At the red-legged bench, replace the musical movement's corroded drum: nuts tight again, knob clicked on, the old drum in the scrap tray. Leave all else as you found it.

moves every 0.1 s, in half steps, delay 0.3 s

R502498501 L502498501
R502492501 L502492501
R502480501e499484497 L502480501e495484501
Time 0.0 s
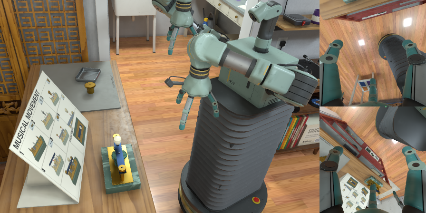C536 R527620528500600500552500415142t500418647i571541647m429541647e510592588 L536642437500600500448500585142t500582647i571459647m429459647e602597416

R503462502e499466497 L503462502e497466501
R504444500e499448497 L503444502e496450502
R504436500e504440498 L503434502e495442504
R504438500e504442498 L503436499e495444504
R502442501e501446498 L503442499e495448504
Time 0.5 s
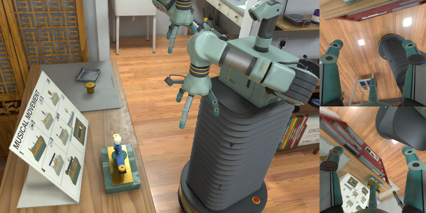C536 R527616528500600500552500415142t500418647i571541647m429541647e510587589 L536638437500600500448500585142t500582647i571459647m429459647e602593416

R502448501e498452499 L502448501e495452501
R502448501e497452498 L502448501e495452501
R502454501e495456497 L502454501e494454499
R503466502e492466498 L503466502e496464495
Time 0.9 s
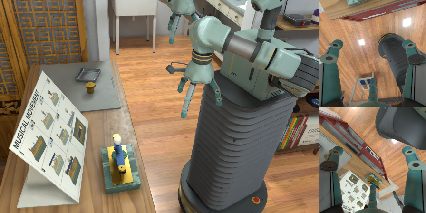C536 R527606528500600500552500415142t500418647i571541647m429541647e511577589 L536628437500600500448500585142t500582647i571459647m429459647e602583417

hold
hold
hold
hold
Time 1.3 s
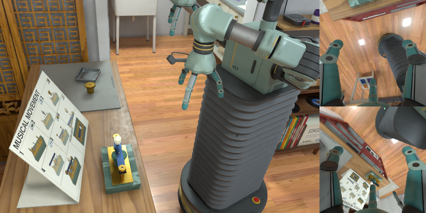C536 R527599528500600500552500415142t500418647i571541647m429541647e510571589 L536621437500600500448500585142t500582647i571459647m429459647e602576416

L502496501
hold
hold
B504502500
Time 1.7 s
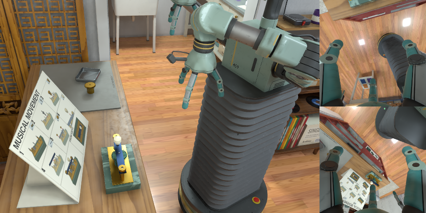C536 R527599528500600500552500415142t500418647i571541647m429541647e510571589 L536621437500600500448500585142t500582647i571459647m429459647e602576416

B511505500
B519509499
B527513498
B534517498
L501500494 B541520498
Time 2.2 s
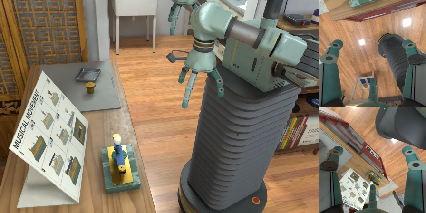C536 R526599527500600499552500415142t500418647i571541647m429541647e508571585 L535620436500600500448500585142t500582647i571459647m429459647e599576412

B546523498
R504496500 B550525498
B552526498
B554526498
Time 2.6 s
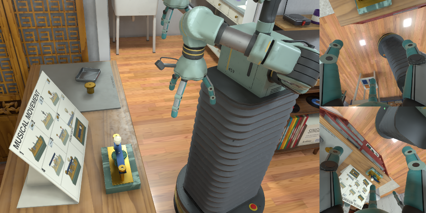C536 R516599512500600500551500414142t500418647i571541647m429541647e498571570 L525621421500600500448500586142t500582647i571459647m429459647e588576397

B555526498
B554526497
B551525497
B548524498
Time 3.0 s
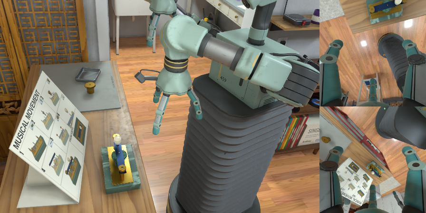C536 R503599492500600500551500414142t500418647i571541647m429541647e485571551 L511621401500600500449500586142t500582647i571459647m429459647e575576377

B543521499
B537518498
B531515498
B524512499
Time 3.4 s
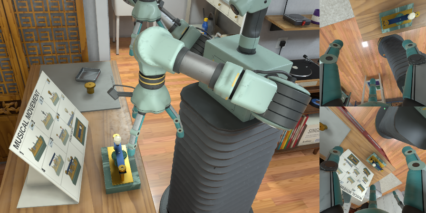C536 R490599473500600500550500414142t500418647i571541647m429541647e474571533 L498621382500600500449500586142t500582647i571459647m429459647e562576358

B516508500
hold
hold
hold
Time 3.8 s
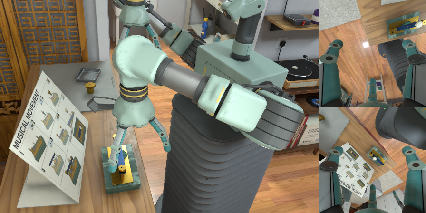C536 R483599462500600500550500413142t500418647i571541647m429541647e468571524 L490621371500600500450500586142t500582647i571459647m429459647e555576349

hold
hold
hold
hold
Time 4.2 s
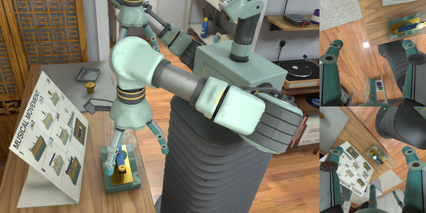C536 R483599463500600500550500413142t500418647i571541647m429541647e467571523 L490620372500600500450500586142t500582647i571459647m429459647e555576348

hold
hold
hold
hold
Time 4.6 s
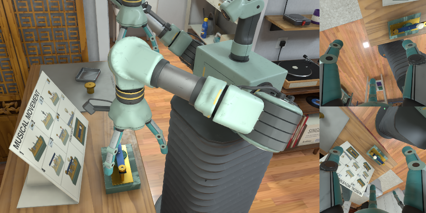C536 R482599462500600500550500413142t500418647i571541647m429541647e467571523 L489621371500600500450500586142t500582647i571459647m429459647e555576348

hold
hold
R497508489500502500500t500507500i494497500m506497500 L513498498
R494518475500506500500t500512500i490494500m510494500 L528498496500498500500
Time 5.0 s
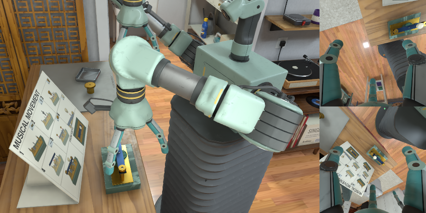C536 R483599462500600500550500413142t500418647i571541647m429541647e467571523 L490620371500600500450500586142t500582647i571459647m429459647e555576348

R487530459500508500500t500511500i490494500m510494500 L553496490500494500500
R484538448500510500500t500509499i491495499m509495499 L576498483500492500500
R482546445500512500500t500506500i491495500m509495500 L601498477500488500500
R483550443499512502500t500505500i490495500m510495500 L619498474500488500500
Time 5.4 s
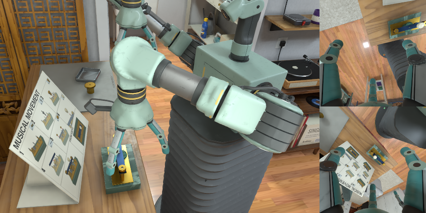C536 R481601460500600500548500412130t500427647i563537647m437537647e466572520 L492621371500600500449500586142t500582647i571459647m429459647e558576347

R483554447499512502500t500506500i490494500m510494500 L634496471500486500500
R483556450499512502500t500507500i490494500m510494500 L642496469500484500500
R485560456500510500500t500508500i490494500m510494500 L650496469501484498500
R484564460500510500500t500508500i490494500m510494500 L650498469501484498500
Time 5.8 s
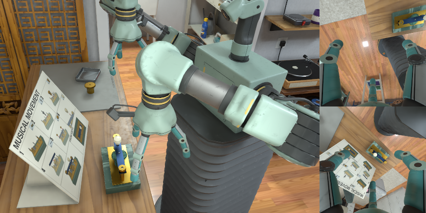C536 R478609450500600500542500409108t500435647i552531647m448531647e462578512 L508621367500600500444500583142t500582647i571459647m429459647e574578339

R487568467500508500500t500508500i490494500m510494500 L646498471501484498500
R488570469500508500500t500508500i490494500m510494500 L639498472501484498500
R491572476t500508500i490494500m510494500 L625498475501486498500
R491574480500506500500t500511500i489494500m511494500 L609498477499488497500
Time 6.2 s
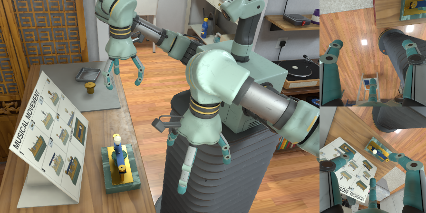C536 R475620442500600500537500407084t500445647i541524647m459524647e458585506 L533620361499600500436500577142t500582647i571459647m429459647e598583333

R493576484t500512500i495497500m505497500 L588498483499492497500
R495576490499504502500t500512500i495497500m505497500 L566496488498494499500
R496576491t500512500i497498500m503498500 L538496495
R497576493497504501500t500504499i492496498m508496498 L519496500
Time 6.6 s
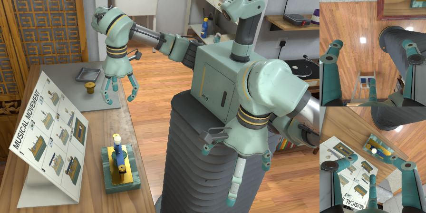C536 R473632438500600501533501406058t500456647i529517647m471517647e455594502 L554621356499600500430499572142t500582647i571459647m429459647e616590333

R497578493t500516495i477487490m523487490
R497576493498504499500t500503499i497498499m503498499 L501496503501498498500
R497568493t500513496i488493494m512493494 L501498503
R499554495500502500500t500496503i512507505m488507505
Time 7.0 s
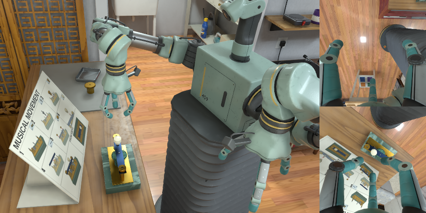C536 R472646436500600500531500405042t500467646i523514646m477514646e453604501 L561621354499600500429500570142t500582647i571459647m429459647e621592333

R499532497
hold
hold
Rt500499500
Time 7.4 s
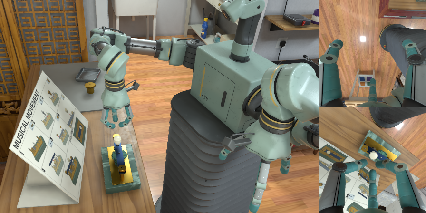C536 R471657434500600500530500405026t500476645i516510644m484510644e452611500 L561621354500600500428500570142t500582647i571459647m429459647e621592333

hold
R501498503 L501496503
hold
hold
R501496505
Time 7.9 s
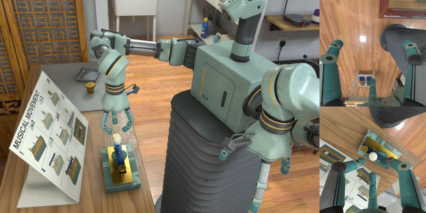C536 R471658434500600500530500405041t500471647i524514647m476514647e452611500 L561621354500600500428500570142t500582647i571459647m429459647e620592333

hold
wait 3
R502514504
R503530502
R503550502
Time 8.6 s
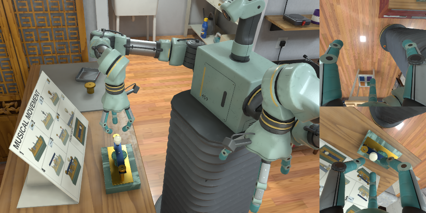C536 R471658434500600500530500405041t500471647i524514647m476514647e452611501 L561621354500600500428500570142t500582647i571459647m429459647e620591333

R502560501
R501560503
R501552503
R502532504
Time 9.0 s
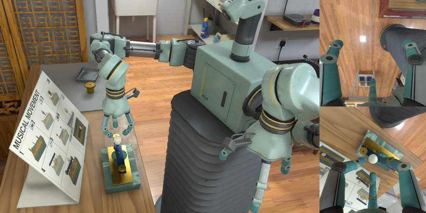C536 R472665434500600500530500405041t500471647i524514647m475514647e451616501 L561621354500600500428500570142t500582647i571459647m429459647e620591333

hold
hold
R501498503
hold
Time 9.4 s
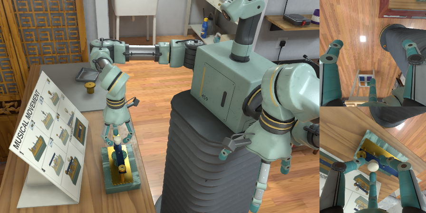C536 R472672434500600500530500405041t500471647i524514647m475514647e451621501 L561621354500600500428500570142t500582647i571459647m429459647e620591333

hold
R501498503t500505500i495497500m505497500
hold
Rt500505500
Rt500505500i495497500m505497500
Rt500505500i495497500m505497500
Rt500505500i495497500m505497500
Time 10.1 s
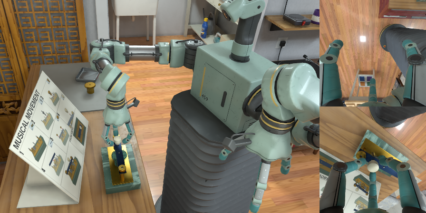C536 R472672434500600500530500405033t500475647i521512647m479512647e451621501 L561621354500600500428500570142t500582647i571459647m429459647e621592333

Rt500505500i499499500m501499500
Rt500506498i492495496m508495496
Rt500516491i478487486m522487486
Rt500526484i467481474m533481474
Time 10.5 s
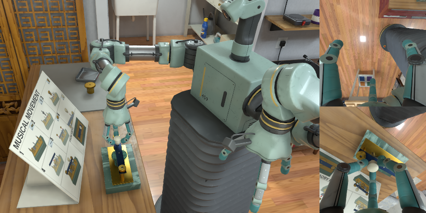C536 R472672434500600500530500405025t500480647i518510648m482510648e451621501 L561621354500600500428500570142t500582647i571459647m429459647e620592333

R501498503t500528483i465480472m535480472
Rm534481473
Rt500526484
hold
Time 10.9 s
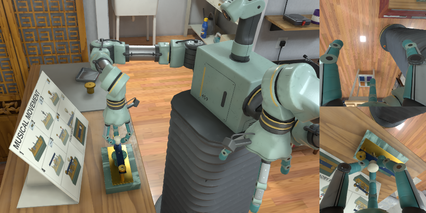C536 R472673434500600500530500405021t500482646i516509646m484509646e451621501 L561621354500600500428500570142t500582647i571459647m429459647e620592333

hold
R501488503
R501478503
R501470503
R501466498
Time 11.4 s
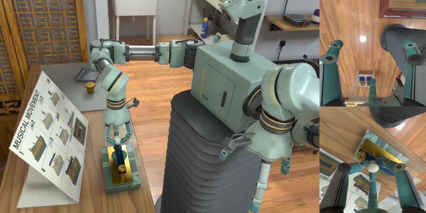C536 R472673434500600500530500405020t500482646i516510646m484509646e451621501 L561621354500600500428500570142t500582647i571459647m429459647e621591333

R500464484
R499464460500502500500
R497472424500504500500
R495482389500506500500
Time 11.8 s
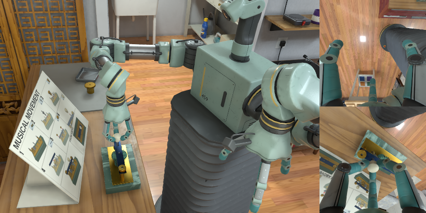C536 R472668434500600500530500405020t500482646i516510646m484509646e451618500 L561620354500600500428500570142t500582647i571459647m429459647e621592333

R492492367500508500500
R492498359
R493504360499508502500
R494514363499508502500
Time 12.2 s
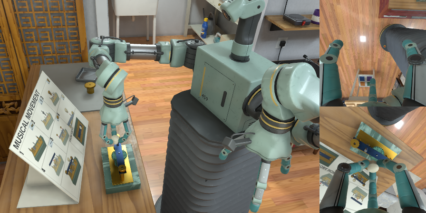C536 R471664420500600500528500404020t500482646i516510646m484509646e455614485 L561620354500600500428500570142t500582647i571459647m429459647e620591333

R494538370497508501500m534482473
R493566384497508501500
R495596408497508501500
R496616432499508502500
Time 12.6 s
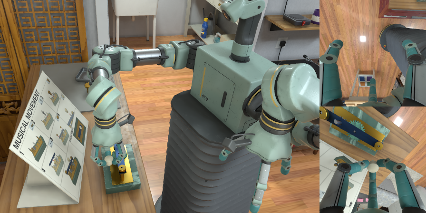C536 R469665396501600501523501403020t500482646i516510646m484509646e464614463 L561621354500600500428500570142t500582647i571459647m429459647e620591333

R497622458498508503500
R499616478
R499590495497504501500
R502560501
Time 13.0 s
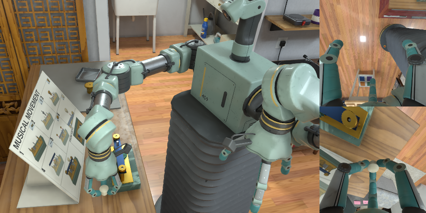C536 R468681380501600501519501402020t500482645i516510646m484509646e474625449 L561621354500600500428500570142t500582647i571459647m429459647e620591333

R501530503499502502500
hold
hold
hold
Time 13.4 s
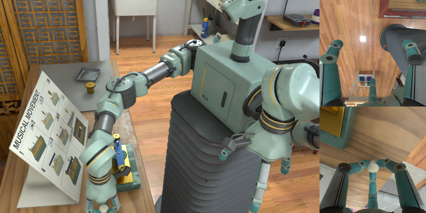C536 R468696378501600500516500401020t500482645i516510646m484509646e476633448 L561620354500600500428500570142t500582647i571459647m429459647e620591333

Rt500520489i472484481m528486482
Rt500507497i490494495m510495495
R501498503498498499500t500499500i501500500m499500500
R501496503t500498500i502501500m498501500
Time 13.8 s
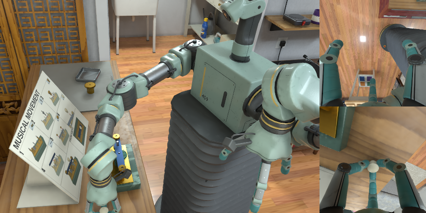C536 R468697378500600500516500401021t500482646i517510646m484510646e476633448 L561621354500600500428500570142t500582647i571459647m429459647e620591333

R502480504t500497500i502501500m498501500
R501458505500502500500t500497500i503502500m497502500
R502418513500504500500t500494500i504503500m495503500
R502390524500506500500t500496500
R502374550500508500500i502501500e460432539
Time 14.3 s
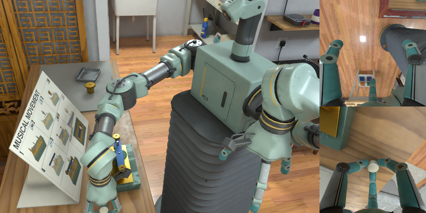C536 R468694378500600500516500401029t500478646i520512647m481511646e475632448 L561621354500600500428500570142t500582647i571459647m429459647e620591333

R502382578500508500500t500499500
R503408611501508498500
R503438635501508498500t500499501
R503466649501508498500
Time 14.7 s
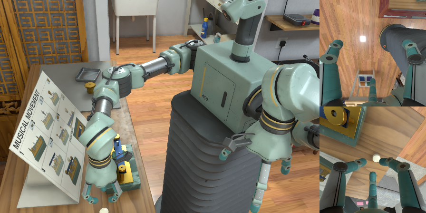C536 R468676384500600500512500401036t500474646i522513647m477513646e469621455 L561621354500600501428500570142t500582647i571459647m429459647e620591333

R505484655501508498500
R505494655503508499500
R505500655503508499500
R506500653
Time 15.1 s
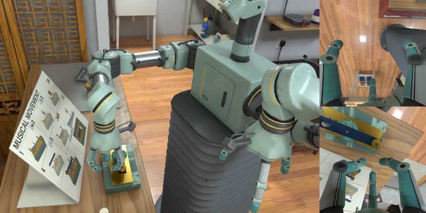C536 R468668407500600499508499400037t500473647i523513647m477513646e457618476 L561620354500600500428500570142t500582647i571459647m429459647e620591333

R505502646501506498500
R503506619
R502508585501504498500
R503506546
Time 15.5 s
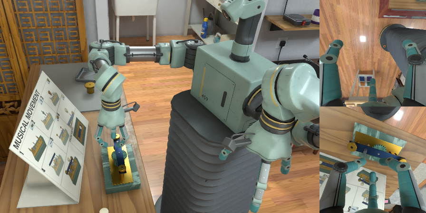C536 R469668432499600499504499400037t500473647i523513647m477513646e451620500 L561621354500600501428500570142t500582647i571459647m429459647e621591333

hold
R501500505
hold
hold
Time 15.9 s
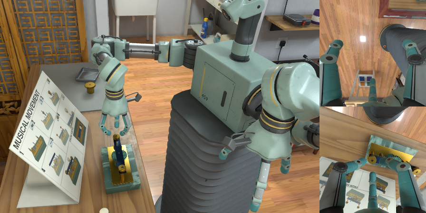C536 R470670443500600499502499400037t500473647i523513647m477513646e451621510 L561620354500600500428500570142t500582647i571459647m429459647e621592333

hold
R502512504500502500500
R502526504
R502536504
R501536503
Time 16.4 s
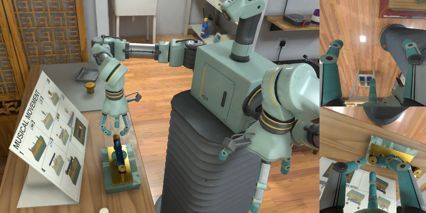C536 R470670443500600500502500400037t500473647i523513647m477513646e451621510 L561621354500600500428500570142t500582647i571459647m429459647e621592333

R501524503
hold
hold
hold
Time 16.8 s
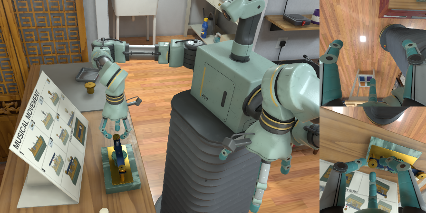C536 R470676443500600500501500400037t500473647i523513647m477513646e451626510 L561621354500600500428500570142t500582647i571459647m429459647e621592333

R501498503500498500500t500505500i496498500m503498500
Rt500506500m504498500
Rt500506500i496497500m504498500
R501498503500498500500t500506500i496497500m504498500
Rt500506500i496497500m504498500
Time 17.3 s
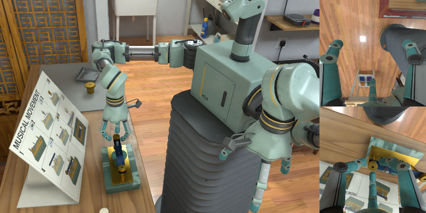C536 R470677443500600500502500400034t500476647i521512647m478513646e451626510 L561621354500600500428500570142t500582647i571459647m429459647e621592333

R500498504500498500500t500506500i496498500m504498500
Rt500501499i495498500m504497500
R501498503500492500500t500500499i499500500m502499500
R501498503500466500500t500506497i494496496m505497497
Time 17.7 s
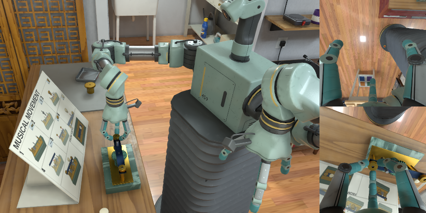C536 R470677443500600500503500400022t500482647i517509647m482510646e451626510 L561621354500600500428500570142t500582647i571459647m429459647e621592333

R501500503500432500500t500511496i489493494m509494495
R501498503498398499500t500512495i487492493m511493494
R499498502498374499500t500509496i491494495m509495495
R499498502498362499500m510495495
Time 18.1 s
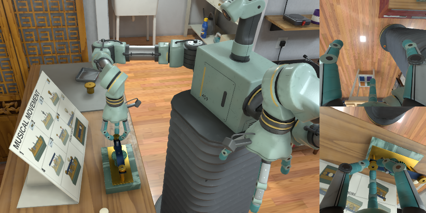C536 R470677443500600501513501401020t500483647i516509647m484509647e451624510 L561621354500600500428500570142t500582647i571459647m429459647e621592333

R500498500499358502500t500510496i490493495m511495495
R500496500499356502500i488492494m512494494
R502496501500356500500t500512495i487492493m514493493
R502498501500354500500
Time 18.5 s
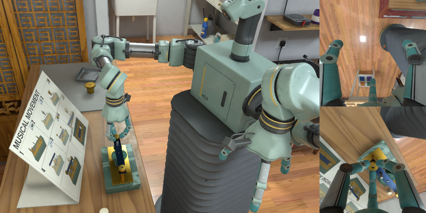C536 R469677443500600500575500434019t500484646i515509646m484509646e451619511 L561620354500600500428500570142t500582647i571459647m429459647e620591333

R504500500500354500500i487490492m516498493
R504500500500354500500m516498493
R504498500500356500500
R505498503500356500500
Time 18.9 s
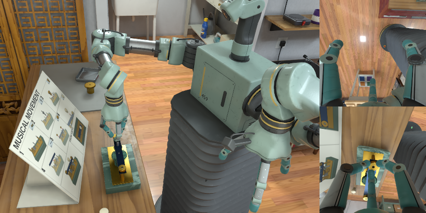C536 R469677443500600500599500512018t500485647i515509646m483507646e451613511 L561620354500600500428500570142t500582647i571459647m429459647e620591333

R505498503500356500500i485494493
R504498505500356500500
R504498505500356500500
R504498505500356500500
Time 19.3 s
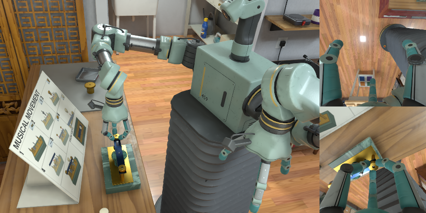C536 R469677442500600500557500582018t500485647i516507646m484509646e452608510 L561621354500600500428500570142t500582647i571459647m429459647e621592333

R503498507500354500500
R503498507500354500500
R501498505500356500500
R501498505500356500500
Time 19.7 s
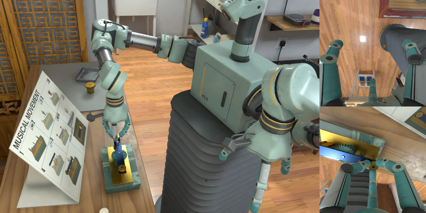C536 R470676442500600500476500597018t500485647i516508646m484509646e453603510 L561621354500600500428500570142t500582647i571459647m429459647e621592333

R501498505500356500500i484495492m514494493
R499498506500356500500
R499498506500356500500
R499498506500356500500
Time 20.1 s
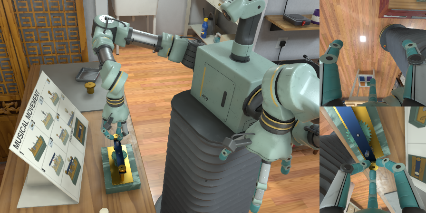C536 R470676443500600500411500546018t500485647i516508647m484509646e453599509 L561621354500600500428500570142t500582647i571459647m429459647e620591333

R500498504500358500500
R498498503500368500500
R498498503500384500500
R498500503500422500500t500510495i487491492m516497493
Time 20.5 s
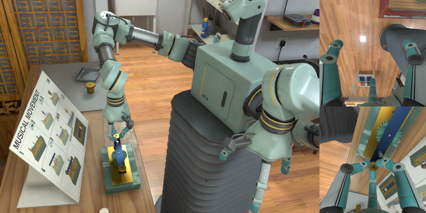C536 R470676443500600500406500465018t500485647i516509646m484509646e454596509 L561621354500600500428500570142t500582647i571459647m429459647e620591333

hold
R499498502500486500500
hold
hold
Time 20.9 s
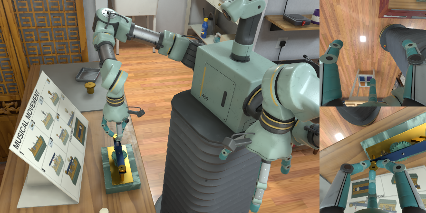C536 R470676443500600500444500417018t500485647i515509646m484509646e455594508 L561620354500600500428500570142t500582647i571459647m429459647e620591333

hold
Rt500505498i492497497m508498497
R500498500500508500500t500500501i499500500m501500500
R500498500500538500500t500498500i501501500m499501500
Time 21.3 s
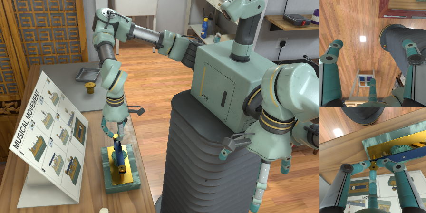C536 R470676443500600500447500415018t500485646i516509646m484510646e455594508 L561621354500600500428500570142t500582647i571459647m429459647e620591333

R500500500500572500500t500498500i502501500m498502500
R502500501500606500500t500497499i503502500m497502500
R501500503499628502500t500497499i503503500m497501500
R499500502501640503500i503506501
R497502501502646501500i504508502m500500499
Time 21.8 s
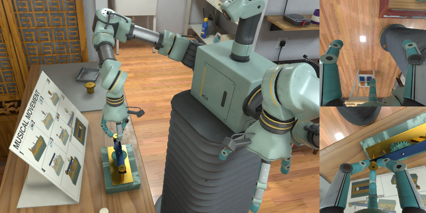C536 R470676443501600500428501431022t500483647i518506646m482512646e454595508 L561621354500600500428500570142t500582647i571459647m429459647e620591333

R500500500500644500500t500497500i501504500m502499499
R502496501500644500500i499501500m501499500e497516498
R502496504500644500500
R501496503500644500500
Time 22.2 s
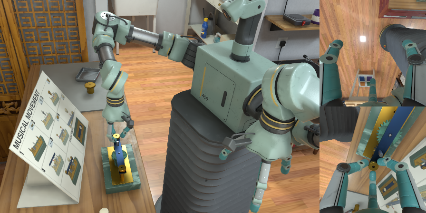C536 R470677443500600500400500504028t500480646i521511647m480512646e453599509 L561621354500600500428500570142t500582647i571459647m429459647e620591333

R501498503500646500500
R499498502500644500500
R499498502500644500500
R499498502500644500500
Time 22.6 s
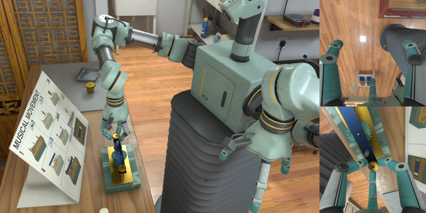C536 R470676443500600500436500577029t500477646i520511646m481511646e453602509 L561620354500600500428500570142t500582647i571459647m429459647e621592333

R499498502500644500500
R501498503502644501500
R501498503502644501500
R501500503502644501500
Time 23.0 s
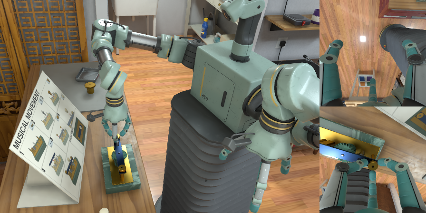C536 R470676443500600500515500599029t500478646i520511646m481511646e452607510 L561621354500600500428500570142t500582647i571459647m429459647e620592333

R500498504500646500500
R500498504499646502500
R501498505500644500500
R502498504500644500500
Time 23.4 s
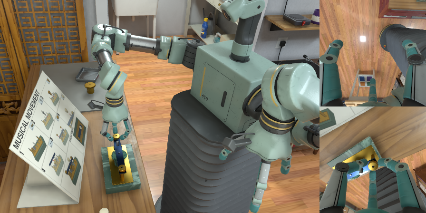C536 R469677443500600500584500554029t500478646i520511646m481511646e451612510 L561621354500600500428500570142t500582647i571459647m429459647e621592333

R502498504500644500500
R499498502500644500500m497498501
R497500501502644501500m495498502
R499502502503644499500m496498501
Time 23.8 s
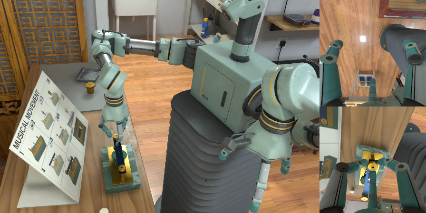C536 R470676443501600500596500473028t500478646i520511646m484513646e451618511 L561620354500600500428500570142t500582647i571459647m429459647e621592333

R502498504502634501500m499500500
R502498504499616502500
R502498504499576502500
R502498504500540500500
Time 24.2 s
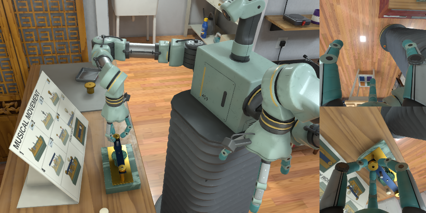C536 R469677443500600500544500410029t500478646i520511646m480511647e451624510 L560621354500600501428500570142t500582647i571459647m429459647e620591333

hold
hold
hold
hold
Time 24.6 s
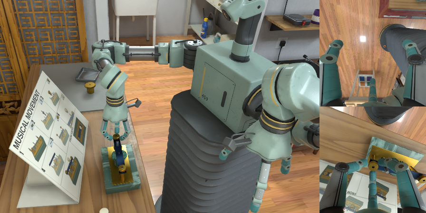C536 R470677443500600500502500400029t500478646i520511646m480511647e451626510 L561620354500600500428500570142t500582647i571459647m429459647e621592333

Rt500504500i496498500m504498500
R502498501500498500500
Rt500504500i496498500m504498500
R501498503500498500500t500504500i496498500m500500499
R501498503t500504501i500501500
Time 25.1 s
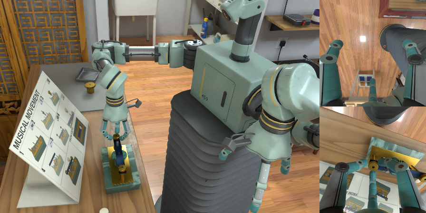C536 R470677443500600501502501400026t500479646i518510647m482510647e451626510 L561621354500600500428500570142t500582647i571459647m429459647e621592333

R501498503497492501500t500502501
R501498503497464501500t500502498i494496497m507496498
R499498502498430499500t500506495i488493494m512493495
R499498502500396500500t500507496i489493495m511494496
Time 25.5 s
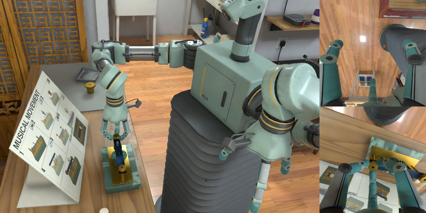C536 R470676443500600501503501400022t500483647i517510647m482510646e451626510 L561621354500600500428500570142t500582647i571459647m429459647e621592333

R499498502500374500500i491494496
R499496502500362500500
R499496502500358500500t500508496i490494495m511495495
R499496502500356500500t500509496i488493494m513495494
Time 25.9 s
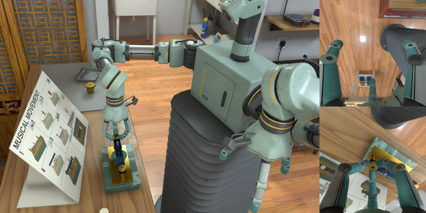C536 R470677443500600500543500410019t500483646i515509646m484508646e451622511 L561621354500600500428500570142t500582647i571459647m429459647e620592333

R502496501498356499500t500510495i487492493m514494493
R502498501498356499500
R503500499500354500500
R503498499499354502500m515495493
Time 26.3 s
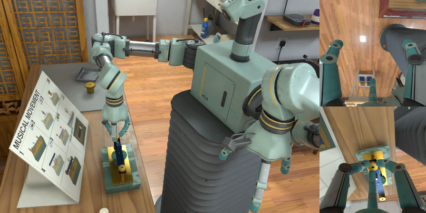C536 R469676443500600500596500471019t500484646i515509647m483507646e451616511 L561620354500600500428500570142t500582647i571459647m429459647e620591333

R504498500499354502500
R503498502500356500500
R503498502500356500500
R503498502500356500500
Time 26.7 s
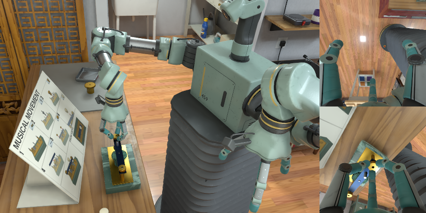C536 R469676443500600500585500552018t500484646i515508646m484508646e451611511 L561621354500600500428500570142t500582647i571459647m429459647e620592333

R503498502500356500500
R505498503500356500500
R504498505500356500500
R504498505498356499500
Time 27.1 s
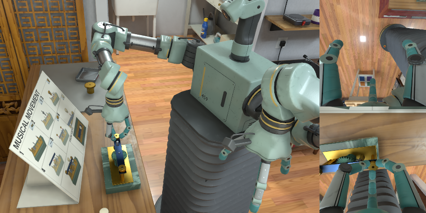C536 R469676443500600500518500598018t500484646i515508646m484508646e452606510 L561621354500600500428500570142t500582647i571459647m429459647e621592333

R502498504499354497500
R502498504500356500500
R501498505500356500500
R501498505500356500500
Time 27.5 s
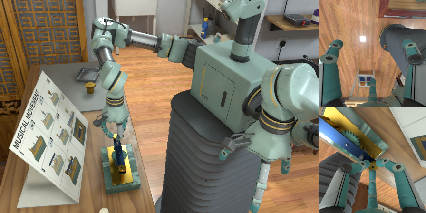C536 R470676443500600500438500579018t500484646i516508646m484508646e453602509 L561621354500600500428500570142t500582647i571459647m429459647e621592333

R501498505500356500500
R500498504500356500500
R500498504500358500500
R500498504500366500500
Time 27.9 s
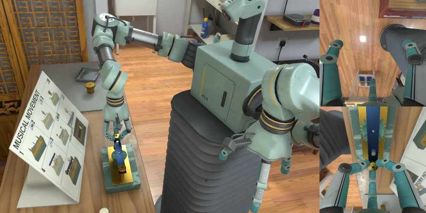C536 R470676443500600500400500506018t500484645i516508646m484508646e454598509 L561621354500600500428500570142t500582647i571459647m429459647e621592333

R500498504500384500500
R500498504501422498500t500509496
R501500503501460498500
R501498503500486500500t500505498i492495496m511496495
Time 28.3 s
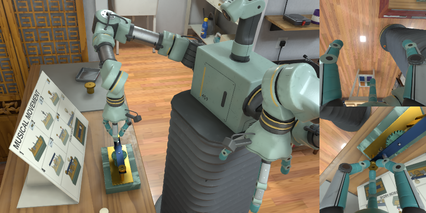C536 R470676443500600500427500432018t500484646i514510646m484508646e455595508 L561620354500600500428500570142t500582647i571459647m429459647e620591333

hold
hold
Ri491495496
Rt500503499i495497498m505498498
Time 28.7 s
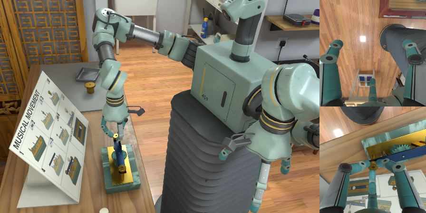C536 R470676443500600500446500416019t500484646i516508646m484508646e455594508 L561621354500600500428500570142t500582647i571459647m429459647e620591333

Rt500499500i499500500m500499500
R501498503500520500500t500498500i501501500m499501500
R501498503500554500500t500497500i503501500m498501500e500502496
R501498503500590500500t500497500i503501500m498502500
R501498503500618500500t500498500
R500498500500634500500i501504500
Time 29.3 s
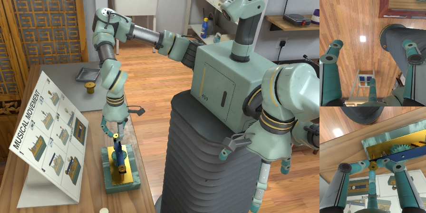C536 R470676443500600500442500418022t500482646i517509647m482509647e455594508 L561621354500600500428500570142t500582647i571459647m429459647e620592333

R498500499500642500500
R498500499500646500500i500505501m501499500
R500498500500644500500t500499500i500502500m501500500
R501498503500644500500t500498500m500501500
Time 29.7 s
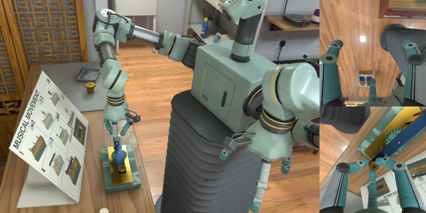C536 R470676443500600500404500472026t500480646i519509646m480510647e454597509 L561620354500600500428500570142t500582647i571459647m429459647e620592333

R502498504500644500500
R501498503500644500500
R501498503500644500500
R499498502500644500500
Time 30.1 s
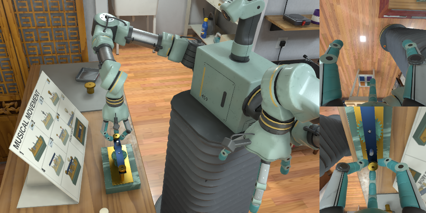C536 R470676443500600500415500553028t500479646i519511646m481511647e453601509 L561621354500600500428500570142t500582647i571459647m429459647e621592333

R501498503502646501500t500500501
R501498503502646501500
R501498503502644501500
R501498503500644500500
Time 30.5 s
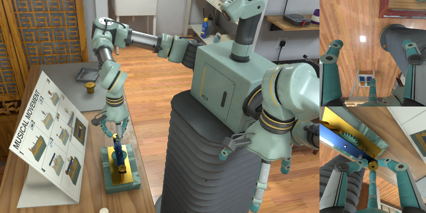C536 R470676443500600500484500599028t500478646i519511646m481511647e452605510 L561621354500600500428500570142t500582647i571459647m429459647e620592333

R501498503500644500500
R500498504500644500500
R500498504500644500500
R500498504500644500500
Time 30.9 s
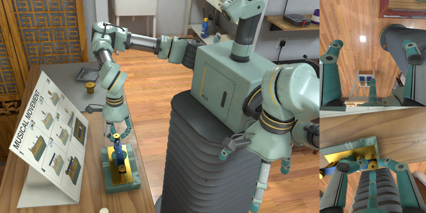C536 R470676443500600500563500577029t500478647i519511646m481511647e451610510 L561621354500600500428500570142t500582647i571459647m429459647e621592333

R501498503502644501500
R501498503502644501500
R501498503502644501500
R499500502499644502500e499530497
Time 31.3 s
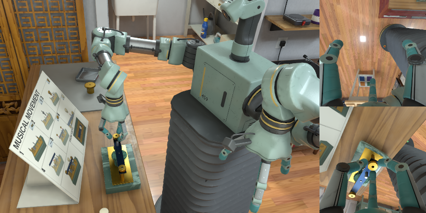C536 R469676443501600500600500504029t500478647i519511646m481511647e451615511 L561621354500600500428500570142t500582647i571459647m429459647e621592333

R499502502500646500500m495498501
R501500503500638500500m498499500
R502498504500628500500
R503496502500598500500
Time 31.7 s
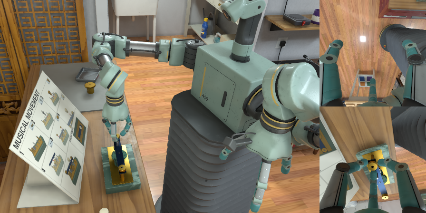C536 R469676443500600500570500428028t500478647i519511646m481512646e451620511 L561621354500600500428500570142t500582647i571459647m429459647e620592333

R503496502500558500500
hold
R501498503
hold
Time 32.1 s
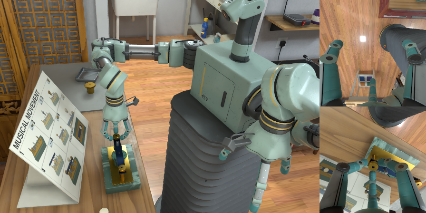C536 R470676443500600500507500400029t500478647i519511646m480511646e451625510 L561620354500600500428500570142t500582647i571459647m429459647e621592333

hold
Rt500506499i496497500m504498500
hold
R501498503500498500500t500506500
Rt500504500i499500500m500501500
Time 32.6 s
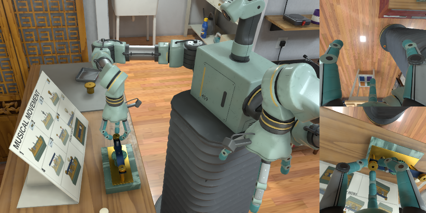C536 R470676443500600500502500400029t500478647i519511646m480511646e451625510 L561621354500600500428500570142t500582647i571459647m429459647e620592333

R501498503500498500500t500502499i496498498m504498498
R501498503500492500500t500506496i491494495m509495495
R501498503500466500500t500509495i486491493m514492493
R501498503500432500500
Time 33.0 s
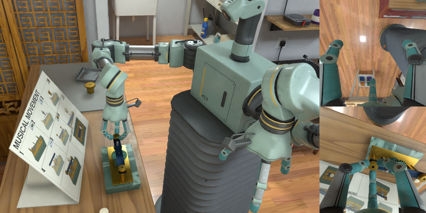C536 R470676443500600500503500400022t500483647i517510647m482510647e451625510 L561621354500600500428500570142t500582647i571459647m429459647e620592333

R501496503500396500500i487492493
R499496502499374502500t500509496
R499496502498362499500
R499496502498358499500
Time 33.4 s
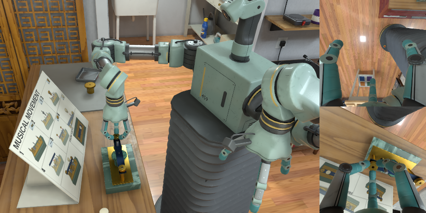C536 R470676443500600501526500403019t500484646i515509646m483509646e451623510 L561621354500600500428500570142t500582647i571459647m429459647e620592333

R500496500498356499500
R500498500500356500500
R502498501500354500500
R502498501500354500500m514497494
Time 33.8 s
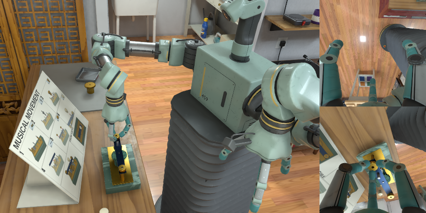C536 R469676443500600500587500451019t500484646i515509646m483508646e451617511 L561620354500600500428500570142t500582647i571459647m429459647e620592333

R503498499500354500500
R503498499500356500500
R504496500498356499500
R503496502498356499500
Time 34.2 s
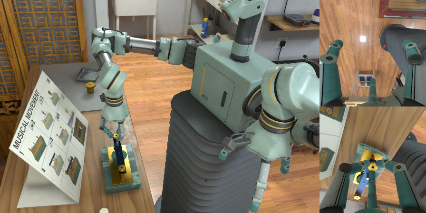C536 R469676443500600500594500533019t500484646i515509646m483508646e451611510 L561620354500600500428500570142t500582647i571459647m429459647e620592333

R503496502498356499500
R505498503500356500500
R505498503500356500500
R505498503500354500500
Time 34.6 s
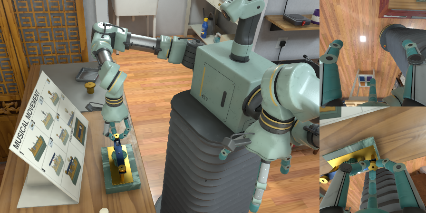C536 R469676443500600500538500592019t500484646i515508646m484509646e452606510 L561621354500600500428500570142t500582647i571459647m429459647e620592333

R504498505498354499500
R504496505498356499500
R504496505500356500500
R503498507500356500500
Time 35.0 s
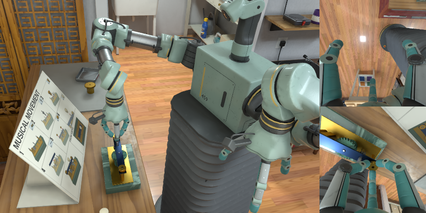C536 R470676443500600500456500590019t500484646i515508646m484509646e453602509 L561621354500600500428500570142t500582647i571459647m429459647e621592333

R501498505500356500500
R501498505500356500500
R501496505500356500500
R500498504500358500500
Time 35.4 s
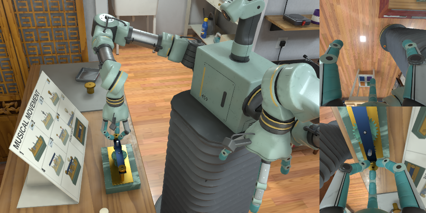C536 R470676443500600500404500527019t500484646i515508646m484509646e454598509 L561621354500600500428500570142t500582647i571459647m429459647e621592333

R500498504500366500500
R500498504500384500500
R500498504500422500500
R500498504500460500500
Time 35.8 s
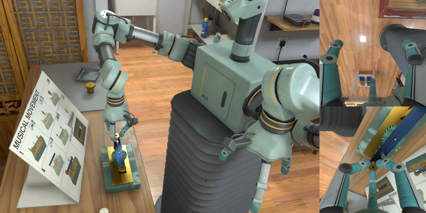C536 R470676443500600500416500447018t500484646i515509646m484509646e455595508 L561621354500600500428500570142t500582647i571459647m429459647e620592333

hold
hold
hold
Rt500507497i491495496m510495496
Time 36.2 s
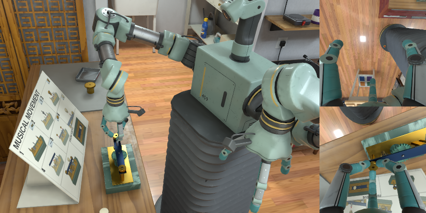C536 R470676443500600500446500416019t500485646i515509646m484509646e455594508 L561621354500600500428500570142t500582647i571459647m429459647e620592333

R501498503500506500500t500502499i497498499m504498499
R501498503500534500500t500499500i501500500m499500500e500498496
R501498503500566500500t500498500i502501500m498501500
R501498503500600500500t500497500i502502500m498501500
R502498501500620500500
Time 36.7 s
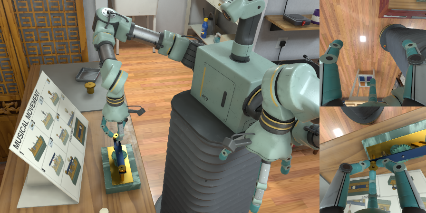C536 R470676443500600500442500418021t500484646i517509646m483510647e455594508 L561621354500600500428500570142t500582647i571459647m429459647e620592333

R500500500500630500500i500504500
R498500499500634500500i500504500
R500498500500636500500t500498500i500501500
R502496501500636500500
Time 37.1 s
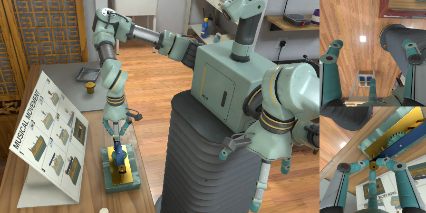C536 R470676443500600500409500459025t500481646i519509646m481510647e454596508 L561620354500600500428500570142t500582647i571459647m429459647e620591333

R502498504500636500500t500498500i501500500
R501498503500636500500m500501500
R501498503500636500500t500499500
R499498502499634502500
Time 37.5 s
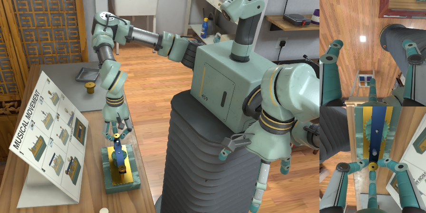C536 R470676443500600500407500536027t500479646i518511646m481511647e453599509 L561621354500600500428500570142t500582647i571459647m429459647e621592333

R501498503500634500500
R501498503502632501500
R501498503500624500500t500499501
R499498502500608500500
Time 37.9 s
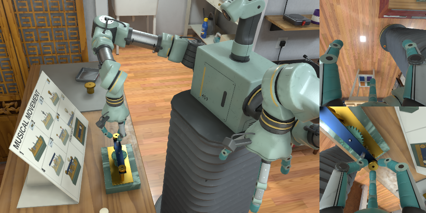C536 R470676443500600500460500592028t500478646i519511646m481511647e453603510 L561621354500600500428500570142t500582647i571459647m429459647e621592333

R501498503500574500500
hold
hold
hold
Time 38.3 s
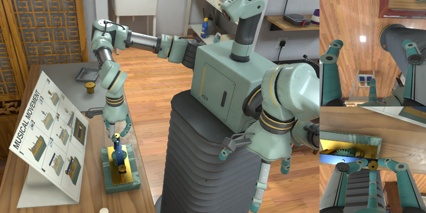C536 R470676443500600500529500596029t500477647i519511646m481511647e452607510 L561621354500600500428500570142t500582647i571459647m429459647e621592333

hold
Rt500505500i497498501m503498500
Rt500506500m504497500
R501498503500498500500t500506499i496498500m504497500
Rt500504500i495497500m504497500
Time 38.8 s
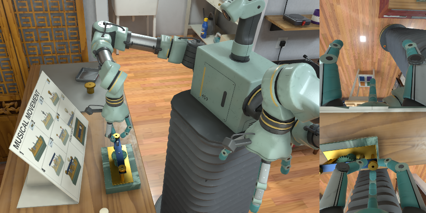C536 R470676443500600500538500592029t500477647i519511646m481511647e452607510 L561621354500600500428500570142t500582647i571459647m429459647e621592333

R501498503500498500500t500502499i498499499m501499499
R501498503499492502500t500506498i493496497m506497497
R501498503499468502500t500510495i488493493m511494493
R501498503500436500500t500512494i486491492m514492492
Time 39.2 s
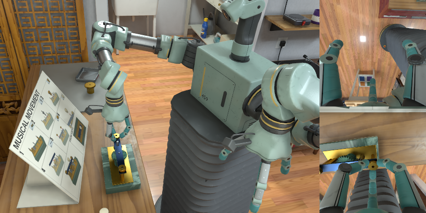C536 R470676443500600500538500593021t500482647i516510648m484509647e452607510 L561621354500600500428500570142t500582647i571459647m429459647e621592333

R501496503500404500500
R501496503500382500500
R502496504498370499500
R502496504498366499500m514494493
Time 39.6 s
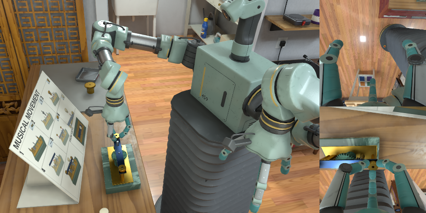C536 R470676443500600500516500599019t500483647i515509646m485508646e452605510 L561621354500600500428500570142t500582647i571459647m429459647e621592333

R502496504500364500500
R502496504500364500500
R502496504500364500500
R501496505498364499500
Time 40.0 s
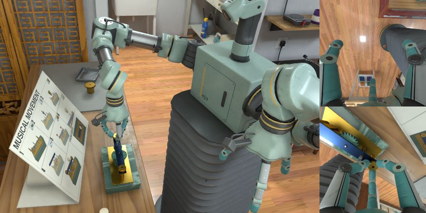C536 R470676443500600500445500583019t500483646i515510646m485508646e453601509 L561621354500600500428500570142t500582647i571459647m429459647e621592333

R500496504498364499500
R500496504500364500500
R501496503500366500500
R501496503500368500500
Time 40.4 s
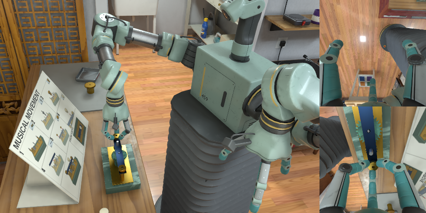C536 R470676443500600500402500519018t500483646i515510646m485508646e454598509 L561621354500600500428500570142t500582647i571459647m429459647e621592333

R501496503500376500500i488490493m514494493e506480494
R500498504500392500500
R500494504500426500500
R501492503
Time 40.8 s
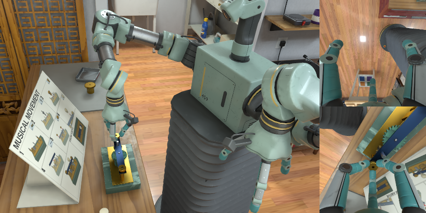C536 R470676443500600500417500444018t500483646i515509646m485509646e455595508 L561621354500600500428500570142t500582647i571459647m429459647e621592333

Ri486493493m513492493
Rt500507497i490496496m508494496
hold
Ri490496495m508493496
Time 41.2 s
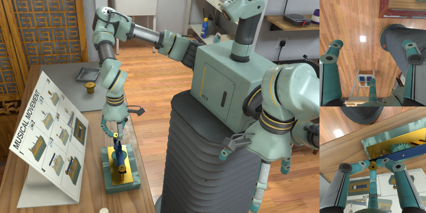C536 R470675443500600500446500416018t500483646i516507646m486510646e455593508 L561621354500600500428500570142t500582647i571459647m429459647e620592333

Ri489495495
hold
R501490505500502500500
R501474505500508500500
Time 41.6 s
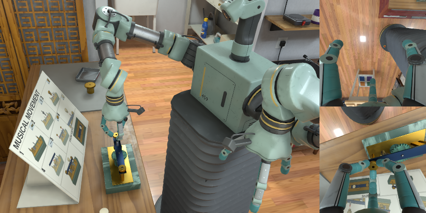C536 R470675443500600500446500416019t500483646i516509647m485509646e455593508 L561621354500600500428500570142t500582647i571459647m429459647e620592333

R493462526500532500500m510494495
R481460559500570500500
R469470598500604500500t500508496m511494494
R458482627500624500500i489494494
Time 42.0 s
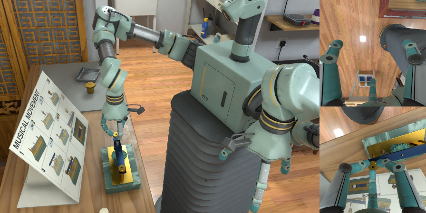C536 R469672444500600501442500419019t500483646i515509647m485509646e456591509 L561621354500600500428500570142t500582647i571459647m429459647e621592333

R453492640500630500500t500509496i488493494m512493494
R451496643500632500500t500511496i486492493m513492493
R454504638500632500500e538530638
R458514631502634501500e541538625
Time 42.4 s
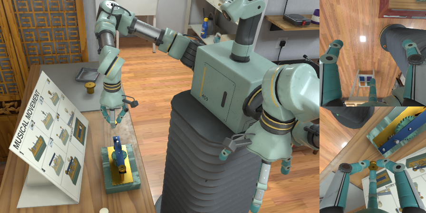C536 R464668459500600500408500462019t500483646i515509647m485509646e458592531 L561620354500600501428500570142t500582647i571459647m429459647e620592333

R462530617502636501500t500511495m514492493
R468548600502638501500
R474570582502638501500
R480590565502638501500
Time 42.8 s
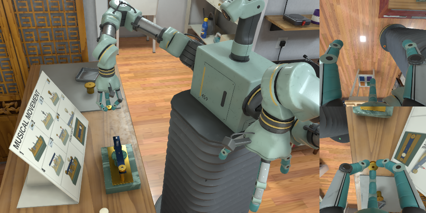C536 R456670482500600500408501538018t500483647i515509646m485509646e465599554 L561620354500600500428500570142t500582647i571459647m429459647e620592333

R486600546502630501500
R491604530500620500500
R497590517500594500500e493540496
R499568509500560500500
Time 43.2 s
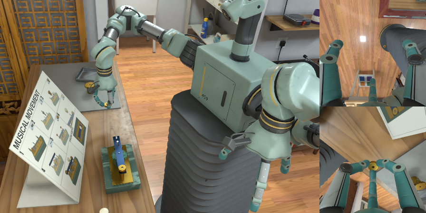C536 R452682496500600500464500593018t500483647i515509647m485509646e469610563 L561620354500600500428500570142t500582647i571459647m429459647e620592333

R502540504499530502500
hold
hold
R503498499
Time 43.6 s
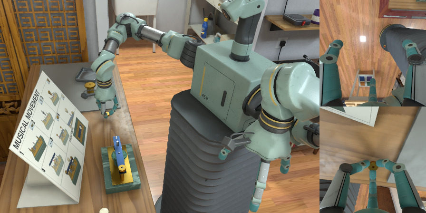C536 R451697499501600500514500599018t500483647i515509647m485509646e468616563 L560620354500600500428500570142t500582647i571459647m429459647e620591333

hold
hold
R502498501
hold
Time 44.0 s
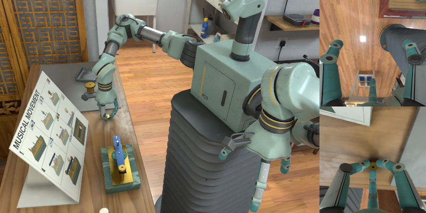C536 R451699499500600500517500599018t500483647i515509647m485509646e468616563 L561620354500600500428500570142t500582647i571459647m429459647e620591333

Rt500505498i493496497m507496497
Rt500500501i499500500m501500500
R502498501500498500500t500498500i501501500m499501500
Rt500497500i502501500m498501500
R502490501t500496499i503502499m497502499
R502474501t500492500i507504500m493504500
R501442498500518500500t500493500i506503500m494503500
R504408493500546500500i504502500
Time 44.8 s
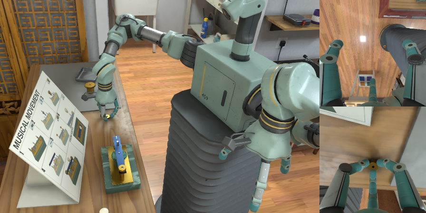C536 R451699499500600500516500599023t500481647i517510647m483510647e468616563 L561620354500600500428500570142t500582647i571459647m429459647e620591333

R509384477500580500500
R516374454502604501500
R526386427501618498500e469448439
R533410399501622498500
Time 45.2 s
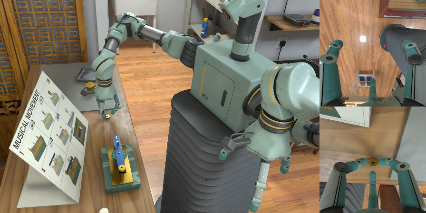C536 R451689498500600500531500595037t500473647i523513647m477513646e469613565 L561620354500600500428500570142t500582647i571459647m429459647e620591333

R540440379501620498500
R545466368500612500500
R546486362500604500500
R547496360500598500500
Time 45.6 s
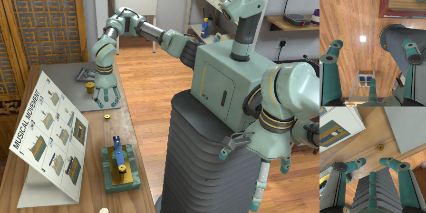C536 R455671485500600500583500555037t500473647i523513647m477513646e463605552 L561620354500600500428500570142t500582647i571459647m429459647e620592333

R547498360500596500500
R549498361500596500500
R547498360498596499500
R547498360497596501500
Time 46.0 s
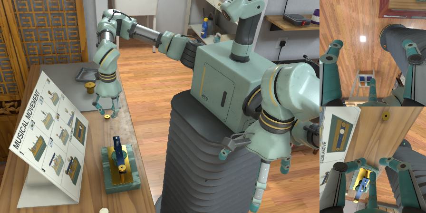C536 R462668462500600501600500498037t500473647i523513647m477513646e454604528 L561620354500600500428500570142t500582647i571459647m429459647e620591333

R546498362497596501500
R546498362499596502500
R547498365500594500500
R545498368498592499500
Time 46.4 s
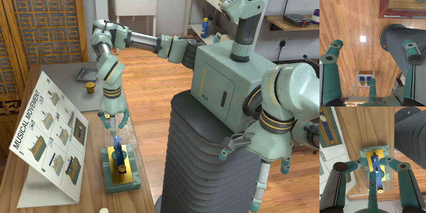C536 R470668438500600501583500445037t500473647i523513647m477513646e452607502 L561621354500600500428500570142t500582647i571459647m429459647e620592333

R538502390497580501500
R528506419497564501500
R516508454499542502500
R507504481
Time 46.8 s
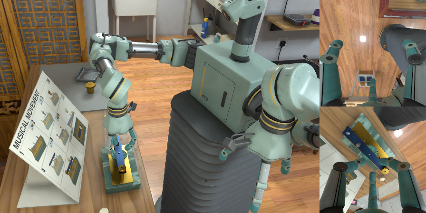C536 R477668414500600501542501409037t500473647i523513647m477513646e457610479 L561621354500600500428500570142t500582647i571459647m429459647e620591333

hold
hold
hold
hold
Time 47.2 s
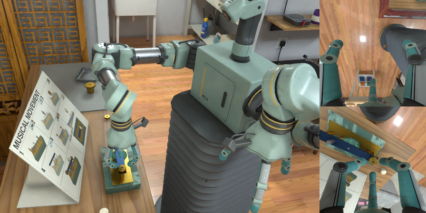C536 R479670405500600501519501402037t500473647i523513647m477513646e459612473 L561621354500600500428500570142t500582647i571459647m429459647e620591333

R502510501
R502524501
R502536501
R501536503
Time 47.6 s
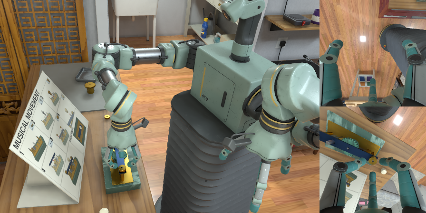C536 R479670405500600500519500402037t500473647i523513647m477513646e459613473 L561621354500600500428500570142t500582647i571459647m429459647e620591333

R501524503
hold
hold
hold
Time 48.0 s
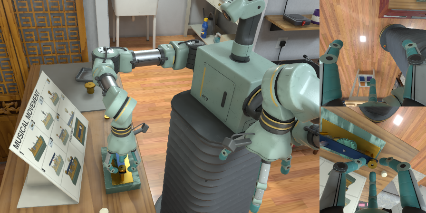C536 R480676405500600500520500402037t500473647i523513647m477513646e459617472 L561621354500600500428500570142t500582647i571459647m429459647e620591333

Rt500506499i496498500m503498500
R500498504498498499500m504498500
Rt500506500i496498500m504498500
Rt500505500i496498500m504498500
R502498504500498500500t500504500i496498500m504498500
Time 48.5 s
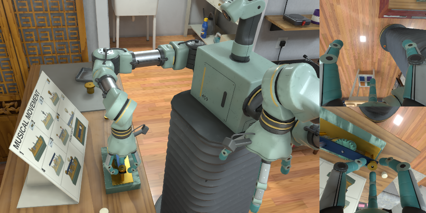C536 R480677405500600500520500402032t500477646i521512647m479512647e459617472 L561621354500600500428500570142t500582647i571459647m429459647e620591333

Rt500505500i496498500m504497500
R502498504500498500500t500500499i496497500m504497500
R501496503500492500500t500499500i496497500m500499500
R501498503500466500500t500502499i499499499m502499499
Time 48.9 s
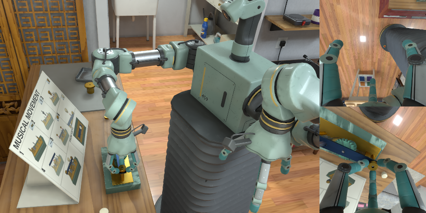C536 R480677405500600500521500402022t500482647i517510647m483510647e459617473 L561620354500600500428500570142t500582647i571459647m429459647e620591333

R501498503500432500500t500508498i494497497m507496497
R501498503500398500500t500511496i489494494m513494494
R501496503498374499500t500509497i490494495m512495495
R502496501498362499500i491493495
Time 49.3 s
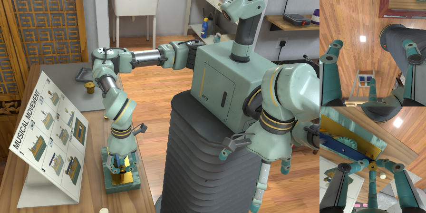C536 R480677405500600500537500407021t500482647i515509647m483509647e459616473 L561621354500600500428500570142t500582647i571459647m429459647e620591333

R502496501497358501500t500509496i490493494m512496494
R502496501499356502500t500510495i489492493m514495493
R502496501499356502500t500511495i487492493m515495493
R502496501500354500500
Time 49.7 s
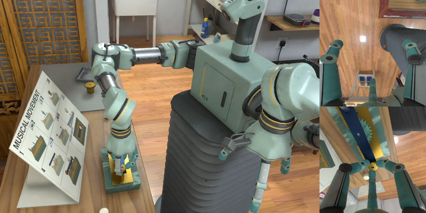C536 R479677405500600500591500458019t500483647i515509646m484508647e459611473 L561621354500600500428500570142t500582647i571459647m429459647e620591333

R502496501500356500500t500511495
R503496502500356500500
R503496502500356500500
R503496502498356499500
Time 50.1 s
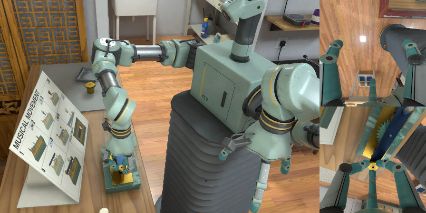C536 R479677405500600500592500540018t500483647i515509646m485508646e460607472 L561621354500600500428500570142t500582647i571459647m429459647e620591333

R503496502498354499500
R502496504498356499500
R502496504500356500500
R502496504500356500500
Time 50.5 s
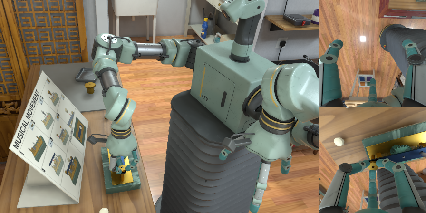C536 R479677405500600500531500595018t500483646i515509647m485508646e461603472 L561621354500600500428500570142t500582647i571459647m429459647e620591333

R502496504500354500500
R502496504498354499500
R502496504498356499500
R502496504498356499500
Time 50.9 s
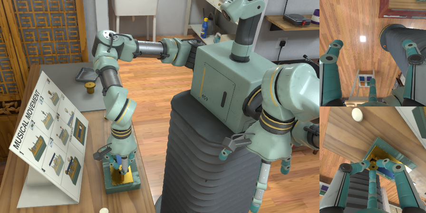C536 R480677405500600500450500586018t500484646i515509647m485508646e462600471 L561621354500600500428500570142t500582647i571459647m429459647e620591333

R502496504499356502500
R502496504499356502500i487491493m515496493
R502496504500356500500
R501496503500356500500
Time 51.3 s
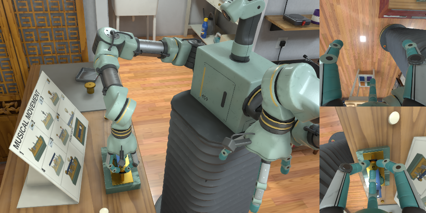C536 R480677405500600500402500520018t500484646i515510647m485508646e463598471 L561621354500600500428500570142t500582647i571459647m429459647e620591333

R500496504500356500500
R501496503498366499500
R501496503500384500500
R501496503500422500500
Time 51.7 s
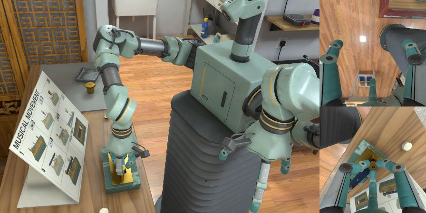C536 R480677405500600500420500440018t500484646i515509647m485509647e464596471 L561620354500600500428500570142t500582647i571459647m429459647e620591333

Ri486491492
hold
hold
hold
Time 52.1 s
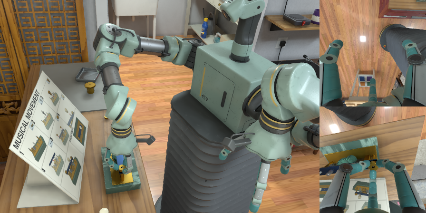C536 R480677406500600500461500408018t500484646i515509647m485509647e464595471 L561621354500600500428500570142t500582647i571459647m429459647e620591333

Rt500508497i490493495m512496495
R502496501500508500500t500503499i496498499m504499499
R502498501500536500500t500499500i501500500m499500500
R502498501500570500500t500498500i502501500m498501500
R502498501500606500500t500497499i503502499m497502499
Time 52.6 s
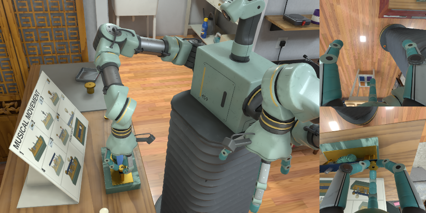C536 R480676406500600500462500408019t500483647i515509647m484510647e464595471 L561621354500600500428500570142t500582647i571459647m429459647e620591333

R501498503500628500500t500497499
R501498503500640500500i502502500m498501500
R502498504500644500500
R502498504500644500500t500499500
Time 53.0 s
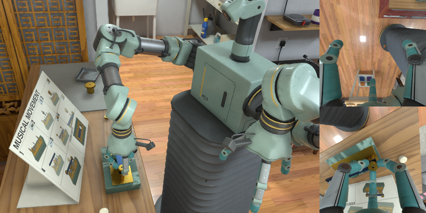C536 R480676405500600500421500439025t500480646i518511646m481512647e464596470 L561621354500600500428500570142t500582647i571459647m429459647e620591333

R501498503500644500500i501500500
R499498502500644500500t500499501m500499500
R499498502500644500500
R501496503500644500500
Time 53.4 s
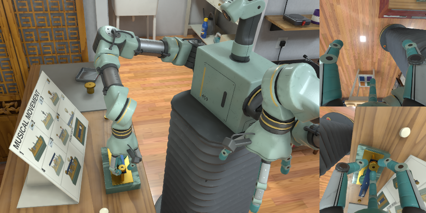C536 R480677405500600500402500518028t500479646i519512647m480512647e463597471 L561621354500600500428500570142t500582647i571459647m429459647e620591333

R501496503500644500500
R501496503500644500500
R501498503500644500500
R501498503502644501500
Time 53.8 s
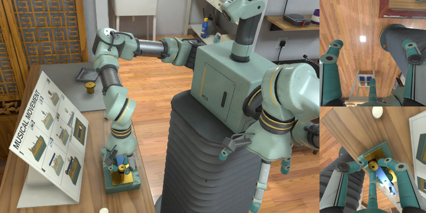C536 R480676405501600500457500590029t500478647i519511647m480511647e462599471 L561621354500600500428500570142t500582647i571459647m429459647e620591333

R501498503502644501500
R501498503502646501500
R499498502500644500500e493530500
R500498504500644500500
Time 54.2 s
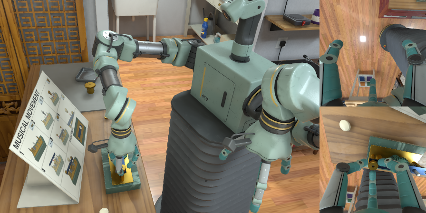C536 R480676405500600500529500596029t500478647i519511647m480511647e461602472 L561621354500600500428500570142t500582647i571459647m429459647e620591333

R500498504500644500500
R500498504500644500500
R501498503500646500500
R502498504500644500500
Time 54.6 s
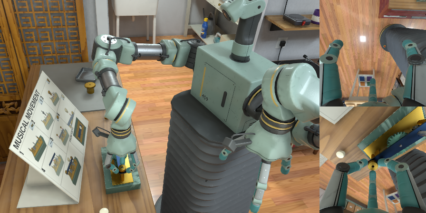C536 R479676405500600500591500542029t500478647i520511647m480511647e460606472 L561621354500600500428500570142t500582647i571459647m429459647e620591333

R502498504500644500500
R501498505500644500500
R502498504500642500500
R502498504500634500500
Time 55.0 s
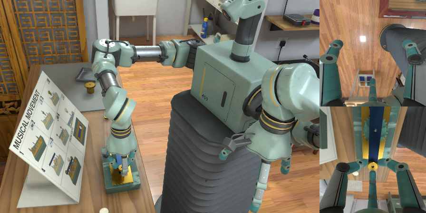C536 R479677405500600500592500460029t500478647i520511647m480511647e459610473 L561621354500600500428500570142t500582647i571459647m429459647e620591333

R502496504500616500500
R501498503500578500500
R501496503500540500500
hold
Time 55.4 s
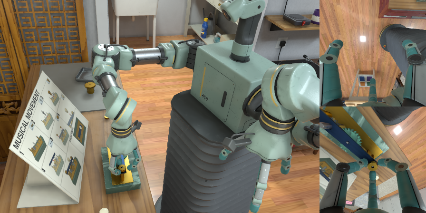C536 R480677405500600500536500407029t500478647i520511647m480511647e459615473 L561621354500600500428500570142t500582647i571459647m429459647e620591333

hold
hold
Rt500505500i497498500m504498500
R501498503500498500500t500506500i496497500m505497500
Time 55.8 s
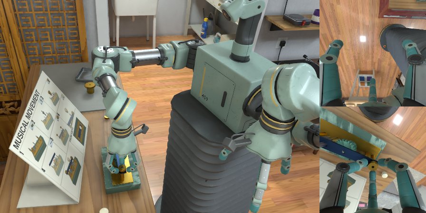C536 R480676405500600500519500402029t500478647i520511647m480511647e459615473 L561621354500600500428500570142t500582647i571459647m429459647e620591333

Rt500506500m505497500
R501498503500498500500i496497500m503499500
R501498503500498500500t500500499i498499500m501500499
R501498503500492500500t500506497i495497497m507496496
R501498503500464500500t500510495i490495494m512493493
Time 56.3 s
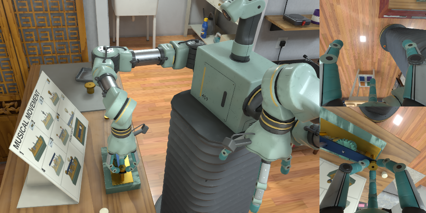C536 R480676405500600500520500402021t500482648i516509647m483509648e459615473 L561621354500600500428500570142t500582647i571459647m429459647e620591333

R501498503500432500500t500510496m512493494
R501496503500396500500i491495496
R502496501498374499500i492495496
R500496500498362499500
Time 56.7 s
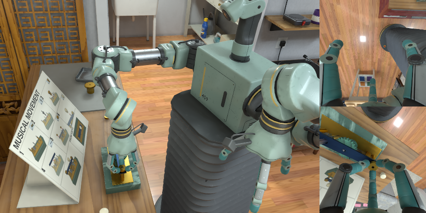C536 R479677406500600500536500407019t500483646i515509646m484509646e459614473 L561621354500600500428500570142t500582647i571459647m429459647e620591333

R502496501498356499500i491495495
R502496501499356502500t500510496i489495495m513493494
R502496501499356502500t500511495i488494494m514492493
R502496501500356500500t500512495i487493494m515492493
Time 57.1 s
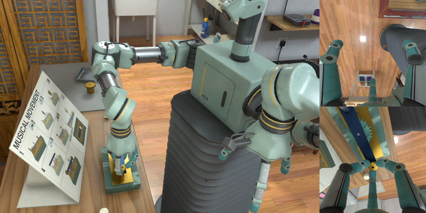C536 R479677405500600500591500458019t500483647i515508646m484509646e459610473 L561620354500600500428500570142t500582647i571459647m429459647e620591333

R502496501500354500500
R503496502500354500500
R503496502498356499500i487494493m514491492
R503498502498356499500
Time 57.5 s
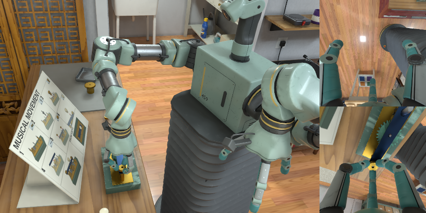C536 R479676405500600500592500540018t500484647i515508646m485509647e460605472 L561621354500600500428500570142t500582647i571459647m429459647e620591333

R503496502500356500500
R505496503500356500500
R505496503500356500500
R505498503500356500500
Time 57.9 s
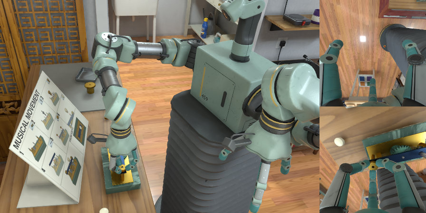C536 R479676405500600500531500595018t500484647i515508646m485509647e461602472 L561621354500600500428500570142t500582647i571459647m429459647e620591333

R504498505500354500500
R504496505498354499500
R504496505498356499500
R501496505500356500500
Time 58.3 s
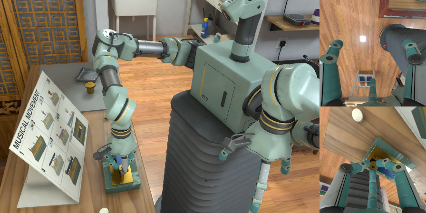C536 R480676405500600500450500586018t500484647i516508646m485509647e462599471 L561621354500600500428500570142t500582647i571459647m429459647e621591333

R501498505500356500500
R501498505500356500500
R501496505500356500500i486493493m513490493
R501496505500356500500
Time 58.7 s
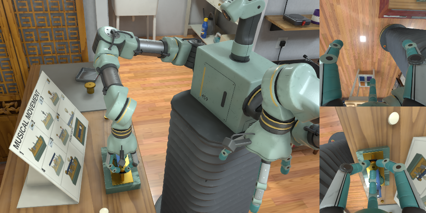C536 R480676405500600500402500520018t500484647i515509646m485509647e463597471 L561621354500600500428500570142t500582647i571459647m429459647e620591333

R500496504500356500500
R500498504498366499500
R500498504498384499500
R500498504500422500500
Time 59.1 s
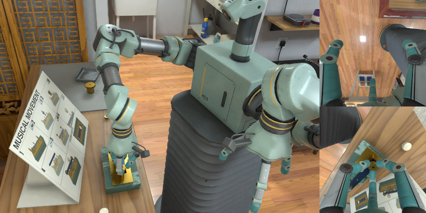C536 R480676405500600500420500440018t500484647i515509646m484509647e464595470 L561621354500600500428500570142t500582647i571459647m429459647e620591333

hold
Rt500507497i492495496m511493495
hold
Rm511493494
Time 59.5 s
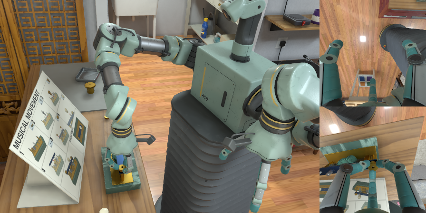C536 R480676405500600500462500408018t500484647i514509646m484509647e464595470 L561620354500600500428500570142t500582647i571459647m429459647e620591333

Rt500508496
Rt500504498i495498498m506496497
Rt500501500i499500500m500500501
R501498503498520499500t500499500i501501500m499501500
R501498503498552499500t500497500i502501500m498501500
R501498503500590500500t500496500i503502500m497502500
R502498501500618500500t500496500i503502500m496502500
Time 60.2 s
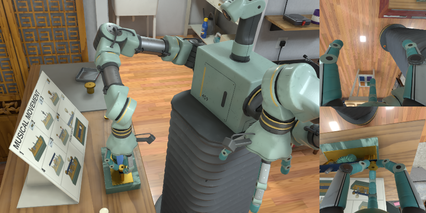C536 R480676405500600500462500408020t500483647i515510647m483509648e464595470 L561621354500600500428500570142t500582647i571459647m429459647e620591333

R502498501500634500500i503502500m497501500
R502498501500642500500t500498500i501500500m499500500
R501496503500644500500m501500500
R501496503500644500500m501500499
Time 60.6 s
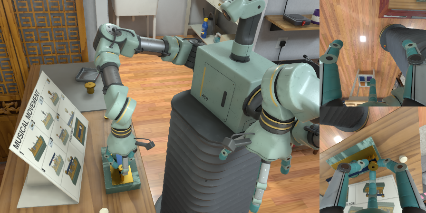C536 R480676405500600500421500439028t500479647i519511647m480511648e464596471 L561621354500600500428500570142t500582647i571459647m429459647e620591333

R501496503500644500500m501500499
R501498503500644500500
R502498501500644500500
R502498501500644500500
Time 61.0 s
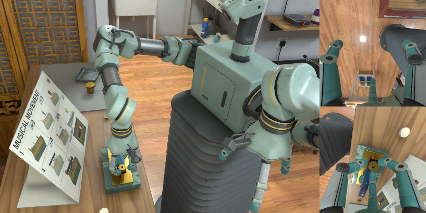C536 R480676405500600500404500528029t500477647i519511647m480511647e463597471 L561621354500600500428500570142t500582647i571459647m429459647e620591333

R501498503500644500500t500500499
R499498502500646500500
R501498503500644500500
R501496503500644500500e495526497
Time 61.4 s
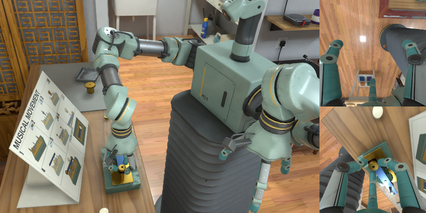C536 R480676405500600500448500585029t500477647i519511647m480511647e462599471 L561621354500600500428500570142t500582647i571459647m429459647e620591333

R500498504500644500500
R500498504500644500500
R500498504500644500500
R501498503500644500500
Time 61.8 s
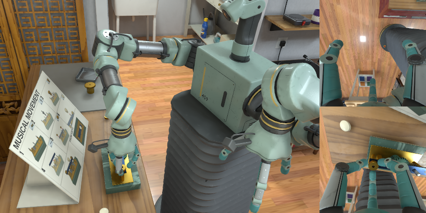C536 R480676405500600500529500596029t500478646i519511647m480511647e461602472 L561621354500600500428500570142t500582647i571459647m429459647e620591333

R500498504501646498500
R501496503501646498500
R500498504500646500500
R502496504500644500500
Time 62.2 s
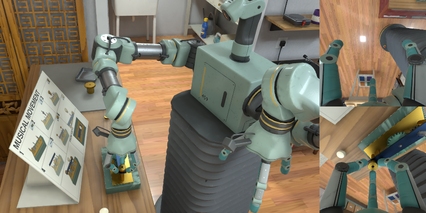C536 R479676405500600500591500542029t500477646i519511647m480511647e460606472 L561620354500600500428500570142t500582647i571459647m429459647e620591333

R502498504500644500500
R502498504500644500500
R502498504500638500500
R502498504500626500500
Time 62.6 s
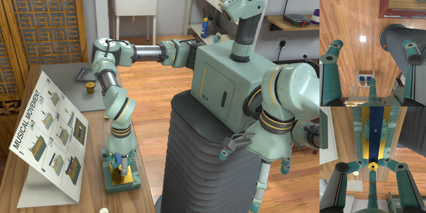C536 R479676405500600500591500460029t500477646i519511647m480511647e459610473 L561621354500600500428500570142t500582647i571459647m429459647e620591333

R501498503500596500500
R501498503500558500500
hold
hold
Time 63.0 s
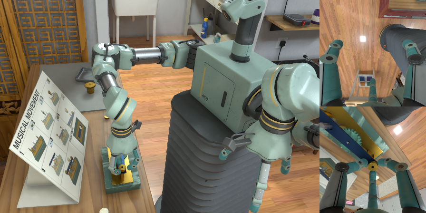C536 R480676405500600500530500405029t500477646i519511647m480511647e459614473 L561621354500600500428500570142t500582647i571459647m429459647e620591333

hold
hold
Rt500504500i496497500m504498500
R501498503500498500500
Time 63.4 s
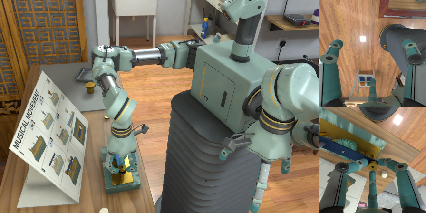C536 R480676405500600500519500402029t500477646i519511647m480511647e459615473 L561621354500600500428500570142t500582647i571459647m429459647e620591333

Rt500504500i495497500m504498500
R501498503500498500500t500504500i495498500m505497500
R501498503500498500500t500504501i499500500m501500500
R501498503500492500500t500501499i496498498m504498498
R500498504500464500500t500505497i491495495m509495495
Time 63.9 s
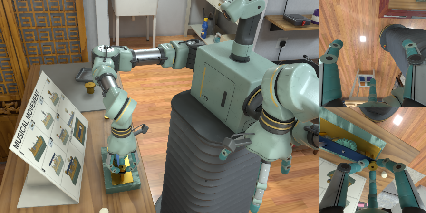C536 R480676405500600500520500402021t500482646i516509647m483510647e459615473 L561621354500600500428500570142t500582647i571459647m429459647e620591333

R501498503500432500500t500508495i486492492m513492493
R501496503500396500500t500507497i489494495m510495495
R501496503500374500500i490494495
R499496502498362499500
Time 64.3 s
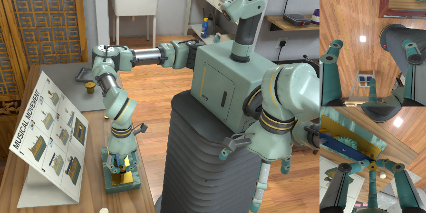C536 R480676405500600500537500407019t500483646i515509647m484509646e459614473 L561621354500600500428500570142t500582647i571459647m429459647e620591333

R499496502498358499500t500507497i490493495m512495495
R500496500498356499500t500508496i488492493m513494493
R500496500499356502500t500510496i487492493m515494493
R502496501499356502500
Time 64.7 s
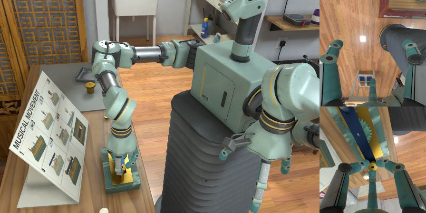C536 R480676405500600500591500458019t500483646i515508646m484508646e459609473 L561620354500600500428500570142t500582647i571459647m429459647e620591333

R502496501499356502500m514494493
R502496501500354500500i486493492m513493493
R502496501500354500500
R503496502500354500500
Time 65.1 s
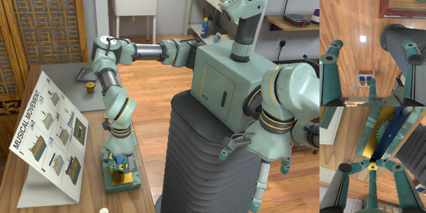C536 R479676405500600500592500539018t500483646i515508646m485509646e460605472 L561621354500600500428500570142t500582647i571459647m429459647e620591333

R504496500498356499500
R503496502498356499500
R503496502498356499500
R505496503500356500500
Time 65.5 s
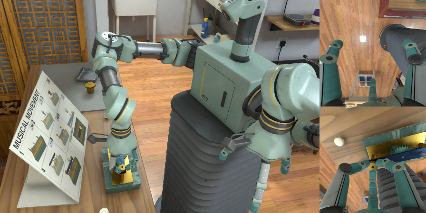C536 R479676405500600500531500595018t500483646i515508646m485509646e462602471 L561621354500600500428500570142t500582647i571459647m429459647e620591333

R505496503500356500500
R505496503500354500500
R504496505500354500500
R504496505500354500500
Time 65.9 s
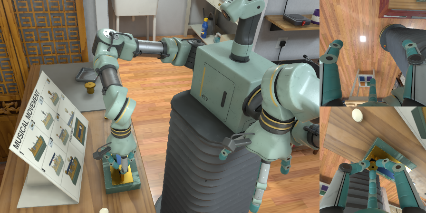C536 R479676405500600500450500587018t500484646i515508646m485509646e462599471 L561621354500600500428500570142t500582647i571459647m429459647e620591333

R504496505500356500500
R503496507500356500500
R503496507498356499500
R501496505500356500500
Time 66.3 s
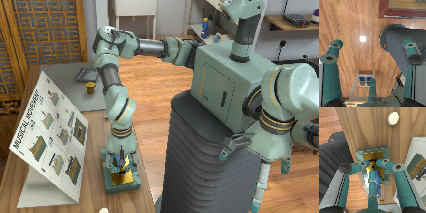C536 R480676405500600500400500509018t500484646i515509646m484509646e463597471 L561621354500600500428500570142t500582647i571459647m429459647e621591333

R501496505500358500500
R501496505500368500500
R500496504500384500500
R500496504500422500500
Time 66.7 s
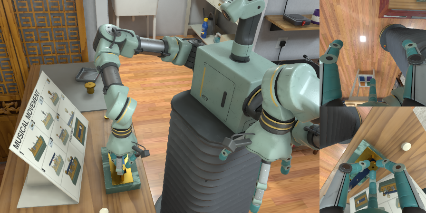C536 R480676405500600500420500440018t500484646i515509646m484509646e464595471 L561621354500600500428500570142t500582647i571459647m429459647e620591333

R501496503500460500500
Rt500505497i491494496m511495495
hold
Rm511496495
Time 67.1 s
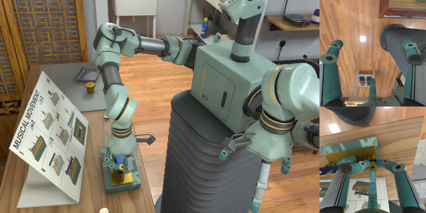C536 R480676405500600500461500408018t500484646i515509646m484509646e464594471 L561621354500600500428500570142t500582647i571459647m429459647e620591333

hold
hold
hold
R501496505
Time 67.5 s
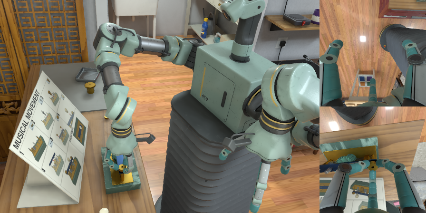C536 R480676405500600500462500407019t500483646i515509647m484510646e464594470 L561621354500600500428500570142t500582647i571459647m429459647e620591333

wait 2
Ri489494495m511495495
Rt500507497i488493494m512494494
Rt500508496i487493493m514493493
Rt500509496i486492493
Rt500504498i493496497m507496497
Rt500499500i500500501m500500501
R502494504500518500500t500498500i501501500m499501500
R502496504500548500500t500497500i502501500m498501500
R502498504500584500500t500497500i502501499m498501499
R501498503500610500500t500498500
R501498503500626500500m499500499
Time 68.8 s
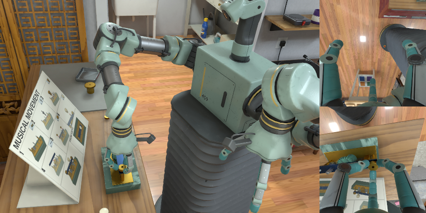C536 R480676405500600500454500411023t500482645i517510647m482511647e464594471 L561620354500600500428500570142t500582647i571459647m429459647e620591333

R502498501500632500500i502501500
R502498501500636500500t500499501
R502498501500636500500
R501496503500636500500t500498501
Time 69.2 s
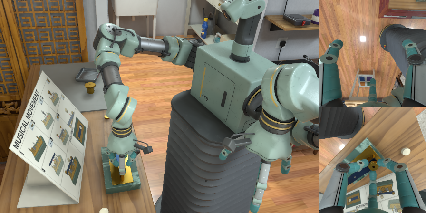C536 R480676405500600500408500461026t500480646i518511647m481512646e464595471 L561621354500600500428500570142t500582647i571459647m429459647e620591333

R499498502500636500500
R499498502500636500500
R499498502500636500500
R501496503500634500500
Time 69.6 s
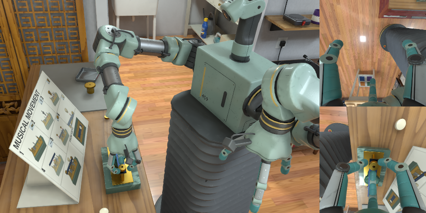C536 R480676405500600500408500538029t500478647i520511647m481512646e463597471 L561621354500600500428500570142t500582647i571459647m429459647e620591333

R501496503500634500500
R501498503500628500500
R501498503500620500500
R501498503500592500500
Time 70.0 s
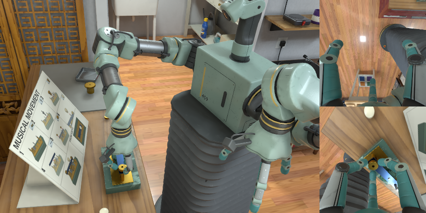C536 R480676405500600500462500592029t500478647i520511647m481512646e462599471 L561621354500600500428500570142t500582647i571459647m429459647e620591333

R501498503500554500500
R501498503
R501498503500506500500
hold
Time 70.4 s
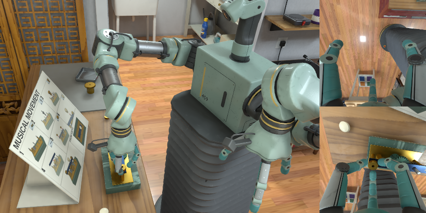C536 R480676405500600500519500598029t500478647i520511647m481512646e462600472 L561621354500600500428500570142t500582647i571459647m429459647e620591333

hold
Rt500504500i496498500m502498501
R501498503500498500500t500505500i495497500m503498501
Rt500505500i495497500m503497500
Ri495497500m505497500
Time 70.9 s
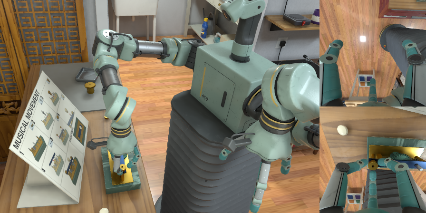C536 R480676405500600500521500598026t500480647i518511647m481511647e462600472 L561621354500600500428500570142t500582647i571459647m429459647e620591333

R502496504500498500500t500500499i499500499m505497499
R502498504500492500500t500502500i497498499m501500500
R502498504499466502500t500506498i492495496m505497497
R501498503499436502500t500510496i487493494m509495495
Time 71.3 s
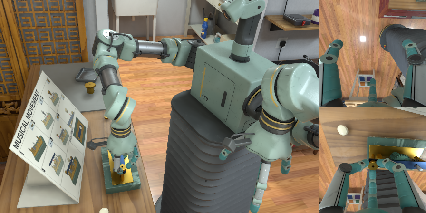C536 R479676405501600500521500598021t500481647i516509648m484509647e462600472 L561621354500600500428500570142t500582647i571459647m429459647e620591333

R502498504500404500500m510495495
R502496504500382500500i489492494
R502496504500370500500m510497495
R502496504500366500500t500509496i488490493m512496494
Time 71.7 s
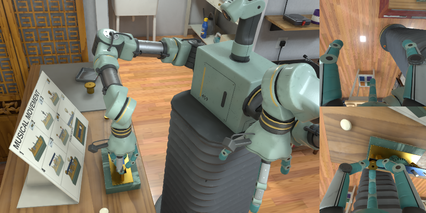C536 R480676405500600500490500600019t500483647i515510647m484507646e462599471 L561621354500600500428500570142t500582647i571459647m429459647e620591333

R502496504498364499500t500510495i487490492m513495493
R502496504498364499500t500511495i485489491m514495493
R502496504498364499500
R502496504500364500500i486489491
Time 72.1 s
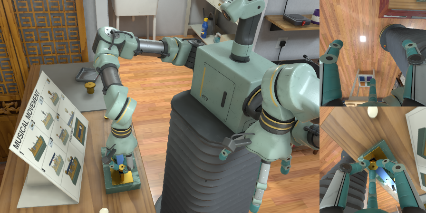C536 R480676405500600500424500565018t500483646i515510647m485508646e463597471 L561621354500600500428500570142t500582647i571459647m429459647e620591333

R502496504500364500500
R502496504500364500500
R502496504498366499500
R502496504498366499500
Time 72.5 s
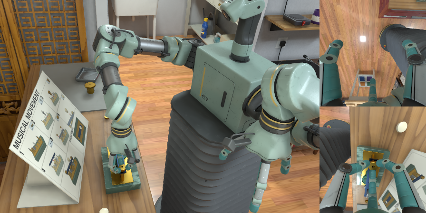C536 R480676405500600500400500491018t500484646i515510647m485508646e464596471 L561621354500600500428500570142t500582647i571459647m429459647e620591333

R501496503500376500500
R501496503500392500500
R501494503500428500500
R502492504500462500500
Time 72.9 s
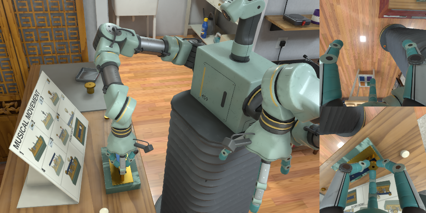C536 R480676405500600500435500424018t500484646i515509647m485508646e464594471 L561620354500600500428500570142t500582647i571459647m429459647e620591333

R502492504
hold
Rt500509496i488489493m513496494
Rt500510495i486488492m515495493
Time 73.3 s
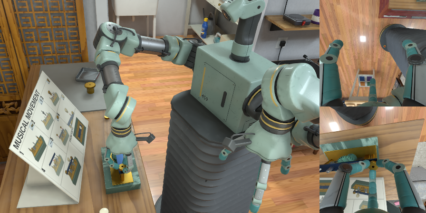C536 R480675405500600500462500407018t500484646i515509647m485508646e464594471 L561621354500600500428500570142t500582647i571459647m429459647e620591333

hold
Rm514494493
R502486504498502499500i484490491m513493493
R501472505498506499500
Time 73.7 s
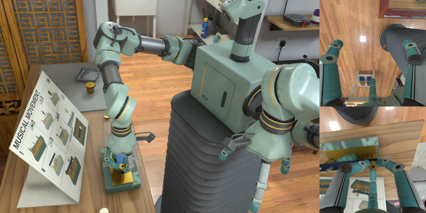C536 R480675406500600500462500407018t500483646i516508647m486510646e464593471 L561621354500600500428500570142t500582647i571459647m429459647e620591333

R494460529500524500500
R479460566500552500500t500509497i486492493m510494495
R465470608500574500500t500507497i488493494m508495496
R457482633500586500500
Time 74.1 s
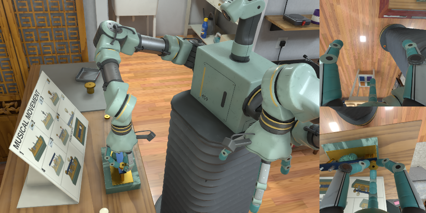C536 R480672406500600500459500409018t500483646i516508647m486509646e464592472 L561621354500600500428500570142t500582647i571459647m429459647e620591333

R454492645500588500500
R454496645500588500500
R456498646500588500500
R456502646503590499500t500509496i487492493m509496496
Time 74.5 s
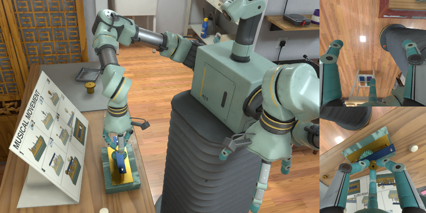C536 R473668426500600500423500437019t500483647i516508647m486509646e459588492 L561620354500600500428500570142t500582647i571459647m429459647e620591333

R458514643503596499500
R458534638503604499500
R462564622500610500500
R469596601500616500500
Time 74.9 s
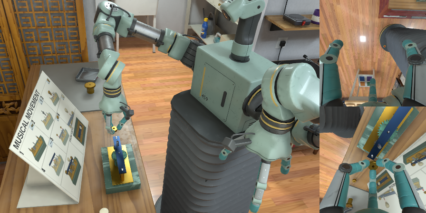C536 R466669450500600500401500485019t500483647i516509647m486509646e457590518 L561621354500600501428500570142t500582647i571459647m429459647e621592333

R478614571500610500500i486492493m510495495
R489618545502598501500t500510495i485491492m511494494
R495602523502572501500t500511495i484490491m512493494
R499576509502546501500
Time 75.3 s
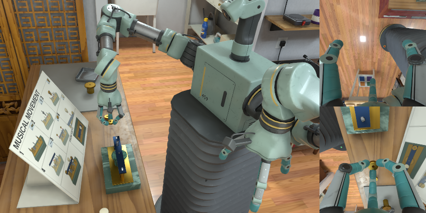C536 R460683469500600499412501548019t500483647i516509647m486509646e457601535 L561620354500600500428500570142t500582647i571459647m429459647e620592333

R501544503500522500500
R502520501t501509496i486491492m510495495
Rt501507497i488493494m508496496
hold
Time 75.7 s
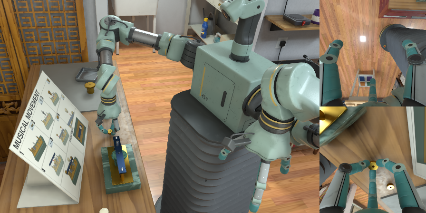C536 R459698471500600500433500575018t500483646i516509647m486508646e455612536 L561621354500600500428500570142t500582647i571459647m429459647e620592333

hold
R501498503i488492494
Rt500506497i491494495m507497497
Rt500502499i497498499m502499499
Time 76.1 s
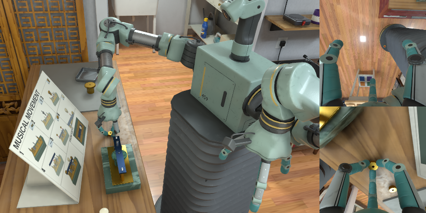C536 R459699471500600500434500575019t500483646i516509647m485508646e455612536 L561620354500600500428500570142t500582647i571459647m429459647e620592333

Rt500499500i501500500m499500500
R502498501500498500500t500498500i502501500m498501500
R502496501t500497500i503502500m497502500
R502480501500502500500t500496500i504502500m496502500
R502458501499512502500t500489500i510506499m490506500
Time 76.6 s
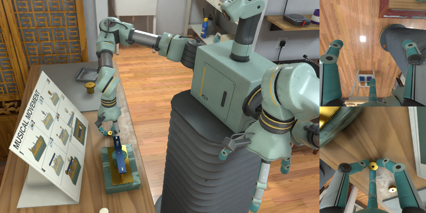C536 R459699471500600500434500575021t500481647i517510647m484509646e455612536 L561620354500600500428500570142t500582647i571459647m429459647e620592333

R503420495499540502500i508505499
R508388484500570500500
R515372460500602500500t500497500e503442476
R526376434501620498500e496440444
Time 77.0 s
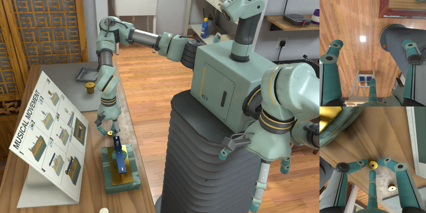C536 R459693471500600500439500579040t500472647i524514647m476513646e456610537 L561620354500600500428500570142t500582647i571459647m429459647e620592333

R537402403501624498500
R545430380501622498500
R549462364500614500500
R553482359500606500500
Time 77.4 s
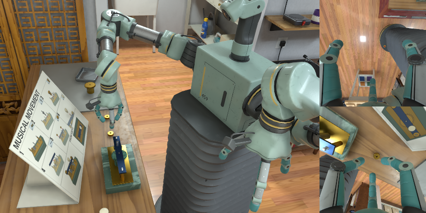C536 R462675464500600500489500599046t500469647i527516646m473515646e456600530 L561620354500600500428500570142t500582647i571459647m429459647e620591333

R554492357500600500500
R554496357500598500500
R553500362500598500500
R551504369499592502500
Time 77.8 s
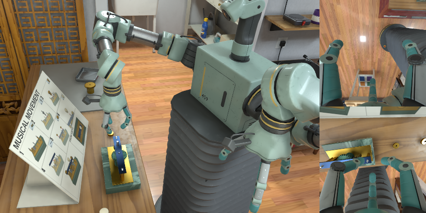C536 R469668441500600500552500585046t500469647i527516646m473515646e454599505 L561621354500600500428500570142t500582647i571459647m429459647e620591333

R539512400497578501500
R526516434497558501500
R513514471498534499500
hold
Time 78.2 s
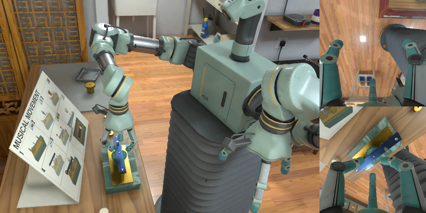C536 R478669417500600501589500545046t500469647i527516646m473515646e457602481 L561621354500600500428500570142t500582647i571459647m429459647e620591333

hold
hold
R501498503
hold
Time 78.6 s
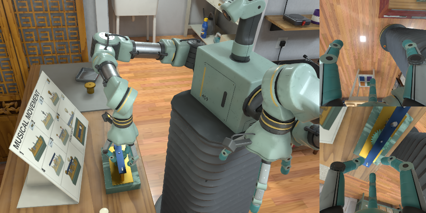C536 R480671411500600500597500526046t500469647i527516646m473515646e458605477 L561620354500600500428500570142t500582647i571459647m429459647e620591333

hold
hold
R498500503
hold
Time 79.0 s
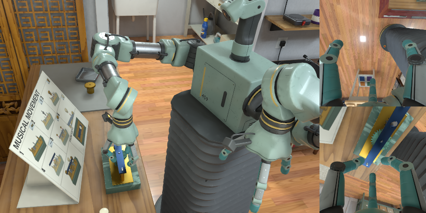C536 R480671410500600500597500526046t500469647i527516646m473515646e458605477 L561621354500600500428500570142t500582647i571459647m429459647e620591333

hold
hold
hold
R501506503
R501516503
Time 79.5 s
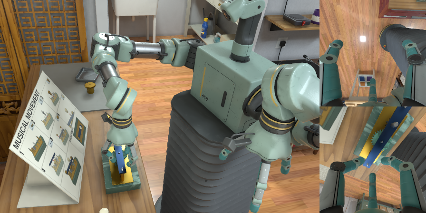C536 R480671410500600500597500526046t500469647i527516646m473515646e458605477 L561621354500600500428500570142t500582647i571459647m429459647e620591333

R502530504
R502540504
R501538503
R501532503
hold
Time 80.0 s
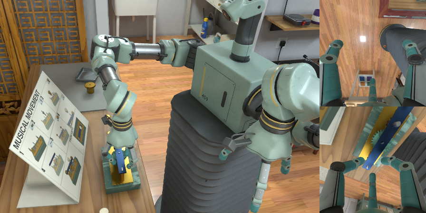C536 R480676411500600500597500526046t500469647i527516646m473515646e458608477 L561621354500600500428500570142t500582647i571459647m429459647e620591333

hold
R501500503
hold
hold
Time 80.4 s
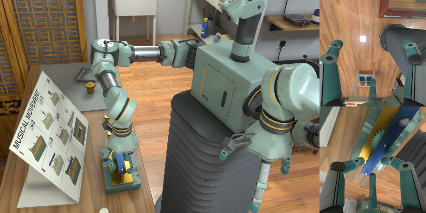C536 R480680410500600500597500526046t500469647i527516646m473515646e458611477 L561621354500600500428500570142t500582647i571459647m429459647e620591333

R501498503t500509500i493496500m507497500
Rt500502500i498499500m502499500
Rt500505498i494496498m506497498
Rt500505500i496498500m504498500
Rt500504500
Rt500498501
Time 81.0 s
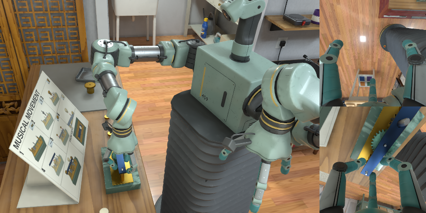C536 R480680410500600500597500526038t500473647i523514646m477514646e458611477 L561621354500600500428500570142t500582647i571459647m429459647e620591333

Ri497497500m497501500
Rt500505499i497497499m502498499
Rt500510497i493495497m507495497
Rt500512496i491494495m511493495
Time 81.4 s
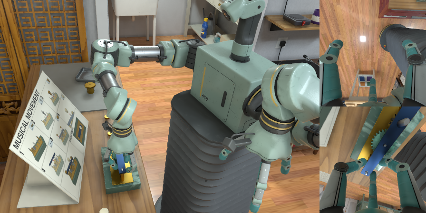C536 R480680410500600500597500526034t500473647i520513647m479513647e458611477 L561621354500600500428500570142t500582647i571459647m429459647e620591333

Ri491493495
Rt500511496m506494497
Ri496493498m503494499
Ri497493498
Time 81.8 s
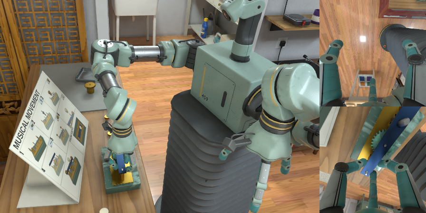C536 R480680410500600500597500526025t500476647i515512645m485511644e458611477 L561621354500600500428500570142t500582647i571459647m429459647e620591333

hold
Ri498492498m502493498
hold
R500490504494502499500
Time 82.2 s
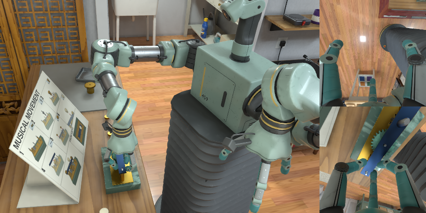C536 R480680410500600500597500526025t500476647i514511645m485511645e458611477 L561621354500600500428500570142t500582647i571459647m429459647e620591333

R501484505489502498500
R500476507481500496500
R500474507480500495500
R503482507484496495500t500511496i495495497m505495497
R508492507490494497500
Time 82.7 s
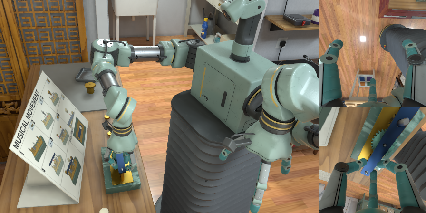C536 R480679411501600497597500525025t500476647i515511645m485511645e456611480 L561621354500600501428500570142t500582647i571459647m429459647e620591333

R509498505496492500500
hold
R502498504500498500500
hold
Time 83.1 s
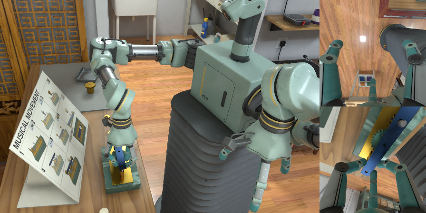C536 R480677411504599488596500528024t500476647i514512645m486512645e455613484 L561620354500600500428500570142t500582647i571459647m429459647e620591333

hold
Rt500508497i497495498m503495498
Rt500503499i499498499m501498499
Rt500499500i501500500m499500500
Rt500498500i502501500m498501500
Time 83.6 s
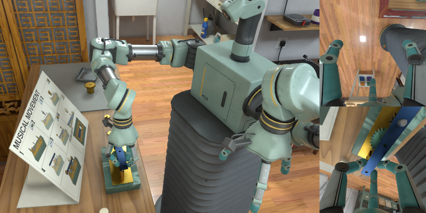C536 R481677411504599488596500529024t500476647i513512644m486512644e455613484 L561621354500600500428500570142t500582647i571459647m429459647e620591333

Rt500497499i503502500m497502500
Rt500496499i504502500m496502500
Rt500494499i509503501m491503501
Rt500496500i509502502m491502502
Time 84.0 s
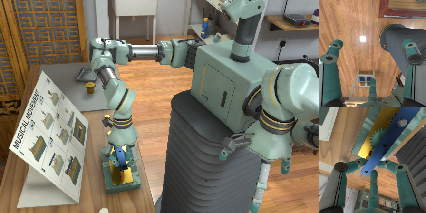C536 R481677411504599488596500529028t500473647i515513644m485513644e455613485 L561621354500600500428500570142t500582647i571459647m429459647e620591333

Ri508501502
Rm496501501
Rt500501500
Rm498500500
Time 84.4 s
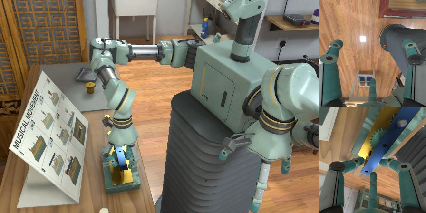C536 R481677411504599488596500529043t500468646i524515646m476515646e455613485 L561621354500600500428500570142t500582647i571459647m429459647e620591333

Ri501500500
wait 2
R498498515501500503500
R493498531501500505500
R487502553502500508500
R484506565502500508500
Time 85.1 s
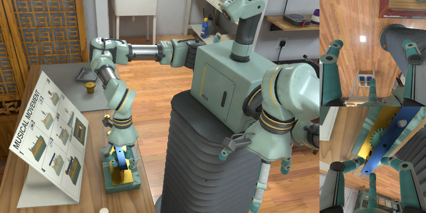C536 R481677412504599488596500529045t500469646i526515647m473515646e455613485 L561621354500600500428500570142t500582647i571459647m429459647e620591333

R484508565502502508500
R486506554502502508500
R493502535
hold
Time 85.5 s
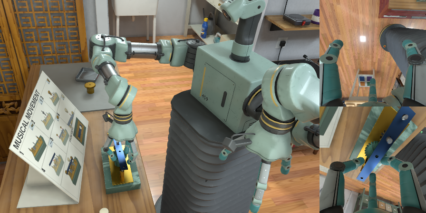C536 R478678421499599489596504529045t500469646i526515646m473515646e453612492 L561620354500600500428500570142t500582647i571459647m429459647e620591333

Ri501501500
R501498503
hold
hold
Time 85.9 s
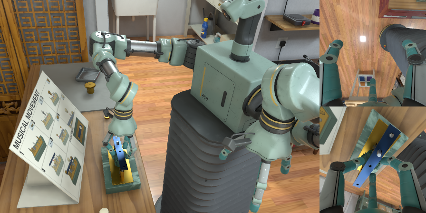C536 R477679425496599490596506528045t500469646i526515646m473515646e452611495 L561621354500600500428500570142t500582647i571459647m429459647e620591333

Rt500508500i493496500m507496500
Rt500501500i498499500m502499500
Rt500504499i494496498m506497498
Rt500505500i496497500m504498500
Rt500504500i497498500
Rt500498500i498499501
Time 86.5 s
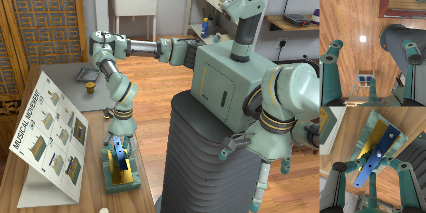C536 R477679425496599490596506528038t500473646i523514646m477513646e452611495 L561621354500600500428500570142t500582647i571459647m429459647e620591333

Rt500502499i498499499m500499499
Rt500506498i494497498m504497498
Rt500509497i491495496m507495496
Rt500506498i494496497m506496498
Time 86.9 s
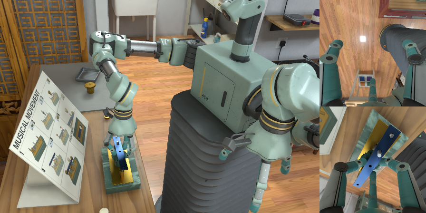C536 R477679425497599490596506528034t500473647i521512647m480512647e452611495 L561621354500600500428500570142t500582647i571459647m429459647e620591333

Rt500506498i493495497
Rm502496499
hold
hold
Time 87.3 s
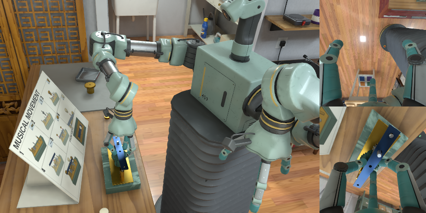C536 R477679425497599490596506528029t500476646i520512646m483512645e452611495 L561621354500600500428500570142t500582647i571459647m429459647e620591333

R500494500503502499500
R498490499508504498500
R497484498513508498500
R495480497515508498500t500507498i498495498
R497476501t500506498i497496498m503496498
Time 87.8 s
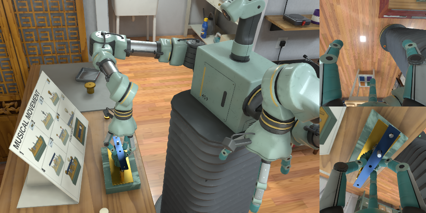C536 R477679425497600491596506528029t500476646i519512646m483512645e453611494 L561620354500600500428500570142t500582647i571459647m429459647e620591333

R499472502505504499500
R500472504t500507497i496496498m504496498
R501474503t500508497i495495498m504495498
R501482503t500509497i495495497m506495497
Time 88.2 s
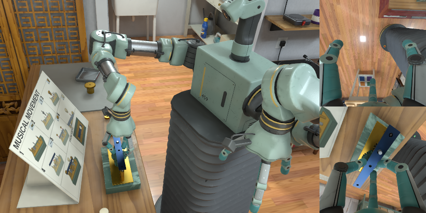C536 R476676424498600499597502525027t500475646i516511645m484511645e454607491 L561621354500600501428500570142t500582647i571459647m429459647e621591333

Rm505495497
hold
Rm503495498
hold
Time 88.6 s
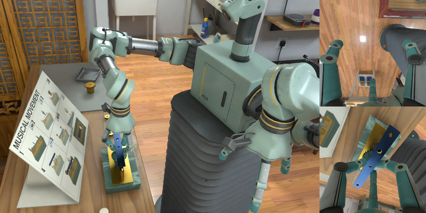C536 R476672424498600499597502524025t500476646i514511644m485511644e454605491 L561620354500600500428500570142t500582647i571459647m429459647e620591333

hold
R499484513
R492474528
R483470560500498500500
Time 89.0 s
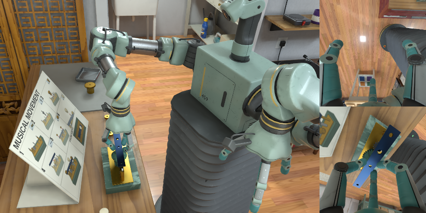C536 R476672424498600499597502524024t500476647i514511644m486511644e454605491 L561621354500600500428500570142t500582647i571459647m429459647e620591333

R472478588
R466488610
R464494618
R464496618
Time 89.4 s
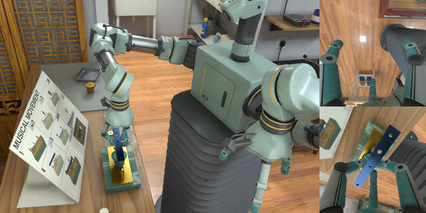C536 R474669432498600499597502524024t500476646i514511644m486511644e453603500 L561621354500600501428500570142t500582647i571459647m429459647e620591333

R464496618501498498500
R464498618
R462502617
R464512614
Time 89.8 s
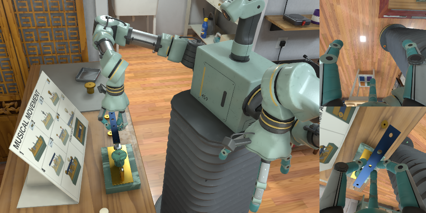C536 R467668452498600499597502525024t500476646i514511644m486511644e453603521 L561620354500600500428500570142t500582647i571459647m429459647e621592333

R465526612
R469546601e532526594
R472568588503498499500
R480588568
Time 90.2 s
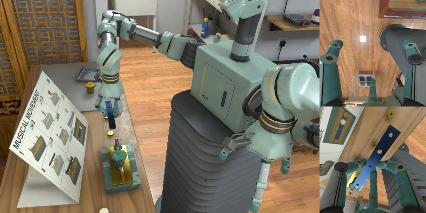C536 R461670471499600499597501525024t500476647i514511644m486511644e458606542 L561620354500600500428500570142t500582647i571459647m429459647e621592333

R486600550
R493598531500498500500
R497586517
R500564507
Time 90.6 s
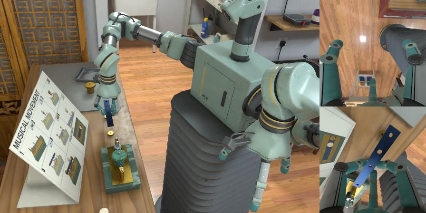C536 R457684484500600500596500526024t500476647i514511644m486511644e462613553 L561620354500600500428500570142t500582647i571459647m429459647e620592333

R501542503
R503520499
hold
hold
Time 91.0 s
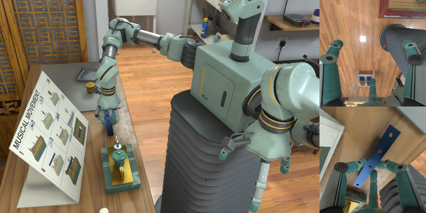C536 R456697486500600500596500527024t500476647i514511644m486511644e462619554 L560620354500600500428500570142t500582647i571459647m429459647e620592333

hold
R502498501
hold
hold
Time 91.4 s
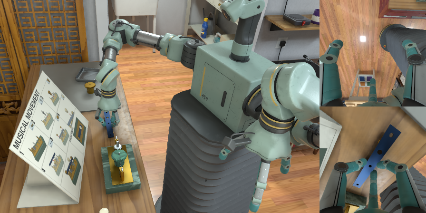C536 R457698486500600500596500527024t500476647i514511644m486511644e462620554 L561620354500600500428500570142t500582647i571459647m429459647e620592333

R503498499
hold
hold
hold
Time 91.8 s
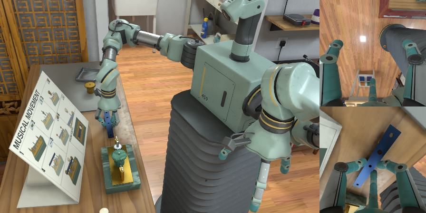C536 R456698486500600500596500527024t500476647i514511644m486511644e462620554 L561620354500600500428500570142t500582647i571459647m429459647e620592333

hold
hold
Rt500505498i498497499m502497499
Rt500501500i500499500m500499500
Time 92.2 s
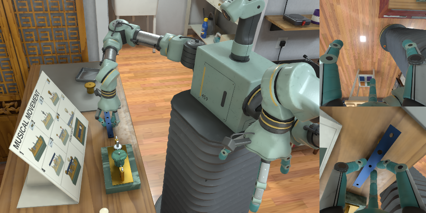C536 R457698486500600500596500527024t500476647i514511644m486511644e462620553 L561620354500600500428500570142t500582647i571459647m429459647e620592333

R502498501500498500500t500499500i501501500m499501500
R502496501t500498500i502501500m498501500
R502482501t500496500i504502500m496502500
R501458498500502500500t500494500i508503501m492503501
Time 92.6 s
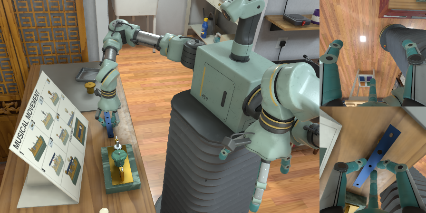C536 R457698486500600500596500527026t500474647i514512644m486512644e462620553 L561620354500600500428500570142t500582647i571459647m429459647e620592333

R504420493500506500500t500486500i517507502m484507502
R506390483500510500500t500487500i517507502m483508502
R515376460500512500500i514506502m486506502e489434463
R523380432500514500500m492503501e478432435
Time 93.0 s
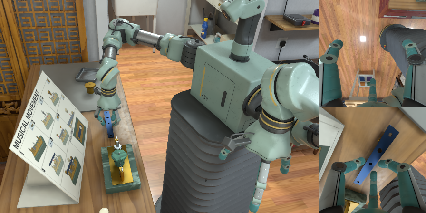C536 R457690485500600500597500526048t500464647i525516645m475516645e462617554 L561620354500600500428500570142t500582647i571459647m429459647e620592333

R531404402501514498500
R538434378501514498500
R544464365501512498500i501500500
R545482359500510500500m499500500
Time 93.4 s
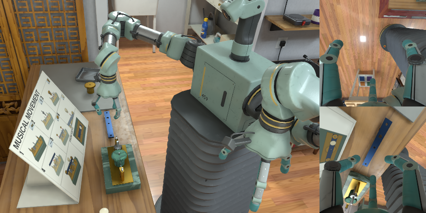C536 R459673475500600500598501519066t500458647i535521647m465521647e459607545 L561620354500600500428500570142t500582647i571459647m429459647e620592333

R546492357500510500500
R546496357498510499500
R547500360498510499500
R542502369497510501500
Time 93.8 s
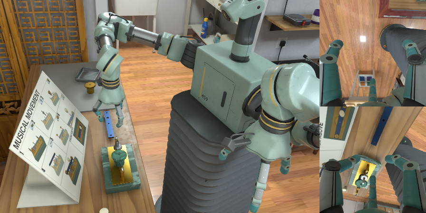C536 R466669452500600501599500513067t500458647i536521647m464520647e453603520 L561621354500600500428500570142t500582647i571459647m429459647e620592333

R534508397497508501500
R524512430499506502500
R513512466
R506504487
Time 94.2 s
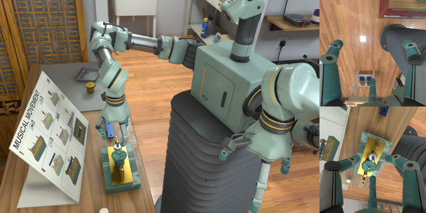C536 R473669429500600500600500507067t500458647i536521647m464521647e453604496 L561621354500600500428500570142t500582647i571459647m429459647e620592333

R501500498498502499500
hold
hold
hold
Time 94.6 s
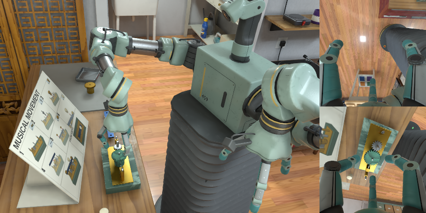C536 R475671424500600500600500505067t500458647i536521647m464521647e454605491 L561620354500600500428500570142t500582647i571459647m429459647e620591333

hold
hold
R500496507
hold
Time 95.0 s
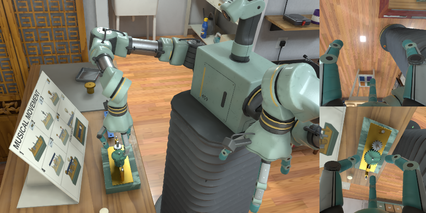C536 R475671424500600500600500505067t500458647i536521647m464521647e454606491 L561621354500600500428500570142t500582647i571459647m429459647e620592333

hold
hold
hold
R501510503
R501522503
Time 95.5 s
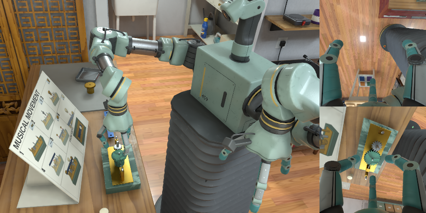C536 R475671424500600500600500505067t500458647i536521647m464521647e454605491 L561621354500600500428500570142t500582647i571459647m429459647e620592333

R501540503
R501548503
R501548503
R501540503
R501524503
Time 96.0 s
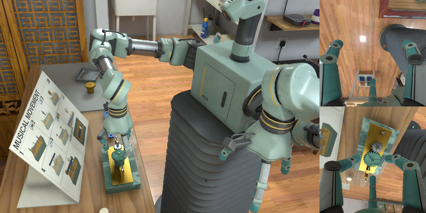C536 R474675424500600500600500505067t500458647i536521647m464521647e454609491 L561621354500600500428500570142t500582647i571459647m429459647e620592333

hold
hold
hold
Rt500505500i496498500m504498500
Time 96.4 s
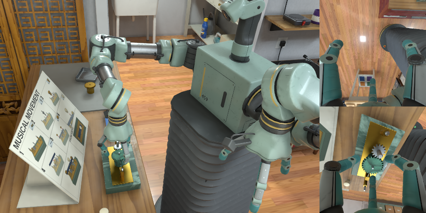C536 R474682424500600500600500505067t500458647i536521647m464521647e453613491 L561621354500600500428500570142t500582647i571459647m429459647e620592333

Ri496497500m505498500
Rt500506500i496497500m505498500
Rt500506500i495497500m505497500
Rt500506500i495497500m505497500
Rt500506500i495498500
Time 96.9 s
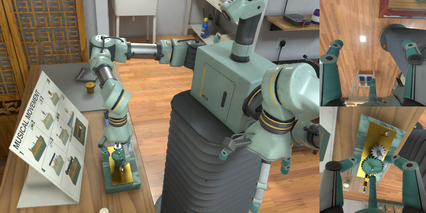C536 R474682424500600500600500505060t500462647i533519647m467519647e453613491 L561621354500600500428500570142t500582647i571459647m429459647e620592333

Rt500500499i495498500m500499500
Rt500507497i492496497m508495497
Rt500513496i485491494m516490494
Rt500519494i479488491m523487490
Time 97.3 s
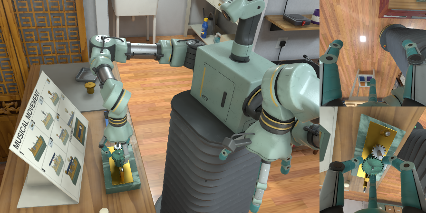C536 R474682424500600500600500505052t500466647i529517647m470517647e453613491 L561621354500600500428500570142t500582647i571459647m429459647e620592333

hold
hold
R502480501i480491492
R502462501499498502500
R502442501
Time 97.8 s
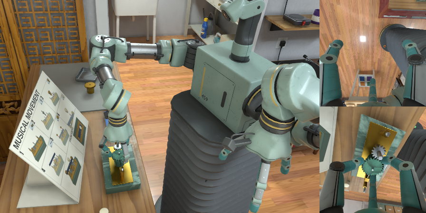C536 R474682424500600500600500505048t500469646i528514646m471517646e453613491 L561621354500600500428500570142t500582647i571459647m429459647e620592333

R503432502i479492492m521486491
R503426502
R501426505
R491426527
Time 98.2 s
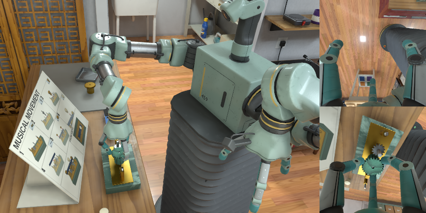C536 R474676424500600500600500505048t500469646i528514646m471518646e454608491 L561620354500600500428500570142t500582647i571459647m429459647e620592333

R478430557
R463446597500498500500
R451466627
R445484645500496500500t500515495i479492492
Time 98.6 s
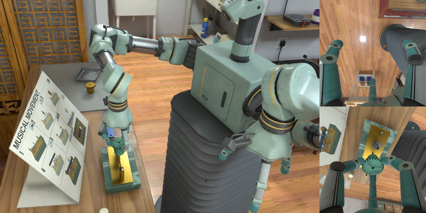C536 R474664426499600500600501505048t500469646i527515646m471517647e454600495 L561621354500600501428500570142t500582647i571459647m429459647e621592333

R442492650
R443496648501496498500
R443496648
R443496648500496500500e540508643
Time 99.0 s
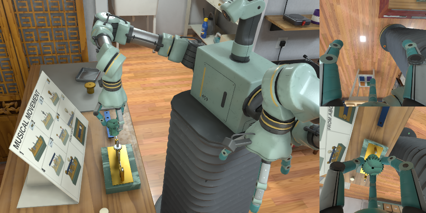C536 R466659446499600499600501507048t500469646i527515646m471517647e454599520 L561620354500600500428500570142t500582647i571459647m429459647e620592333

R443498648
R443498648502496501500
R443498648
R442496647502496501500
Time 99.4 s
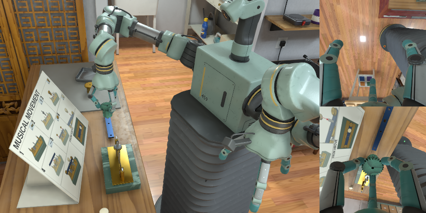C536 R456659471500600499600500509048t500469646i527515646m470517647e461600545 L561620354500600501428500570142t500582647i571459647m429459647e621592333

R442496647i479493492
R442498647
R442498647502498501500
R442498647502496501500
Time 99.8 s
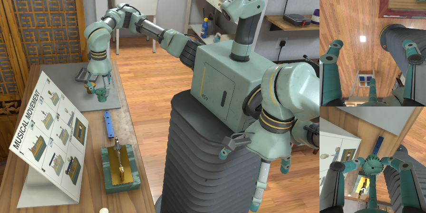C536 R446659497500600499599500511048t500469646i527515646m470517647e471605565 L561620354500600500428500570142t500582647i571459647m429459647e620592333

R442496647
R442494647502496501500
R442496647
R442494647502498501500
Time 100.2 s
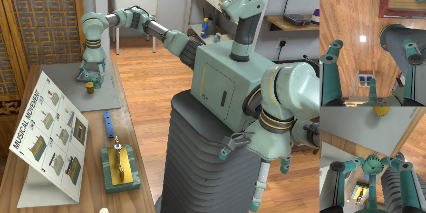C536 R436659522500600499599500513048t500469646i526516646m470517647e481612577 L561620354500600500428500570142t500582647i571459647m429459647e620592333

R442496647502498501500i480492492m524488490
R442496647502496501500
R442500647
R442512642
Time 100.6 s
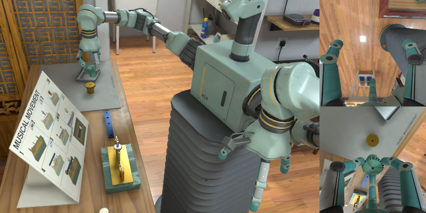C536 R426659547500600499599500514048t500469646i526516646m470517647e486616582 L560620354500600500428500570142t500582647i571459647m429459647e620591333

R443532636503496502500e475482476
R453564616e472486473
R464588590503496502500e472500473
R478586557
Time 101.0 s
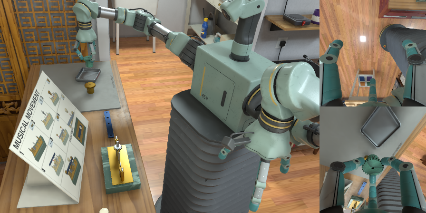C536 R417661571501600498599500516048t500469646i526516646m470517647e485615581 L560620354500600500428500570142t500582647i571459647m429459647e620591333

R488570528
R493538508
hold
R501500498
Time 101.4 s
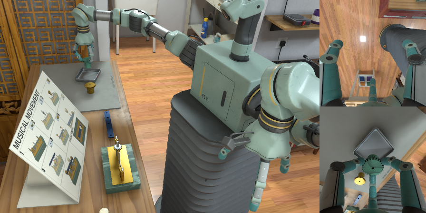C536 R411676586501600499598499518048t500469646i526516646m470517647e480616577 L560620354500600500428500570142t500582647i571459647m429459647e620592333

hold
hold
hold
hold
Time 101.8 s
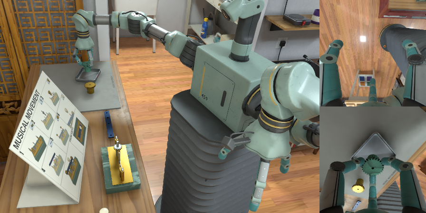C536 R410680587500600500598500518048t500469646i526516646m470517647e480617577 L560620354500600500428500570142t500582647i571459647m429459647e620592333

R504494498
R505492496t499514495i481492492m525488490
R506492494
hold
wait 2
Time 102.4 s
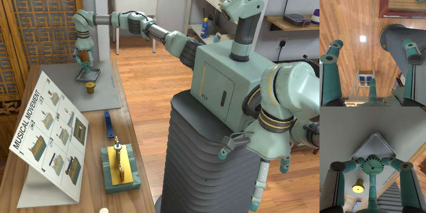C536 R411680587500600500598500518048t500469646i526516646m470518647e481617577 L560620354500600500428500570142t500582647i571459647m429459647e620592333

R503506499
R504516498
R504530498
R504536498t499513496
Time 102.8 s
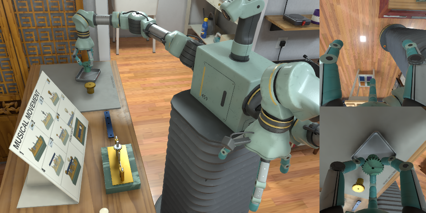C536 R411680586500600500598500518048t500470646i527516646m470518647e481617577 L560620354500600500428500570142t500582647i571459647m429459647e620592333

R503534499
R503526499
hold
hold
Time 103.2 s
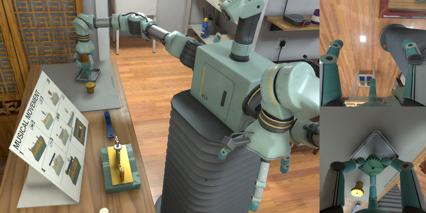C536 R411686586500600500598500518048t500469646i527516646m470518647e480618577 L560620354500600500428500570142t500582647i571459647m429459647e620592333

R503496499
hold
Rt499513496i480494493
hold
R503498499t499507498i490497497m513493496
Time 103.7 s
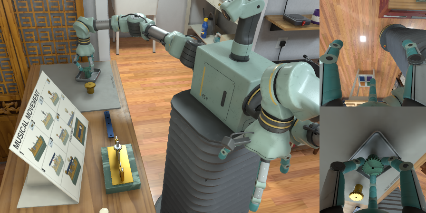C536 R411688586500600500598500518048t500470646i527516646m470518647e480619577 L560620354500600500428500570142t500582647i571459647m429459647e620592333

R503498499500498500500t500499500i500499500m501500500
Rt500498500i501500500m499501500
Rt500497500i502501500m498501500
R503488499t500497500i503502500m497502500
R503470499t500492500i507504500m494503500
R509454477499502502500t500491500i508504500m493503500
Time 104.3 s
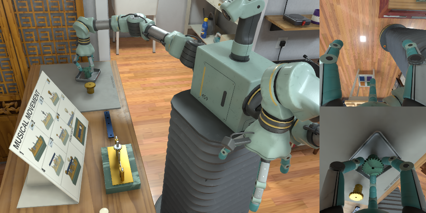C536 R411688586500600500598500519052t500467647i529517647m469519647e480619577 L561620354500600500428500570142t500582647i571459647m429459647e620592333

R521448442500504500500m496502500
R533456403500506500500
R542470376500508500500
R545486364500508500500
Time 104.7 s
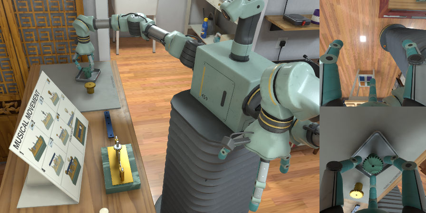C536 R411684584500600499598500519067t500459647i535520647m463522647e482618579 L560620354500600500428500570142t500582647i571459647m429459647e620591333

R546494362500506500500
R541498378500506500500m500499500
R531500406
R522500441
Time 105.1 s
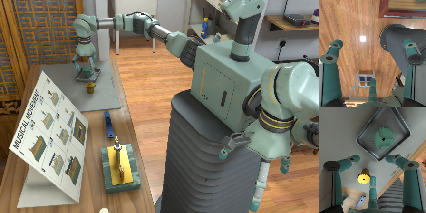C536 R417680564500600500599500514070t500457647i537521646m463522647e486619582 L561620354500600500428500570142t500582647i571459647m429459647e620591333

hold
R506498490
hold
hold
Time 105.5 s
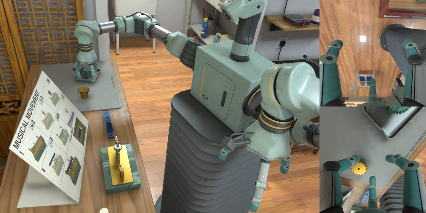C536 R422680549499600501599501512070t500457647i537521646m462521647e485619581 L560620354500600500428500570142t500582647i571459647m429459647e620591333

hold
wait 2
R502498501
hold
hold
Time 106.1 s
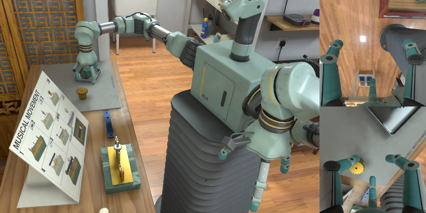C536 R422680548500600500599500512070t500457647i537521646m462521647e485619581 L560620354500600500428500570142t500582647i571459647m429459647e620592333

R497498489
R490498473
R481498446e462476463
R473496428
R472494430
R479496445
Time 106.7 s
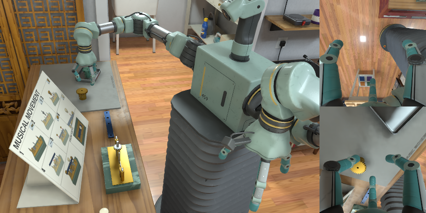C536 R420680545500600500599500512070t500457647i537521646m462521647e482617579 L561620354500600500428500570142t500582647i571459647m429459647e620592333

R491498469
hold
R502496497
hold
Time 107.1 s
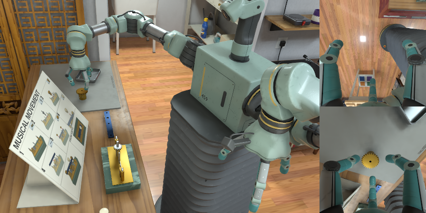C536 R416680535500600500599500512070t500457647i537521646m462521647e475614572 L560620354500600500428500570142t500582647i571459647m429459647e620592333

hold
hold
R502514501
R502530501
R502544501
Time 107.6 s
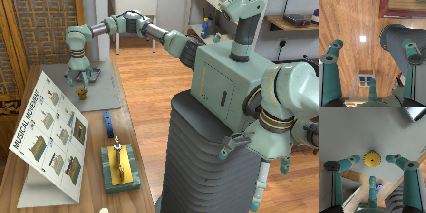C536 R416680534500600500599500512070t500457647i537521646m462521647e475614572 L561620354500600500428500570142t500582647i571459647m429459647e620592333

R501544498
R503530499
R503514499
hold
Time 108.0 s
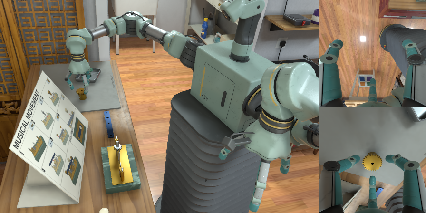C536 R415688534500600500599500512070t500457647i537521646m462521647e475616571 L560620354500600500428500570142t500582647i571459647m429459647e620592333

hold
hold
Rt500505500i496498500m505498500
R502498501
Rt500505500i496498500
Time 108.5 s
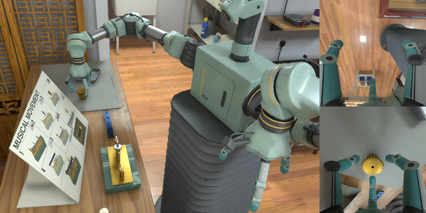C536 R416689534500600500599500512070t500457647i537521646m462521647e474616571 L561620354500600500428500570142t500582647i571459647m429459647e620592333

Rt500505500i496498500m505497499
Rt500505500i496498500m505497499
Rt500505500i496498500m505497500
Rt500505500i496498500m504498500
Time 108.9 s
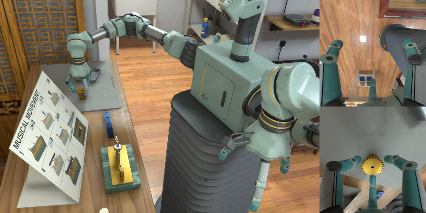C536 R415689534500600500599500512060t500463647i533519647m467519647e474616571 L560620354500600500428500570142t500582647i571459647m429459647e620592333

Rt500499500i496498500m499500500
Rt500499500i499499500
Rt500507498i493496498m509495497
Rt500514496i485491494m517490494
Rt500519494i479488491m523487491
hold
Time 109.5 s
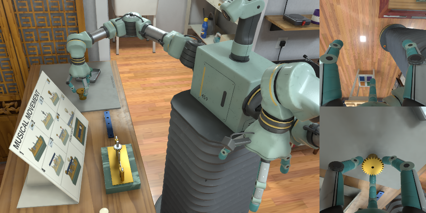C536 R415689534500600500599500512052t500466647i529517647m470517646e474616571 L561620354500600500428500570142t500582647i571459647m429459647e620592333

Rt500516494i480491492
hold
Rm521486491
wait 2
R503478499
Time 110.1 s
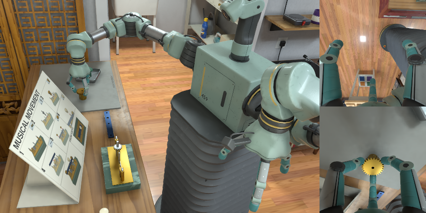C536 R415689534500600500599500512048t500469646i527515646m471517646e474616571 L560620354500600500428500570142t500582647i571459647m429459647e620592333

R503456499i480492492
R506418494500502500500
R512388484
R524374461500502500500
R537378436500502500500
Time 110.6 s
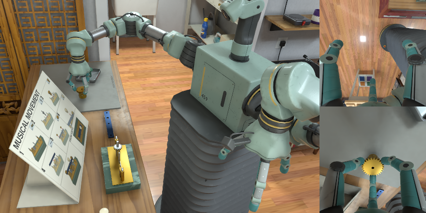C536 R416683534500600500599500512048t500469646i527515646m471517646e475615572 L560620354500600500428500570142t500582647i571459647m429459647e620592333

R553404408e485456475
R563434388501502498500e479460466
R570462376501502498500i480493493e472466457
R573482371e466476449
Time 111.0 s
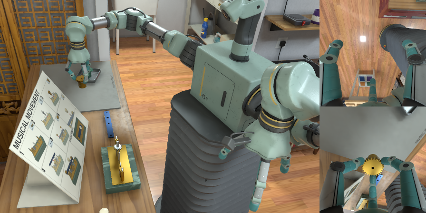C536 R420664525499600500599501511048t500469646i527515646m471517646e475609570 L561620354500600500428500570142t500582647i571459647m429459647e620592333

R576492371500502500500e462478440
R577496369498502499500
R576496371498502499500
R574496370498502499500
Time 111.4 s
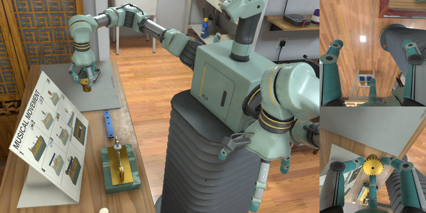C536 R432660503500600501600500510048t500469646i526516646m470517646e470604563 L560620354500600500428500570142t500582647i571459647m429459647e620592333

R574496370
R574498370498502499500
R577496369498502499500
R576496371
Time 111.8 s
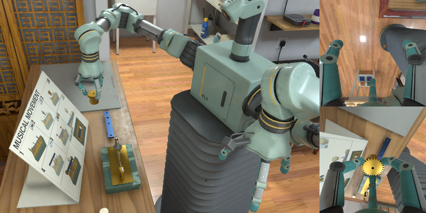C536 R444659481500600500600500508048t500469646i526516646m470517646e462601549 L561620354500600500428500570142t500582647i571459647m429459647e620592333

R576496371498502499500
R575498372m523487491e480490364
R573498371500502500500
R573498371500502500500
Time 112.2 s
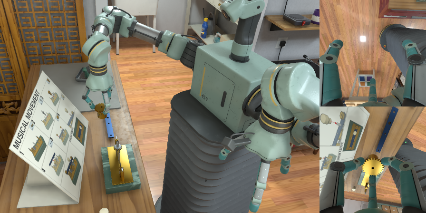C536 R456659458500600500600500507048t500469646i526516646m470517646e456599528 L561620354500600500428500570142t500582647i571459647m429459647e620592333

R572504373
R568514384498502499500
R550526418
R530534455497502501500
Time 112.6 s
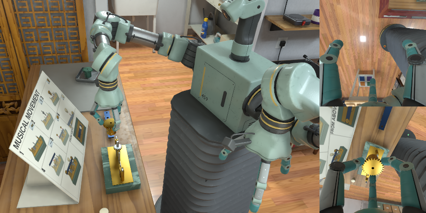C536 R468660436500600501600500506048t500470646i526516646m470517647e454597504 L561621354500600500428500570142t500582647i571459647m429459647e620591333

R512526484t500514495i480493493m524487490
hold
hold
hold
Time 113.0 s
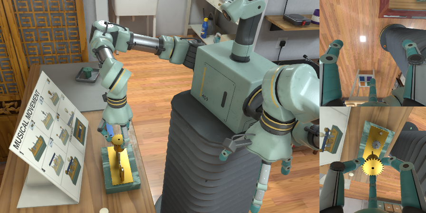C536 R475665424500600500600500505048t500470646i526516646m470517647e455601492 L561621354500600501428500570142t500582647i571459647m429459647e620591333

hold
hold
hold
R499496506
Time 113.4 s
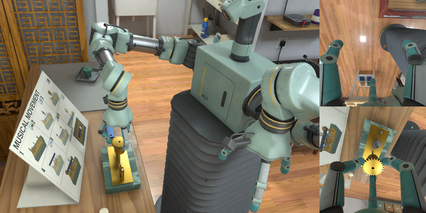C536 R475666424500600500600500505048t500470646i526517646m470517647e455601491 L561621354500600500428500570142t500582647i571459647m429459647e620591333

hold
hold
hold
R501498503
hold
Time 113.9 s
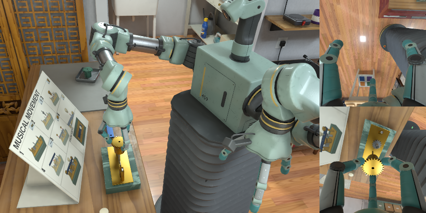C536 R474666424500600500600500505048t500470646i526517646m470517647e455601492 L561621354500600500428500570142t500582647i571459647m429459647e620591333

Rm525488489
hold
R500502504500494500500
R500508504500488500500
R500514504500488500500
R501516503500492500500
R501514503
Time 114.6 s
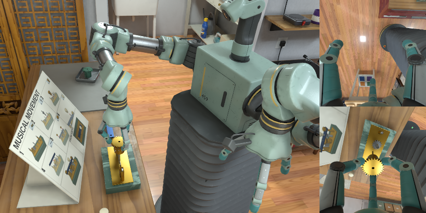C536 R474666424500600500600500507048t500470646i527517646m470518646e455602492 L561621354500600500428500570142t500582647i571459647m429459647e620591333

R501512503
hold
R501502503
Rt499513496
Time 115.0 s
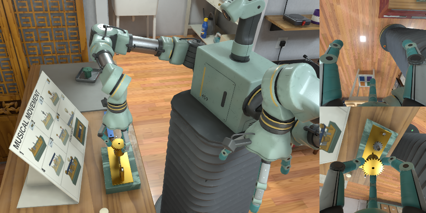C536 R474669424500600500599500511048t500470646i527517646m470518646e454603492 L561621354500600500428500570142t500582647i571459647m429459647e620591333

hold
hold
R502508504
R502520504
R501534505
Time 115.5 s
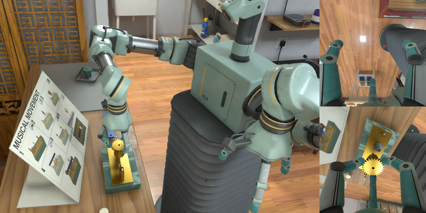C536 R474670424500600500599500511048t500470646i527517646m470518646e454604492 L561621354500600500428500570142t500582647i571459647m429459647e620591333

R500540504
R501542503
R501538503
R501530503
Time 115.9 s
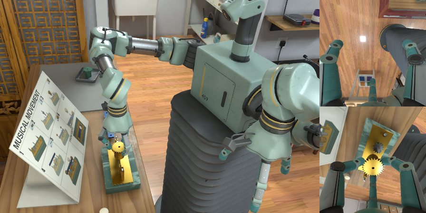C536 R474674425500600500599500511048t500470646i527517646m470518646e454607491 L561621354500600500428500570142t500582647i571459647m429459647e620591333

R501522503
R501512503
hold
hold
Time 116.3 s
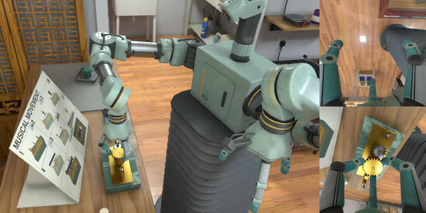C536 R474681425500600500599500511048t500470646i527517646m470518646e453611491 L561621354500600500428500570142t500582647i571459647m429459647e620591333

Rt499509497i485495495m519490493
R501500503500498500500t500503499i494498498m507497498
Rt500499500i501500500m499500500
R502496504t500498500i502501500m498501500
R502480504t500497500i502502500m498502500
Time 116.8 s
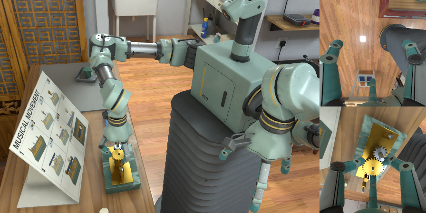C536 R474682425500600500599500511048t500470646i527517646m470518646e453612491 L561621354500600500428500570142t500582647i571459647m429459647e620591333

R500458507t500496500i503502500m497502500
R494432525t500494500i504502500m496502500
R485418552500498500500i504501500m498500500
R475434592500496500500m500499500
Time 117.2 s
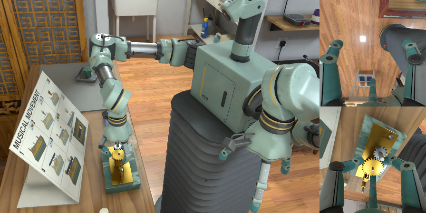C536 R474681425500600500599500512054t500466646i529518646m468520647e453610491 L561621354500600500428500570142t500582647i571459647m429459647e620591333

R465460624500492500500
R459484646500492500500
R457494652500492500500
R456500654500492500500
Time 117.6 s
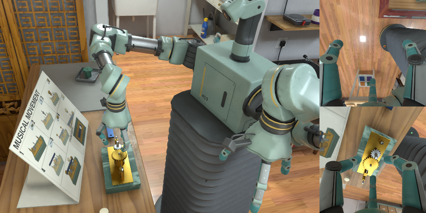C536 R471669434500600500599500514062t500461646i533519646m466520647e453603505 L561621354500600501428500570142t500582647i571459647m429459647e620591333

R460506651500492500500
R460524647501492498500
R464546637501490498500
R468578614502490501500e536546603
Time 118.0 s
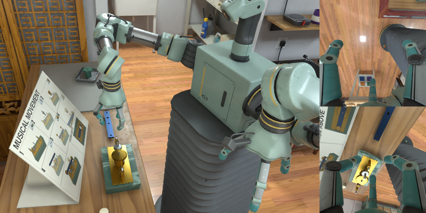C536 R464668459500600499598501519062t500461646i534519646m466520647e455604533 L561620354500600500428500570142t500582647i571459647m429459647e621592333

R476602586502490501500e526548569
R488598551502492501500
R494578525
R499542509
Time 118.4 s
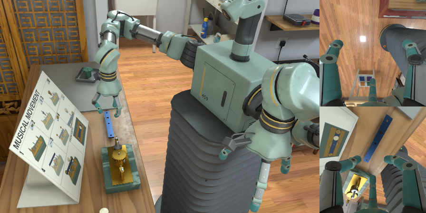C536 R458677481500600499597500524062t500461646i534519646m466520647e462611553 L561620354500600500428500570142t500582647i571459647m429459647e620591333

R501518503
hold
hold
hold
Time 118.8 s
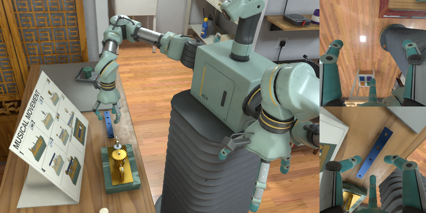C536 R456690486500600500596500527062t500461646i534519646m466520647e463615554 L560620354500600500428500570142t500582647i571459647m429459647e620591333

hold
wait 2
R503498499
hold
R503498499
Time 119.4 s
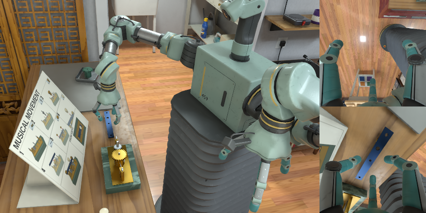C536 R457691486500600500596500526062t500461646i534519646m466520647e463615554 L561620354500600500428500570142t500582647i571459647m429459647e620591333

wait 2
R502512501
R502526501
R502540501
R502540501
R502528501
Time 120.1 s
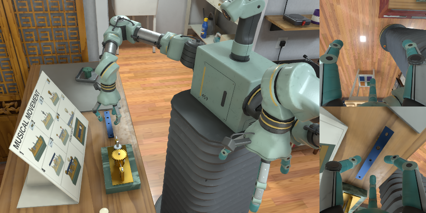C536 R457692486500600500596500527062t500461646i534519646m466520647e462616554 L561620354500600500428500570142t500582647i571459647m429459647e620591333

hold
R502502501
hold
hold
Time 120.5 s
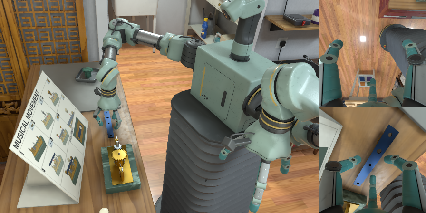C536 R457698486500600500596500527062t500461646i534519646m466520647e462619553 L561620354500600500428500570142t500582647i571459647m429459647e620591333

Rt500508500i493496500m507496500
Rt500511500i490494500m510494500
Rt500511500i490494500m510494500
Rt500511500i490494500m510494500
Rt500501500i498499500m502499500
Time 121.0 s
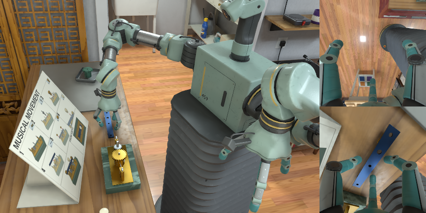C536 R457698486500600500596500527051t500467646i529517647m471517647e462619553 L561620354500600500428500570142t500582647i571459647m429459647e620591333

Rt500504499i494497498m506496498
Rt500506497i492495496m508495496
R502498501500498500500t500510497i489493495m511493495
Ri492494497
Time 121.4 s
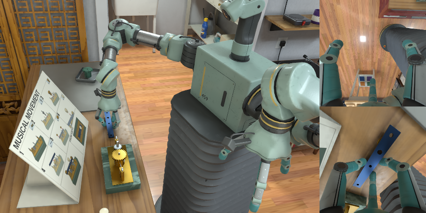C536 R457698486500600500596500527035t500474646i522513646m478513646e462619553 L561620354500600500428500570142t500582647i571459647m429459647e620591333

Rt500509497i496495498m504495498
Rt500510497i498495499m502495499
hold
Rt500509497i499494499m501494499
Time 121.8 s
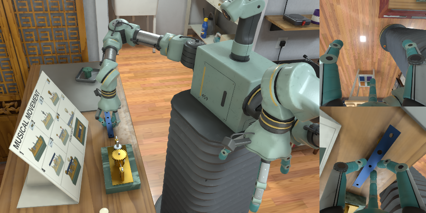C536 R457698486500600500596500527025t500475646i515511644m485511644e462619553 L561620354500600500428500570142t500582647i571459647m429459647e620591333

hold
R502494501
R502478501
R501456498i499493498
R504422493
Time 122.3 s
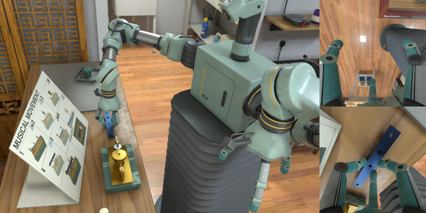C536 R457698486500600500596500527026t500476646i516511645m485511645e462619553 L561620354500600500428500570142t500582647i571459647m429459647e620591333

R507396485m500493498
R512384468
R518388450i500493499m499493499e486438454
R527406425500502500500
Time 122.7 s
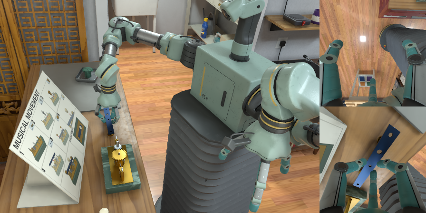C536 R457688485500600500596500527025t500475647i516510644m485511645e462615554 L560620354500600500428500570142t500582647i571459647m429459647e620591333

R533426407
R539452393
R540472387
R543486383
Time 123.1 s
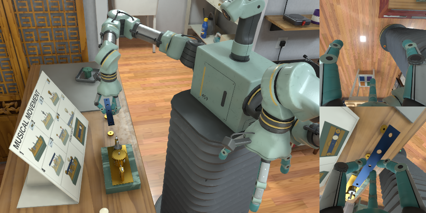C536 R460671474500600500596500527026t500475647i516510645m484510645e459605544 L561620354500600500428500570142t500582647i571459647m429459647e620591333

R542492380
R542496380
R542498380
R542500380t500511495i501493499m499494499
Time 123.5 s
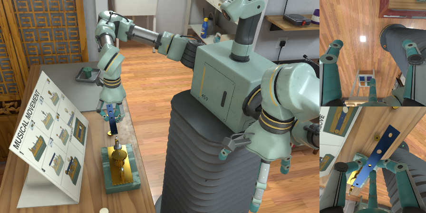C536 R467668454500600500596500526026t500475647i516510645m484510645e454602522 L561621354500600500428500570142t500582647i571459647m429459647e620591333

R540504387
R533514410
R524520437
R512516468
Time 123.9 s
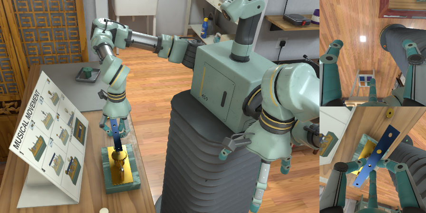C536 R474669433500600501596500526026t500475646i516510645m484510645e453602500 L561621354500600500428500570142t500582647i571459647m429459647e620591333

R506508490
hold
hold
hold
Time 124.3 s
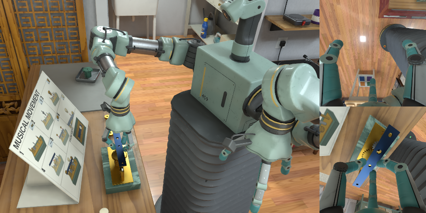C536 R477672424500600500596500526026t500475646i516510645m484510645e454605491 L561621354500600500428500570142t500582647i571459647m429459647e620591333

hold
hold
hold
R500498504
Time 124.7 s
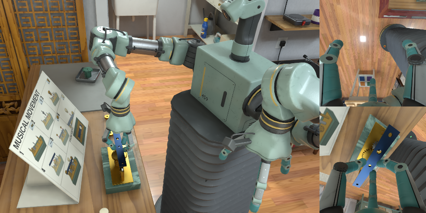C536 R477672424500600500596500526026t500475646i516510645m484510645e454605491 L561621354500600500428500570142t500582647i571459647m429459647e620591333

hold
hold
R500496504
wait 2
R502502504499502502500
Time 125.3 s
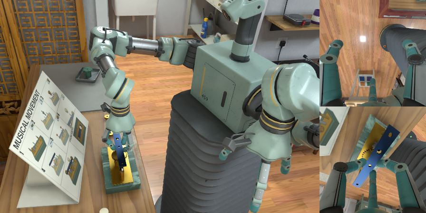C536 R476672425500600500596500526026t500475646i516510645m484510645e454605491 L561621354500600500428500570142t500582647i571459647m429459647e620591333

R502510504498502503500
R502516504
R501518503
R501518503
R501520503
R501518503
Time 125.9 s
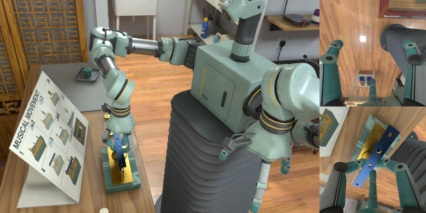C536 R476674425498600499597502526026t500475646i516510645m484510645e454606491 L561621354500600500428500570142t500582647i571459647m429459647e620591333

R501516503
R501510503
hold
hold
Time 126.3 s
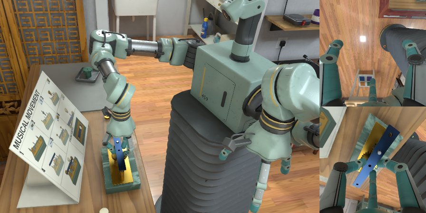C536 R476678425498600499597502525026t500475646i516510645m484510645e454609491 L561621354500600500428500570142t500582647i571459647m429459647e620591333

hold
R502498504t500508497i500496499m500496500
Rt500503499i500498500m500499500
Rt500499500i501500500m499500500
Rt500498500i502501500m498501500
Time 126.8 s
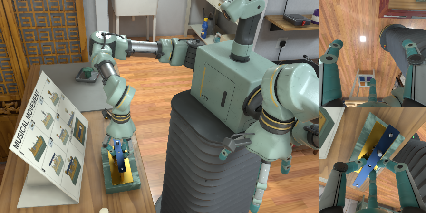C536 R476679425498600499597502526026t500475646i516510645m484510645e454609491 L561621354500600500428500570142t500582647i571459647m429459647e620591333

Rt500497500i503501500m497501500
hold
Rt500499500
Rt500501500i504502501m497501501
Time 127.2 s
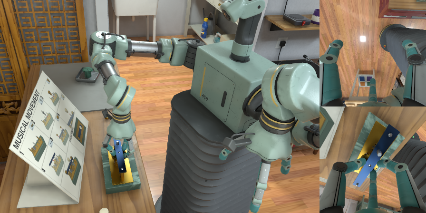C536 R476679425498600499597502526029t500473647i517511645m483511645e454609491 L561621354500600500428500570142t500582647i571459647m429459647e620591333

Ri504502501m496502501
Ri504502501m496502501
Ri503501501m497502501
Rm498501501
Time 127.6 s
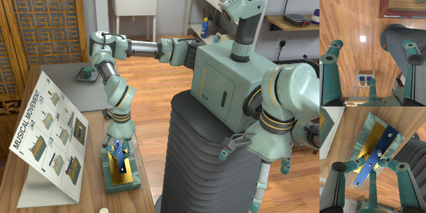C536 R476679425498600499597502526036t500472647i521513646m479513646e454609491 L561621354500600500428500570142t500582647i571459647m429459647e620591333

hold
Rm499500500
hold
R501488503t500501500i499500500m501499500
R501468503
R493450519500486500500
R483438551500462500500
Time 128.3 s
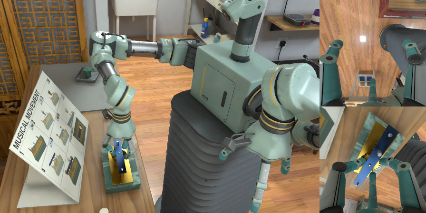C536 R476679425498600499597502526039t500472647i523514647m476514647e454609491 L561621354500600500428500570142t500582647i571459647m429459647e620591333

R470444589502438501500
R459464622502424501500
R454484643503416499500e501472645
R449496649501414498500e510482658
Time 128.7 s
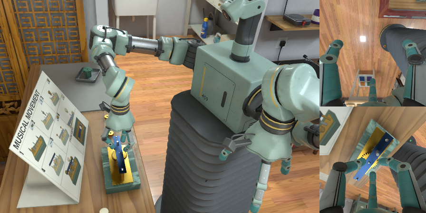C536 R474670431498600499591502542037t500473646i523513647m477513647e453603498 L561621354500600501428500570142t500582647i571459647m429459647e620591333

R449498649501412498500
R449498649503414499500
R449500649502412501500
R451502650502410501500
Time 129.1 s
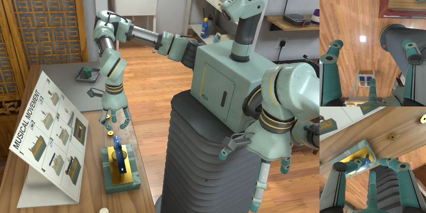C536 R466668455499600499560501580037t500473646i523513647m477513647e455599525 L561620354500600500428500570142t500582647i571459647m429459647e620592333

R452518646500404500500
R453538640503396499500
R460570621503392499500
R467598593502390501500
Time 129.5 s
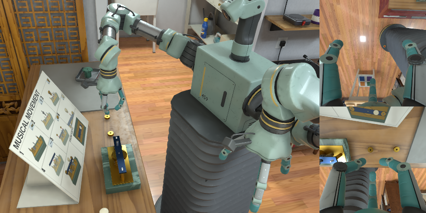C536 R457669480499600499512501599037t500473646i523513647m477513647e463601551 L561620354500600500428500570142t500582647i571459647m429459647e620592333

R480604560502406501500
R492588533502428501500
R499556513502456501500
R501528505
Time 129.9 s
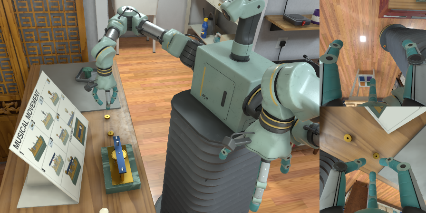C536 R451684498500600499453501588037t500473646i523514647m477513647e470609564 L561620354500600500428500570142t500582647i571459647m429459647e620592333

R502508501
hold
hold
hold
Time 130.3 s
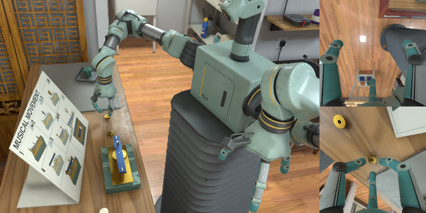C536 R451691500500600500436500577037t500473646i523514647m477513647e469612565 L561620354500600500428500570142t500582647i571459647m429459647e620591333

hold
hold
R501498498
hold
hold
R503498499
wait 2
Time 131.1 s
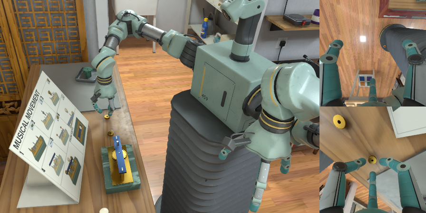C536 R451691499500600500437500577037t500473646i523514647m477513647e469612564 L561620354500600500428500570142t500582647i571459647m429459647e620592333

hold
R502510501
R502526501
R502538501
R502538501
R503526499
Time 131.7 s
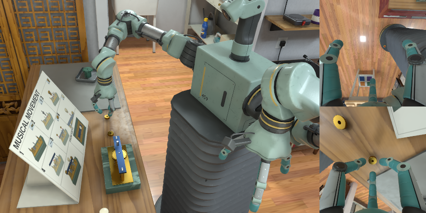C536 R451693499500600500437500577037t500473646i523514647m477513647e469612564 L561620354500600500428500570142t500582647i571459647m429459647e620592333

hold
R502502501
hold
hold
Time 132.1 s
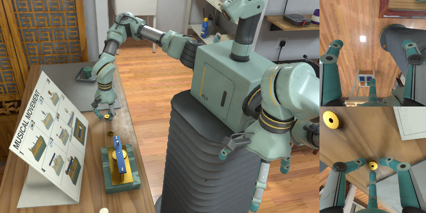C536 R451699499500600500437500577037t500473646i523514647m477513647e468615563 L560620354500600500428500570142t500582647i571459647m429459647e620592333

hold
Rt500504500i497498500m504498500
Rt500505500i496497500
Rt500505500m505497500
Rt500505500i496497500m505497500
Rt500505500i496497500m505497500
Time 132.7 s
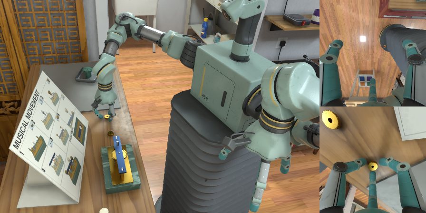C536 R451699499500600500437500577032t500476647i521512647m480512647e468615563 L561620354500600500428500570142t500582647i571459647m429459647e620592333

Rt500505500i496498500m505497500
Rt500505500i496498500m505497500
Rt500502499i497499499m503498498
Rt500506497i492495496m509495495
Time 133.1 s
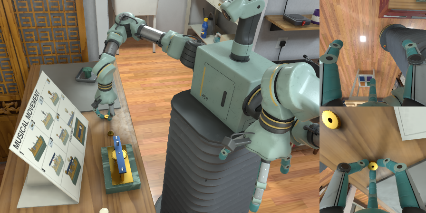C536 R451699499500600500437500577021t500481647i517509647m484509647e468615563 L561620354500600500428500570142t500582647i571459647m429459647e620592333

Rt500510495i487493493m514492492
Rt500511495i486492492m514492492
hold
Rt500507497i491495495m510494495
hold
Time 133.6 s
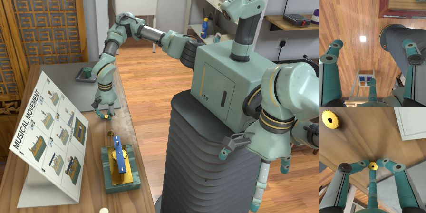C536 R451699499500600500437500577019t500482646i516509646m485509647e468615563 L561620354500600500428500570142t500582647i571459647m429459647e620592333

hold
R500482500498496499500
R501460498500488500500
R503424495500462500500
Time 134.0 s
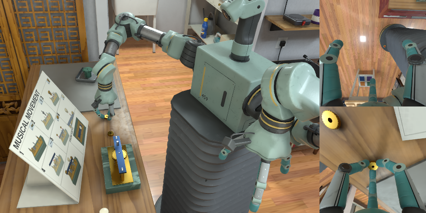C536 R451699499500600500437500577019t500482646i516509646m485508647e468615563 L561620354500600500428500570142t500582647i571459647m429459647e620592333

R508396484500434500500
R515378464500404500500
R522378441500386500500t500508496i489494495m511494494
R532398412500376500500t500509495i488493494m512493493
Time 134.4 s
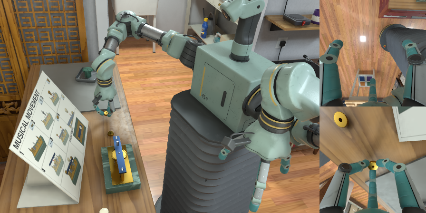C536 R451689498500600500424500565019t500482646i516509646m485508647e469611564 L560620354500600500428500570142t500582647i571459647m429459647e620592333

R540424391500376500500t500510495i487493493m514493492
R546454374500384500500
R548476366500394500500m513493493
R551490362500402500500
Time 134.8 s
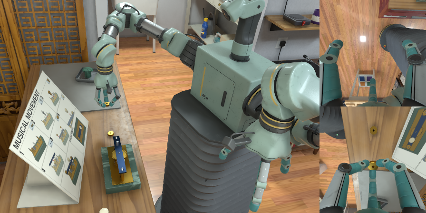C536 R455671485500600500400500502019t500483646i516509646m486508646e465599554 L561620354500600500428500570142t500582647i571459647m429459647e620591333

R551496362500404500500
R549502368498406499500
R546506378498410499500e488486362
R534516409498426499500
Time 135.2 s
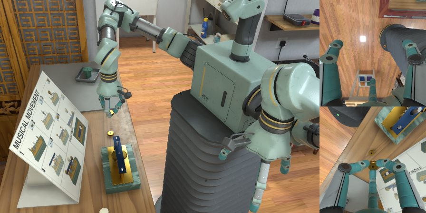C536 R463668462500600501417500444018t500483646i516509646m486508646e458592530 L561621354500600500428500570142t500582647i571459647m429459647e620591333

R522520441498444499500
R511516474498468499500
hold
R501500503
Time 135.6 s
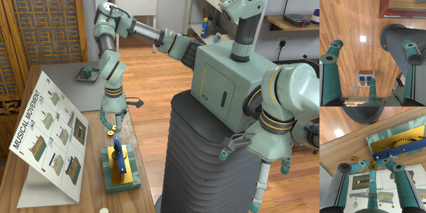C536 R469671444500600501451501413018t500483646i516509646m486508646e456591510 L561621354500600500428500570142t500582647i571459647m429459647e620591333

hold
hold
hold
hold
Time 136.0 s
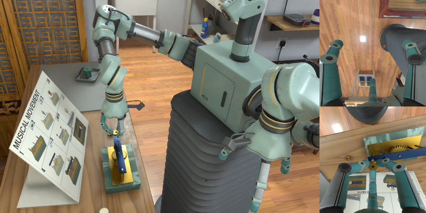C536 R469672443500600500456500410018t500483646i516509646m486508646e456591509 L561620354500600500428500570142t500582647i571459647m429459647e620591333

hold
R501498505
hold
hold
hold
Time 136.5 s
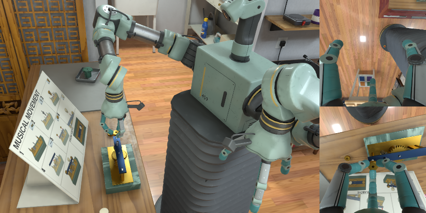C536 R469672443500600500456500410018t500483646i516509646m486508646e456592509 L561621354500600500428500570142t500582647i571459647m429459647e620592333

R501506503
R500514504
R500520504
R501520503
R501512503
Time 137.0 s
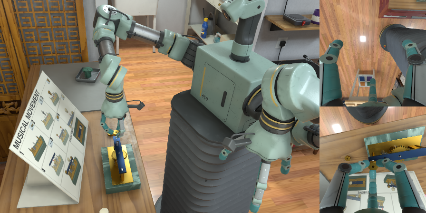C536 R469673443500600500456500410018t500483646i516509646m486508646e455592509 L561621354500600500428500570142t500582647i571459647m429459647e620592333

hold
hold
Rt500507498i490495496m509495496
hold
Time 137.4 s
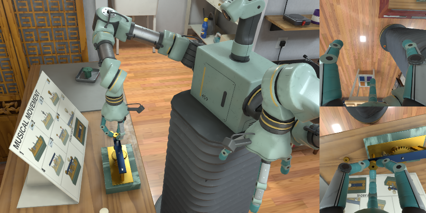C536 R469676443500600500456500410018t500483646i516509646m486508646e455594509 L561621354500600500428500570142t500582647i571459647m429459647e620592333

hold
R501498503500534500500t500507497i489494495m510494495
R501498503500572500500
R502498501500610500500
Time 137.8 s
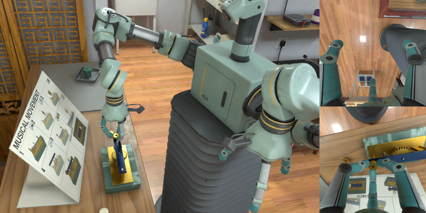C536 R469676443500600500456500410019t500483647i516509647m486509647e455594509 L561621354500600500428500570142t500582647i571459647m429459647e620592333

R502498501500628500500i489495495m508494496
R502498501500636500500
R502498501500640500500i488496494m509493495
R502498501500642500500t500509496i487495494m510492494
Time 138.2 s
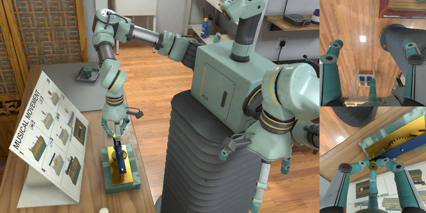C536 R470676443500600500418500443019t500483647i517508647m486509647e454596509 L561620354500600500428500570142t500582647i571459647m429459647e620592333

R502498501500642500500t500510495i486495493m512491493
R501498503500642500500i486494493m513491493
R501496503500642500500
R499496502500644500500
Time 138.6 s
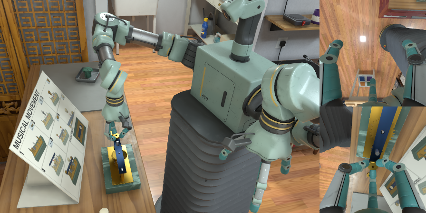C536 R470676443500600500402500522019t500483646i516508646m485509647e453600509 L561621354500600500428500570142t500582647i571459647m429459647e620592333

R499498502500644500500
R499498502500642500500
R499498502500642500500
R499496502500642500500
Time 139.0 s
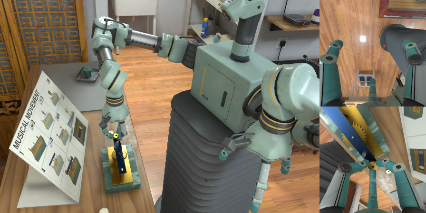C536 R470676443500600500451500587019t500483646i515508646m485509647e452604510 L561621354500600500428500570142t500582647i571459647m429459647e620592333

R499498502500642500500
R500498504502642501500
R500498504502642501500e498522496
R500498504500642500500
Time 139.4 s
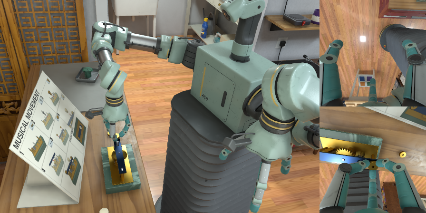C536 R469676443500600500531500595019t500483646i515508646m485509647e452608511 L561621354500600500428500570142t500582647i571459647m429459647e620592333

R500498504500642500500
R500496504500644500500
R500498504500644500500
R500498504500642500500
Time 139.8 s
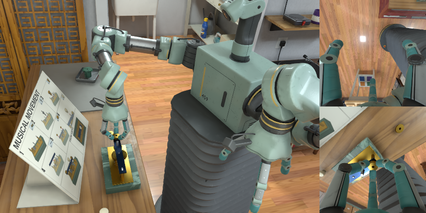C536 R469676443500600500595500532019t500483646i515509646m485509647e451613511 L561621354500600501428500570142t500582647i571459647m429459647e620592333

R500498504500642500500
R501498505500642500500
R502498504500640500500
R502496504500630500500
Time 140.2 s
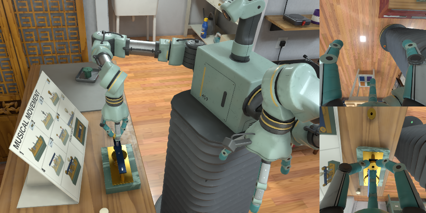C536 R469676443500600499592500460019t500483646i515508646m485509647e451618511 L561621354500600500428500570142t500582647i571459647m429459647e620592333

R502496504500614500500
R501496503500576500500
R501498503500540500500
Ri486495493m514490492
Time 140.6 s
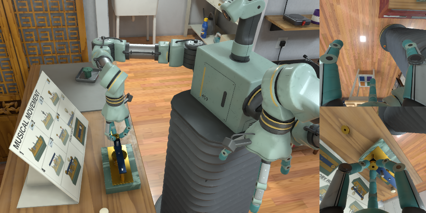C536 R469676443500600499538500407019t500483646i515509646m485509647e451624511 L561621354500600500428500570142t500582647i571459647m429459647e620592333

hold
Rt500506497i490497495m510493494
hold
Rt500503499i495498498m505497498
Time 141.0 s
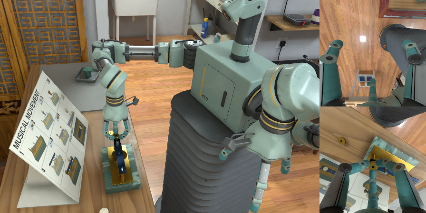C536 R469676443500600500521500402019t500483646i515509646m485509647e451626511 L561621354500600500428500570142t500582647i571459647m429459647e620592333

Rt500501500i499500500m500500501
R501496503500480500500t500499500i501500500m499501500
R501498503500448500500t500498500i502501500m498501500
R501498503500410500500t500497499i503501499m497501499
R501498503500382500500t500497500i502501500
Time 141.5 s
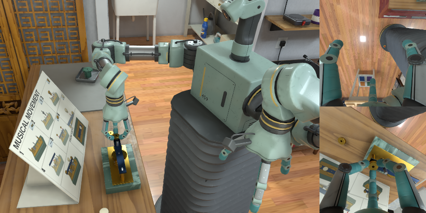C536 R469676443500600500523500403021t500482647i517510647m484509648e451625511 L561621354500600500428500570142t500582647i571459647m429459647e620592333

R501496503500366500500t500499500
R501498503500358500500t500499500m498502500
R502498501500356500500t500499500m499501500
R500498500500356500500
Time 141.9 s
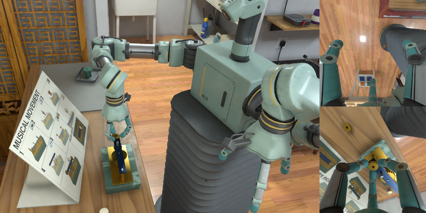C536 R469676443500600500574500433027t500479646i519511646m481510647e451621511 L561621354500600500428500570142t500582647i571459647m429459647e620592333

R502498501500356500500
R504500500500356500500m499505501
R504498500500354500500m500504501
R503498502500354500500m500501500
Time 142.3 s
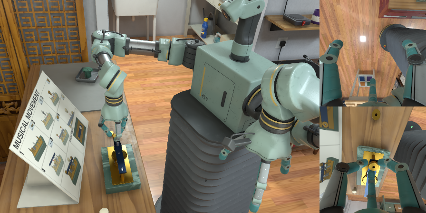C536 R469676443500600500599500511028t500478646i519511647m481509646e451615511 L561620354500600500428500570142t500582647i571459647m429459647e620592333

R501498503500356500500
R501498503498356499500
R501496503498356499500
R502496501498356499500
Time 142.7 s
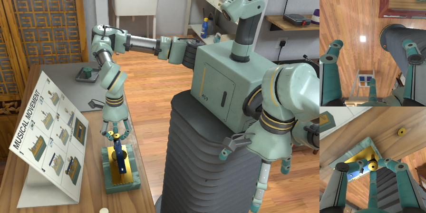C536 R469676443500600500558500582029t500478646i519511647m481512647e452609510 L561621354500600500428500570142t500582647i571459647m429459647e621592333

R502498504500356500500
R502498504499356502500
R502498504499356502500
R502498504498356499500
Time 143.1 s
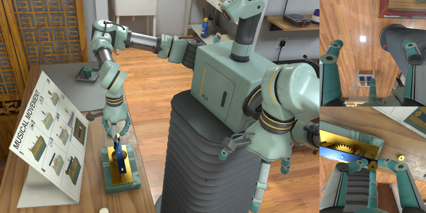C536 R469676443500600500478500597028t500478646i519511647m481512647e452605510 L561621354500600500428500570142t500582647i571459647m429459647e620592333

R502498504500356500500
R501498503500356500500
R501498503500356500500
R501496503500356500500
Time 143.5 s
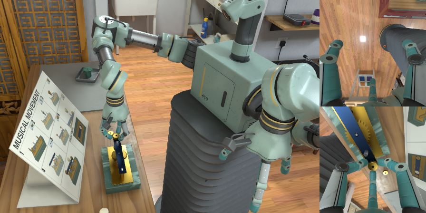C536 R470676443500600500412500548028t500478646i519511647m481512647e453601509 L561621354500600500428500570142t500582647i571459647m429459647e620592333

R500498504500356500500
R500496504498354499500
R500498504500362500500
R501498503500372500500
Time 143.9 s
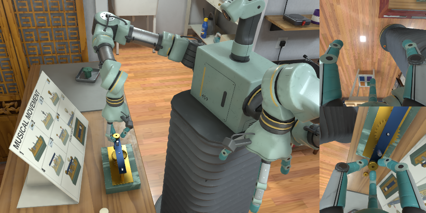C536 R470676443500600500406500466028t500478646i519511647m481512647e454597509 L561621354500600500428500570142t500582647i571459647m429459647e620592333

R502500504500402500500
R505500503500442500500i505498501
R503498502500476500500
R501498503i501500500
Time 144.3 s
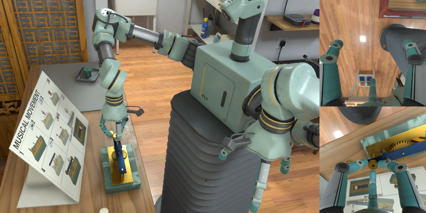C536 R469676443500600500454500411028t500478646i518512646m481512647e455594508 L561620354500600500428500570142t500582647i571459647m429459647e620592333

hold
hold
Rt500503500i496498500m503498500
Rt500504500m504497500
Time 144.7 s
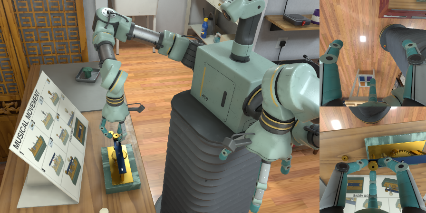C536 R470676443500600500464500407029t500478646i520511647m481512647e455594508 L561621354500600500428500570142t500582647i571459647m429459647e621592333

R502498504500502500500i496498500
Rt500504501i495497500m504497500
R501498503500502500500t500504501i499500500m500499500
R501498503500508500500t500502500m500500499
R501498503500536500500t500503498i494496497m507496497
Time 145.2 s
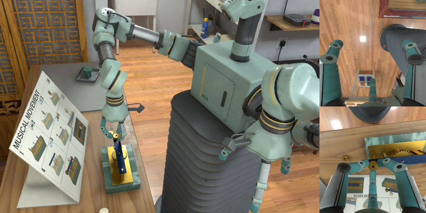C536 R470676443500600500463500407022t500482646i517510647m483510647e455594508 L561621354500600500428500570142t500582647i571459647m429459647e620592333

R502498501500568500500t500507496i488493494m512493494
R502498501500604500500t500510494i484491491m516492492
R502498501500626500500t500510495m514493493e497512498
R502498501499638502500i485493492
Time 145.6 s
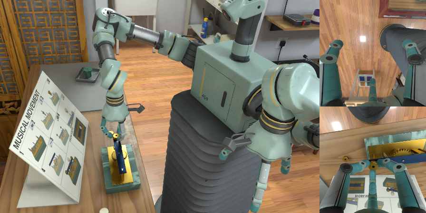C536 R470676443500600500453500412020t500483647i517509647m484509646e455595508 L561620354500600500428500570142t500582647i571459647m429459647e620592333

R502498501500644500500i484495492
R502496501500644500500m512493493
R500496500500644500500
R500498500500644500500
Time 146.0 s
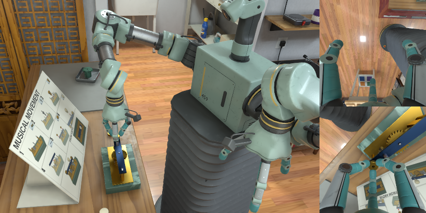C536 R470676443500600500407500464018t500484646i516508646m486508646e454597509 L561620354500600500428500570142t500582647i571459647m429459647e620591333

R500498500500646500500
R499496502500646500500
R499496502500644500500
R499496502500644500500
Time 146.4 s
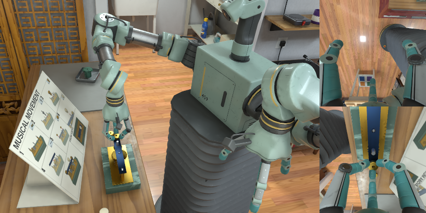C536 R470676443500600500411500546018t500484646i516509646m485508646e453601509 L561621354500600500428500570142t500582647i571459647m429459647e620592333

R499498502500644500500i485493493m514495494
R498498503500644500500
R500498504502644501500
R500498504502644501500
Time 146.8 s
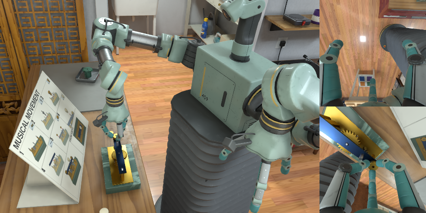C536 R470676443500600500475500597018t500484646i516509646m485508646e452605510 L561621354500600500428500570142t500582647i571459647m429459647e621592333

R500498504500646500500
R500496504500646500500
R500498504500644500500
R501498505500644500500
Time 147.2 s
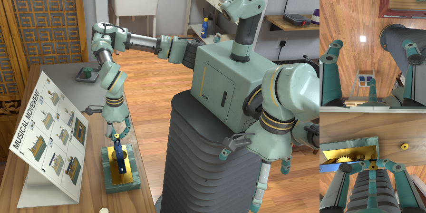C536 R469676443500600500556500583018t500484646i516509647m485508646e451610510 L561621354500600500428500570142t500582647i571459647m429459647e620591333

R501498505500644500500
R501498505500644500500
R501498505500644500500
R502498504501644498500
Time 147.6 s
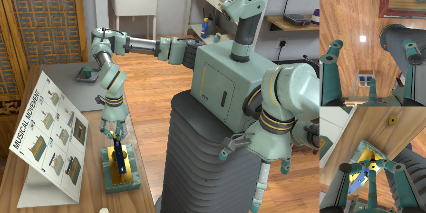C536 R469676443500600500599500513018t500484646i516509647m485508647e451616511 L561621354500600500428500570142t500582647i571459647m429459647e620591333

R502498504501644498500
R502498504501634498500
R502498504502616501500
R503498502502578501500
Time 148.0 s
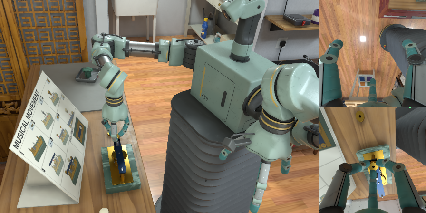C536 R469676443500600499576500435018t500484646i516508647m485509647e451622511 L561621354500600500428500570142t500582647i571459647m429459647e621592333

hold
hold
hold
hold
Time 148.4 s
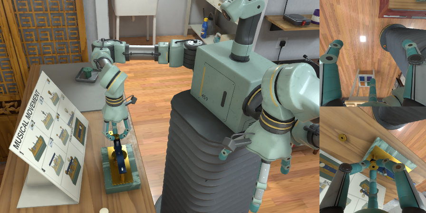C536 R469676443500600500524500403018t500484646i516509647m485509647e451626510 L561621354500600500428500570142t500582647i571459647m429459647e621592333

Rt500507497i488495494m510495495
R501498503500492500500t500502499i496498498m504498498
R501498503500464500500t500499500i501500500m499500500
R501498503500430500500t500498500i502501500m498501500
R501498503498396499500t500497500i503501500m498502500
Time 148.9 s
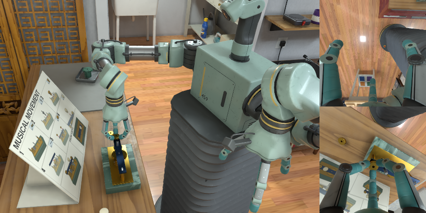C536 R469676443500600500522500402019t500483646i516509647m485509647e451626510 L561621354500600500428500570142t500582647i571459647m429459647e621592333

R501498503498374499500t500497500i503501500m498503500
R501496503498362499500
R500496500499356502500t500498500i501501500
R500498500499356502500m499500500
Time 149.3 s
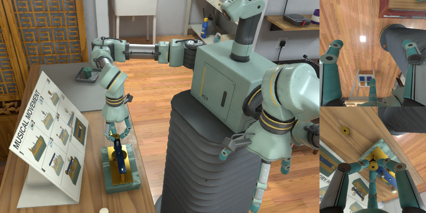C536 R469676443500600500567500426025t500480646i519510647m482510647e451622511 L561621354500600500428500570142t500582647i571459647m429459647e621592333

R502498501500354500500
R505500503500354500500
R506500501500354500500m498506501
R502498501500356500500m499503500
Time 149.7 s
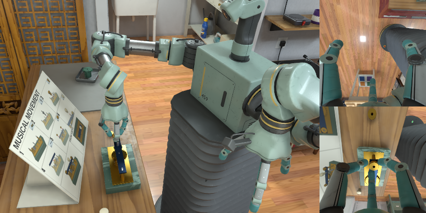C536 R469676443500600499600500500026t500479646i520511647m482506646e451615511 L561620354500600500428500570142t500582647i571459647m429459647e620591333

R502496501500356500500t500499500m500501500
R501498503500356500500
R502498501499356502500
R502498504500356500500
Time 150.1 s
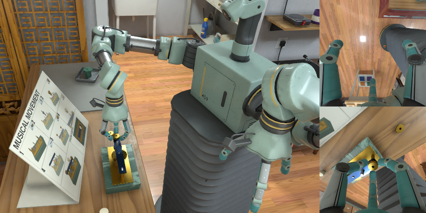C536 R469676443500600500566500575029t500478646i520511647m480512647e451610510 L561621354500600500428500570142t500582647i571459647m429459647e621592333

R503498502500356500500
R502496504500356500500
R502498504498356499500
R502498504498356499500t500499501
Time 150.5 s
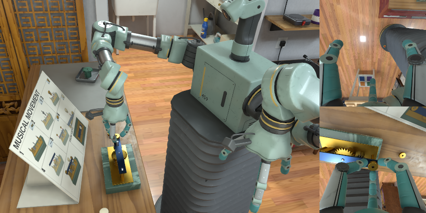C536 R470676443500600500488500599029t500478646i520511647m481512647e452605510 L561621354500600500428500570142t500582647i571459647m429459647e621592333

R502498504498356499500
R501498503500356500500
R501498503500356500500
R501498503500356500500
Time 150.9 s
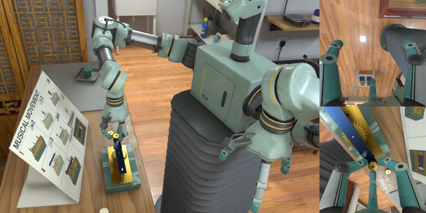C536 R470676443500600500418500557029t500477647i520511647m481512647e453601509 L561621354500600500428500570142t500582647i571459647m429459647e620592333

R500496504498354499500
R500498504498354499500
R500498504500358500500e507476492
R501498503499368502500
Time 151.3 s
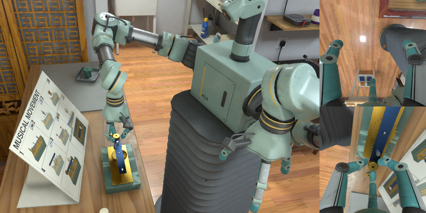C536 R470676443500600500403500476029t500477647i520511647m481512647e454598509 L561621354500600500428500570142t500582647i571459647m429459647e620592333

R502498504500384500500i502498500
R505500503500420500500
Ri505498501
hold
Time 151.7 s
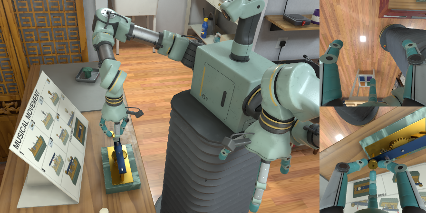C536 R469676443500600499448499415028t500477647i515513646m481512647e455594509 L560620354500600500428500570142t500582647i571459647m429459647e620591333

hold
Ri500500499
Ri499500500
Rt500506500i495498500m504497500
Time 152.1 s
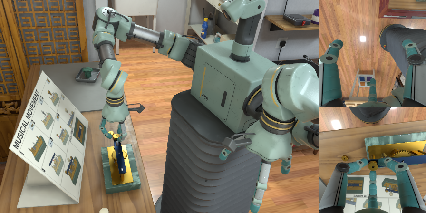C536 R470676443500600500464500407029t500477647i520511647m481512647e455593508 L561621354500600500428500570142t500582647i571459647m429459647e621592333

Ri496498500
R502498501500502500500t500506500i496497500m504497500
Rt500506500i499500500m505497500
Rt500503498i496498498m504498498
R502498504500502500500t500507496i491495495m509495495
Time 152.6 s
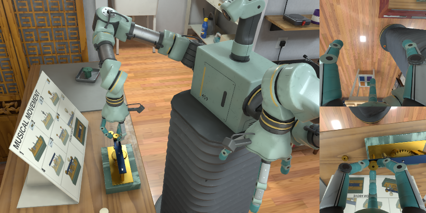C536 R470676443500600500464500407022t500482647i517510647m483510647e455593508 L561621354500600500428500570142t500582647i571459647m429459647e620591333

R501498503500520500500t500510494i486492493m514492492
R503498502500550500500t500508496i490494495m510494494
R503496502500588500500m510495495
R503496502500616500500i490495495
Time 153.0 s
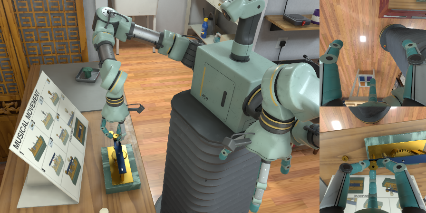C536 R470676443500600500461500408019t500484646i516509646m484509647e455593508 L561621354500600500428500570142t500582647i571459647m429459647e620592333

R502496501500634500500t500509496i488494494m511494494
R502498501500642500500t500510496i485497494m512492494
R500500500500646500500t500510495i484498493m512489493
R500498500500646500500m511489493
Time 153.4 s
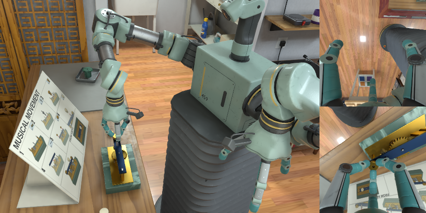C536 R470676443500600500416500445019t500484646i517506646m486511646e454596509 L561620354500600500428500570142t500582647i571459647m429459647e620591333

R499498502500644500500
R499498502500644500500
R499498502500644500500
R499498502500646500500m514493493
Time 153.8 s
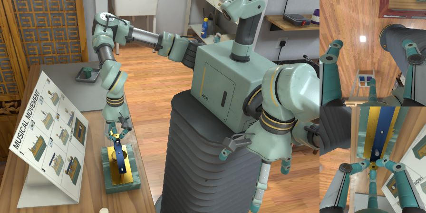C536 R470676443500600500404500526018t500484646i516509646m484509646e453599509 L561621354500600501428500570142t500582647i571459647m429459647e620592333

R500498504500644500500
R500498504502644501500
R500498504502644501500
R500498504500646500500
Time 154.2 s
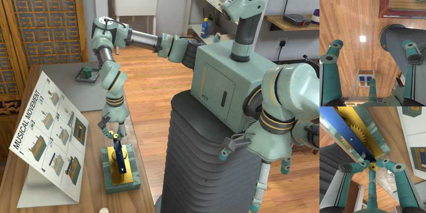C536 R470676443500600500456501590018t500484646i515509646m484508646e452604510 L561621354500600500428500570142t500582647i571459647m429459647e620591333

R500498504500646500500e496524502
R501498505500644500500
R501498505500644500500
R501498505500644500500
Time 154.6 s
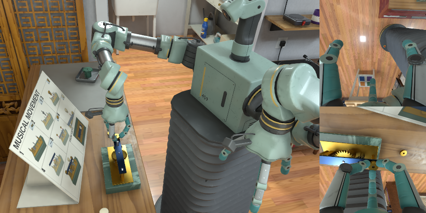C536 R469676443500600500538500593018t500484646i515509646m484508646e452608510 L561621354500600500428500570142t500582647i571459647m429459647e620591333

R501498505500644500500
R502498504501644498500
R502498504501644498500
R502498504500644500500
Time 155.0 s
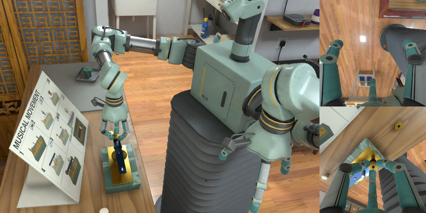C536 R469676443500600500594500534018t500484646i515509646m484508646e451613511 L561621354500600500428500570142t500582647i571459647m429459647e620592333

R502498504500644500500
R502500504500646500500
R502500501501640498500
R502498501500628500500
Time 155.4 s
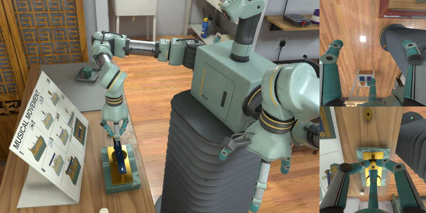C536 R469676443500600499588500452018t500484646i515507646m485511647e451619511 L561620354500600500428500570142t500582647i571459647m429459647e621592333

R502498501500598500500t500509496i485497493m512489492
R502498501500558500500
Rt500508497i487499495m511489493
Rt500509496i486498494
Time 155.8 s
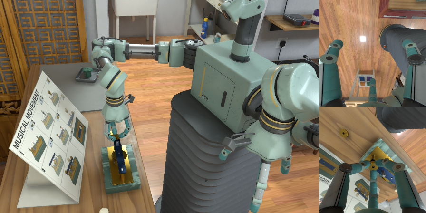C536 R470676443500600500531500405018t500484646i515507646m485511647e451624511 L561620354500600500428500570142t500582647i571459647m429459647e620592333

Rt500508497i487499495
Rt500510496i486498494m512489493
Rt500508497i489498496m510492495
Rt500503499i496499499m504497499
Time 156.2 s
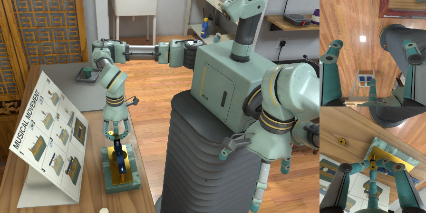C536 R470676443500600500521500402018t500484646i515508646m484510646e451625511 L561620354500600500428500570142t500582647i571459647m429459647e620592333

R499498502500492500500t500499500i501500500m500501500
R499500502500462500500t500498500i502501500m499501500
R499500502500426500500t500497499i503502499m497502499
R501500503500390500500
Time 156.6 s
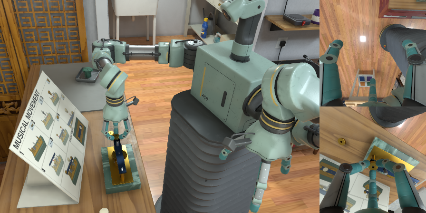C536 R470676443500600500522500402020t500483647i516509647m483510647e451625511 L561620354500600500428500570142t500582647i571459647m429459647e620592333

R501498503499368502500t500498500
R501496503500356500500i501500500
R502496501500352500500t500498500
R500496500500350500500
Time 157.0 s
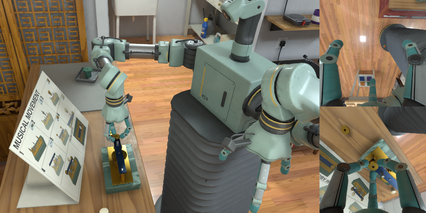C536 R469677443500600500569500427026t500480646i518510646m481512646e451621511 L561621354500600500428500570142t500582647i571459647m429459647e620592333

R503498502498350499500t500499500m501502501
R506500501500348500500i500500501m500505502
R506502501500350500500m499506502
R502498501500350500500m500502500
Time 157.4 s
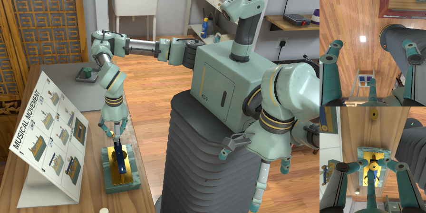C536 R469676443500600500600500505026t500478646i519510646m482507645e451614511 L560620354500600500428500570142t500582647i571459647m429459647e620592333

R502498501500350500500m500501500
R501496503500350500500i500501500
R502498504500350500500t500499500
R502498504498350499500
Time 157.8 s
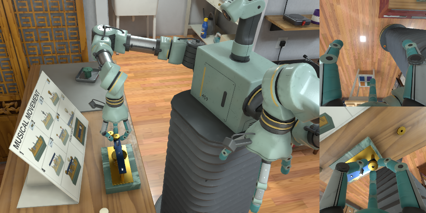C536 R469677443500600500560500580028t500478646i519511647m481512647e452609510 L561621354500600500428500570142t500582647i571459647m429459647e621592333

R503498502498350499500
R502498501498350499500
R503498502500352500500t500499501
R501498503499362502500
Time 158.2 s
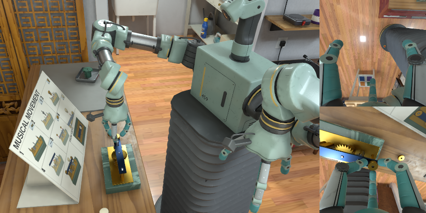C536 R470677443500600500477500597028t500478646i519511647m481512647e452604510 L561621354500600500428500570142t500582647i571459647m429459647e620592333

R502498504500380500500
R501496503500420500500
R500498504500458500500
hold
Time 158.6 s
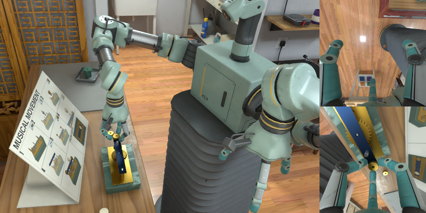C536 R470677443500600500413500549029t500477647i519511647m481512647e453600509 L561621354500600500428500570142t500582647i571459647m429459647e620592333

R501498503
hold
hold
hold
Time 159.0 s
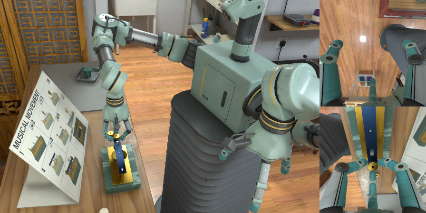C536 R470677443500600500405500532029t500477647i519511647m481512647e453600509 L561621354500600500428500570142t500582647i571459647m429459647e620592333

Rt500505500i496497500m504497500
R501498503500502500500t500506500i495497500
Rt500506500m505497500
Rt500506500m501500500
R501498503500502500500t500502499i497498498m503498498
R501498503500508500500t500506497i491495496m509495496
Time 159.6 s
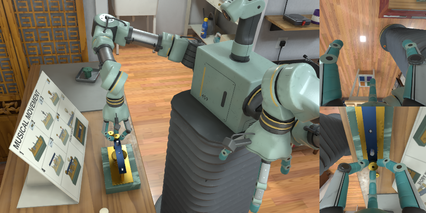C536 R470677443500600500406500533022t500482647i516510647m483510647e453600509 L561621354500600500428500570142t500582647i571459647m429459647e620592333

R501498503500536500500t500509495i486492493m514492493
R501498503500570500500t500511494i485491492m515491492
R499498502500606500500i485492492e496512502
R499498502500630500500
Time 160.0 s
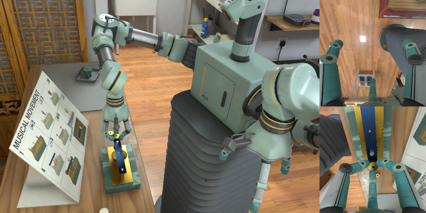C536 R470677443500600500408500539019t500483647i516509647m484509647e453600509 L561621354500600500428500570142t500582647i571459647m429459647e620592333

R499496502499642502500m513492493
R499496502499646502500i485493492
R499496502500646500500
R499498502500648500500
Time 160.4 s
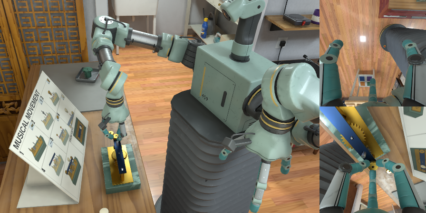C536 R470677443500600500453500588018t500484646i516508647m485509646e453603509 L561621354500600500428500570142t500582647i571459647m429459647e620591333

R498498503500648500500
R500496504500648500500
R500496504500648500500
R500496504500648500500
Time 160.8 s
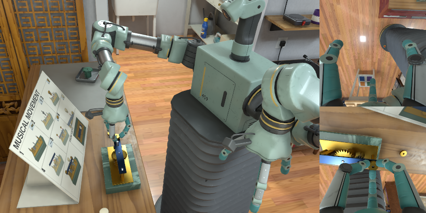C536 R469677443500600500536500593018t500484646i515509647m484509646e452607510 L561621354500600500428500570142t500582647i571459647m429459647e620591333

R500496504500648500500
R500496504500646500500
R500496504500646500500
R502496504500646500500
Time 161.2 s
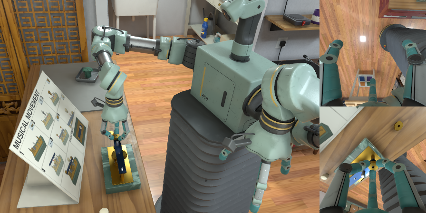C536 R469677443500600500597500523018t500484646i515509647m484509646e451613511 L561621354500600500428500570142t500582647i571459647m429459647e620591333

R502498504502636501500
R502500504503620499500i483496492m509486493
R502502501503580499500t500508497i486500494m508487494
Rt500506498i487501496m506487495
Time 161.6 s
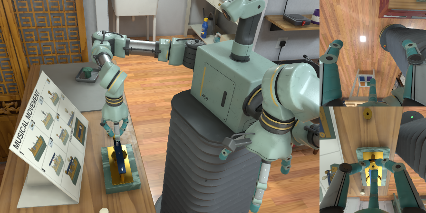C536 R469676443500600499588500452018t500485646i516505646m487513646e451618512 L561620354500600500428500570142t500582647i571459647m429459647e620591333

Rt500508497i485501494m507486494
R499500502t500509496i483501493m508484493
Rt500510496m509484493
hold
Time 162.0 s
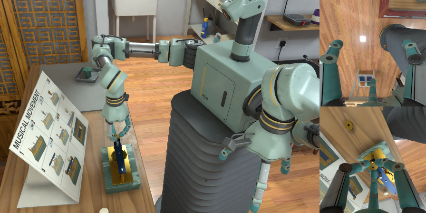C536 R470676443500600500566500425018t500484646i516505646m486512646e451621511 L561621354500600500428500570142t500582647i571459647m429459647e620591333

Rt500505498i492499497m506493497
Rt500499500i500499500m501501500
Rt500498500i501500500m499501500
Rt500497500i502502500m498501500
R501492503t500496500i502503500m496502500
R502474504t500492500i505505500m493503500
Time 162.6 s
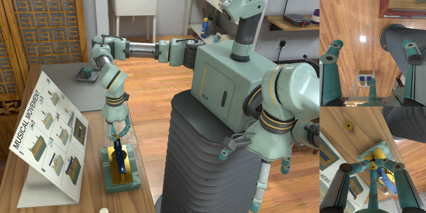C536 R469676443500600500565500424020t500483646i517506647m485512647e451621511 L561621354500600500428500570142t500582647i571459647m429459647e620591333

R499458513499480502500i505506500m494502500
R491450530499442502500i504505500m496500500
R481460554500404500500t500498500i501503500m498499500
R473476575500378500500
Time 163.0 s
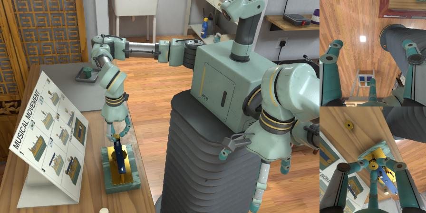C536 R469675443500600500566500425030t500477646i521509647m481514647e451619511 L561621354500600500428500570142t500582647i571459647m429459647e620591333

R469494586501368498500
R469510586500364500500
R472522577500362500500
R476534567500362500500
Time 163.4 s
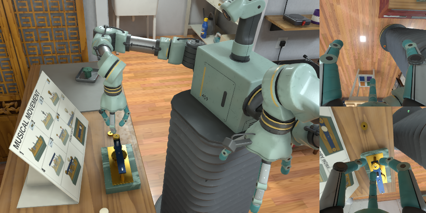C536 R466669452500600500595500469036t500474646i523513647m478513647e452611523 L561621354500600500428500570142t500582647i571459647m429459647e621591333

R480544556500362500500
R485554547500362500500
R489564538500362500500
R492574528500364500500e503514514
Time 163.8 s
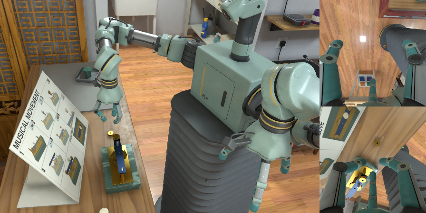C536 R461673465500600500588500547036t500474646i523513647m478513647e455611536 L561620354500600500428500570142t500582647i571459647m429459647e620592333

R495572520500380500500
R498560511499404502500
R499538506499436502500
R501518503
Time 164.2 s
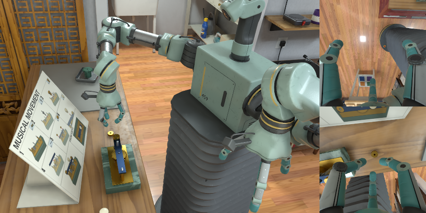C536 R459684471500600500527500596036t500474646i523513647m478513647e456613540 L561620354500600500428500570142t500582647i571459647m429459647e620592333

hold
hold
R502498501
hold
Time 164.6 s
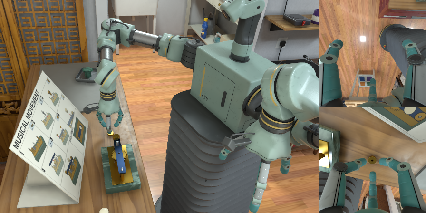C536 R459691472500600500491500600036t500474646i523513647m478513647e456614540 L561620354500600500428500570142t500582647i571459647m429459647e620592333

hold
hold
R502498501
R503498499
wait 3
R501512503
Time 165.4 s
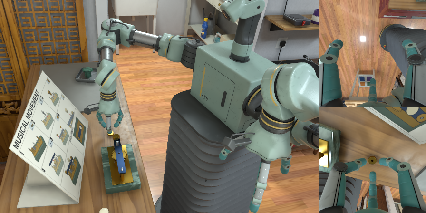C536 R459691471500600500491500600036t500474646i523513647m478513647e456615539 L561620354500600500428500570142t500582647i571459647m429459647e620592333

R501526503
R501538503
R501538503
R502528501
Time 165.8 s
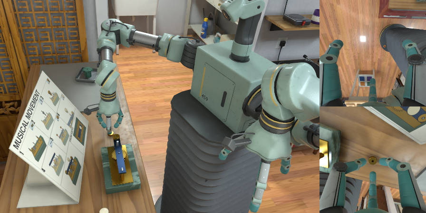C536 R459693471500600500491500600036t500474646i523513647m478513647e456616539 L561620354500600500428500570142t500582647i571459647m429459647e620592333

hold
hold
hold
hold
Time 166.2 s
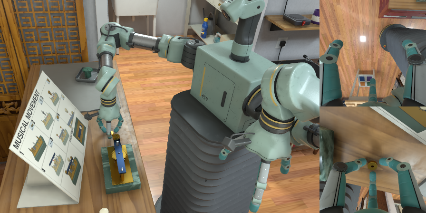C536 R459699471500600500491500600036t500474646i523513647m478513647e455619538 L561620354500600500428500570142t500582647i571459647m429459647e620592333

R501498503t500504500i495497500m505497500
hold
Rt500504501m505497500
Rt500504501i495497500m505497500
Rt500505500i495497500m505497500
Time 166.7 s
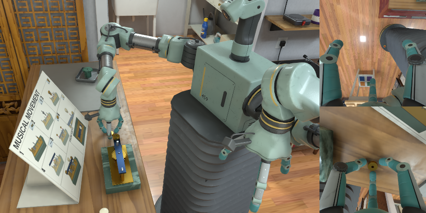C536 R459699471500600500491500600030t500477646i520512647m480512647e455619538 L561620354500600500428500570142t500582647i571459647m429459647e620592333

Rt500506500m505497500
Rt500502499i495497499m501499499
Rt500505498i495497497m506496497
Rt500508496i490494494m511493494
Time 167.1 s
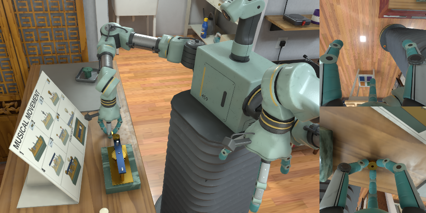C536 R459699471500600500491500600021t500481647i516509647m484510648e455619539 L561620354500600500428500570142t500582647i571459647m429459647e620592333

Rt500511495i488493493m514492493
Rt500509496i491495495m511494494
hold
hold
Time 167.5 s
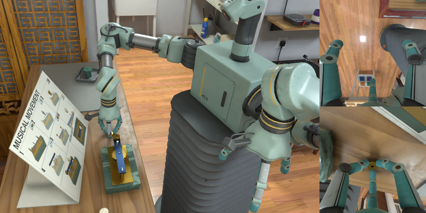C536 R459699471500600500491500600019t500482647i515508646m485509647e455619539 L561620354500600500428500570142t500582647i571459647m429459647e620592333

R502482501500496500500i491494495m510494495
R503460499500488500500
R503424495500458500500
R506396487500426500500
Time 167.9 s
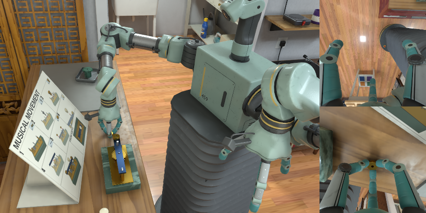C536 R459698471500600500491500600019t500482647i515509646m486509647e455619539 L561620354500600500428500570142t500582647i571459647m429459647e620592333

R511382470500394500500
R519382449500378500500t500509496i489494495m511493494
R529400422500368500500t500510495i488493493m512493493
R536422398500368500500t500511495i487492493m514492493
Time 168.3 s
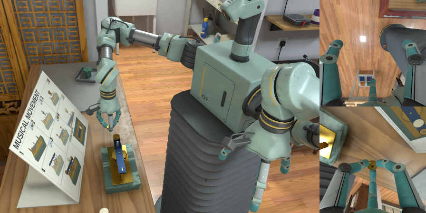C536 R459684469500600500457500590019t500482647i515508646m486509647e456609538 L561620354500600500428500570142t500582647i571459647m429459647e620592333

R542450380501372498500
R545472368500380500500
R547488365500388500500
R548496363498392499500
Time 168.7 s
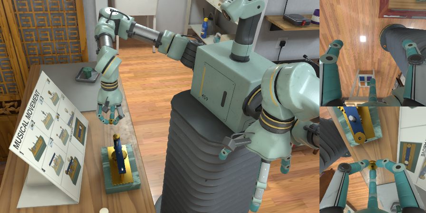C536 R464670454500600500407500536018t500482646i515508646m486509647e455597522 L561620354500600500428500570142t500582647i571459647m429459647e620592333

R548498363498392499500
R547498365498394499500t500510496i488493494m512492493
R545502368497394501500t500509496i490494495m511493494
R542508380497400501500t500508496m510494494
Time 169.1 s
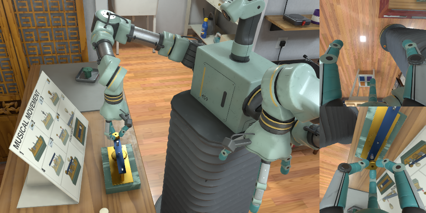C536 R472668430500600501404500472018t500482646i515508646m486509647e456594497 L561621354500600500428500570142t500582647i571459647m429459647e620592333

R532516409497416501500t500508497i491495496m510494495
R521520445498438499500t500509496i490494495m511494494
R510514476498464499500t500508497i491494496m510494495
hold
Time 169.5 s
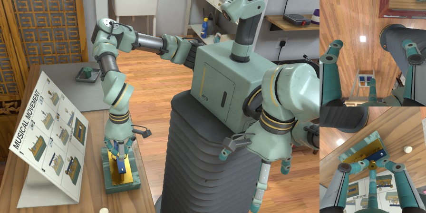C536 R479670407500600500440500420019t500481647i515508646m486509647e462594475 L561621354500600500428500570142t500582647i571459647m429459647e620591333

hold
R501498503m509494495
hold
hold
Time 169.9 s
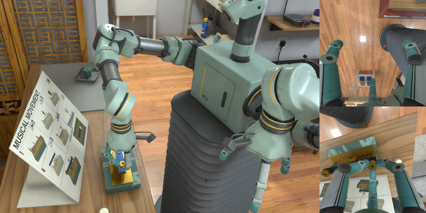C536 R480672405501600500449500414019t500481647i515508647m486509646e463596472 L561620354500600500428500570142t500582647i571459647m429459647e620591333

R498506503
R498514503
R498520503
R498520503
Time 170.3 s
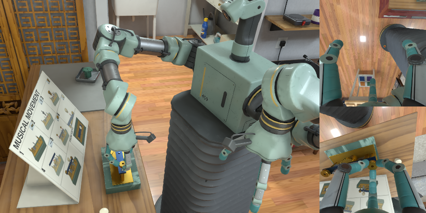C536 R480672405500600500449500414019t500481647i515508647m486509646e463596472 L561621354500600500428500570142t500582647i571459647m429459647e620591333

hold
R501506503
hold
hold
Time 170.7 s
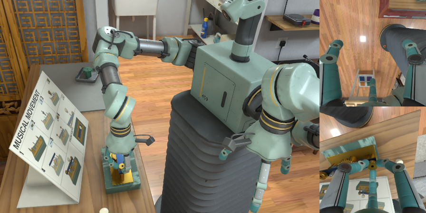C536 R479676405501600500449500414019t500481647i515508647m486508646e462598471 L561621354500600500428500570142t500582647i571459647m429459647e620591333

R503498502500534500500
R503498502502570501500
R503496502502606501500
R505496503500624500500t500510496i489494495m511493495
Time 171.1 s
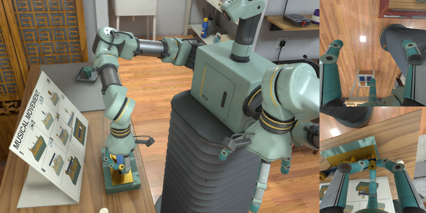C536 R479676405500600500446500416019t500481647i515508647m486509646e462598471 L561620354500600500428500570142t500582647i571459647m429459647e620591333

R505496503499636502500t500511495i488493493m513493493
R505496503500640500500t500512495i487492493m514492493
R504496500500642500500t500511495m514491492
R504496500500642500500
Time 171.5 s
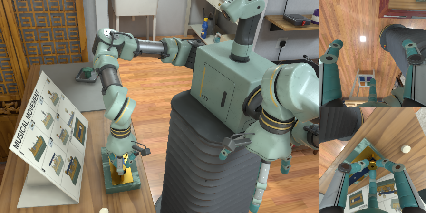C536 R479676405500600500405500467019t500482647i515509647m485509647e462600471 L561621354500600500428500570142t500582647i571459647m429459647e620592333

R503496499500642500500t500510495
R503496499499640502500
R503496499499640502500
R503496499499640502500
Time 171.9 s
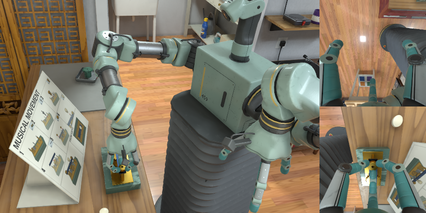C536 R479676405500600501412500547019t500483646i514509647m485510647e462602471 L561620354500600500428500570142t500582647i571459647m429459647e620592333

R500496500498642499500
R500496500498642499500
R500496500498642499500
R500496500500640500500
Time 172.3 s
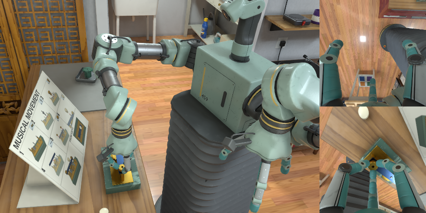C536 R480676405500600500474499597019t500483646i515509647m486510647e461605472 L561620354500600500428500570142t500582647i571459647m429459647e620592333

R499496502500640500500
R499496502500642500500
R499496502499642502500e496534500
R499496502499642502500i485492492
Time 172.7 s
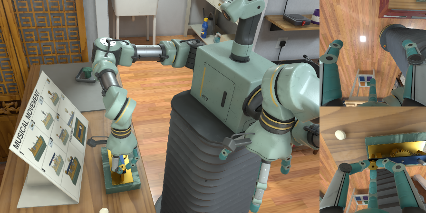C536 R480676405500600500553500585019t500483646i515509647m486510647e460608472 L561620354500600500428500570142t500582647i571459647m429459647e620592333

R498496503500640500500
R498496503500640500500
R500498504500640500500
R500496504500640500500
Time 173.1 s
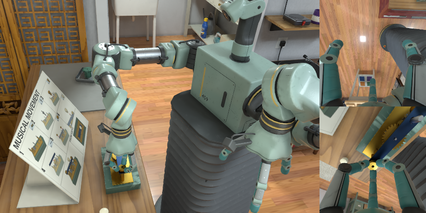C536 R480676405500600500598500519019t500483646i515509647m486509646e459614472 L561621354500600500428500570142t500582647i571459647m429459647e620592333

R501496505500640500500
R501496505500640500500
R502496504500630500500
R502496504500612500500
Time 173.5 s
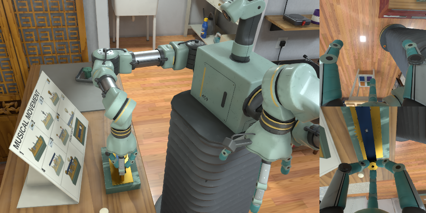C536 R479676405500600500581500441019t500483646i515509647m486509646e459619473 L561621354500600500428500570142t500582647i571459647m429459647e620591333

R502496504500574500500
R502496504500538500500
hold
hold
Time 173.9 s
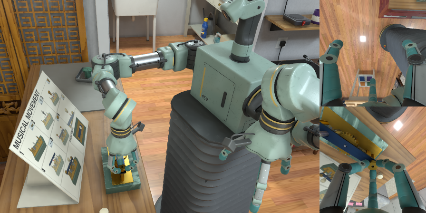C536 R479676405500600500526500404019t500483646i515509647m486509647e459623472 L561621354500600500428500570142t500582647i571459647m429459647e620591333

hold
Rt500507497i489494494m511494495
R502496504500494500500t500502499i496498498m504498498
R502496504500464500500t500499500i501500500m499500500
R502498504500430500500t500498500i502501500m498501500
R501498503500394500500t500497500i503501500m498501500
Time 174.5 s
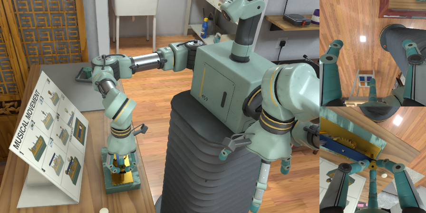C536 R479676405500600500521500402019t500482646i515509647m485509647e459624472 L561621354500600500428500570142t500582647i571459647m429459647e620591333

R501498503500372500500t500497500i503501500
R499496502500362500500t500499500
R499496502500358500500t500499500i502501500m498501500
R499498502500356500500
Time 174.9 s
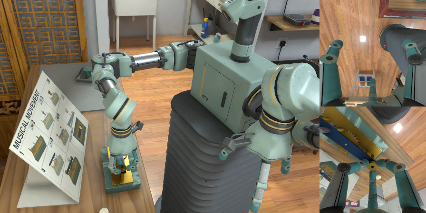C536 R480676405500600500559500420024t500479646i517510647m483510647e459620472 L561620354500600500428500570142t500582647i571459647m429459647e620591333

R501498503500356500500e503474499
R501498503498356499500
R502496501498356499500
R502498501498356499500
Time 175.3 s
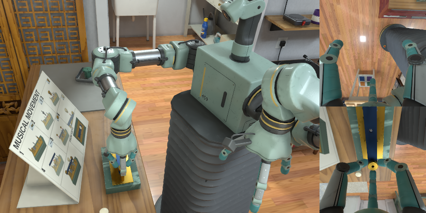C536 R479676405500600500599500490028t500478646i519511647m481511647e459614472 L561621354500600500428500570142t500582647i571459647m429459647e620591333

R502496501499356502500
R502498504499356502500
R502496504500356500500
R502498504500356500500
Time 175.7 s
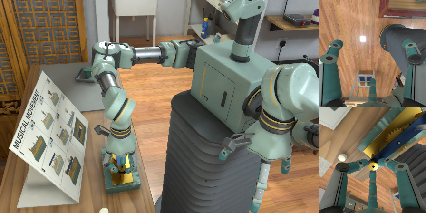C536 R479676405500600500574500567028t500478646i519511647m481511647e460609472 L561621354500600500428500570142t500582647i571459647m429459647e620591333

R501496503500356500500
R501498503498354499500
R502496504498356499500
R502498504498356499500
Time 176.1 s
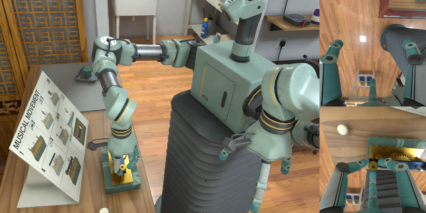C536 R480676405500600500499500600029t500478646i519511647m481511647e461605472 L561621354500600500428500570142t500582647i571459647m429459647e620591333

R502498504500356500500
R501498505500356500500
R501496503500354500500
R500496504500356500500
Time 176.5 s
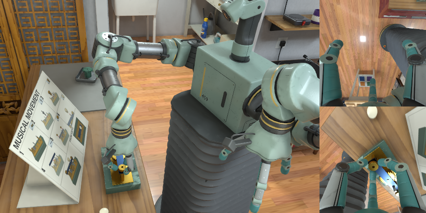C536 R480676405500600500424500566029t500478646i519511647m481511647e462601471 L561621354500600500428500570142t500582647i571459647m429459647e620591333

R501498503500356500500
R500498504498356499500
R500498504498358499500
R500498504498366499500
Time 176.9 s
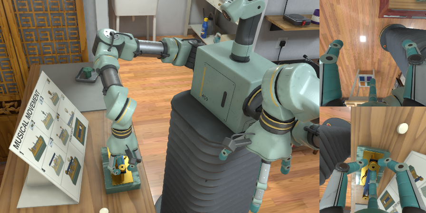C536 R480676405500600500401500487029t500478646i519511647m481511647e463599471 L561621354500600500428500570142t500582647i571459647m429459647e620591333

R501496503500384500500
R501498503500422500500
hold
hold
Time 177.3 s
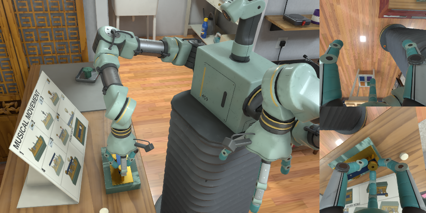C536 R480676405500600500441500419029t500478646i519511647m481511647e463597471 L561621354500600500428500570142t500582647i571459647m429459647e620591333

R501496503500498500500
hold
hold
Rt500505500i496497500m505497499
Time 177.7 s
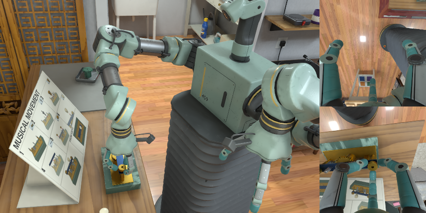C536 R480676405500600500464500407029t500478646i519511647m481511647e463596471 L561621354500600500428500570142t500582647i571459647m429459647e620591333

hold
R501498503499502502500t500505500i495497500m505497500
Rt500501500i495497500m500499500
R502498504500502500500t500502499i497498499m503498499
R502498504500508500500t500507497i492496496m508495496
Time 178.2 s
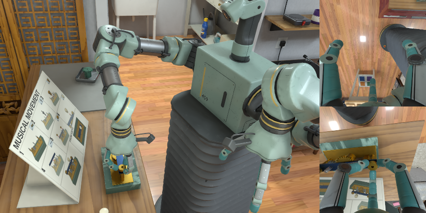C536 R480676405500600500463500407022t500482647i516509647m484510647e463596471 L561621354500600500428500570142t500582647i571459647m429459647e620591333

R502500504500534500500t500509496i490494494m511493494
R502498504500568500500
R502498504500604500500t500507497e495516501
R502498504500626500500t500508497
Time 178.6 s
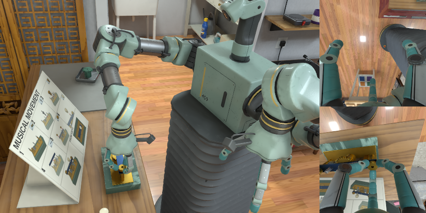C536 R480676405500600500458500409019t500483646i515509647m484510647e463596471 L561621354500600500428500570142t500582647i571459647m429459647e620591333

R502498504500640500500t500509496i489494494m511491494
R503498502500644500500t500510496i488493493m513490493
R503498502500644500500t500510495i487492492m513490492
R502498501500644500500
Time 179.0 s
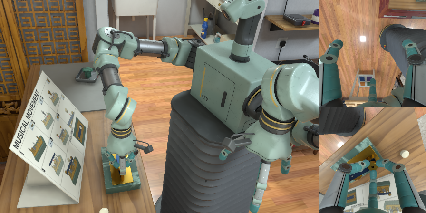C536 R480676405500600500411500455019t500483646i515509647m485510647e463598471 L561621354500600500428500570142t500582647i571459647m429459647e620591333

R502498501500644500500i487492493
R502496501500644500500
R502496501500644500500
R502496501499644502500e494528499
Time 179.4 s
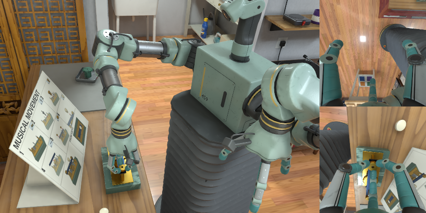C536 R479676405500600500407500536018t500484646i515509646m485510646e462601471 L561621354500600500428500570142t500582647i571459647m429459647e620591333

R502496501499644502500
R502498501499644502500
R502498501500646500500t500509496m512489493
R502498501500646500500
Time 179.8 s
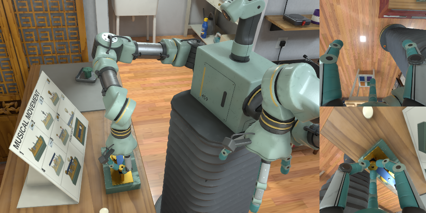C536 R479676405500600500465500594018t500484646i515509646m485510646e461605472 L561620354500600500428500570142t500582647i571459647m429459647e620591333

R502496501500646500500
R502496501500644500500
R501496503500644500500
R499498502499644502500
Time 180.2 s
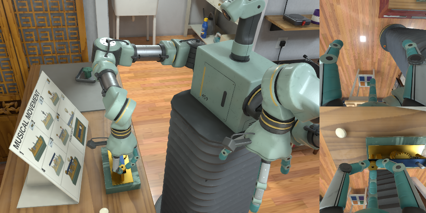C536 R479676405500600500547500588018t500483646i515509646m485510646e460608472 L561621354500600500428500570142t500582647i571459647m429459647e620591333

R499498502499644502500
R501496503499644502500
R501496503500644500500m511488493
R501498503500644500500
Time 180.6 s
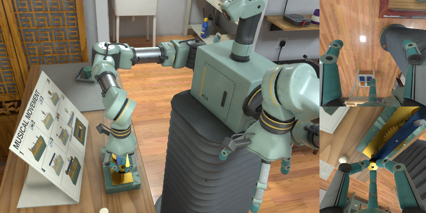C536 R479676405500600500597500523019t500483646i515509646m485510646e459613472 L561621354500600500428500570142t500582647i571459647m429459647e620591333

R501498503500644500500
R501496503500644500500
R501498503500634500500
R501498503500616500500e502538497
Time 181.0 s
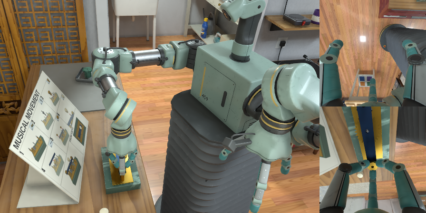C536 R480676405500600500582500443019t500483646i515508646m485509646e459618472 L561621354500600500428500570142t500582647i571459647m429459647e620591333

R501498503500578500500
Rt500509496i489494494m510491494
Rt500507497i492495496m508492495
hold
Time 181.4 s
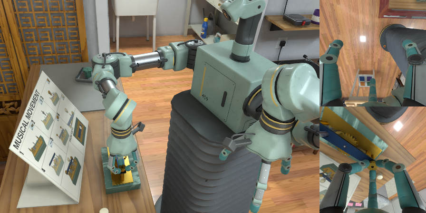C536 R480676405500600500526500404019t500483646i515508646m485509646e459623472 L561621354500600500428500570142t500582647i571459647m429459647e620591333

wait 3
R500496504
R499496506
hold
Rt500508497i491494495
Rt500509496i489493494m510491494
Rt500510495i488492493m512490493
Ri487492493
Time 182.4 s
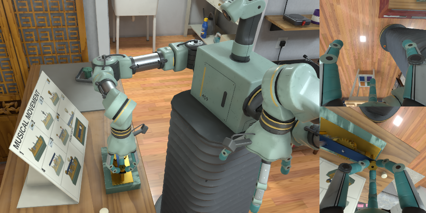C536 R480676405500600500521500402019t500483646i515509646m484509646e459624472 L561621354500600500428500570142t500582647i571459647m429459647e620591333

Rt500508497i490494495m509492495
Rt500502499i497498498m503497498
R500496504500494500500t500499500i501500500m499500500
R500498504500464500500t500498500i502501500m498501500
R500498504499430502500t500496500i503501500m497501500
R501498503499394502500
R501498503500372500500
R502496501500360500500
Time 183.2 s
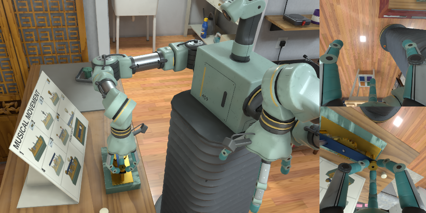C536 R479676405500600500531500405023t500481646i517511647m483511647e459623473 L561621354500600500428500570142t500582647i571459647m429459647e620591333

R502496501500358500500t500499500
R501496503498356499500i501501500
R501498503500356500500
R501498503500356500500
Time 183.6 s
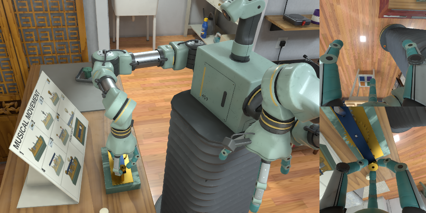C536 R479676405500600500587500450027t500478646i519511647m481511647e459617473 L561621354500600500428500570142t500582647i571459647m429459647e620591333

R502496501500356500500
R502496501500356500500
R502498501500356500500
R501498503498356499500
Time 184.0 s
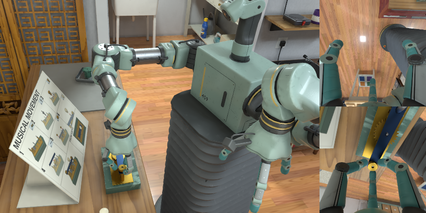C536 R479676405500600500595500531029t500478646i519512647m481511647e459611472 L561621354500600500428500570142t500582647i571459647m429459647e620591333

R501498503498356499500
R502498504498356499500
R502496504500356500500
R502496504500356500500
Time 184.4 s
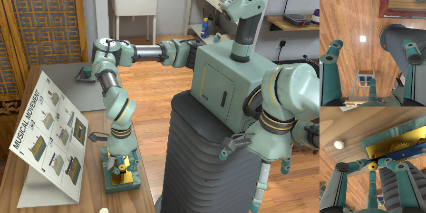C536 R479676405500600500540500592029t500478646i519512647m481511647e460606472 L561621354500600500428500570142t500582647i571459647m429459647e620591333

R501496503500356500500
R501498503500356500500
R502498504500356500500
R502498504498356499500e503492499
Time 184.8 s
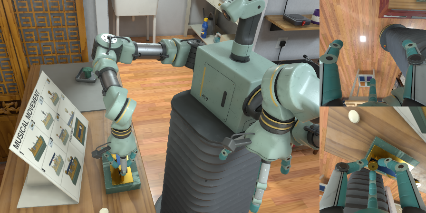C536 R480676405500600500458500591029t500478646i519512647m481511647e461602472 L561621354500600500428500570142t500582647i571459647m429459647e620591333

R501496505498356499500
R501498505498356499500
R500498504500354500500
R501498503500354500500
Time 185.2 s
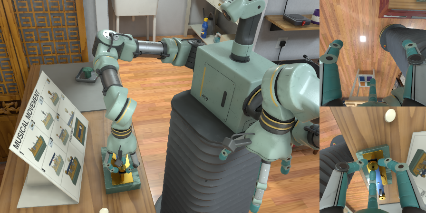C536 R480676405500600500404500529029t500478646i519512647m481511647e462600471 L561621354500600500428500570142t500582647i571459647m429459647e620591333

R501498503500358500500
R501498503500368500500
R500498504500384500500
R500496504500422500500
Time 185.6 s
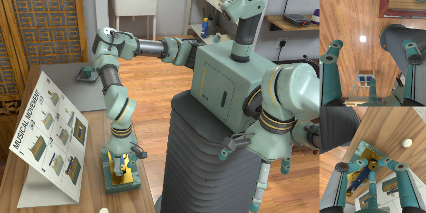C536 R480676405500600500415500447029t500478646i519512647m481511647e463598471 L561620354500600500428500570142t500582647i571459647m429459647e620591333

hold
R501496503
hold
hold
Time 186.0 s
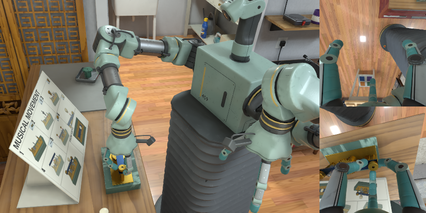C536 R479676406500600500463500407029t500478646i519512647m481511647e463596471 L561620354500600500428500570142t500582647i571459647m429459647e620591333

Rt500504500i496497500m504497500
hold
Rt500504500i495497500m504497500
R501498503498502499500t500504501i499500500m501500500
Rt500504500
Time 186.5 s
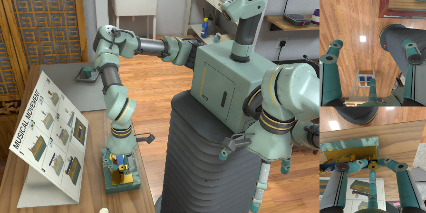C536 R479676406500600500463500407025t500479646i518511647m482510647e463596471 L561621354500600500428500570142t500582647i571459647m429459647e620591333

R502498504500508500500t500501500i497498499m503499499
R501498503500534500500t500504497i491495496m509495496
R501498503500568500500t500507496i486492493m514492493
R501498503500604500500t500510495i484491492m516490492
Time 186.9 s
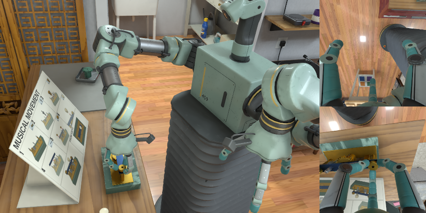C536 R480676406500600500462500407022t500483647i517510647m483510647e463597471 L561621354500600500428500570142t500582647i571459647m429459647e620591333

R502498504500626500500i484493492m515491492
R502498504500638500500m514491492
R502498504500644500500
R501498503500644500500i484494492e495522497
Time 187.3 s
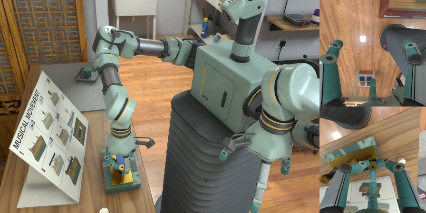C536 R479676405500600500429500430019t500483646i516508647m485509647e463598471 L561621354500600501428500570142t500582647i571459647m429459647e620591333

R501498503500646500500
R501498503500644500500
R501498503500644500500
R501498503500644500500i484495492m513491492
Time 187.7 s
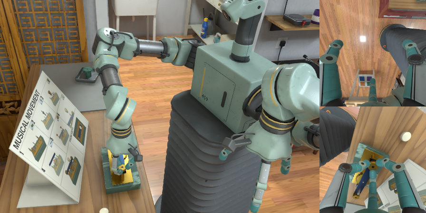C536 R480677405500600500400500505019t500484646i516508647m485509647e462600472 L561620354500600500428500570142t500582647i571459647m429459647e620591333

R501498503500646500500
R501498503500646500500
R501498503500644500500
R501496503500644500500
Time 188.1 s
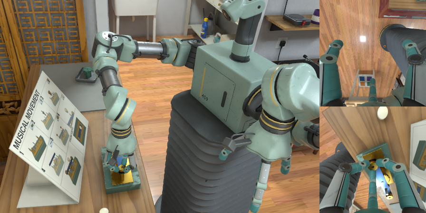C536 R479677405500600500438500578018t500484646i516508647m485509647e461603472 L561621354500600500428500570142t500582647i571459647m429459647e620591333

R501496503500644500500e496528500
R501496503500646500500
R501498503500644500500
R501498503500644500500
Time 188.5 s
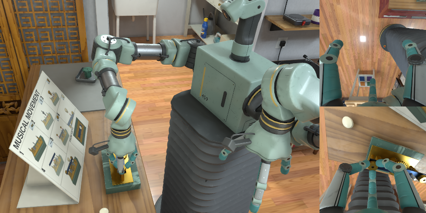C536 R479677405500600500517500599018t500484646i515508646m484508646e460606472 L561621354500600500428500570142t500582647i571459647m429459647e620591333

R501496503500644500500
R501496503500644500500i485495493
R501498503500644500500
R501498503500644500500
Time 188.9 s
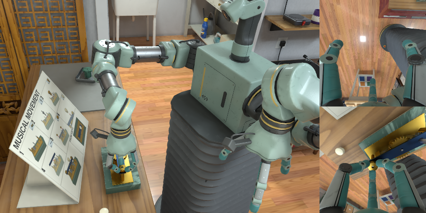C536 R479677405500600500590500543018t500484646i515509646m484508647e459611473 L561620354500600500428500570142t500582647i571459647m429459647e620592333

R502498504500646500500
R502496504500646500500e498540499
R502498504500644500500
R501498503500632500500
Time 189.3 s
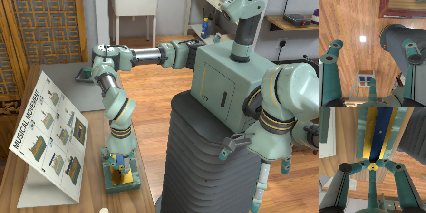C536 R479677405500600500596500471019t500484646i515509646m484508646e459616473 L561620354500600500428500570142t500582647i571459647m429459647e620592333

R501498503500614500500
R501496503500576500500
R500496504500540500500
hold
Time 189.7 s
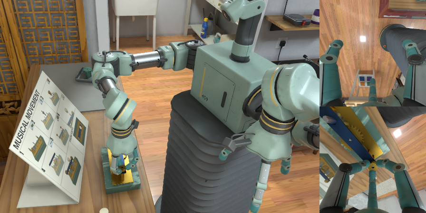C536 R479677405500600500545500411019t500484646i515509646m484508646e459622473 L561621354500600500428500570142t500582647i571459647m429459647e620592333

hold
hold
Rt500507496i489496495m511494494
R501498503500494500500t500502499i496499499m504498499
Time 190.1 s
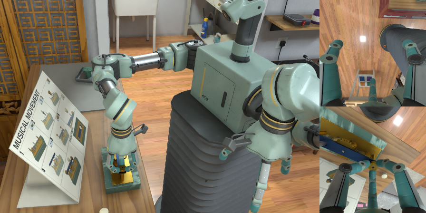C536 R479677405500600500521500402019t500484646i515509646m484508646e459623473 L561621354500600500428500570142t500582647i571459647m429459647e620591333

R501498503500466500500t500499500i501500500m499500500
R499496502500432500500t500498500i502501500m498501500
R499498502500398500500t500497500i503501500m497502500
R499496502498378499500t500497500
R501498503500368500500
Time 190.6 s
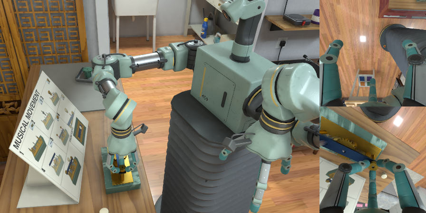C536 R479677406500600500530500405021t500483646i516510647m483509647e459622473 L561620354500600500428500570142t500582647i571459647m429459647e620591333

R501496503500364500500
R502498501500362500500t500499500
R502496501498362499500t500499501
R502498501498362499500
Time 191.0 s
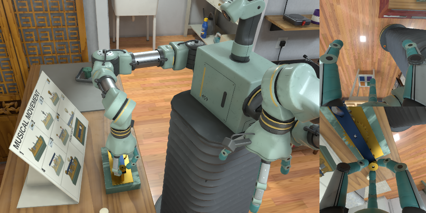C536 R479677405500600500585500447027t500479646i519511647m480510647e459616473 L561621354500600500428500570142t500582647i571459647m429459647e620592333

R501498503498362499500t500499500
R501498503500362500500i501500500
R501496503500362500500
R503496502500362500500
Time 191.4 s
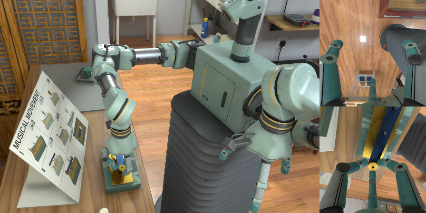C536 R479677405500600500597500524028t500478647i519511647m480511647e459611473 L561621354500600500428500570142t500582647i571459647m429459647e620592333

R503496502498362499500
R503498502498362499500
R501498503498362499500
R501498503499362502500
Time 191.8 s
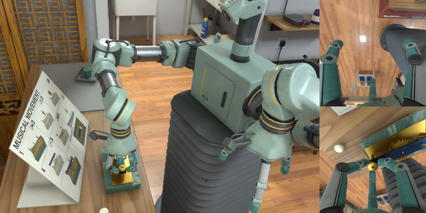C536 R479677405500600500549500587029t500478646i519511647m480511647e460607472 L561621354500600500428500570142t500582647i571459647m429459647e620592333

R501498503499362502500
R502496504500362500500
R502498504500362500500
R501498505500372500500
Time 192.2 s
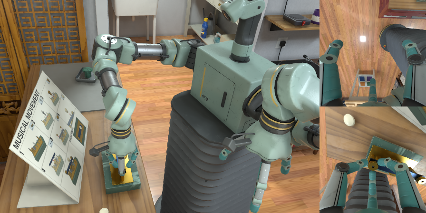C536 R479677405500600500471500596029t500478646i520511647m480511647e461603472 L561621354500600500428500570142t500582647i571459647m429459647e620592333

R502498504498388499500
R502498504498426499500
R501496503
R501496503500488500500
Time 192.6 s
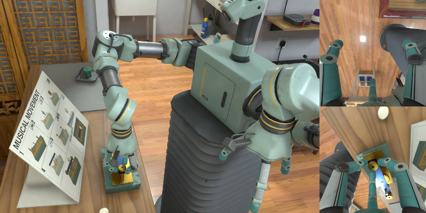C536 R480677405500600500412500548029t500478646i520511647m480511647e462600471 L561621354500600500428500570142t500582647i571459647m429459647e620591333

hold
R501498503
hold
Rt500504500i495497499m506498499
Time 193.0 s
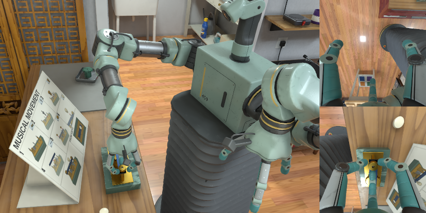C536 R480677405500600500403500525029t500478646i520511647m480511647e462600471 L561621354500600500428500570142t500582647i571459647m429459647e620591333

R501498503500502500500
Rt500504501i495497500m505498500
Rt500504500i500501500m500501500
R501498503500502500500t500502499i497499499m503498499
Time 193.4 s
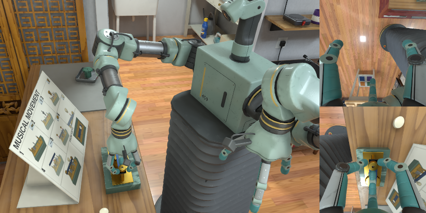C536 R480677405500600500403500525023t500481646i517509647m483510647e462600471 L561621354500600500428500570142t500582647i571459647m429459647e620591333

R501498503t500505497i491496496m508495496
R501498503500518500500t500508496i486492493m514492493
R501498503500548500500t500510495i486492492m514492492
R501496503500582500500e495518501
R501496503499610502500m513493493
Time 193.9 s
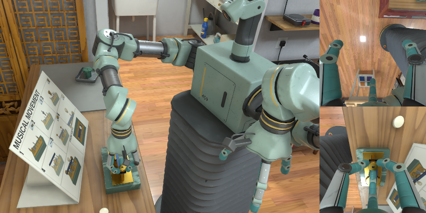C536 R480677405500600500404500527020t500482646i516509647m484509647e462600471 L561621354500600500428500570142t500582647i571459647m429459647e620591333

R501496503499624502500
R499496502499632502500
R499496502500634500500
R499496502500636500500
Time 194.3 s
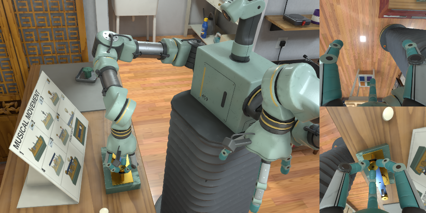C536 R480677405500600500427500568018t500483646i516508646m485508646e461603472 L561620354500600500428500570142t500582647i571459647m429459647e620591333

R499496502500634500500
R498496503500634500500
R500496504500634500500
R500496504500636500500
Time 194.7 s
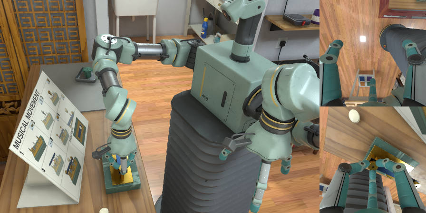C536 R480677405500600500496500600018t500483646i516508646m485508646e460606472 L561621354500600500428500570142t500582647i571459647m429459647e620591333

R500496504500636500500
R500496504500636500500
R500496504500634500500e497534498
R500496504500634500500
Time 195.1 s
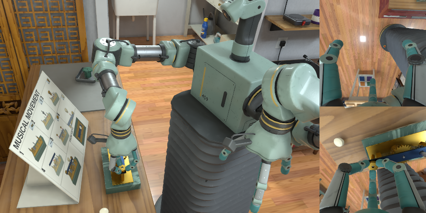C536 R479677405500600500568500574018t500483646i516508646m485508646e460609472 L561621354500600501428500570142t500582647i571459647m429459647e620591333

R501496505500634500500
R501496505500636500500i485495493
R501496505502630501500t500507497i487498494m509491494
R502496504500618500500t500505498i488502496m506490495
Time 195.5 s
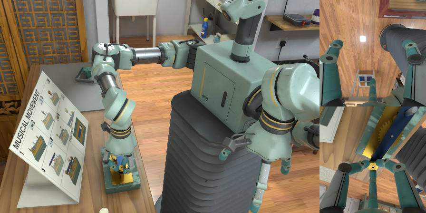C536 R479677405500600500600500504019t500483646i516507646m486510646e459615473 L561621354500600500428500570142t500582647i571459647m429459647e620591333

R501496503500590500500t500504498m505488495
R501496503500554500500t500505498i486503495m507486494
Rt500506497i484502494m509484493
Rt500508496i483502493m510483492
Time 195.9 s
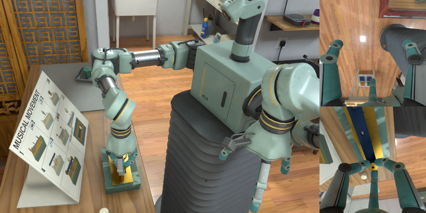C536 R479677406500600500577500436018t500484645i516505646m487513646e458619473 L561621354500600500428500570142t500582647i571459647m429459647e620591333

Ri483503494m509483493
Ri483504494m508482493
Rt500506498i489499496m509490495
Rt500502499i496501498m502495498
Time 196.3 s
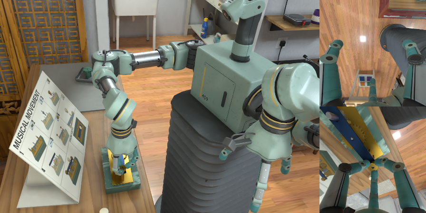C536 R479677406500600500566500425018t500484645i516504646m487513646e458619473 L561621354500600500428500570142t500582647i571459647m429459647e620591333

Rt500499500i501500500m500501500
Rt500498500i502502500m498501500
R501494503500498500500t500497500i502502500m497501500
R501482503500500500500t500496500i503503500m496501500
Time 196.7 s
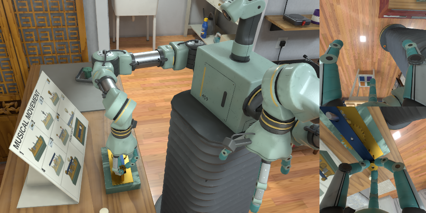C536 R479677406500600500566500425019t500484646i517504646m487514646e458619473 L561621354500600500428500570142t500582647i571459647m429459647e620591333

R501468498500498500500t500491500i507508500m491502500
R493456477500480500500t500491501i506508500m492501500
R482452449500458500500m493500500
R468468418500434500500i502503501
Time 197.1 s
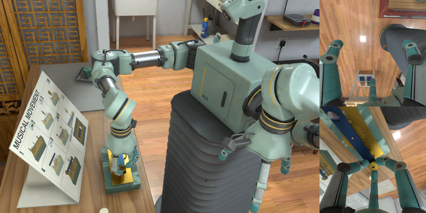C536 R479675405500600500566500425029t500478646i521508646m482515646e459618473 L561621354500600500428500570142t500582647i571459647m429459647e620591333

R460494396500420500500m498499500
R457530393498408499500t500499500
R460558401497402501500
R469584428497402501500i499501500
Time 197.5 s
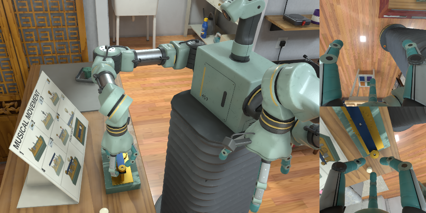C536 R475669396500600501583500444041t500472646i525514646m476515646e464611463 L561620354500600500428500570142t500582647i571459647m429459647e620591333

R480594453497412501500
R490584478497432501500
R496562491499454502500
R500534500
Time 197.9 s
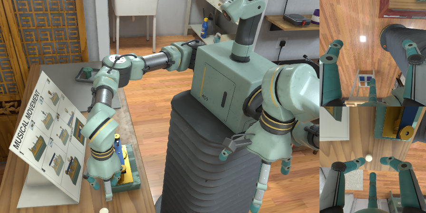C536 R469679380501600501600499496042t500471646i525514647m475515646e474617449 L561621354500600500428500570142t500582647i571459647m429459647e620591333

R501514503499490502500
hold
hold
hold
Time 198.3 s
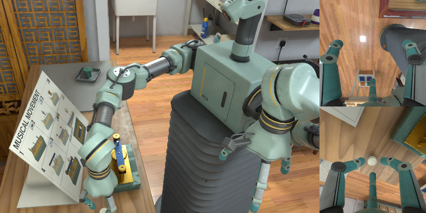C536 R468690377500600501598500522042t500471646i525515647m475515646e475622447 L561620354500600500428500570142t500582647i571459647m429459647e620591333

R503512502
R505526499
R505538499
R503538499
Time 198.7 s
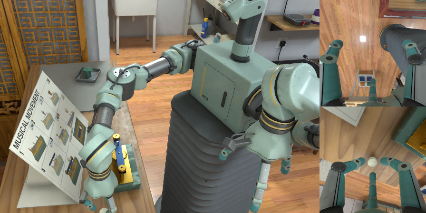C536 R468690377500600500597500523042t500471646i525515647m475515646e475622447 L561620354500600500428500570142t500582647i571459647m429459647e620591333

R502526501
hold
hold
hold
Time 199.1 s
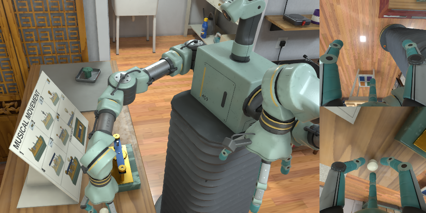C536 R468697377500600500597500523042t500471646i525515647m475515646e477627446 L561621354500600500428500570142t500582647i571459647m429459647e620591333

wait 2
Rt500505500i495497500m504498500
hold
Ri495497500m504498500
Rt500505500i495497500m504497500
Rt500505500i495497500m504497500
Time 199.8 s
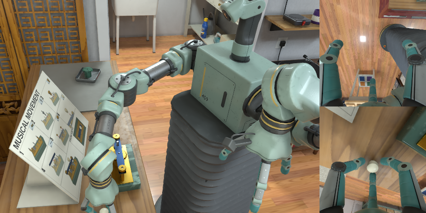C536 R468697377500600500597500523038t500473646i523514647m476514646e477627446 L561621354500600500428500570142t500582647i571459647m429459647e620591333

Ri495497500m504497500
Rt500505500i495497499m504498500
Rt500501500i498498499m501499500
Rt500511494i485491491m514492492
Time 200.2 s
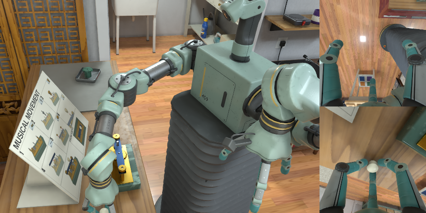C536 R468697377500600500597500523026t500479647i518511647m481511647e477627446 L561621354500600500428500570142t500582647i571459647m429459647e620591333

Rt500522488i472484481m527485482
Rt500529482i465480471m534481472
Rt500527483i466480472m533481474
Rt500524486i469481476m531483478
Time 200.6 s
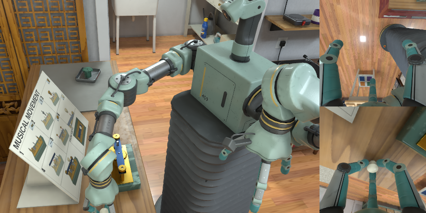C536 R468697377500600500597500523022t500481646i516509646m483510646e477627446 L561621354500600500428500570142t500582647i571459647m429459647e620591333

Rt500518490i475485483m524487485
hold
hold
R501482505
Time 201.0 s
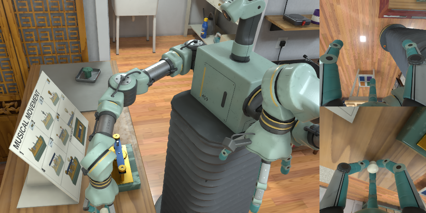C536 R468697377500600500597500523021t500482645i515510646m483510645e477627446 L561621354500600500428500570142t500582647i571459647m429459647e620591333

R501462505500494500500
R501424510500480500500
R501394517500464500500
R502374536500448500500
R504374559498438499500
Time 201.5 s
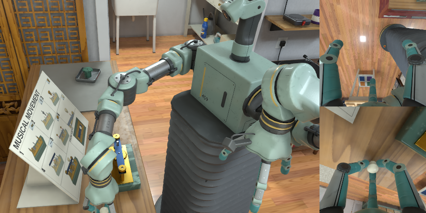C536 R468694377500600500597500524021t500482645i515509646m483509645e476624447 L561621354500600500428500570142t500582647i571459647m429459647e620591333

R505392589500434500500
R506414614500434500500t500521488i472483480m527485482e439438601
R506444632500438500500t500524486i469481476m530483478
R510468642501442498500t500527484i466480473m533482475
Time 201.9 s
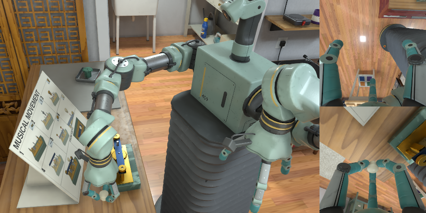C536 R469674383500600500586500552021t500482645i515509646m483509645e469608456 L561621354500600501428500570142t500582647i571459647m429459647e620591333

R509488648501446498500
R509496648501448498500
R508502645501450498500
R509506636501452498500
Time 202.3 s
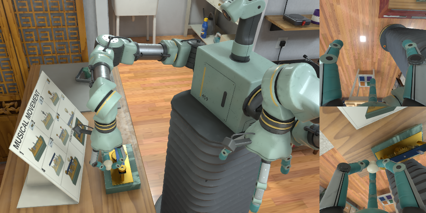C536 R470665404499600499562501579021t500482645i515509646m483509645e459602477 L561620354500600500428500570142t500582647i571459647m429459647e620591333

R509512606503460499500
R506518571503470499500
R504514535503482499500
R501508514t500521488i472483479m527485482
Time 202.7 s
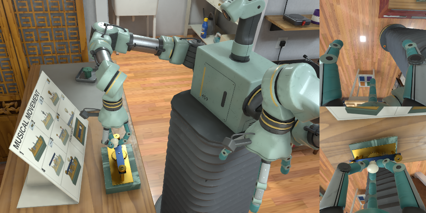C536 R471666428500600499536501593021t500482645i515509646m483509645e454601498 L561620354500600501428500570142t500582647i571459647m429459647e620592333

Rt500518490i475485483m524487485
hold
hold
R500506504
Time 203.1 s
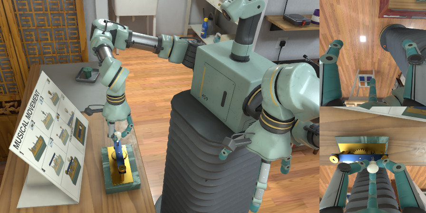C536 R472668434500600500526500597021t500482645i515509646m483509645e453602501 L561621354500600501428500570142t500582647i571459647m429459647e620592333

R498514503
R498522503
R499520502
R501514503
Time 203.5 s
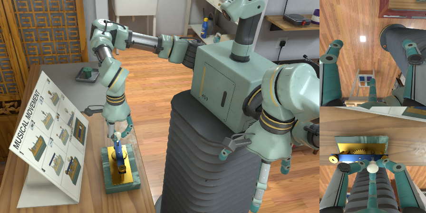C536 R472669434500600501526499597021t500482645i515509646m483509645e453602501 L561620354500600500428500570142t500582647i571459647m429459647e620592333

hold
hold
hold
R501504503
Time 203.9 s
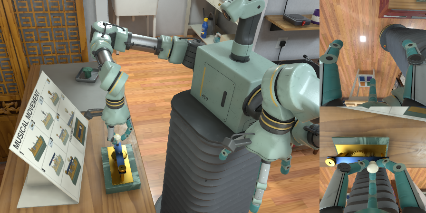C536 R471672434500600501526499597021t500482645i515509646m483509645e453604501 L561621354500600500428500570142t500582647i571459647m429459647e620592333

R501510503
R501516503
R501518503t500520490i473484482m526486484
R501518503t500522488i470482478m529484481
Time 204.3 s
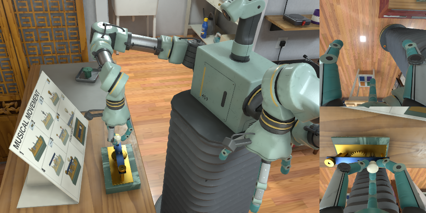C536 R471673434500600500526500597021t500482645i515509646m483509645e453605501 L561620354500600500428500570142t500582647i571459647m429459647e620591333

R499518502500500500500t500525486i468481475m531483478
R498516503t500526484i467480473m533481475
hold
hold
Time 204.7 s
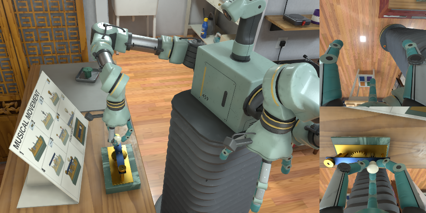C536 R472673434500600500526500597021t500482645i515509646m483510645e453605501 L561620354500600500428500570142t500582647i571459647m429459647e620591333

hold
R500506504
R500498504
R500490504
R501484503
R501482503
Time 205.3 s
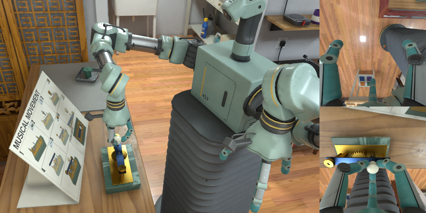C536 R472673434500600500526500597020t500482645i515509646m483509645e453605501 L561621354500600500428500570142t500582647i571459647m429459647e620591333

Rt500521489i472483480m527485482
hold
Rt500524487i470482477m531483478
Rt500527484i467480473m533482475
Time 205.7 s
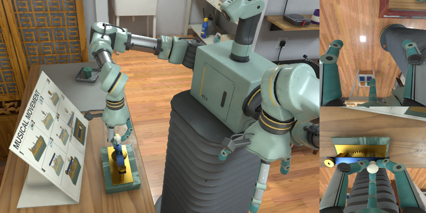C536 R471672434500600501526499597021t500482645i515509646m483509645e453605501 L561621354500600500428500570142t500582647i571459647m429459647e620591333

hold
R501490503t500514493i482489489m519490490
R501492503t500499500i500500501m501500500
R501494503t500498500i501501500m499501500
R501496503t500497500i502501500m498501500
R501492503t500497500i503501499m498501499
R501478503t500492500i509505499m493504499
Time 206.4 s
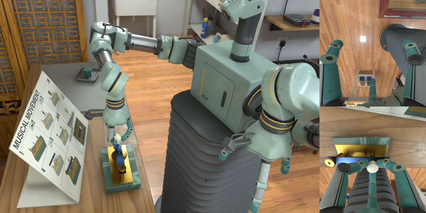C536 R471672434500600500526500597025t500480646i517510647m481510647e453604501 L561620354500600500428500570142t500582647i571459647m429459647e621591333

R507450504t500484501i515509500m486508500
R516418508t500484500i516509500m486509500
R529394513m490506501
R545384518t500495500
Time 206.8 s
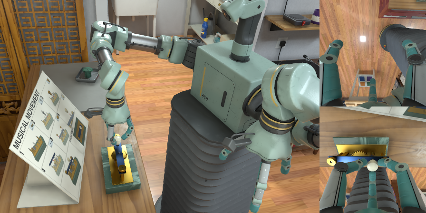C536 R471669434500600500526500597040t500471646i524514646m475514646e453602501 L561621354500600501428500570142t500582647i571459647m429459647e620592333

R549398520
R542422516m499501500
R528452512
hold
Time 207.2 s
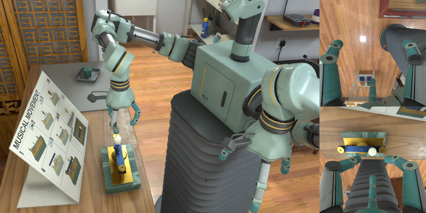C536 R478651436500600500526500597064t500460646i535520646m466519647e456591503 L561620354500600500428500570142t500582647i571459647m429459647e620592333

R506490506
hold
R501496503
hold
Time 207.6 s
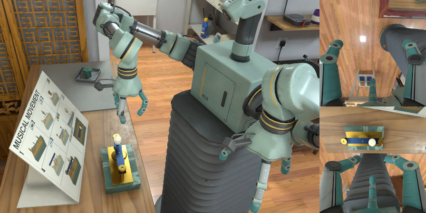C536 R481645437500600500526500597065t500460647i535520646m465520647e458587503 L561621354500600500428500570142t500582647i571459647m429459647e620591333

hold
hold
hold
hold
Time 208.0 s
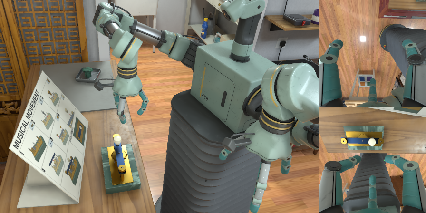C536 R481645437500600500526500597065t500460647i535520646m465520647e458587503 L561621354500600500428500570142t500582647i571459647m429459647e620591333

hold
hold
hold
hold
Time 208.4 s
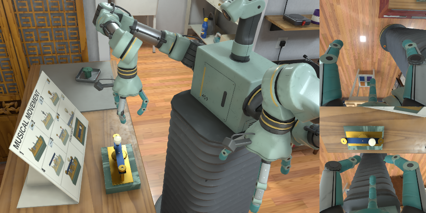C536 R481645437500600500526500597065t500460647i535520646m465520647e458587503 L561621354500600500428500570142t500582647i571459647m429459647e620591333

done
